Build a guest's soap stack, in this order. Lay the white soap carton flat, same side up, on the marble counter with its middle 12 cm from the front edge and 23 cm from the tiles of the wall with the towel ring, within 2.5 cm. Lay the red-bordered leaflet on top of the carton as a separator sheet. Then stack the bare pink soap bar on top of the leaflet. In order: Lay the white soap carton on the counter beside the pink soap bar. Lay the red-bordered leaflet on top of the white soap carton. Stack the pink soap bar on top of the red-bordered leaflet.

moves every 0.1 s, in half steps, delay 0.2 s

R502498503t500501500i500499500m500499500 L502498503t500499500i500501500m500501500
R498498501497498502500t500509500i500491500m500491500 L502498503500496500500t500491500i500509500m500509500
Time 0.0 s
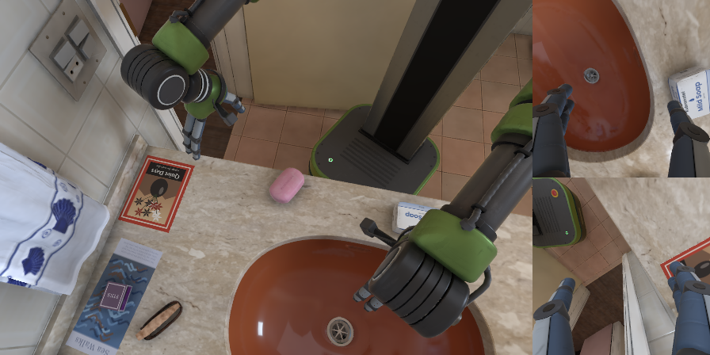C565 R463646347500600500433500426126t500425646i512574647m488574647e507560394 L546646273500600500567500574126t500575645i512426647m488426647e588560320

R491496501490496506500t500512500i500488500m500488500 L502498503499490503500t500494502i500503501m500503501
R479496501481492512500t500511499i500489499m500489499 L502500503499478506500t500485504i500511503m500511503
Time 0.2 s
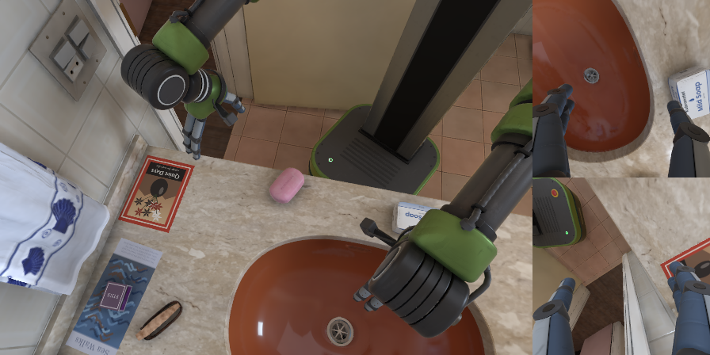C565 R464646347500600500433500426126t500425646i512573647m488573647e507560394 L546646273500600500567500574126t500575645i512426647m488426647e588560320

R469494503473490517500t500510499i500490499m500490499 L503502505498468508500t500497499i500504499m500504499
R461494501466488521500t500511500i500489500m500489500 L504504507496460509500t500501498i500502499m500502499
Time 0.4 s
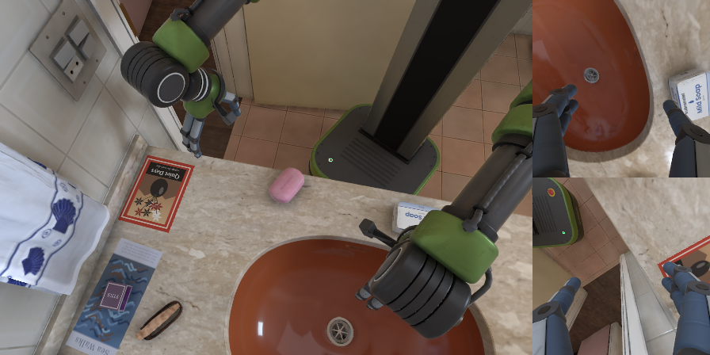C565 R462646346498600497434496425111t500435646i512563647m488563647e507561395 L545647273499600500564500577120t500568647i512431647m488431647e589560320

R456494501463486523500t500512500i500488500m500488500 L506504506497456511500t500503497i500500498m500500498
R455494500461484524500t500512500i500488500m500488500 L508502509496454512500t500494501i500504501m500504501
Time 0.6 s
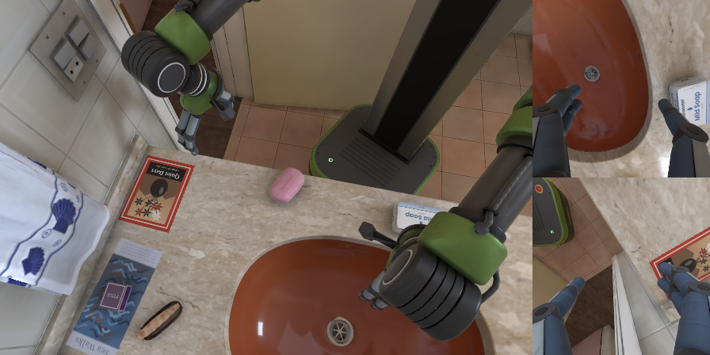C565 R459646346493599488437486423099t500441645i512557646m488557646e510565399 L545647273497600499556502583109t500563647i512437648m488437648e591562321

R453494501461484524500t500512500i500488500m500488500 L509500511496456512500t500480502i500514502m500514502
R455496500461484524500t500512500i500488500m500488500 L511500514497456511500t500496501i500503501m500503501
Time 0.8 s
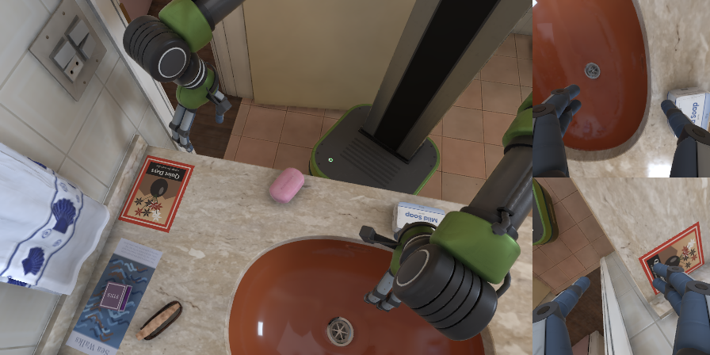C565 R456645346488597479441476423088t500447646i512552647m488552647e512570404 L546647273495600498547504588113t500566646i512436647m488436647e594565323

R453496501461486524500t500512500i500489500m500489500 L515498517497456511500t500507498i500496498m500496498
R455496500461486524500t500509499i500493499m500493499 L516498518497454511500
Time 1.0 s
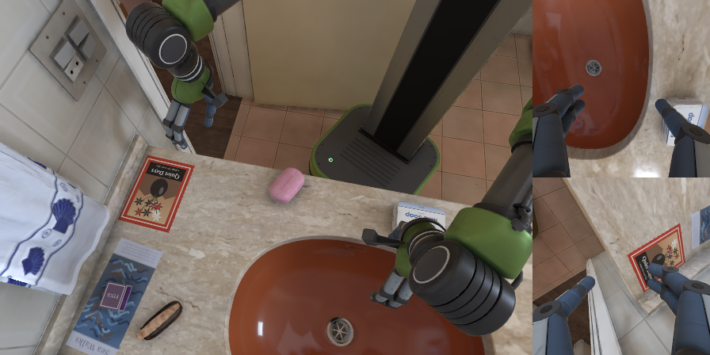C565 R450645345481591464448460424069t500456645i512543647m488543647e515573409 L546648274491599495531508595093t500554648i512444648m488444648e598569325

R453496501461486524500t500503500i500497500m500497500 L520498521496454512500
R454496498461486524500t500508499i500494500m500494500 L521496522496456512500i500498500m500498500
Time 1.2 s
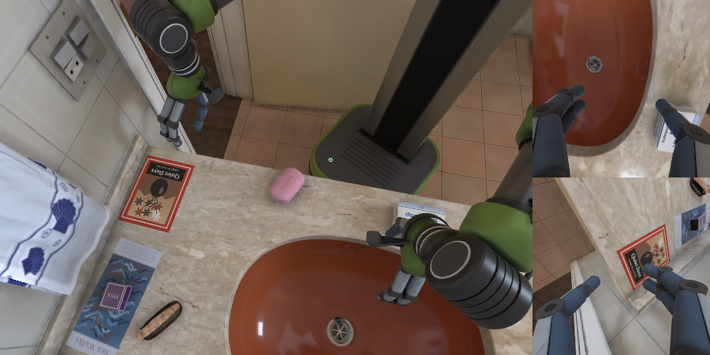C565 R446645345476585452455447428055t500463645i512536647m488536647e516575413 L548648275489599493517509598104t500561646i512440647m488440647e602572329

R455498500464486525500t500516496i500487498m500487498 L522496524496456512500i500499500m500499500
R462498500469488522500t500504500i500497500m500497500 L522496524497456511500
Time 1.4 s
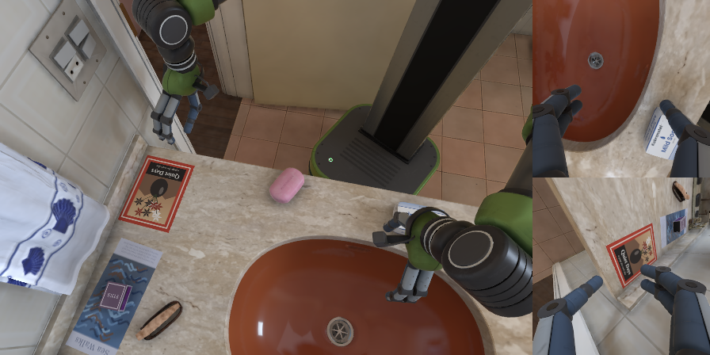C565 R442644344473577442463436433052t500466645i512534646m488534646e518577417 L549648277486599490502510599110t500564645i512437646m488437646e606576333

R471498502474490516500t500493502i500504501m500504501 L524496523496454509500
R481496500483494511500t500490502 L525496525495456510500
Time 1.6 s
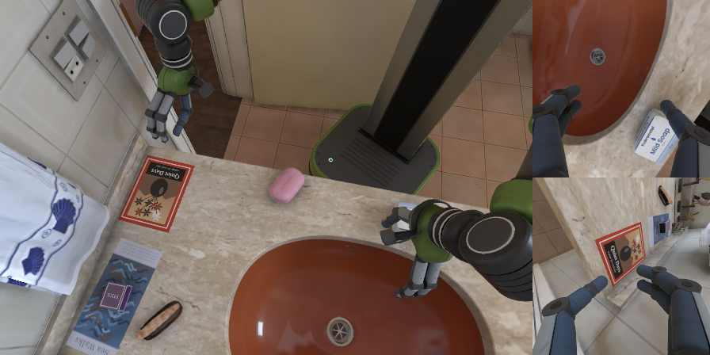C565 R438644344471570434469428438040t500473644i512529646m488529646e518578420 L550647279485598488492511599111t500564645i512437647m488437647e610579338

L525496525495456510500
R500498500t500498500 L524496527496456512500
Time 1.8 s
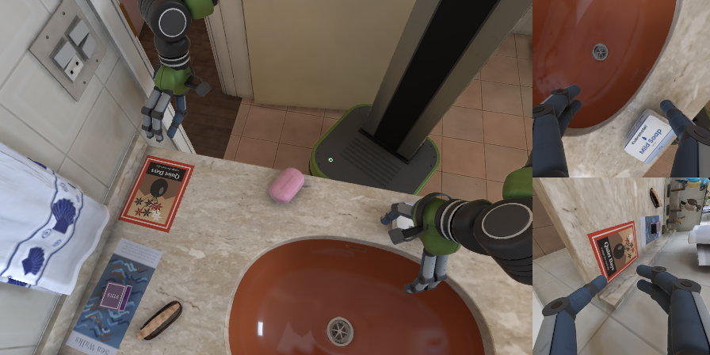C565 R435644344470561427476421444044t500469645i512531646m488531646e519579422 L553647281484597484474512596111t500564645i512437647m488437647e614581343

L526496526496454512500
L527496528496454512500
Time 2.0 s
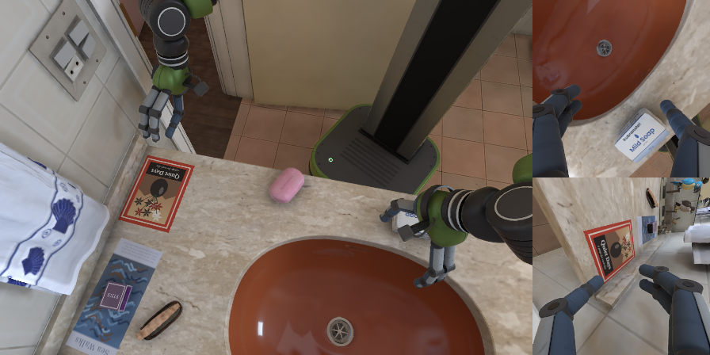C565 R434643344469559425478419446049t500466645i512533647m488533647e518579422 L555647283483596480461512591111t500564645i512437647m488437647e619584348

L526496526496456512500
L526496526496456512500
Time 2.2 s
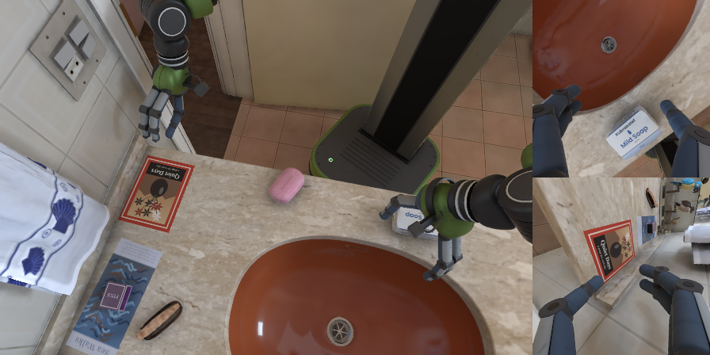C565 R434643344469559425478419446050t500466645i512533647m488533647e519579422 L557646285483596476448512584111t500564645i512437647m488437647e623585354

L526496526496456512500
L527496528495456510500
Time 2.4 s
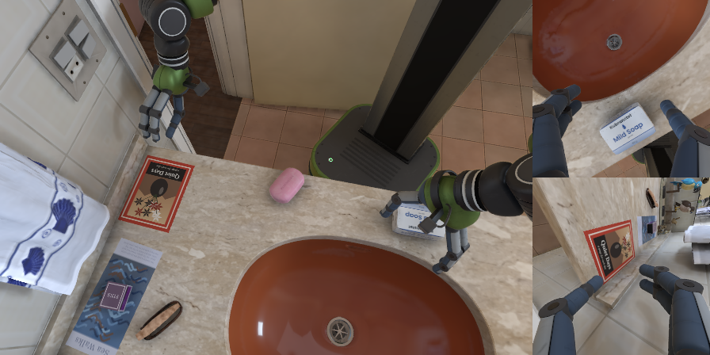C565 R434643344469559425478419446050t500466645i512533647m488533647e519579422 L559646287483595473436510576111t500564645i512437647m488437647e627586360

L525494529495456510500
L525494529495456510500
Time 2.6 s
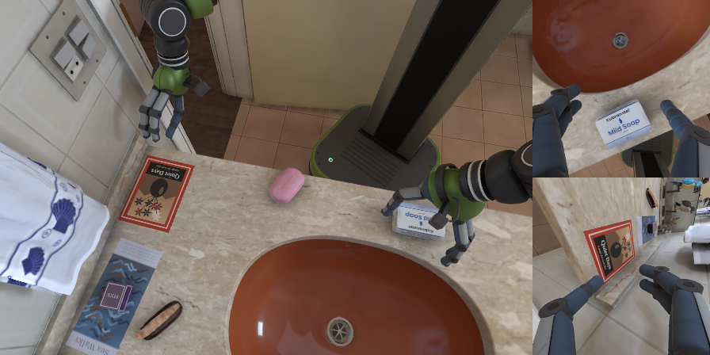C565 R434643344469559425478419446050t500466645i512533647m488533647e518579422 L561646289484594469426509567111t500564645i512437647m488437647e630587366

L526496526496454512500
L526496526496456512500
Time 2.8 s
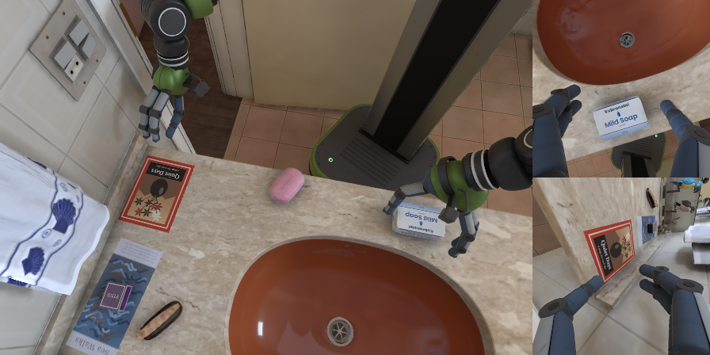C565 R434643344469559425478419446050t500466645i512533647m488533647e518579422 L563645291485593467419508559111t500564645i512437647m488437647e634587371

L524496527496458512500
L522496524496464509500
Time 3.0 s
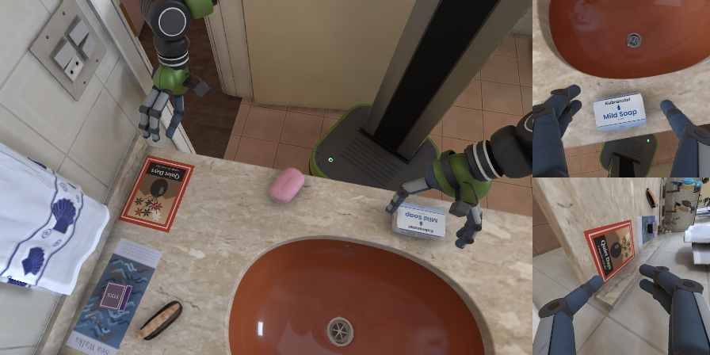C565 R434643344469559425478419446050t500466645i512533647m488533647e518579422 L566645294487592463410505543111t500564645i512437647m488437647e638587376

L518498517497472507500
L512498511498482504500
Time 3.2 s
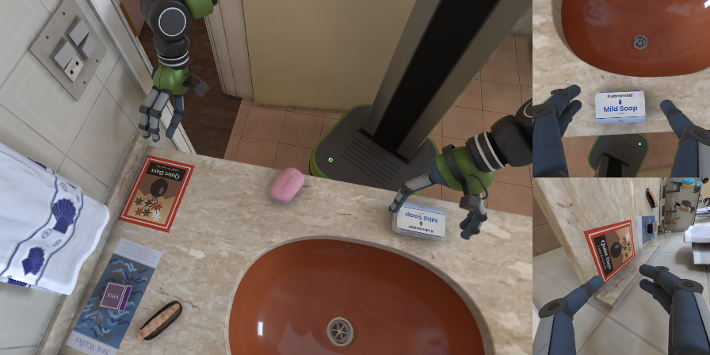C565 R434643344469559425478419446050t500466645i512533647m488533647e518579422 L568645296489591460405502531111t500564645i512437647m488437647e641586381

hold
hold
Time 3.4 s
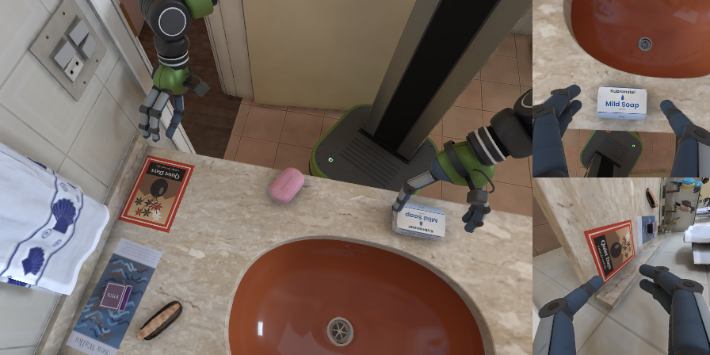C565 R434643344469559425478419446050t500466645i512533647m488533647e518579422 L569644297490591459403501525111t500564645i512437647m488437647e644585384

hold
hold
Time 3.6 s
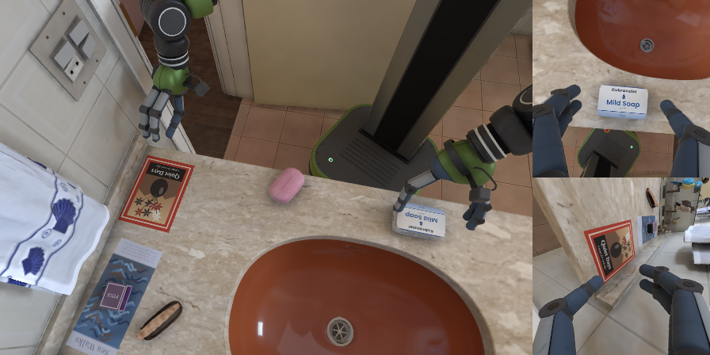C565 R434643344469559425478419446050t500466645i512533647m488533647e518579422 L570644298491590458402500521111t500564645i512437647m488437647e645585385

hold
R504496502
L504498502
hold
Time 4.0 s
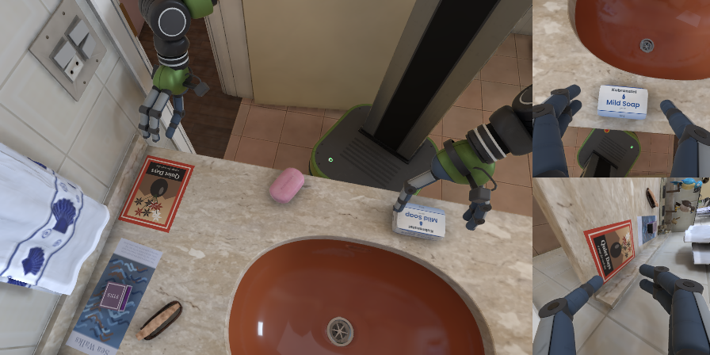C565 R434643344469559425478419446050t500466645i512533647m488533647e518579422 L570644298491590458402500521111t500564645i512437647m488437647e645585385

hold
hold
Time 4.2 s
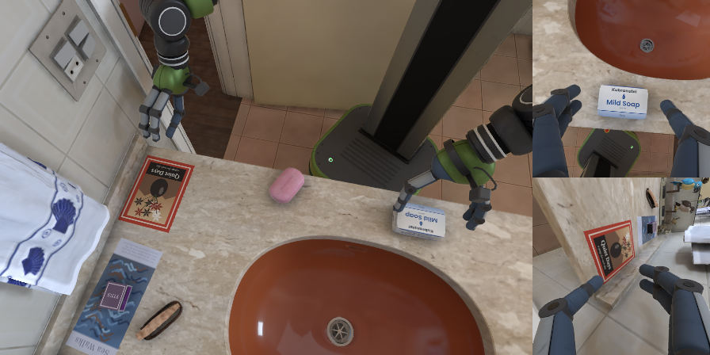C565 R434643344469559425478419446050t500466645i512533647m488533647e519579422 L570644298491590458402500521111t500564645i512437647m488437647e645585385

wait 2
R501496502e501512502 L501498502e499512498
Re504522502 Le500520500
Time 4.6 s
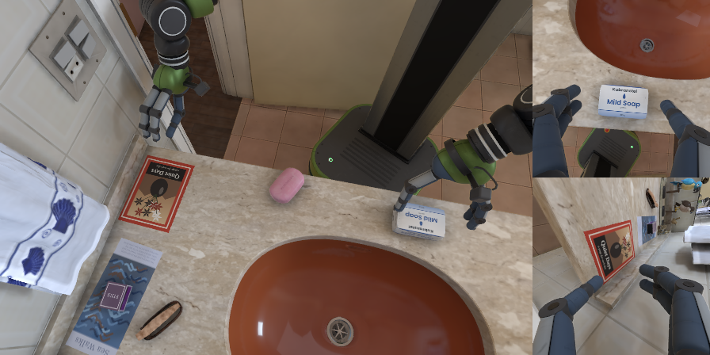C565 R434643344469559425478419446050t500466645i512533647m488533647e519579422 L570644298491590458402500521111t500564645i512437647m488437647e645585385

Re504532502 Le500530500
Re504536502 Le500534500
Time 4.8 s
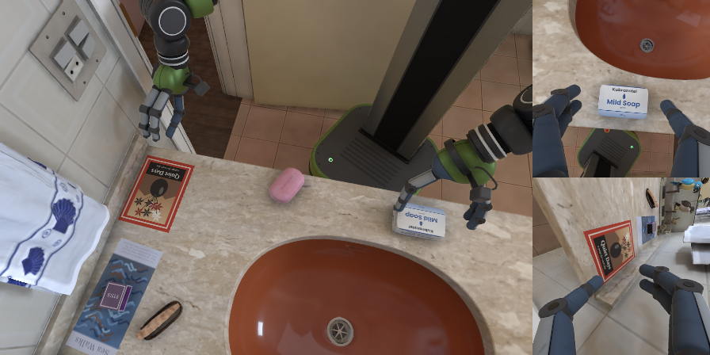C565 R434643344469559425478419446050t500466645i512533647m488533647e519579422 L570644298491590458402500521111t500564645i512437647m488437647e645585385

Re504542502 Le500540500
Re504548502 Le499546498
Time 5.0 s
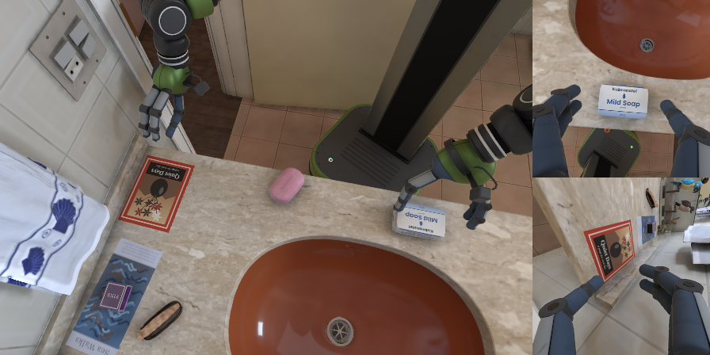C565 R434643344469559425478419446050t500466645i512533647m488533647e519582423 L570644298491590458402500521111t500564645i512437647m488437647e646588386

Re503550501 Le498550497
Re501550502 Le498552497
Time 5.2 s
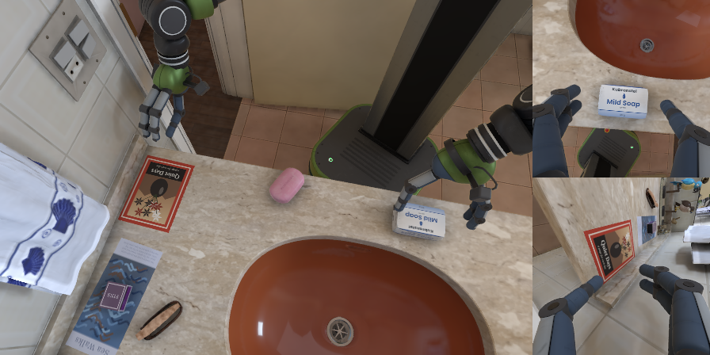C565 R434643344469559425478419446050t500466645i512533647m488533647e520586423 L570644298491590458402500521111t500564645i512437647m488437647e646591386

Re500550500 Le497550495
Re499548498 Le497550495
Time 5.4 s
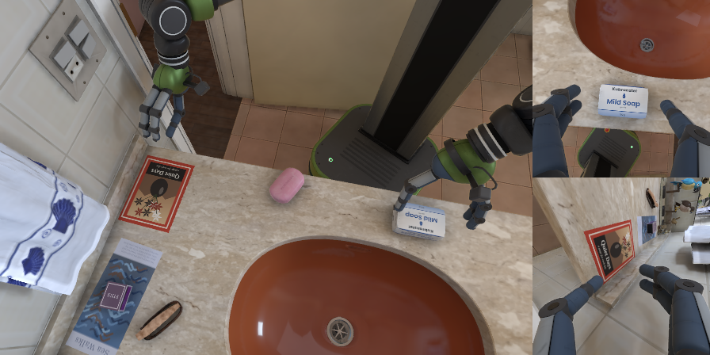C565 R434643344469559425478419445050t500466645i512533647m488533647e520590423 L570644298491590458402500521111t500564645i512437647m488437647e646595386

Re499544498 Le496546493
Re497538499 Le496542493
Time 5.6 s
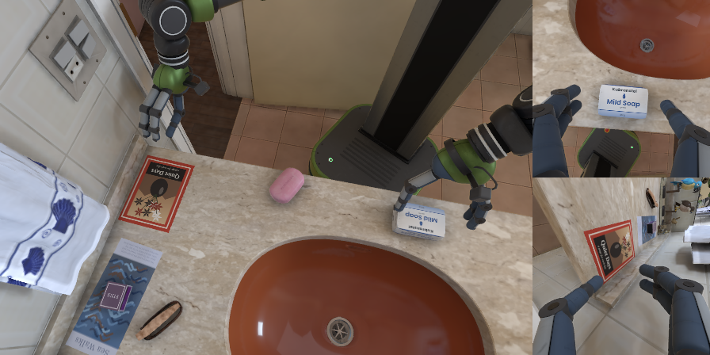C565 R434643344469559425478419445050t500466645i512533647m488533647e520595423 L570644298491590458402500521111t500564645i512437647m488437647e646600386

R503498501e497532499 Le496536493
R503500501e497526499 L503500501e496528493
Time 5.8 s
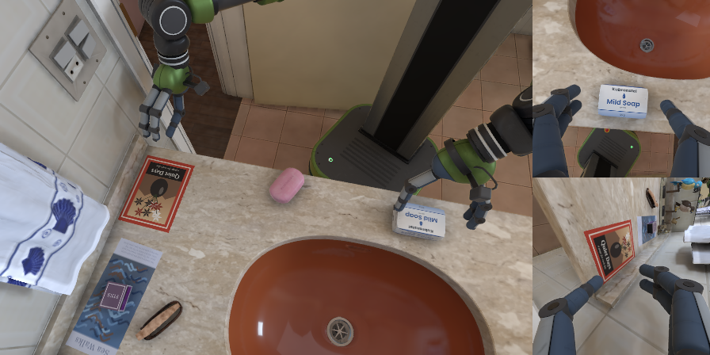C565 R434643344469559425478419445050t500466645i512533647m488533647e520599423 L570644298491590458402500521111t500564645i512437647m488437647e645604385

Re497518499 Le497520495
hold
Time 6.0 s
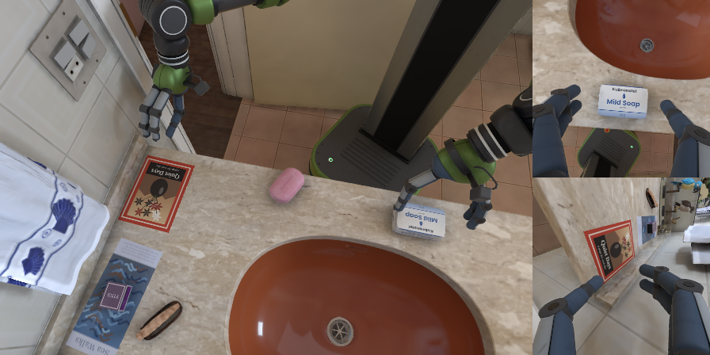C565 R434643344469559425478419446050t500466645i512533647m488533647e520602423 L570644298491590458402500521111t500564645i512437647m488437647e645608385

hold
hold
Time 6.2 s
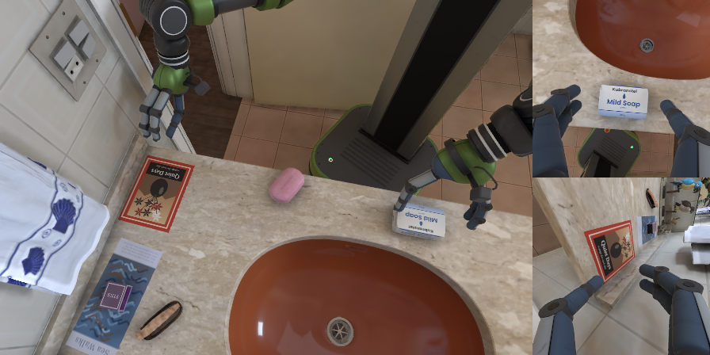C565 R434643344469559425478419446050t500466645i512533647m488533647e520604423 L570644298491590458402500521111t500564645i512437647m488437647e645610385

L499518503
L497538502
L495558503
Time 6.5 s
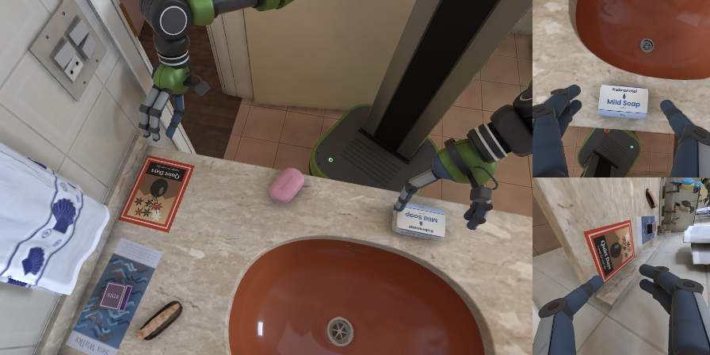C565 R434643344469559425478419446050t500466645i512533647m488533647e520604423 L570644298491590458402500521111t500564645i512437647m488437647e645610384

L495564503
L498560504
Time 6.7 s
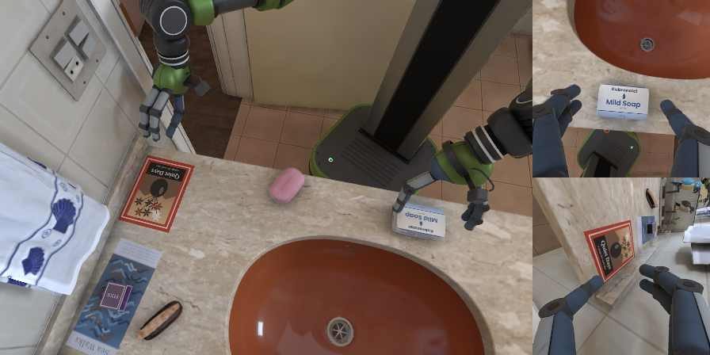C565 R434643344469559425478419446050t500466645i512533647m488533647e520604423 L570647298491590458402500521111t500564645i512437647m488437647e645610385

L499548503
L501528502
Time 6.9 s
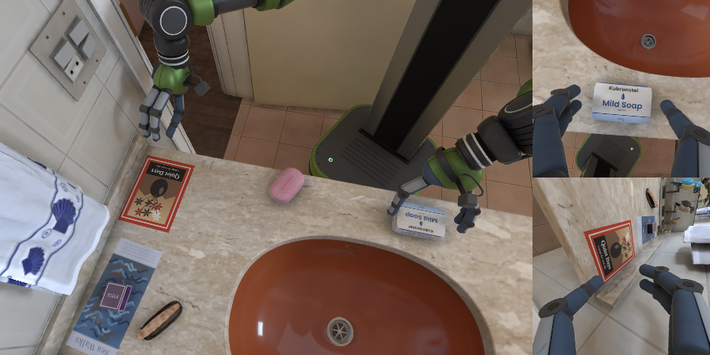C565 R434643344469559425478419446050t500466645i512533647m488533647e520604423 L569653298491591458402500521111t500564645i512437647m488437647e645610385

hold
hold
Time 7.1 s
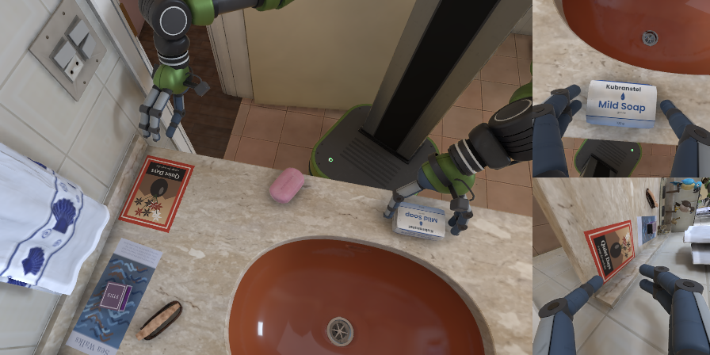C565 R434643344469559425478419446050t500466645i512533647m488533647e520604423 L569656299491591458402500521111t500564645i512437647m488437647e646610385

Lt500495500i500504500m500504500
Lt500488500i500512500m500512500
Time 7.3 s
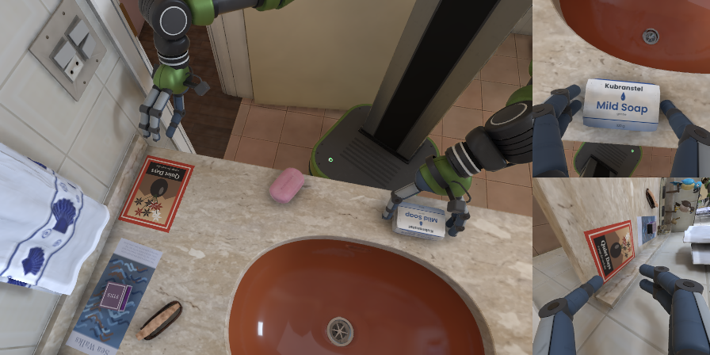C565 R434643344469559425478419446050t500466645i512533647m488533647e520604423 L569659299491590458402500521111t500564645i512437647m488437647e646610385

Lt500488500i500512500m500512500
Lt500488500i500512500m500512500
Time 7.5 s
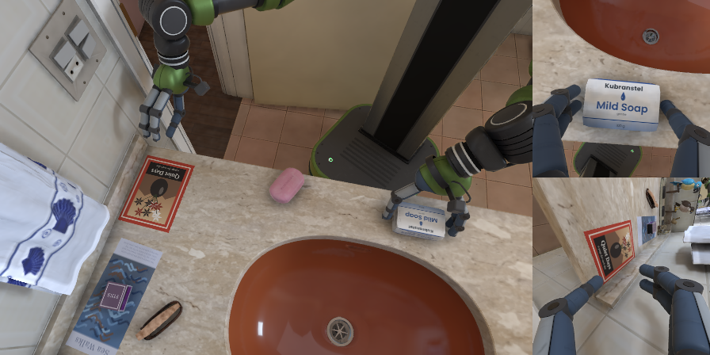C565 R434643344469559425478419446050t500466645i512533647m488533647e520604423 L569659299491590458402500521109t500563645i512438647m488438647e646610385

Lt500499500i500500501m500500501
Lt500495501i500503501m500503501
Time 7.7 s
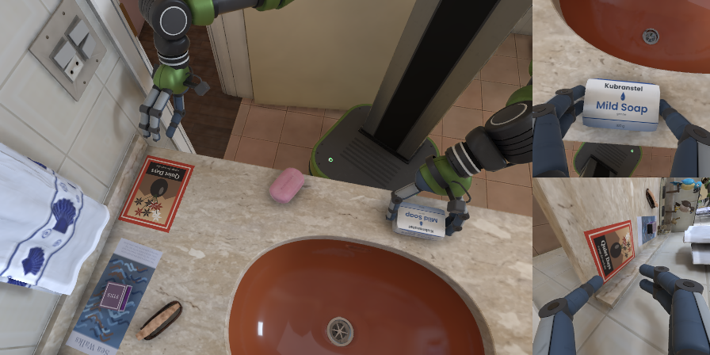C565 R434643344469559425478419446050t500466645i512533647m488533647e520604423 L569659299491590458402500521092t500555645i512446646m488446646e646610385

Lt500490501i500507501m500507501
Lm500508501
L503498501t500489500i500510500m500510500
L503484501m500510500
L503470501t500489500m500510500
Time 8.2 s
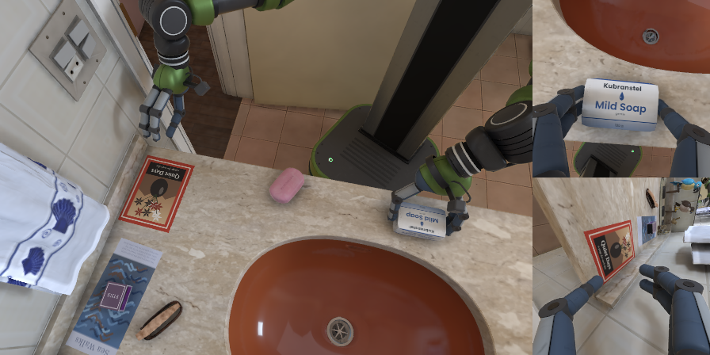C565 R434643344469559425478419446050t500466645i512533647m488533647e520604423 L569659299491590458402500521090t500553646i512446647m488446647e646610385

L501460502
L501460502
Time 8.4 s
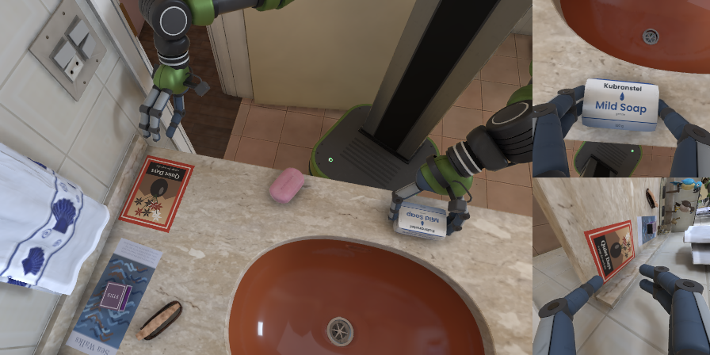C565 R434643344469559425478419446050t500466645i512533647m488533647e520604423 L569658299491591458402500521089t500553646i512447647m488447647e646610385

L501470502
hold
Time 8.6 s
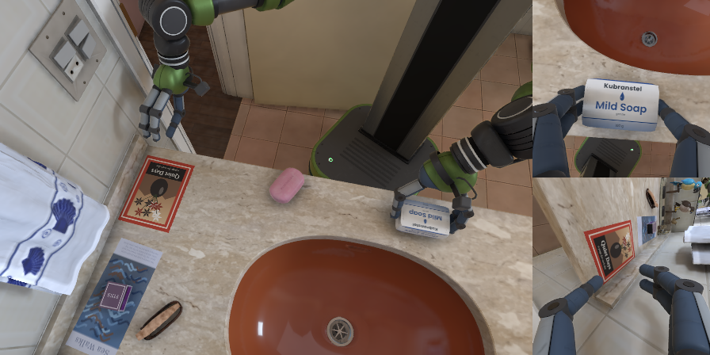C565 R434643344469559425478419446050t500466645i512533647m488533647e520604423 L569655299491591458402500521089t500553645i512447647m488447647e646610385

hold
hold
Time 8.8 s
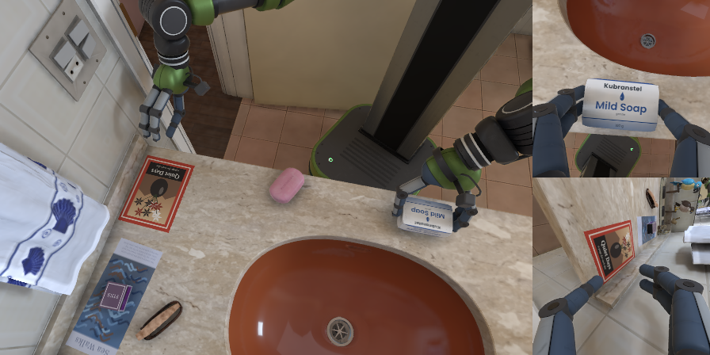C565 R434643344469559425478419446050t500466645i512533647m488533647e520604423 L569652299491590458402500521089t500553645i512447647m488447647e646610385

L498480501
L489464502
L457462503
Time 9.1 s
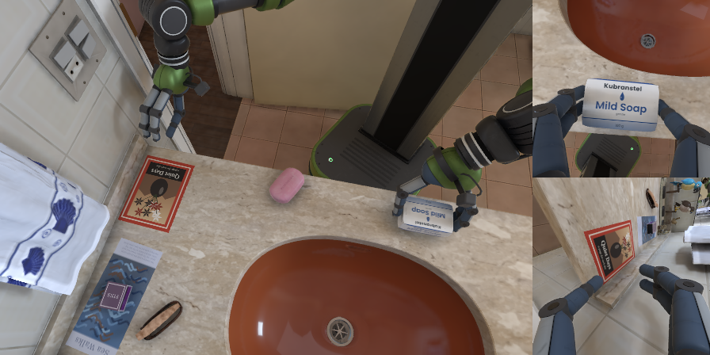C565 R434643344469559425478419446050t500466645i512533647m488533647e520604423 L569651299491590458402500521089t500553645i512447647m488447647e646610385

L420472507
L390484509
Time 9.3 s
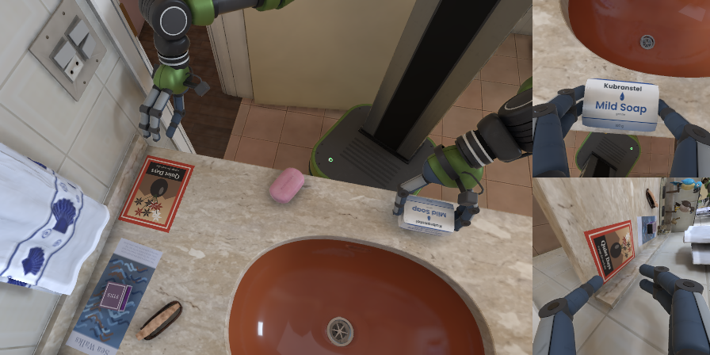C565 R434643344469559425478419446050t500466645i512533647m488533647e520604423 L568649299491590458402500521089t500553645i512447647m488447647e645610384

L377492510
L374496510501502502500
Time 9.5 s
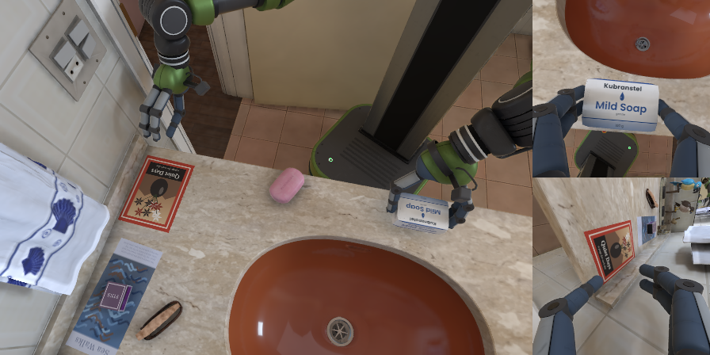C565 R434643344469559425478419446050t500466645i512533647m488533647e520604423 L565647299491590458402500521089t500553645i512447647m488447647e643611380

L375498511
L375496511
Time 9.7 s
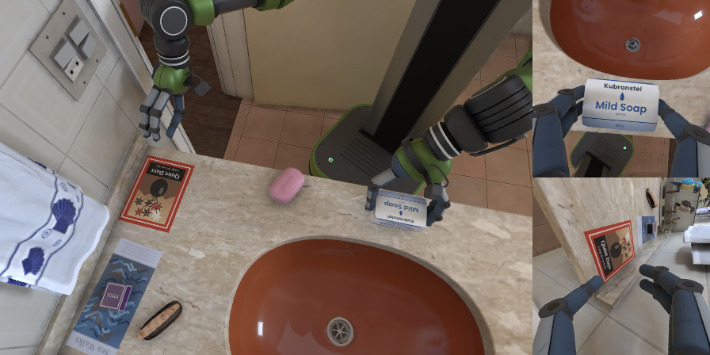C565 R434643344469559425478419446050t500466645i512533647m488533647e520604423 L554645300492590458402501521089t500553645i512447647m488447647e638612374

L375496511
L375496511
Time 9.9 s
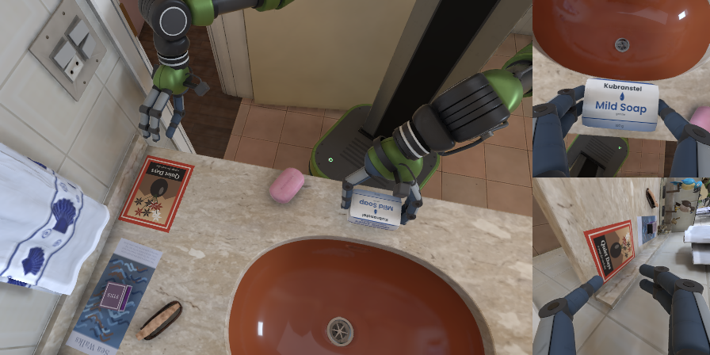C565 R434643344469559425478419446050t500466645i512533647m488533647e520604423 L543645301491591459402501521089t500553645i512447647m488447647e632612369

L375498511
L374498510
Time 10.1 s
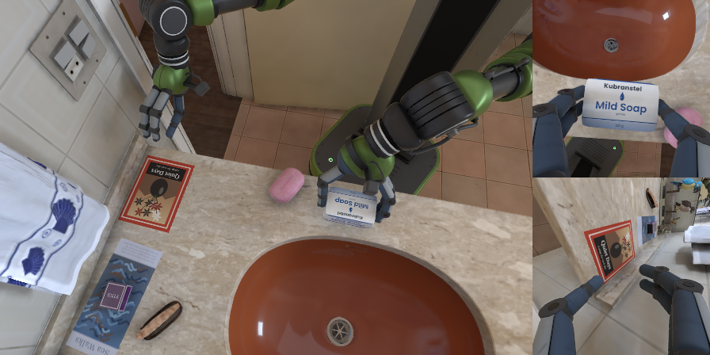C565 R434643344469559425478419446050t500466645i512533647m488533647e520604423 L531645302491591459402500522089t500553645i512447647m488447647e624611364

L374498510
L375496511
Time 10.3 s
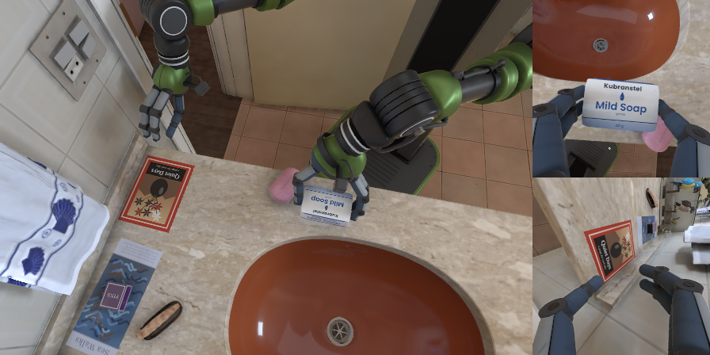C565 R434643344469559425478419446050t500466645i512533647m488533647e520604423 L517645303491591459402500522089t500553645i512447647m488447647e615610361

L375496511
L375496511
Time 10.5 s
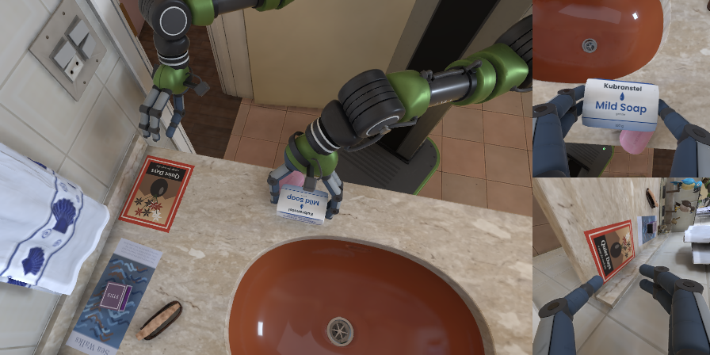C565 R434643344469559425478419446050t500466645i512533647m488533647e520604423 L506646304491591459402500522089t500553645i512447647m488447647e606607358

L377496510
L381500510
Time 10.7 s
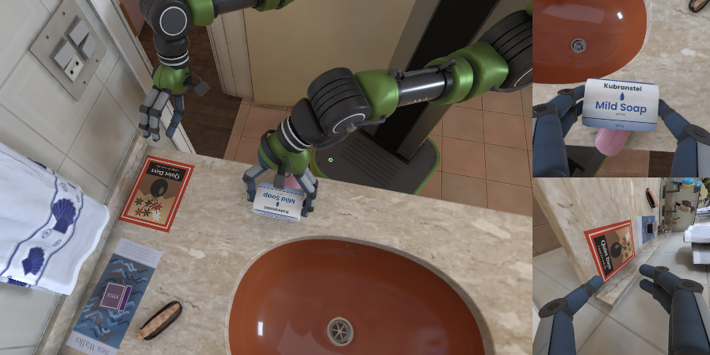C565 R434643344469559425478419446050t500466645i512533647m488533647e520604423 L497646305491591459402500522089t500553645i512447647m488447647e597604355

L389506510
L413522507
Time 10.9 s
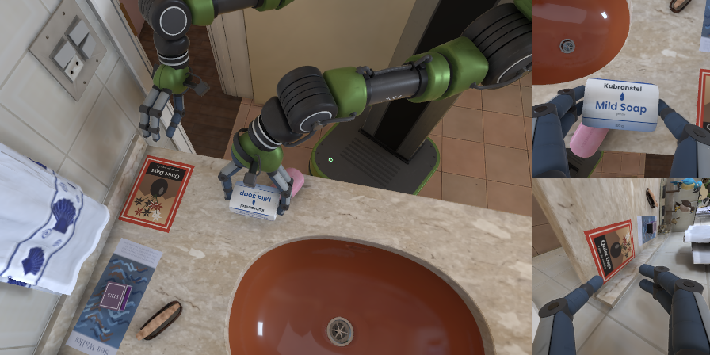C565 R434643344469559425478419446050t500466645i512533647m488533647e520604423 L486646306491591459402500521089t500553645i512447647m488447647e587599353

L442538505
L475548501
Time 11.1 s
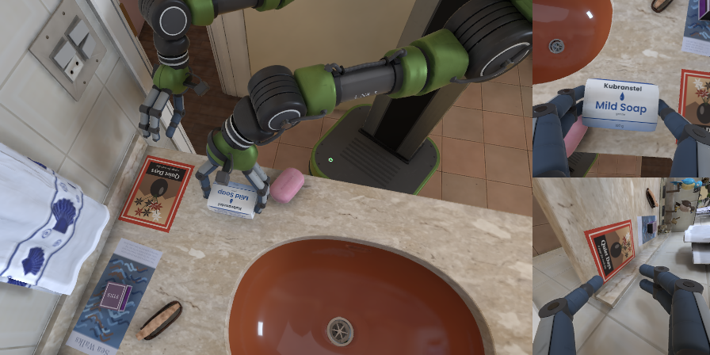C565 R434643344469559425477419446050t500466645i512533647m488533647e520604423 L472646307491591459402501522089t500553645i512447647m488447647e577592352

L493548500
L502542499
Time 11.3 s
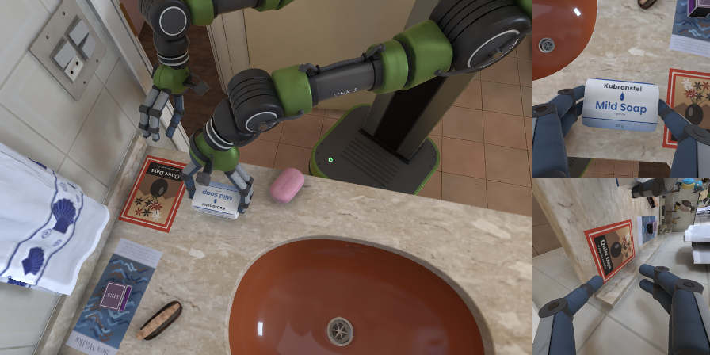C565 R434643344469559425477419446050t500466645i512533647m488533647e520604423 L465649307491591459402501522089t500553645i512447647m488447647e570586351

L504536500t500491500i500507500m500507500
L504522500t500497500i500502500m500502500
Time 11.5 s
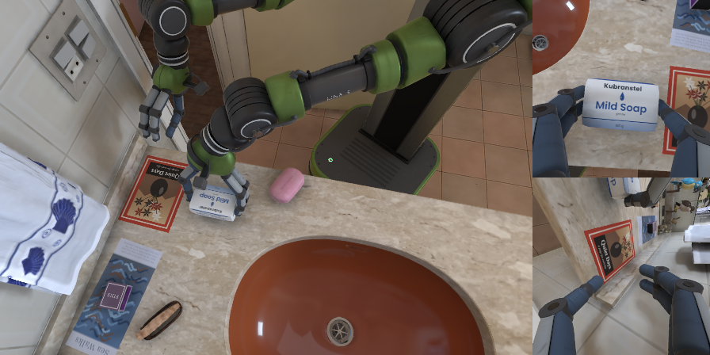C565 R434643344469559425478419446050t500466645i512533647m488533647e520605423 L464654308491591459402500522089t500553645i512447647m488447647e568583350

Lt500501500i500499500m500499500
Lt500502500i500498500m500498500
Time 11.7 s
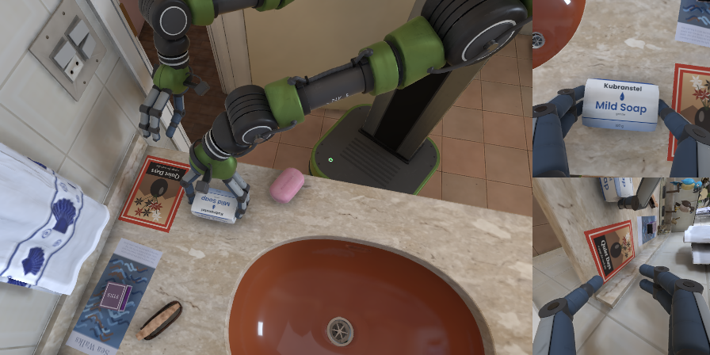C565 R434643344469559425478419446050t500466645i512533647m488533647e520605423 L464657307491591459402500522089t500553645i512447647m488447647e566582350

Lt500503500i500497500m500497500
Lt500504500i500496500m500496500
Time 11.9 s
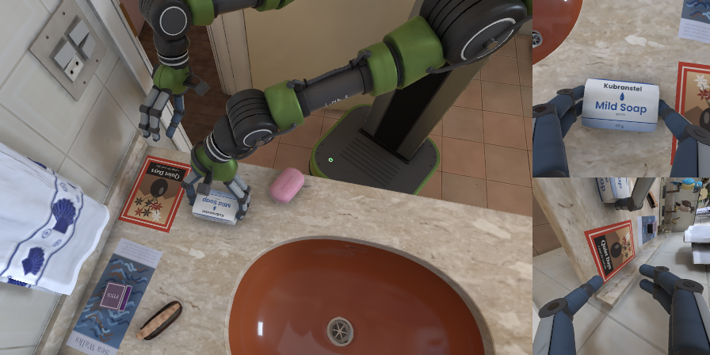C565 R434643344469559425478419446050t500466645i512533647m488533647e520605423 L464659307491591459402500522091t500554645i512446647m488446647e566581350

Lt500508500i500493500m500493500
hold
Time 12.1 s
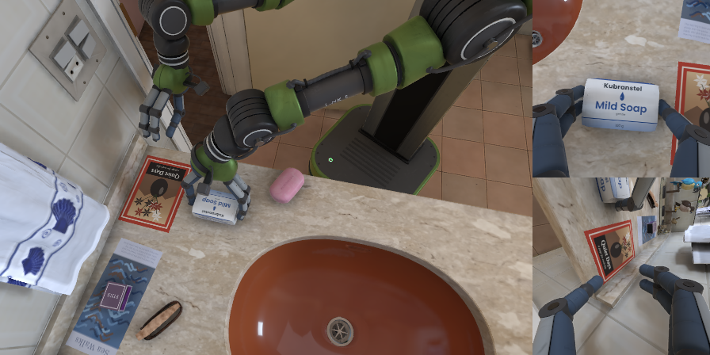C565 R434643344469559425478419446050t500466645i512533647m488533647e520604423 L464659307491591459402500522095t500556645i512444647m488444647e566581350

L504498502
hold
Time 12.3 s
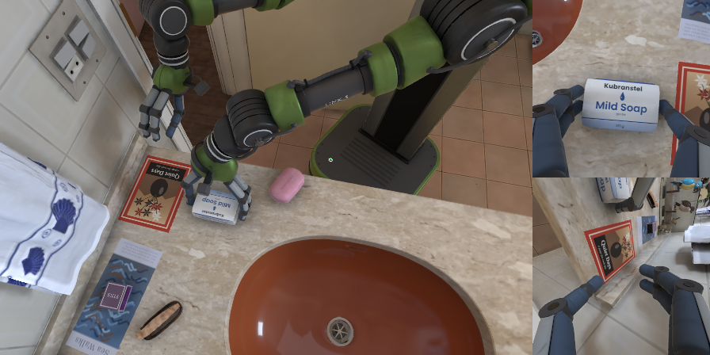C565 R434643344469559425478419446050t500466645i512533647m488533647e520605423 L464659307491591459402500522104t500561645i512440647m488440647e566581350

hold
hold
hold
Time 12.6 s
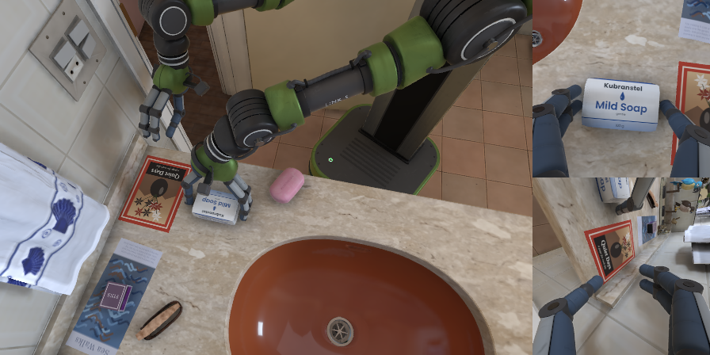C565 R434643344469559425478419446050t500466645i512533647m488533647e520604423 L464659307491591459402500522109t500564645i512438647m488438647e566581350

hold
L504496500
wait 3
L504478500
L506456501
L511428503
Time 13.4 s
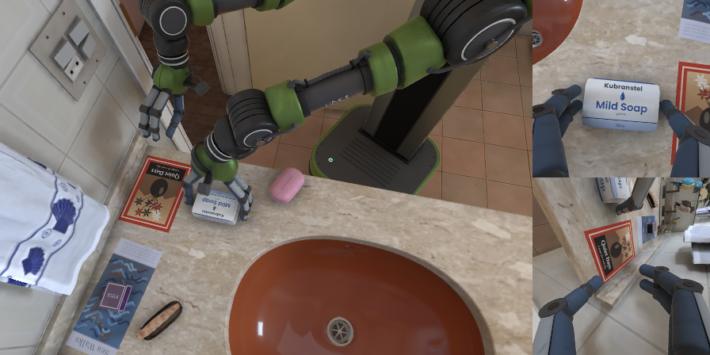C565 R434643344469559425478419446050t500466645i512533647m488533647e520604423 L464659307491591459402500522109t500564645i512438647m488438647e566581350

L524416504500504500500
L560434510502514499500
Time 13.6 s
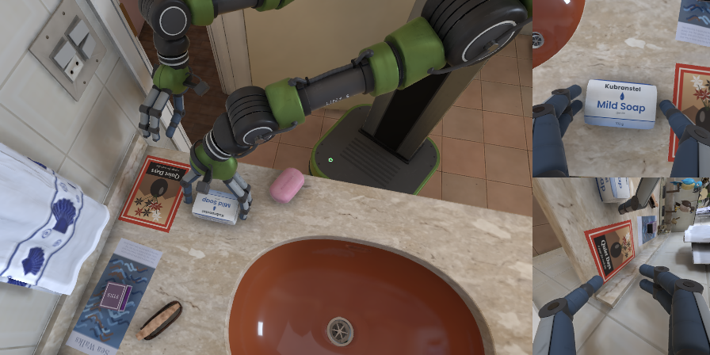C565 R434643344469559425478419446050t500466645i512533647m488533647e520604423 L464656307491591459402500522109t500564645i512438647m488438647e567583350

L597462515503524498500t500495500i500504500m500504500
L623488520505532497500t500487500i500512500m500512500
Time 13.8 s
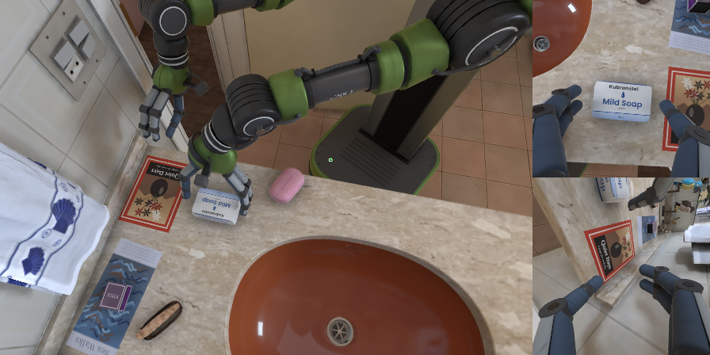C565 R434643344469559425478419446050t500466645i512533647m488533647e520605423 L465649308490591459403500522109t500564645i512438647m488438647e571586351

R503498498 L631496522507534496500i500512500m500512500
R499500484 L631500522507534496500t500497500i500501500m500501500
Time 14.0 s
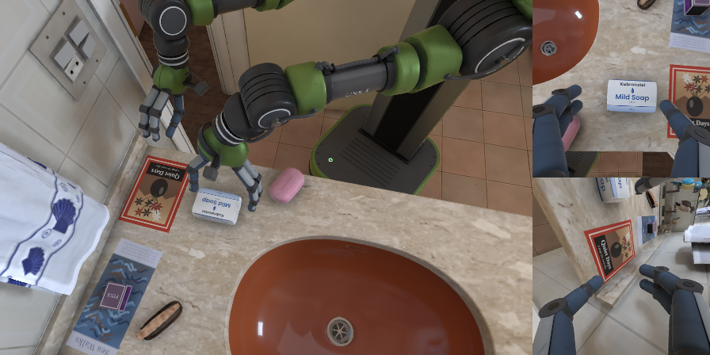C565 R434643344469559425477419446050t500466645i512533647m488533647e520605423 L472645309488591460404500529107t500563645i512439647m488439647e579593352

R494502468 L631500522507534496500t500495500i500503500m500503500
R489504444 L629500522505534497500i500504500m500504500
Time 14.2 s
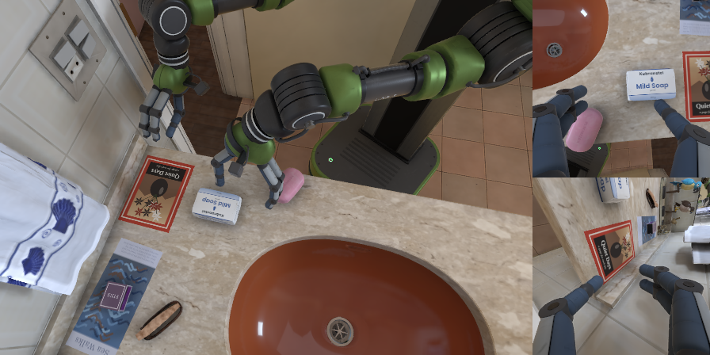C565 R434643344469559425478419446050t500466645i512533647m488533647e520604423 L481644310486592462407500536093t500555645i512445647m488445647e590600354

R484506425 L620502520505532497500
R481508413 L598502517505526497500t500498500i500501500m500501500
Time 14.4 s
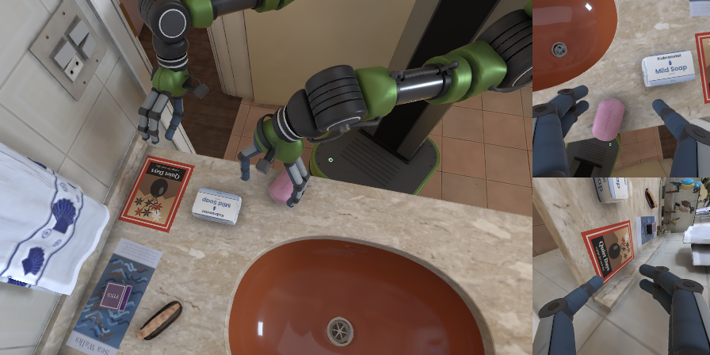C565 R434643342469559425478419446050t500466645i512533647m488533647e519604422 L492644312483592466411500546089t500553645i512447647m488447647e600605356

R483510412 L571502512505518497500t500493500i500504500m500504500
R486522424 L540500508503510498500t500500501i500501500m500502500
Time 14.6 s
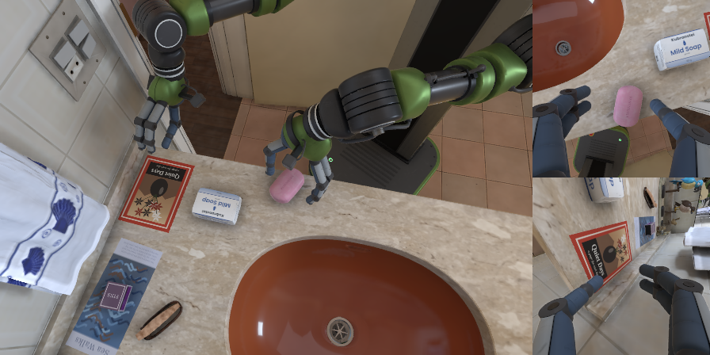C565 R432644335469559425478419446050t500466645i512533647m488533647e516601418 L506644314479593470418500557081t500549645i512451647m488451647e609608358

R489534441 Lt500502500i500501500m500501500
R495540465 Lt500503500
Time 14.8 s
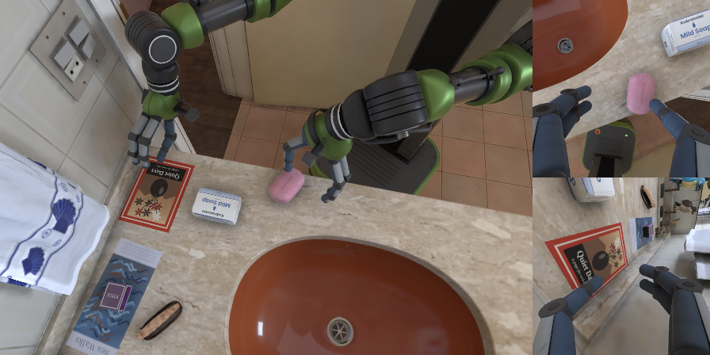C565 R430645329469559425478419446050t500466645i512533647m488533647e512598413 L512644315478594472421500561080t500548645i512451647m488451647e614610359

R498538485
R501524497
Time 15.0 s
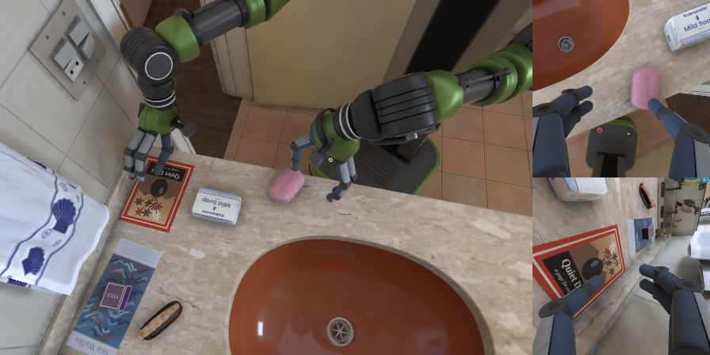C565 R429648321469559425478419446050t500466645i512533647m488533647e509594408 L515644316478594474423500563078t500547646i512453647m488453647e616610360

hold
hold
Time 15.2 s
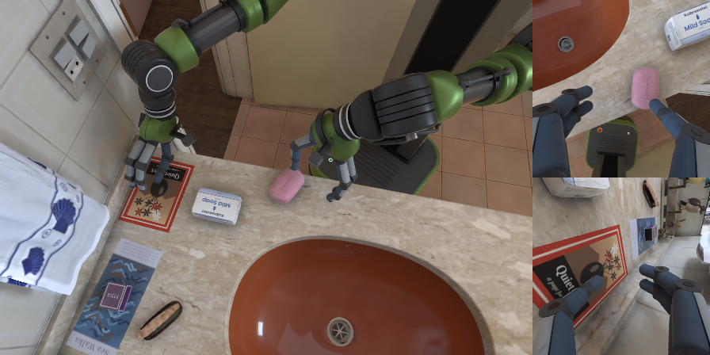C565 R428652319469559425477419446050t500466645i512533647m488533647e507593407 L515644316478594474423500563079t500548646i512453647m488453647e616610360

L503500501
hold
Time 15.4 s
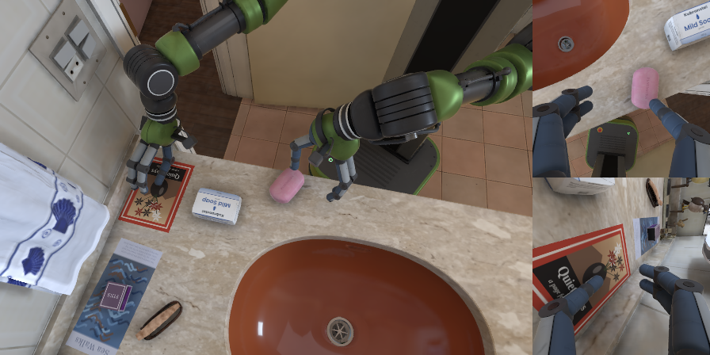C565 R428653319469559425478419446050t500466645i512533647m488533647e507592406 L515644316478594474423500563079t500548646i512453647m488453647e616610360

hold
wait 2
L501500502
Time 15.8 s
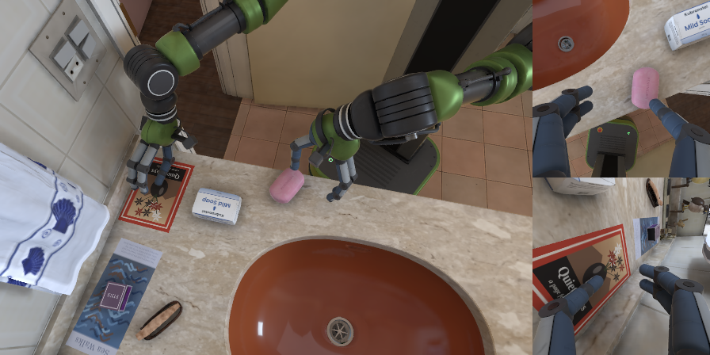C565 R428653319469559425478419446050t500466645i512533647m488533647e507592406 L515644316478594474423500563079t500548646i512453647m488453647e616610360

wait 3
R503500501
R503506501
R503510501
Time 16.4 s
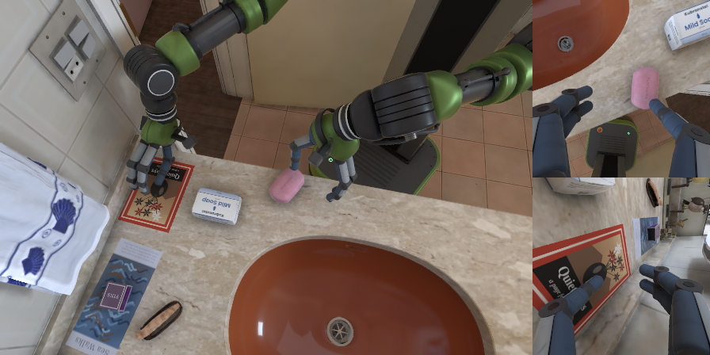C565 R428653319469559425478419446050t500466645i512533647m488533647e507592406 L515645316478594474423500563079t500548646i512453647m488453647e616610360

R503512501
R502510503
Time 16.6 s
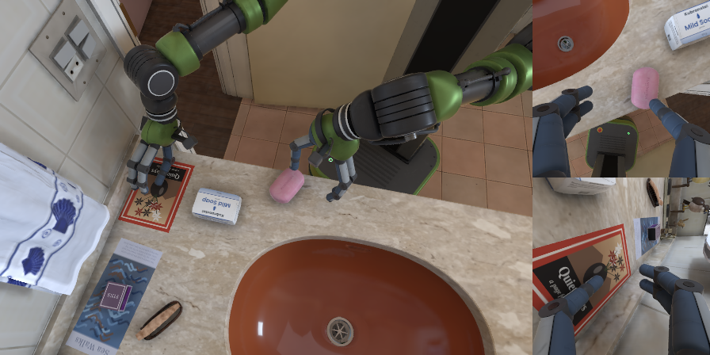C565 R428654319469559425478419446050t500466645i512533647m488533647e507592406 L515645316478594474423500563079t500548646i512453647m488453647e615610360

R505508511
R506504522t500497501
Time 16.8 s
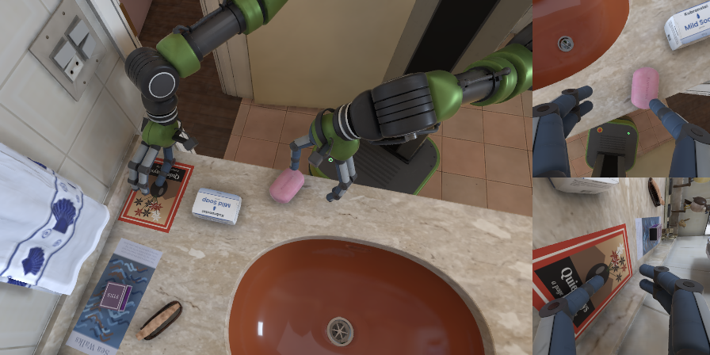C565 R428655319469559425478419446048t500467645i512533647m488533647e507592406 L515644316478594474423500563079t500548646i512453647m488453647e615610360

R509504534t500495501
R510502543t500494501
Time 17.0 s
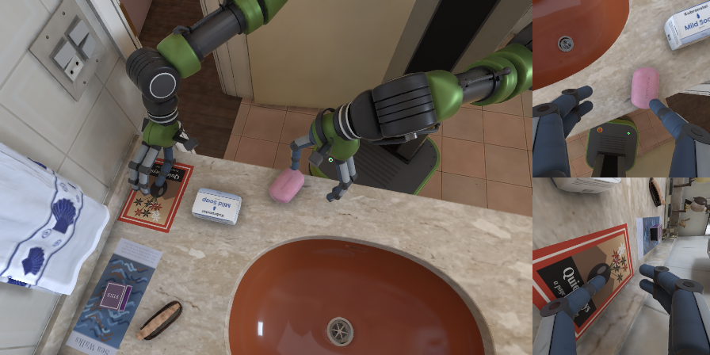C565 R428655319469559425478419446046t500469645i512533647m488533647e507592406 L515644316478594474423500563079t500548646i512453647m488453647e615610360

R512504546t500493501
R513504548t500492501
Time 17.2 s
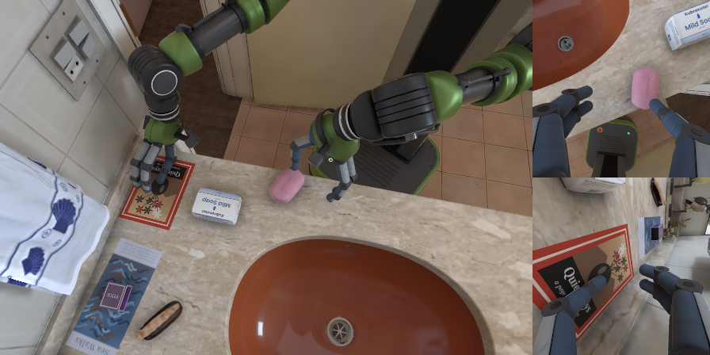C565 R428656321469559425478419446046t500470645i512533647m488533647e508594408 L515645316478594474423500563079t500548646i512453647m488453647e615610360

R513504548t500491501
R512504546t500491501
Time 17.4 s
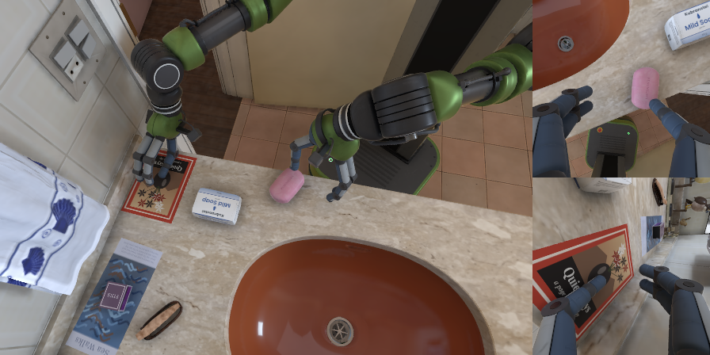C565 R429656325469559425478419446046t500470645i512533647m488533647e510596411 L515645316478594474423500563079t500548646i512453647m488453647e615610360

R509504541t500490501
R508506532t500490501
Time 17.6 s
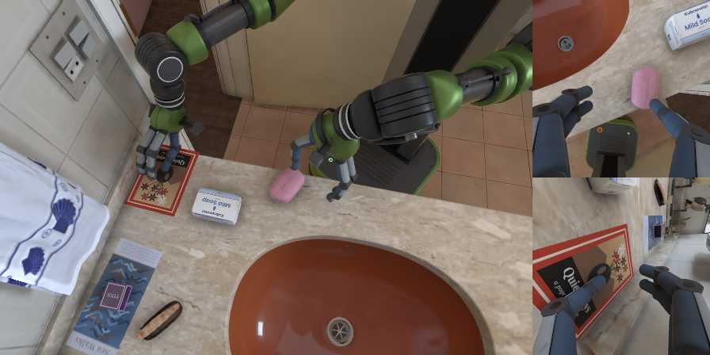C565 R430655329469559425478419446046t500470645i512533647m488533647e512598414 L515644316478594474423500563079t500548646i512453647m488453647e615610360

R506506522t500489501
hold
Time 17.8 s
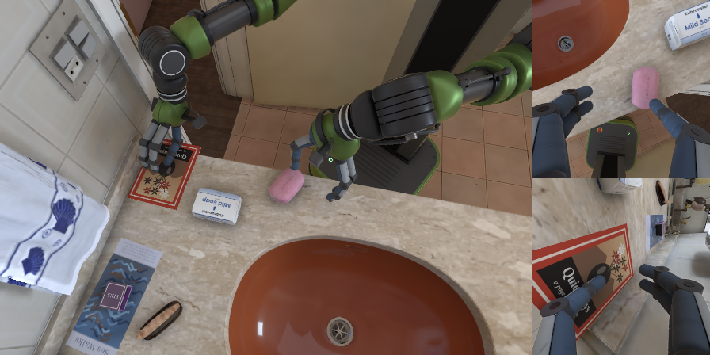C565 R431655332469559425478419446047t500469645i512533647m488533647e514600416 L515644316478594474423500563079t500548646i512453647m488453647e615610360

Rt500488501
hold
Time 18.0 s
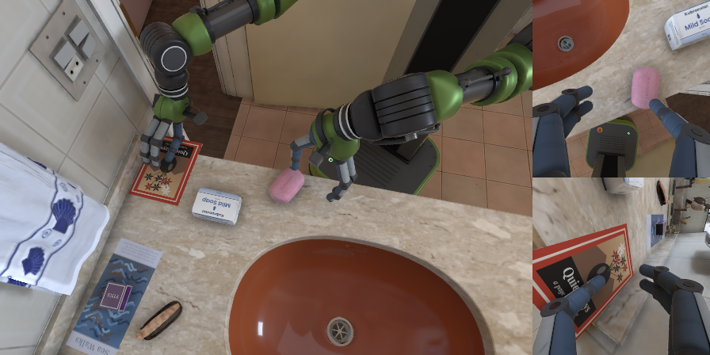C565 R431655335469559425478419446047t500469645i512533647m488533647e515601417 L515644316478594474423500563079t500548646i512453647m488453647e615610360

Rt500488501
R504506507t500498501i500495500m500495500
R507498515503500498500t500510501i500488500m500488500
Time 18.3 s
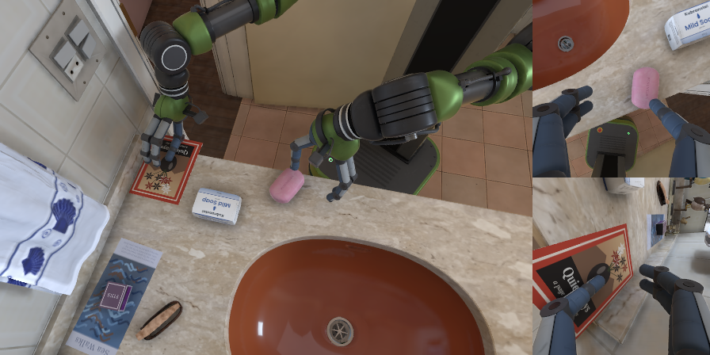C565 R431655335469559425478419446048t500468645i512533647m488533647e515601418 L515645316478594474423500563079t500548646i512453647m488453647e615610360

R511490529t500511501i500487500m500487500
R515488552494500501500t500503499i500498499m500498499
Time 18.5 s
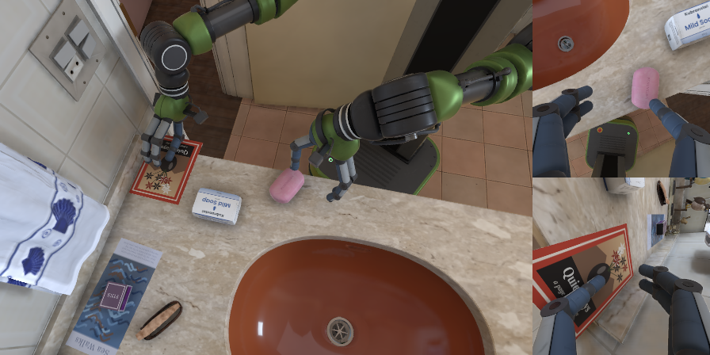C565 R432656335469559425478419446044t500470645i512531647m488531647e515601418 L515645316478594474423500563079t500548646i512453647m488453647e615610360

R521494576483500506500t500507498i500495499m500495499 L503498501
R526504592474500511500t500503500i500498500m500498500
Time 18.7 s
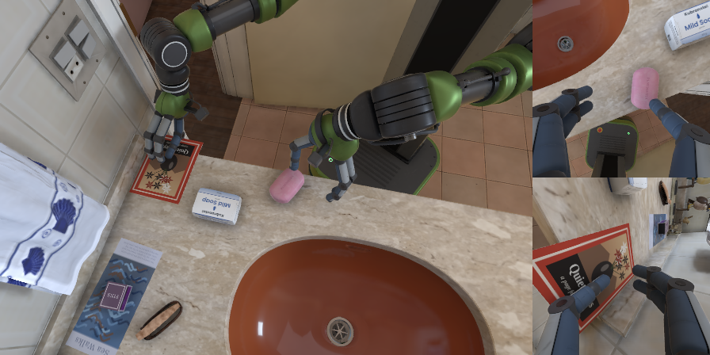C565 R432655338469560426477420445028t500477646i512522647m488522647e516602419 L515645316478594474423500563079t500548646i512453647m488453647e615610360

R527510594466500514500t500506499i500495499m500495499
R524526577465500515500t500504499i500496499m500496499
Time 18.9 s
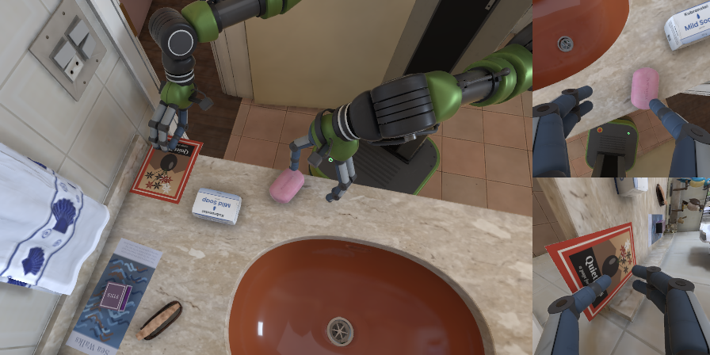C565 R434655343469557424478418448028t500477645i512523646m488523646e520605424 L515645316478594474423500563079t500548646i512453647m488453647e615610360

R518540555462500514500t500501500i500499500m500499500
R511552529463500516500t500497501
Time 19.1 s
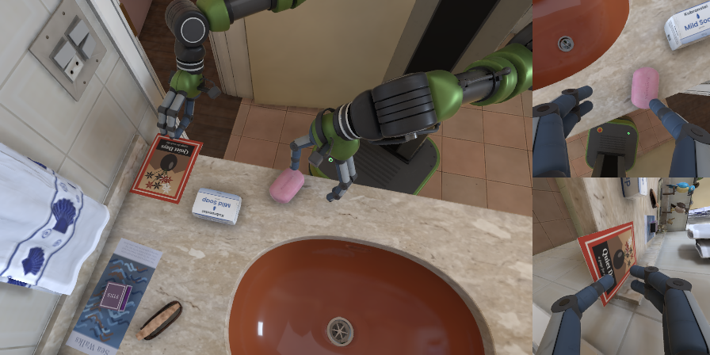C565 R436655351467548419482412456022t500481645i512520646m488520646e527608430 L515644316478594474423500563079t500548646i512453647m488453647e615610360

R505554509465500515500t500497501
R500540488471502513500
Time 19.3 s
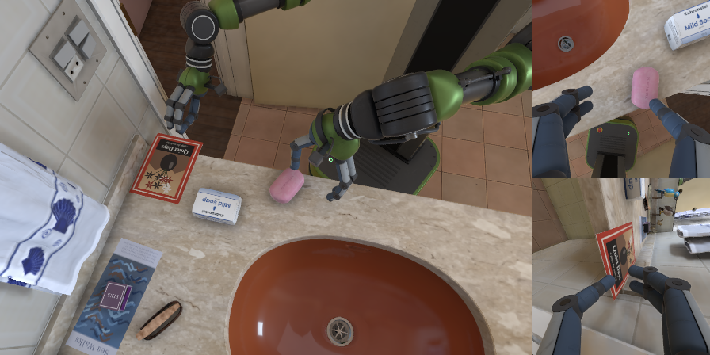C565 R438659357465534413487406469019t500482645i512519646m488519646e533610435 L515644316478594474423500563079t500548646i512453647m488453647e615610360

R495522473477502509500
R494506464485502507500
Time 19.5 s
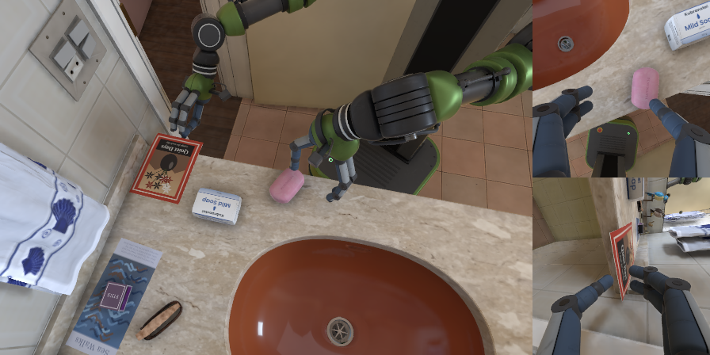C565 R438663358464525410491403477021t500481645i512519646m488519646e534610436 L515645316478594474423500563079t500548646i512453647m488453647e615610360

R494500464490500504500
R497498476
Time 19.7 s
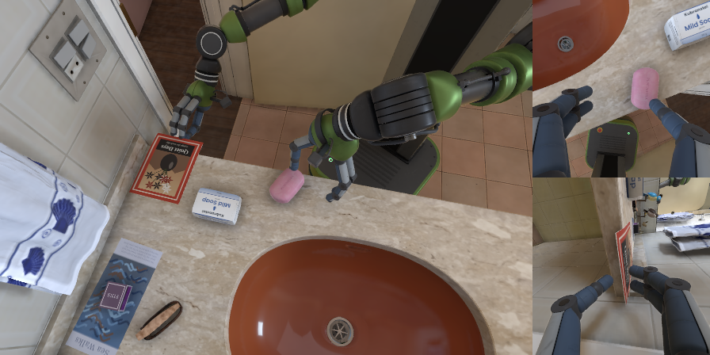C565 R438665356462517409494401485022t500480645i512519646m488519646e533610436 L515645316478594474423500563079t500548646i512453647m488453647e615610360

hold
hold
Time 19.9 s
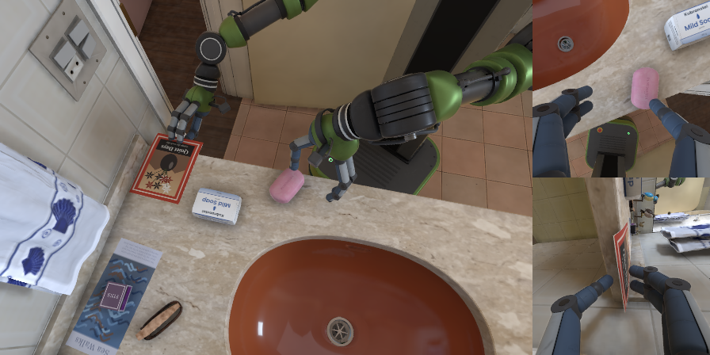C565 R437666352462513408495401488022t500480645i512519646m488519646e531609434 L515645316478594474423500563079t500548646i512453647m488453647e615610360

Rt500504500i500497500m500497500
Ri500496500m500496500
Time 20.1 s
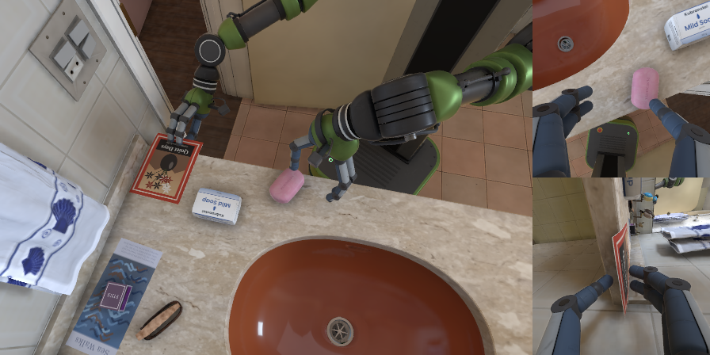C565 R436666351462512408495401489022t500480645i512519646m488519646e530609434 L515645316478594474423500563079t500548646i512453647m488453647e615610360

Rt500505500i500496500m500496500
Rt500504500i500496500m500496500
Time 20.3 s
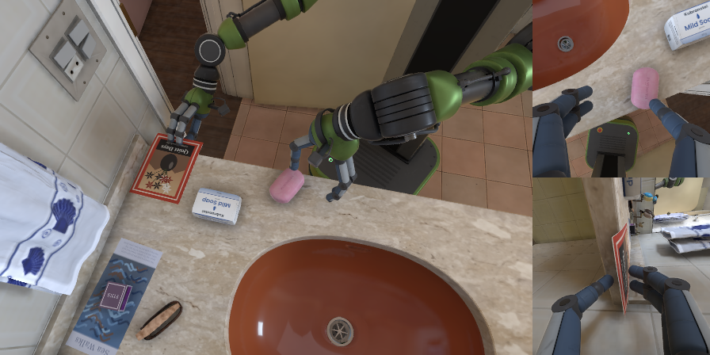C565 R436665351462512408495401489019t500482645i512518646m488518646e530609434 L515645316478594474423500563079t500548646i512453647m488453647e615610360

Rt500504500i500496500m500496500
Rt500505500i500496500m500496500
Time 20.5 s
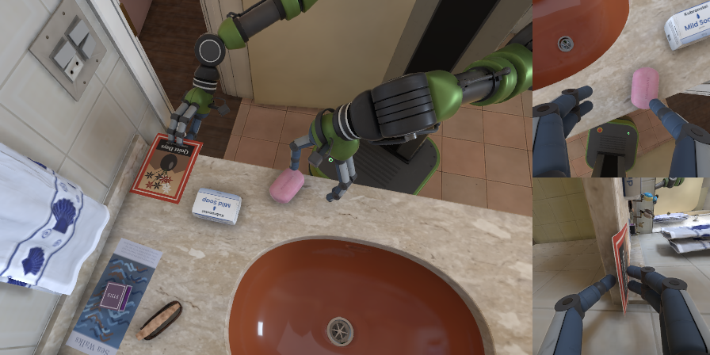C565 R436665351462512408495401489014t500485645i512515646m488515646e530609434 L515645316478594474423500563079t500548646i512453647m488453647e615610360

Rt500504500i500496500m500496500
Rt500505500i500496500m500496500
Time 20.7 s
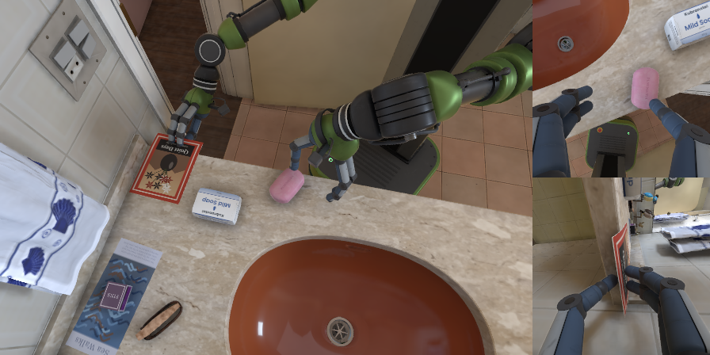C565 R436666351462512408495401489009t500487645i512513646m488513646e530609434 L515645316478594474423500563079t500548646i512453647m488453647e615610360

Rt500505500i500496500m500496500
Rt500505500i500496500m500496500
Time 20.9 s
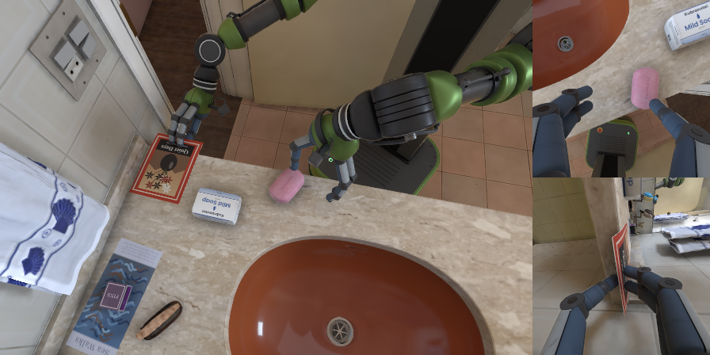C565 R436666351462512408495401489005t500489645i512511646m488511646e530609434 L515645316478594474423500563079t500548646i512453647m488453647e615610360

Rt500505500i500495500m500495500
Rt500505500i500494500m500495500
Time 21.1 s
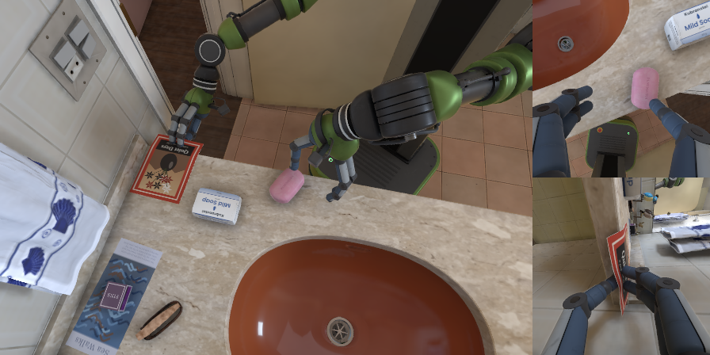C565 R436665351462512408495401489000t500493646i512509647m488509647e530609434 L515645316478594474423500563079t500548646i512453647m488453647e615610360

Rt500503499i500493499m500494499
Rt500502499i500497499m500492499
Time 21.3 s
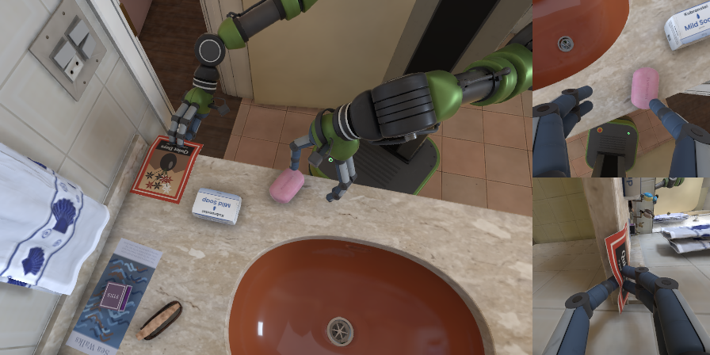C565 R436665351462512408495401489000t500493646i512509648m488508647e530609434 L515645316478594474423500563079t500548646i512453647m488453647e615610360

Rt500505498i500495498m500496498
Rt500509496i500493497m500494497
R503496501t500510496i500492497
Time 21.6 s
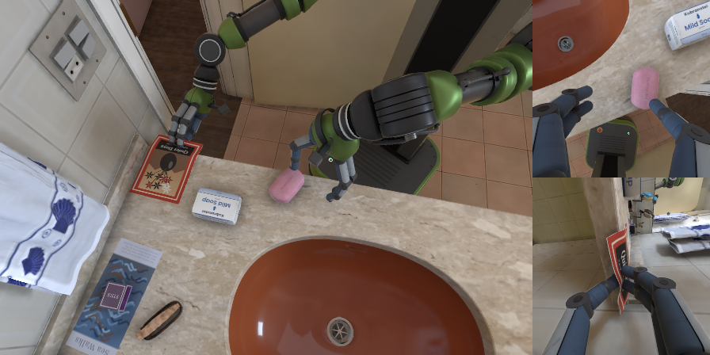C565 R436665351462512408495401489000t500492647i512508648m488507648e530609434 L515645316478594474423500563079t500548646i512453647m488453647e615610360

R502484499498500501500m500493497
R502468499497500502500
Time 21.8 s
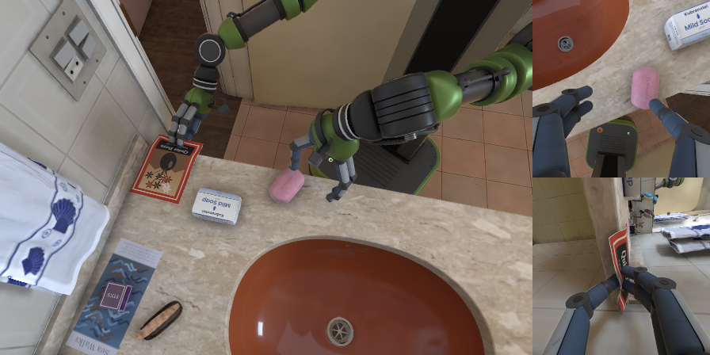C565 R436665351462512408495401489000t500493647i512508648m488507648e530609434 L515645316478594474423500563079t500548646i512453647m488453647e615610360

R501448497495500503500
R501432497492500503500i500493497
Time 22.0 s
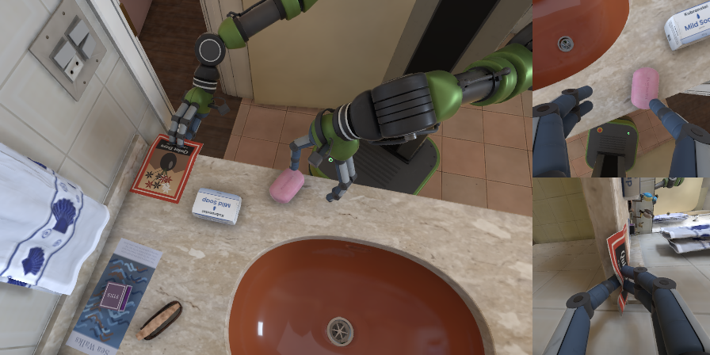C565 R436665351462512408495401489000t500494647i512508648m488507648e530609434 L515645316478594474423500563079t500548646i512453647m488453647e615610360

R501424494490500504500
R501422494490500504500
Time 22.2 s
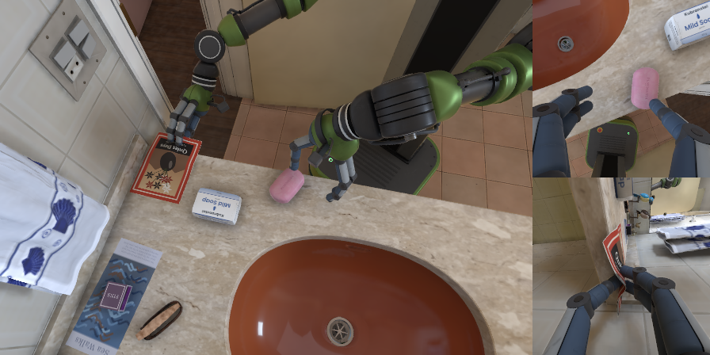C565 R436661351462510408496401490000t500495646i512507648m488507647e531610434 L515645316478594474423500563079t500548646i512453647m488453647e615610360

R501420494490500504500
R500424496490500504500
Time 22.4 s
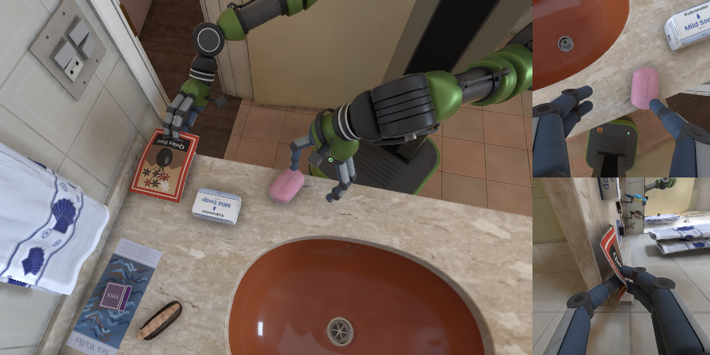C565 R436654350462508408497400493000t500495646i512507648m488507647e533610435 L515645316478594474423500563079t500548646i512453647m488453647e615610360

R501436497491500505500
R501450497493500504500
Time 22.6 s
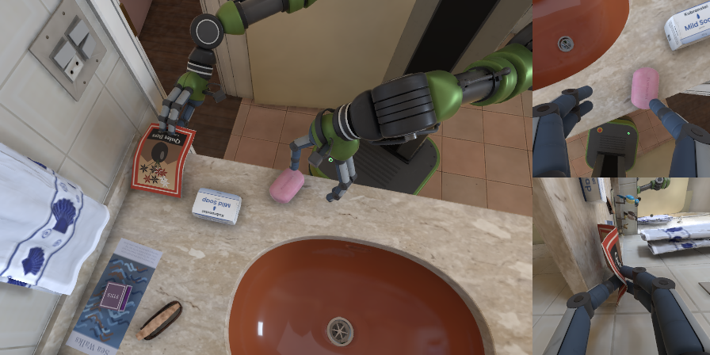C565 R436649350462506408498400495000t500495646i512507648m488507647e534610436 L515645316478594474423500563079t500548646i512453647m488453647e615610360

R502470499
hold
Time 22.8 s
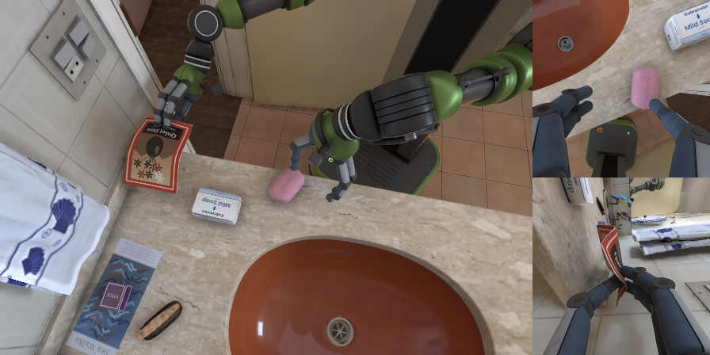C565 R436642349462503408499400498000t500495646i512507648m488507647e535610436 L515645316478594474423500563079t500548646i512453647m488453647e615610360

hold
R503498501
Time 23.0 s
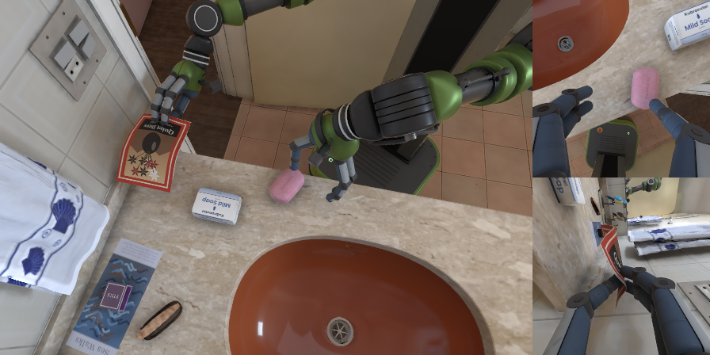C565 R436638349461501408500400499000t500495646i512507648m488507647e536611436 L515645316478594474423500563079t500548646i512453647m488453647e615610360

hold
hold
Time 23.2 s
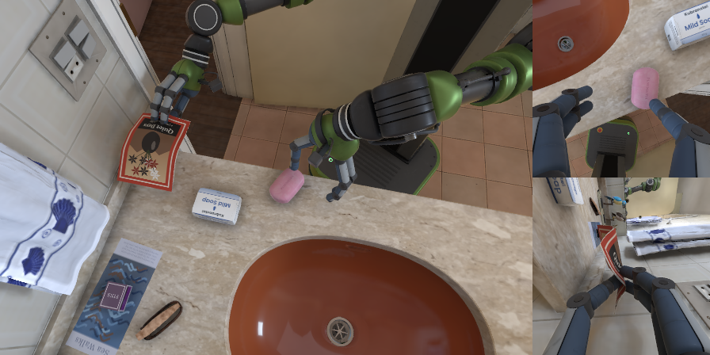C565 R436638349462500408500400500000t500495646i512507648m488507647e536611436 L515645316478594474423500563079t500548646i512453647m488453647e615610360

hold
hold
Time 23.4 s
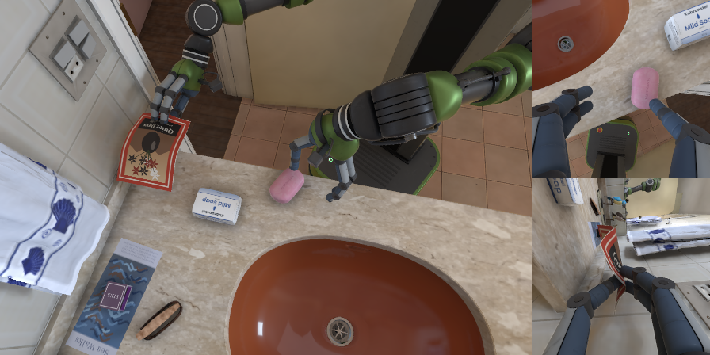C565 R436638349462500408500400500000t500495646i512507648m488507647e536611436 L515645316478594474423500563079t500548646i512453647m488453647e615610360

hold
hold
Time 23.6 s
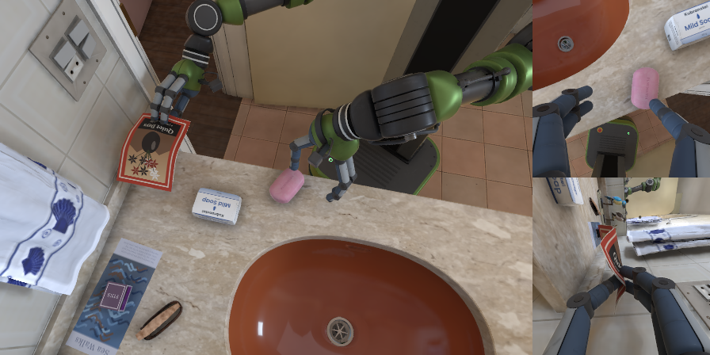C565 R436638349462500408500400500000t500495646i512507648m488507647e536611436 L515645316478594474423500563079t500548646i512453647m488453647e615610360

R516498488
R534498472
R558498450
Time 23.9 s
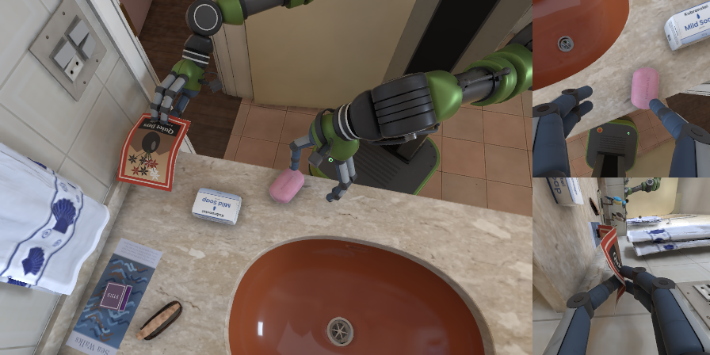C565 R436638349462500408500400500000t500495646i512507648m488507647e536611436 L515645316478594474423500563079t500548646i512453647m488453647e615610360

R577498434
R587500425
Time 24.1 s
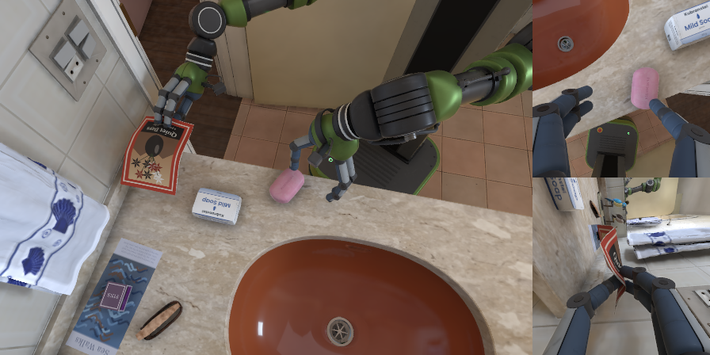C565 R439638346462500408500400500000t500495646i512507648m488507647e537611436 L515645316478594474423500563079t500548646i512453647m488453647e615610360

R593500422
R591502423
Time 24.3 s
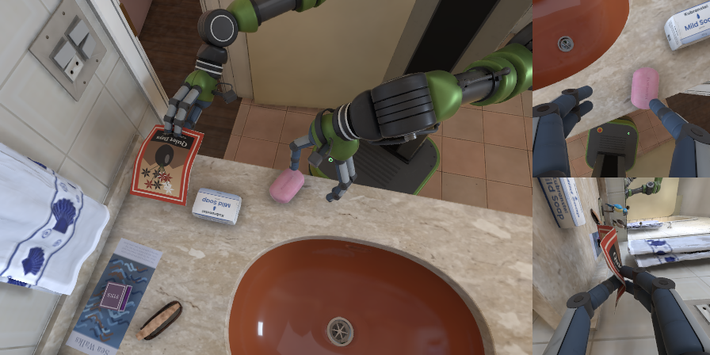C565 R446638340461500408500400500000t500495646i512507648m488507647e540611437 L515645316478594474423500563079t500548646i512453647m488453647e615610360

R587502425502500499500
R577512438510500496500
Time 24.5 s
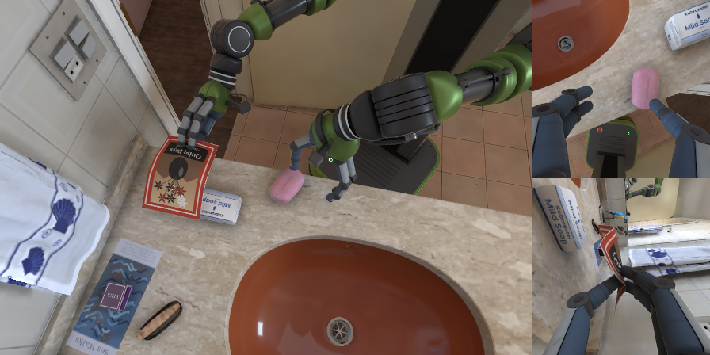C565 R452638334461500408500400500000t500495646i512507648m488507647e543611437 L515645316478594474423500563079t500548646i512453647m488453647e615610360

R563524454517500494500
R541538479529500489500
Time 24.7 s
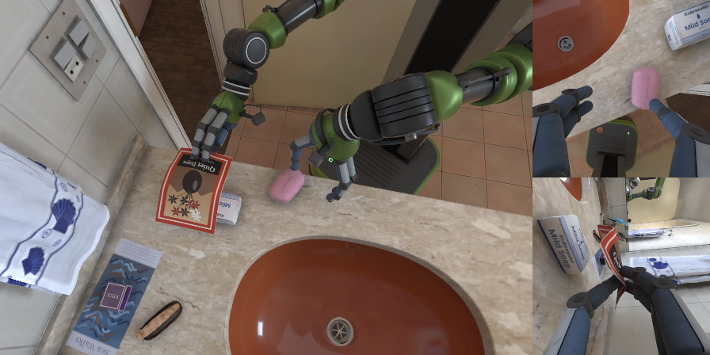C565 R461638325461501408500400499000t500495646i512507648m488507647e544612437 L515645316478594474423500563079t500548646i512453647m488453647e615610360

R522548501535500485500
R508554514539500483500
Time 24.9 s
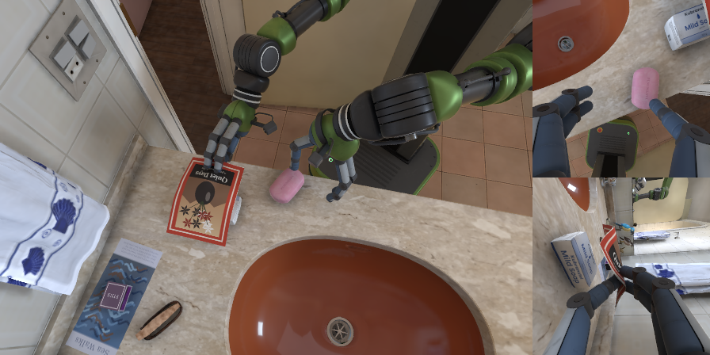C565 R466641321461507408498400493000t500495646i512507648m488507647e545612437 L515645316478594474423500563079t500548646i512453647m488453647e615610360

R503552517539500483500
R503542512532500487500
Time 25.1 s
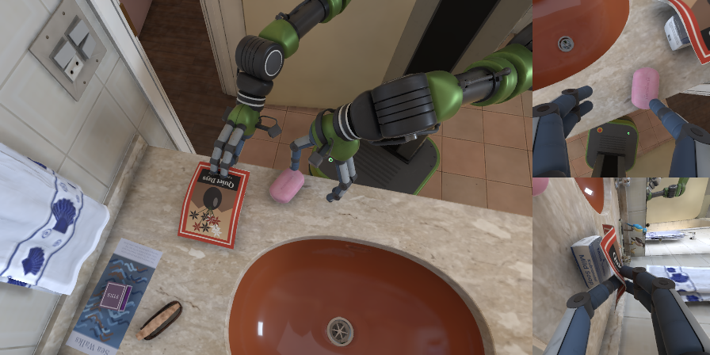C565 R468645321461516409494401485000t500495646i512507648m488507647e544611435 L515645316478594474423500563079t500548646i512453647m488453647e615610360

R504530510524500490500i500494497
R501516506t500503498i500497498m500498498
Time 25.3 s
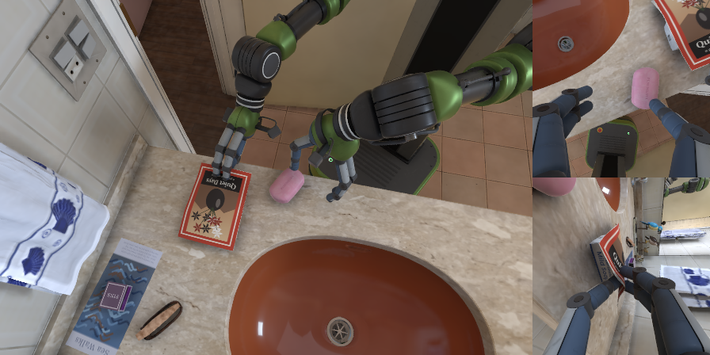C565 R468651323463532413487405471000t500495646i512507648m488507647e543611433 L515645316478594474423500563079t500548646i512453647m488453647e615610360

R501506506508500497500t500494499i500505499m500505499
Rt500487499i500509499m500510499
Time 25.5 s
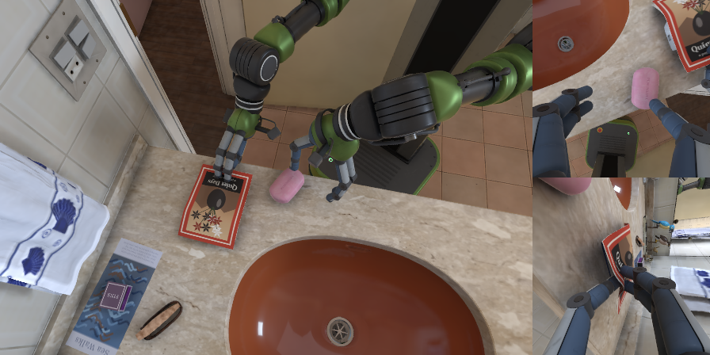C565 R468654324464539415485408464000t500495646i512507648m488507648e541611432 L515645316478594474423500563079t500548646i512453647m488453647e615610360

Rt500487500i500510500m500510500
R502498499i500507500
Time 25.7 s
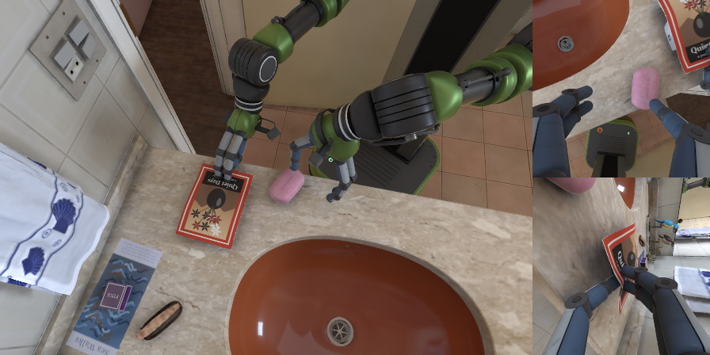C565 R468654324464540416484408463000t500494646i512508647m488508647e541611431 L515645316478594474423500563079t500548646i512453647m488453647e615610360

R502498499t500497500m500503500
hold
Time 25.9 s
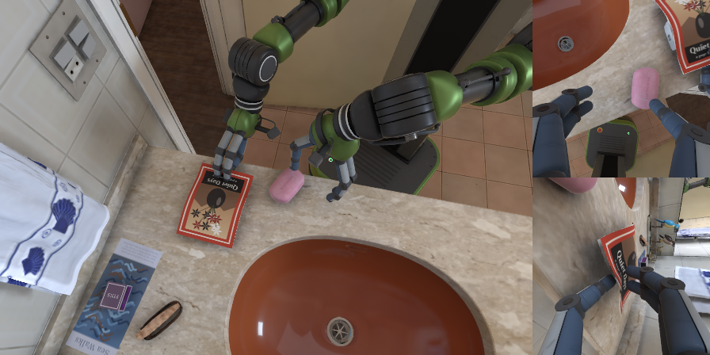C565 R468654324464541416484409462016t500483645i512516647m488516647e541611431 L515645316478594474423500563079t500548646i512453647m488453647e615610360

hold
hold
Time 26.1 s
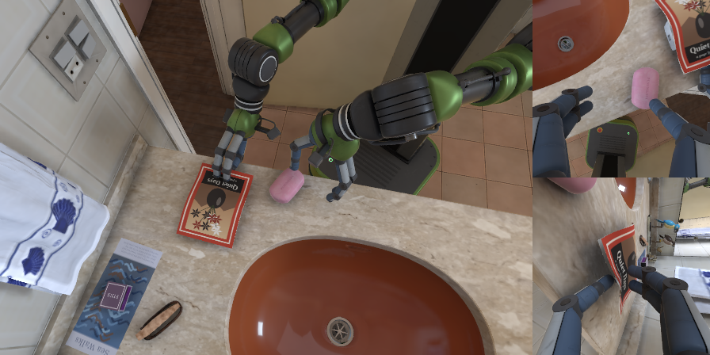C565 R468654324464541416484409462019t500481645i512517647m488517647e541611431 L515645316478594474423500563079t500548646i512453647m488453647e615610360

R505500516 L484500505
R509502534 L464504510
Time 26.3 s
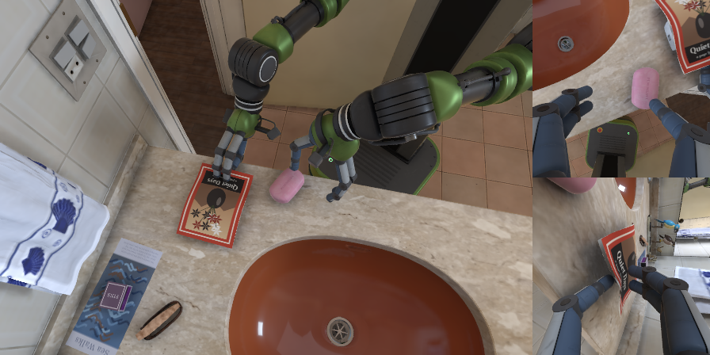C565 R468654324464541416484409462019t500481645i512518647m488517647e541611431 L515645316478594474423500563079t500548646i512453647m488453647e615610360

R515502562 L438516515
R518500583 L428532516
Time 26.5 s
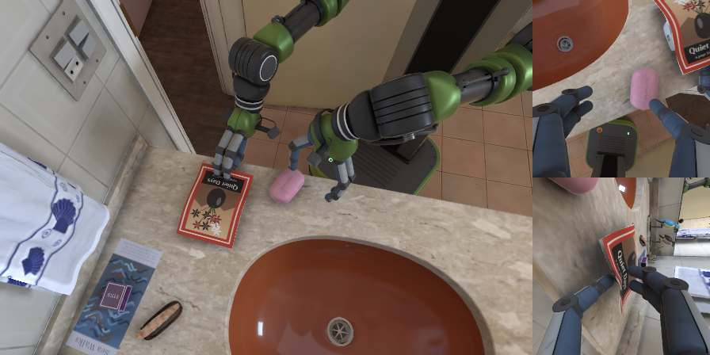C565 R469654325464541416484409462019t500482645i512518647m488517647e541611431 L514645316478594474423500563079t500548646i512453647m488453647e615610360

R522500600 L443550514
R522500604 L470562509
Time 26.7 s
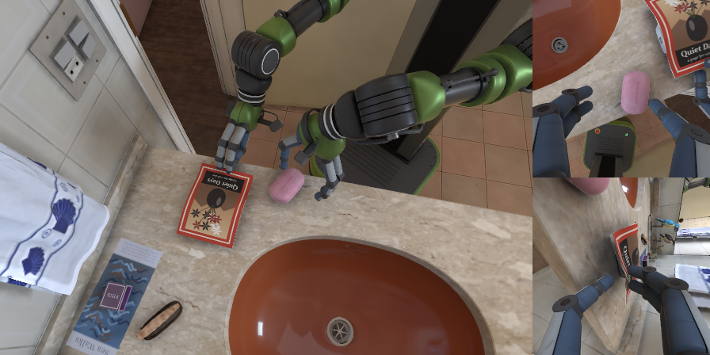C565 R470655331464541416484409462019t500482645i512518647m488517647e544611435 L508646318478594474423500563079t500548646i512453647m488453647e611609359

R520498589 L493560504
R517498565 L503546501
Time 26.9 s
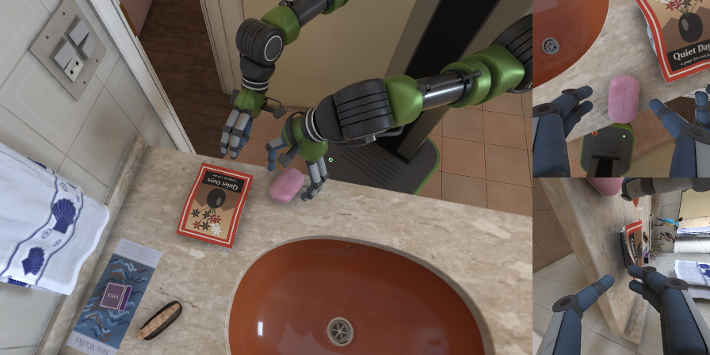C565 R472655340464541416484409462019t500482645i512518647m488517647e548612441 L502651319479594474423500563079t500548646i512453647m488453647e607608358

R510498536 L504528500
hold
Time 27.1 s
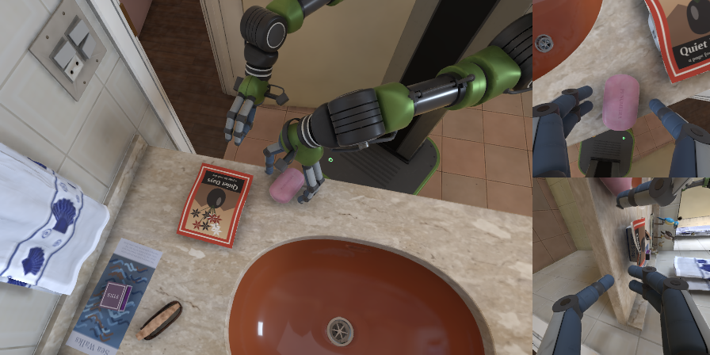C565 R473655347464541416484409462019t500481645i512518647m488517647e554612446 L502656319479594474423500563079t500548646i512453647m488453647e606608358

hold
Lt500496500i500504500m500504500
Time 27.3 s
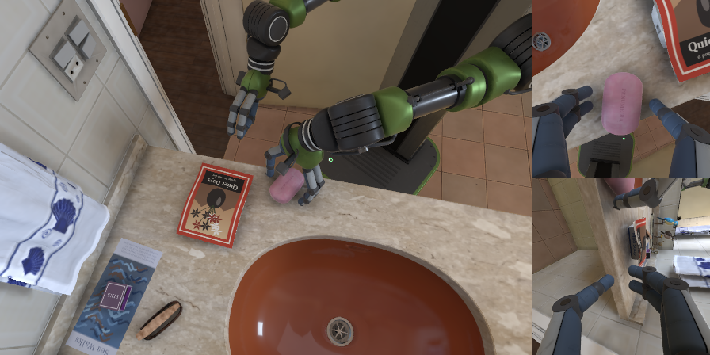C565 R475655351464541416484409462019t500481645i512518647m488517647e556612448 L502659319478594474423500563079t500548646i512453647m488453647e607608358

Lt500488500i500512500m500512500
Li500512500m500512500
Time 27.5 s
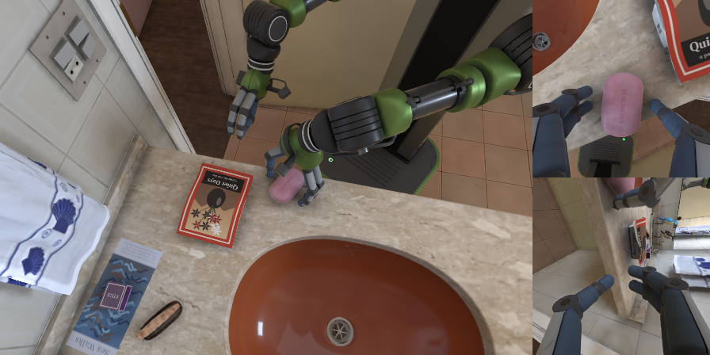C565 R474655351464541416484409462019t500481645i512518647m488517647e557612448 L502660319478594474423500563079t500548646i512453647m488453647e607608358

Lt500488500i500512500m500512500
Lt500488500i500512500m500512500
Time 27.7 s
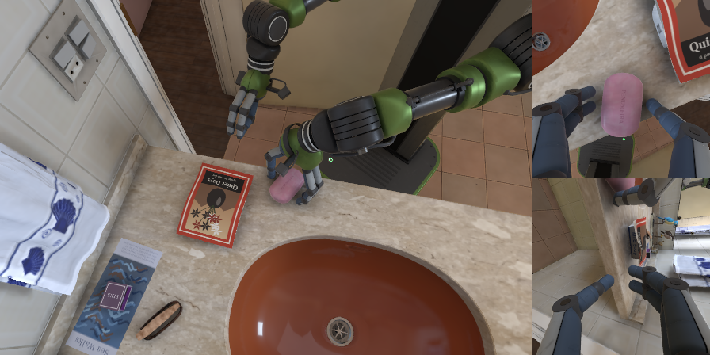C565 R474655351464541416484409462019t500481645i512518647m488517647e557612448 L502659319478594474423500563065t500541646i512460647m488460647e607608358

Lt500495500i500504500m500504500
Lt500497499i500502499m500502499
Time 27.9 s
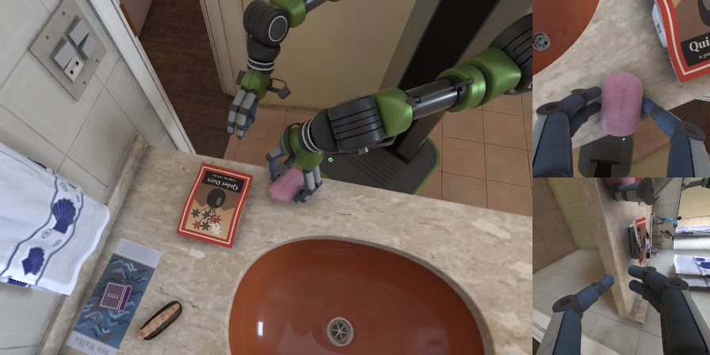C565 R474655351464541416484409462019t500481645i512518647m488517647e557612448 L502659319478594474423500563052t500535646i512466647m488466647e607608358

Lt500492498i500504499m500505499
L503496501t500489497i500507498m500508498
L503482501
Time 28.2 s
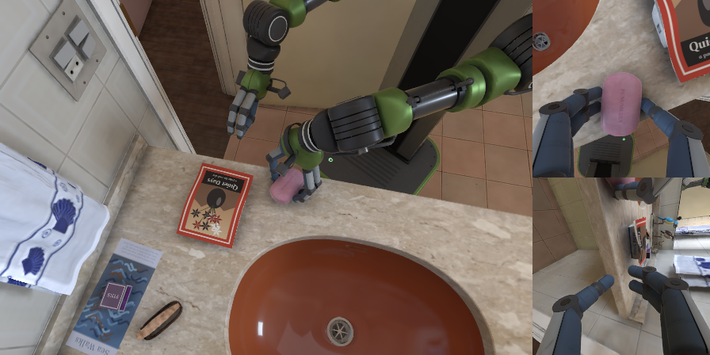C565 R474655351464541416484409462019t500481645i512518647m488517647e557612448 L502659319478594474423500563050t500534646i512467647m488466647e607608358

L503468501t500489497i500510498m500511498
L501458502t500490498
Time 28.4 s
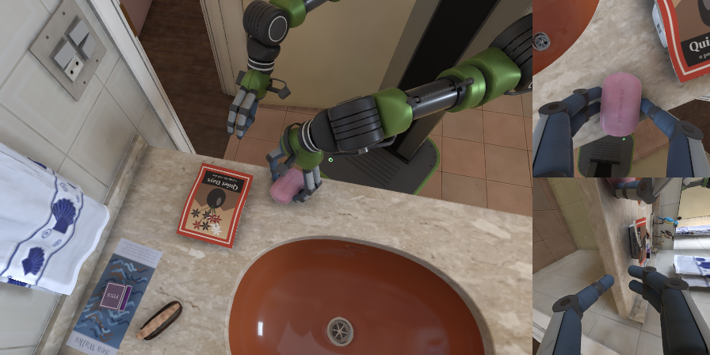C565 R474655351464541416484409462019t500481645i512518647m488517647e557612448 L502659319478594474423500563049t500533645i512467647m488467647e607608358

L501458502
L501472502
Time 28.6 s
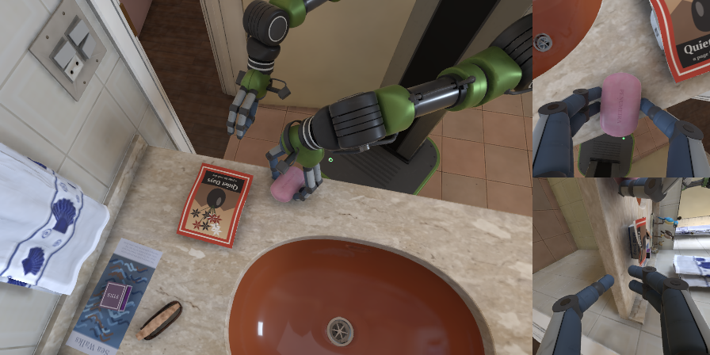C565 R474655351464541416484409462019t500481645i512518647m488517647e556612448 L502657319478594474423500563048t500532645i512467646m488467647e607608358

hold
hold
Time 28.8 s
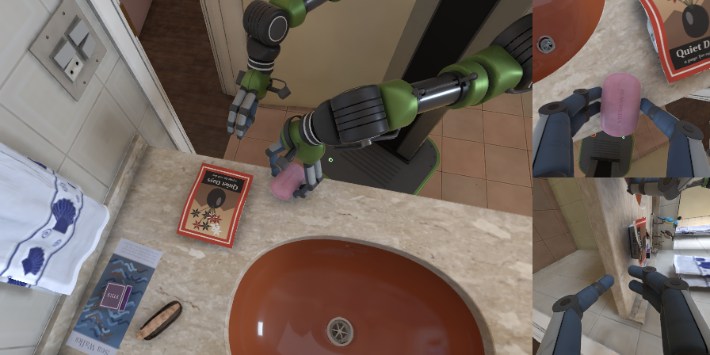C565 R474655351464541416484409462019t500481645i512518647m488517647e557612448 L502653319478594474423500563048t500532645i512467646m488467647e607608358

L502496499
hold
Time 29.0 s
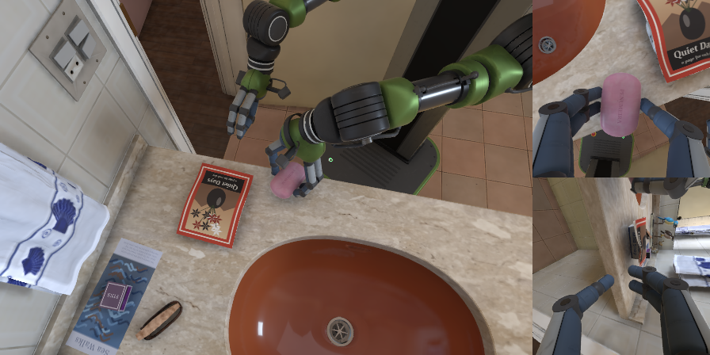C565 R474655351464541416484409462019t500481645i512518647m488517647e557612448 L502652319478594474423500563048t500532645i512468646m488467647e607608358

L500496500
L486494497500494500500
L469490488500488500500
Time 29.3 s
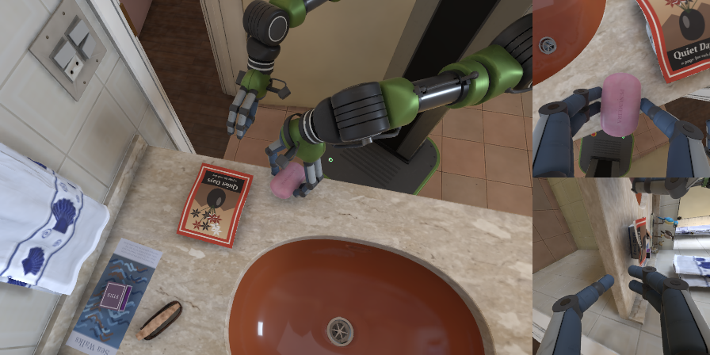C565 R474655351464541416484409462019t500481645i512518647m488517647e556612448 L502652319478594474423500563048t500532645i512468646m488467647e607608358

L442482479500480500500
L421476471500472500500
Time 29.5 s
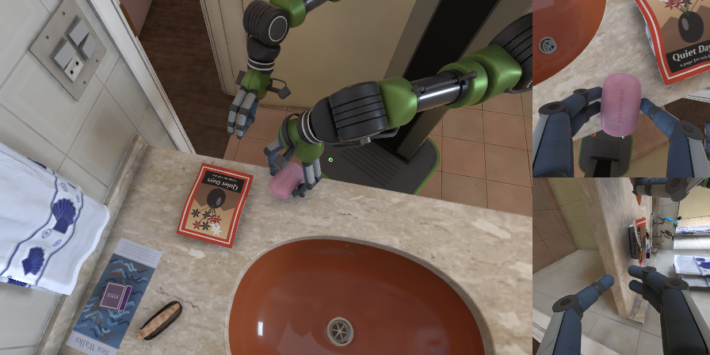C565 R474655351464541416484409462019t500481645i512518647m488517647e557612448 L501651318479594473421500562048t500532645i512468646m488467647e606607357

L403470466498466501500
L397468463498464501500
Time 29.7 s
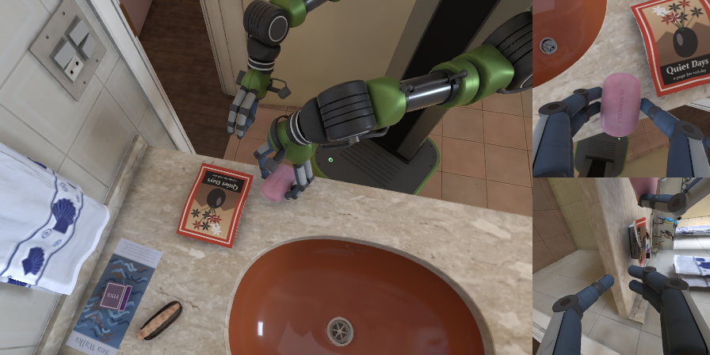C565 R474655351464541416484409462019t500481645i512518647m488517647e556612448 L495650316481594472418500557048t500532645i512468646m488467647e602606356

L394466462498464501500
L395466464500464500500
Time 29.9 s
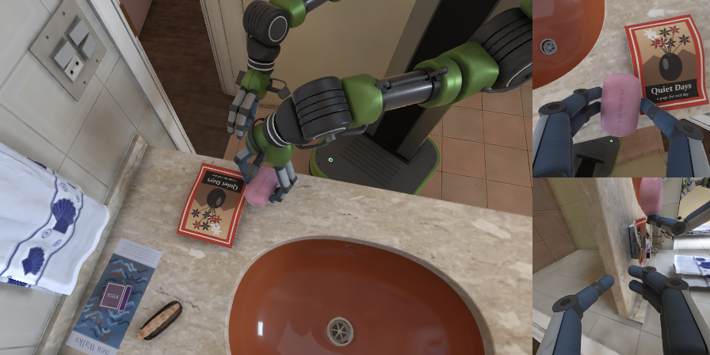C565 R474655351464541416484409462019t500481645i512518647m488517647e556612448 L486648313484594470412500547048t500532645i512468646m488467647e593602354

L406480466500466500500
L421498471499472503500
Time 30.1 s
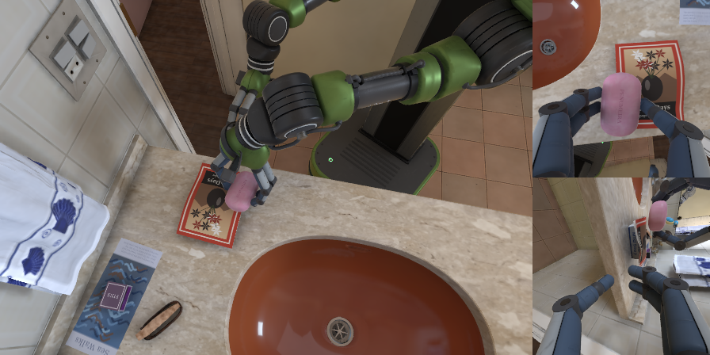C565 R474655351464541416484409462019t500481645i512518647m488517647e557612448 L479646310487594468408500540048t500532645i512468646m488467647e584596351

L453522482499482503500
L480536491
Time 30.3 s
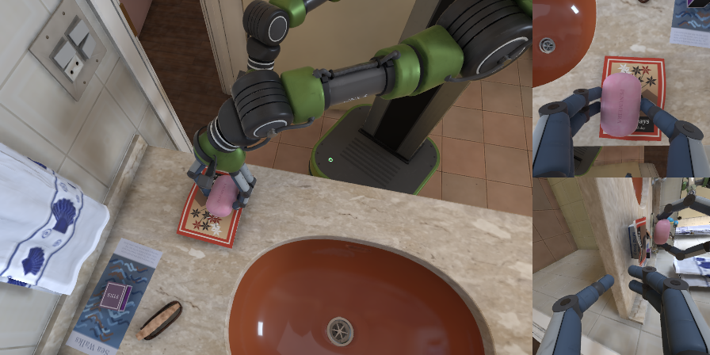C565 R474655351464541416484409462019t500481645i512518647m488517647e557612448 L470644307491594467404501529048t500532645i512468646m488467647e574588349

L499536498
L504528500t500492499i500507499m500508499
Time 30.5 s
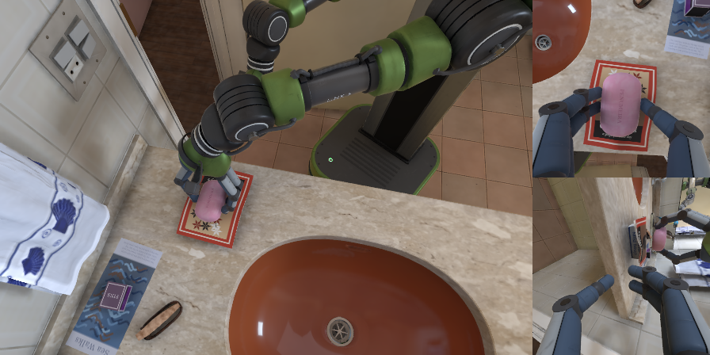C565 R474655351464541416484409462019t500481645i512518647m488517647e557612448 L464645305493594467403500523048t500532645i512468646m488467647e567581347

Lt500497500i500502500m500503500
Lt500501500i500499500m500499500
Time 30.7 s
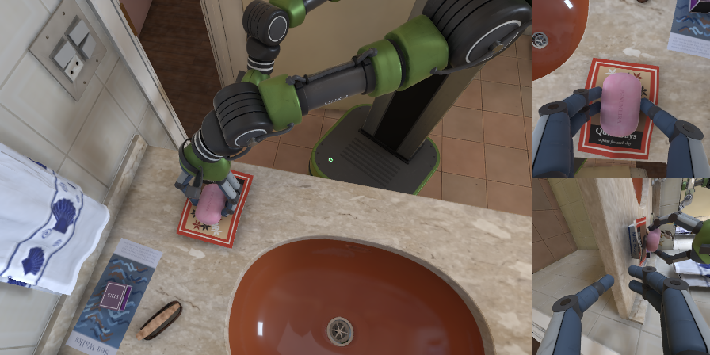C565 R474655351464541416484409462019t500481645i512518647m488517647e557612448 L463649305493594467402500522048t500532645i512468646m488467647e565580347

L503500501t500502500i500498500m500498500
Lt500503500i500497500m500497500
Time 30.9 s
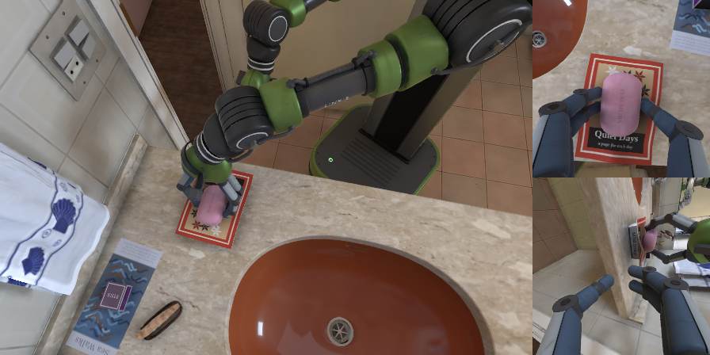C565 R474655351464541416484409462019t500481645i512518647m488517647e557612448 L463651305492594467402500522050t500533645i512467647m488467647e565579347

R503498501 Lt500504500i500496500m500496500
Lt500508500i500493500m500492500
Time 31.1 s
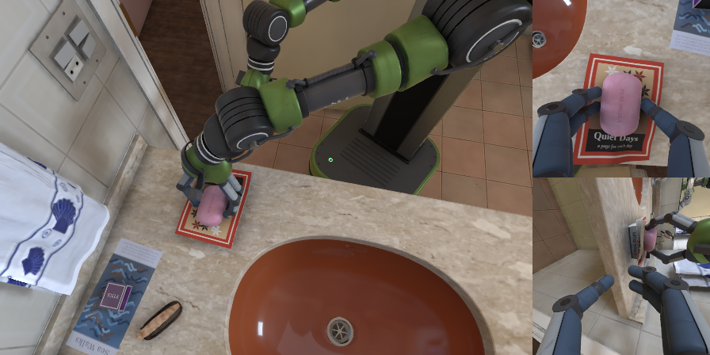C565 R474655351464541416484409462019t500481645i512518647m488517647e557612448 L463651305492594467402500522053t500535645i512466647m488465647e565579347

Lm500494500
hold
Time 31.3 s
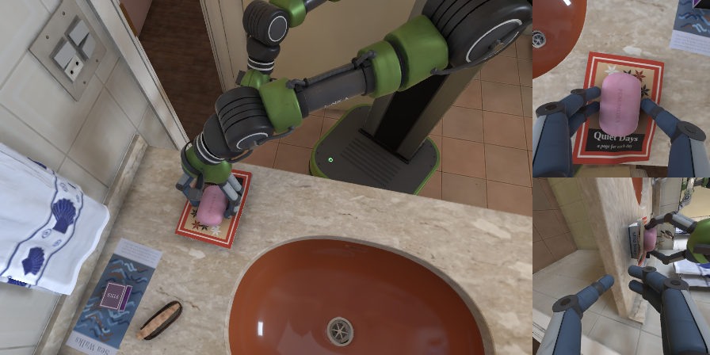C565 R474655351464541416484409462019t500481645i512518647m488517647e557612448 L463651305492594467402500522057t500537645i512463647m488463647e565579347

Li500498500
hold
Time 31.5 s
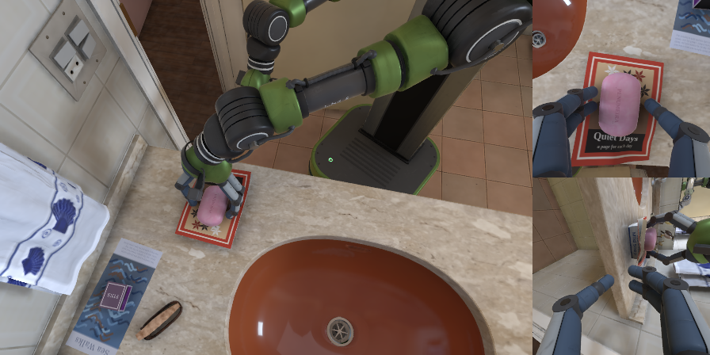C565 R474655351464541416484409462019t500481645i512518647m488517647e557612448 L463651305492594467402500522066t500542645i512459647m488459647e565579347

hold
hold
hold
L504496500
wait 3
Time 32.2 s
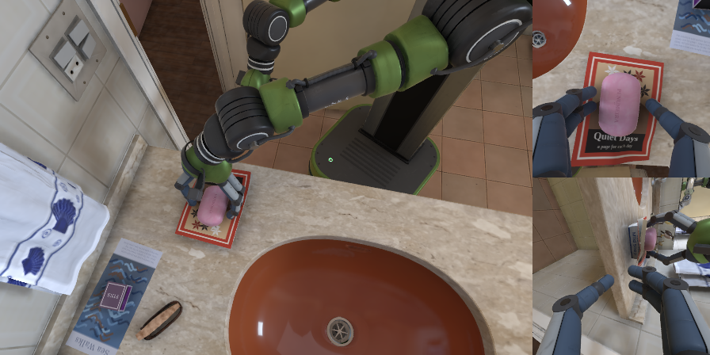C565 R474655351464541416484409462019t500481645i512518647m488517647e557612448 L463651305492594467402500522068t500543645i512458647m488458647e565579347

L504480502
L504462502
L509436504
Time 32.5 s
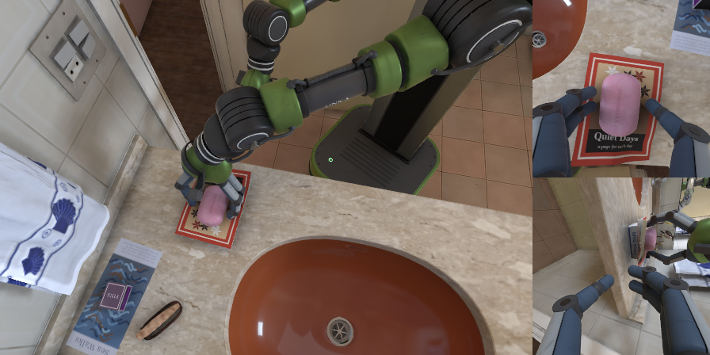C565 R474655351464541416484409462019t500481645i512518647m488517647e557612448 L463651305492594467402500522068t500543645i512458647m488458647e565579347

L518418506
L539418514
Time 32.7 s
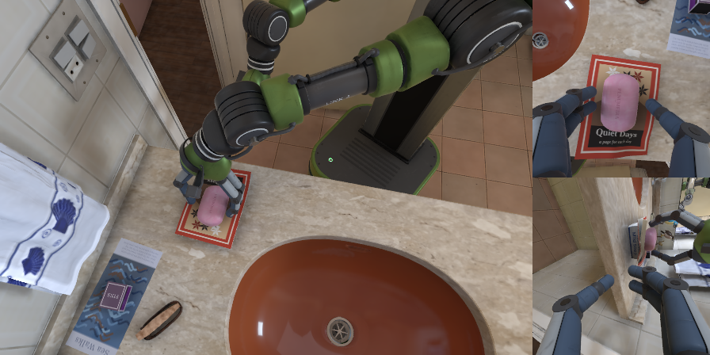C565 R474655351464541416484409462019t500481645i512518647m488517647e557612448 L463647305492594467402500522068t500543645i512458647m488458647e566580347

L559430522
L562450525
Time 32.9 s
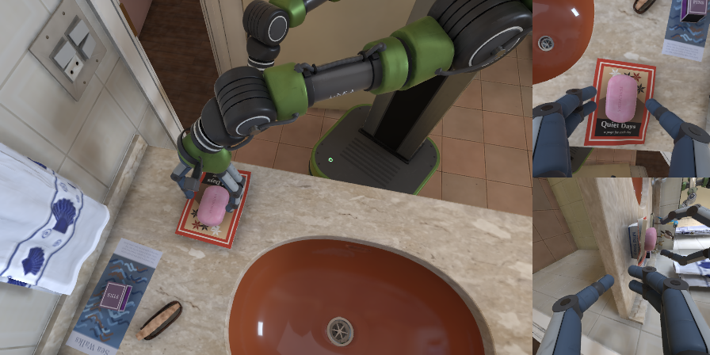C565 R474655351464541416484409462019t500481645i512518647m488517647e557612448 L465640306492594467402500522068t500543645i512458647m488458647e568583348

L550466521
L531482512
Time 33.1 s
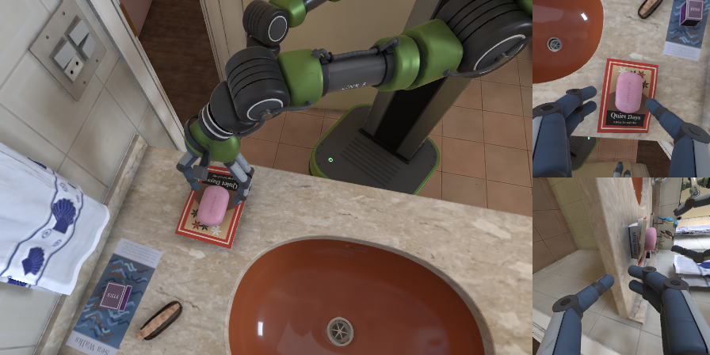C565 R474655351464541416484409462019t500481645i512518647m488517647e557612448 L470634307492594466402499522068t500543645i512458647m488458647e573587349

hold
hold
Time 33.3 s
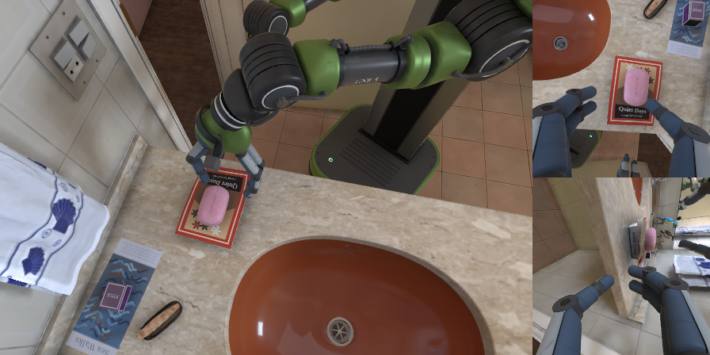C565 R474655351464541416484409462019t500481645i512518647m488517647e557612448 L474631309492594467402499522068t500543645i512458647m488458647e577591351

hold
hold
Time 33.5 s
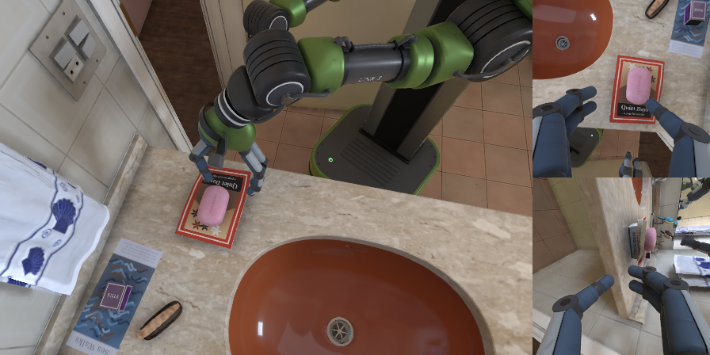C565 R474655351464541416484409462019t500481645i512518647m488517647e557612448 L475631309492594467402500522068t500543645i512458647m488458647e578592351

hold
hold
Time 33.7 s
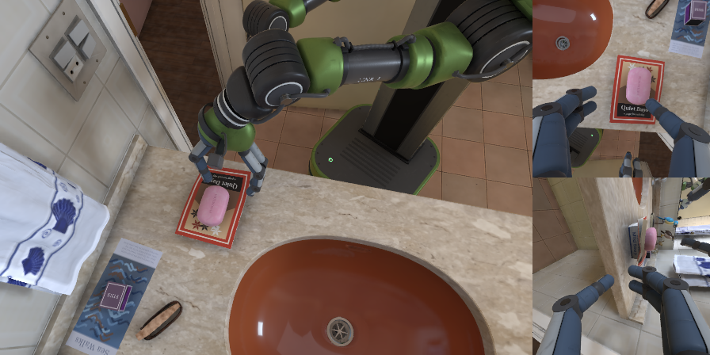C565 R474655351464541416484409462019t500481645i512518647m488517647e557612448 L475631309492594467402500522068t500543645i512458647m488458647e578592351

hold
hold
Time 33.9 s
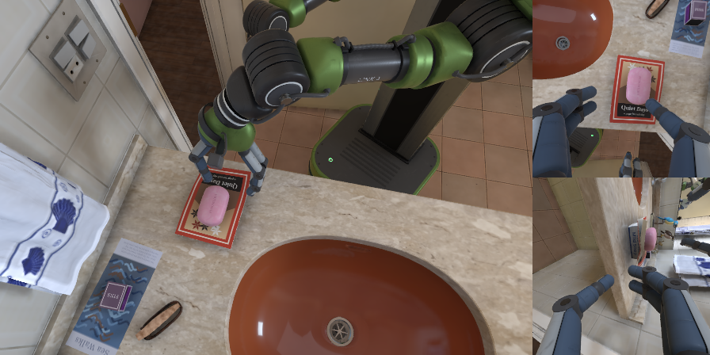C565 R474655351464541416484409462019t500481645i512518647m488517647e557612448 L475631309492594467402500522068t500543645i512458647m488458647e578592351

hold
hold
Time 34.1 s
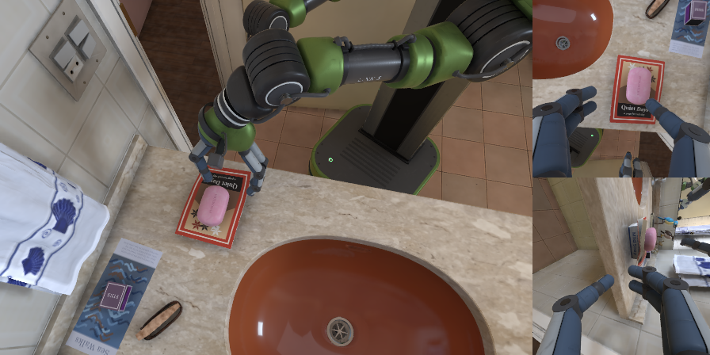C565 R474655351464541416484409462019t500481645i512518647m488517647e557612448 L475631309492594467402500522068t500543645i512458647m488458647e578592351

hold
hold
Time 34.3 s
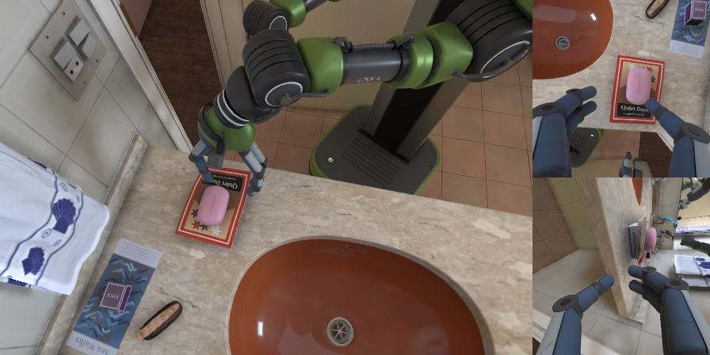C565 R474655351464541416484409462019t500481645i512518647m488517647e557612448 L475631309492594467402500522068t500543645i512458647m488458647e578592351

done
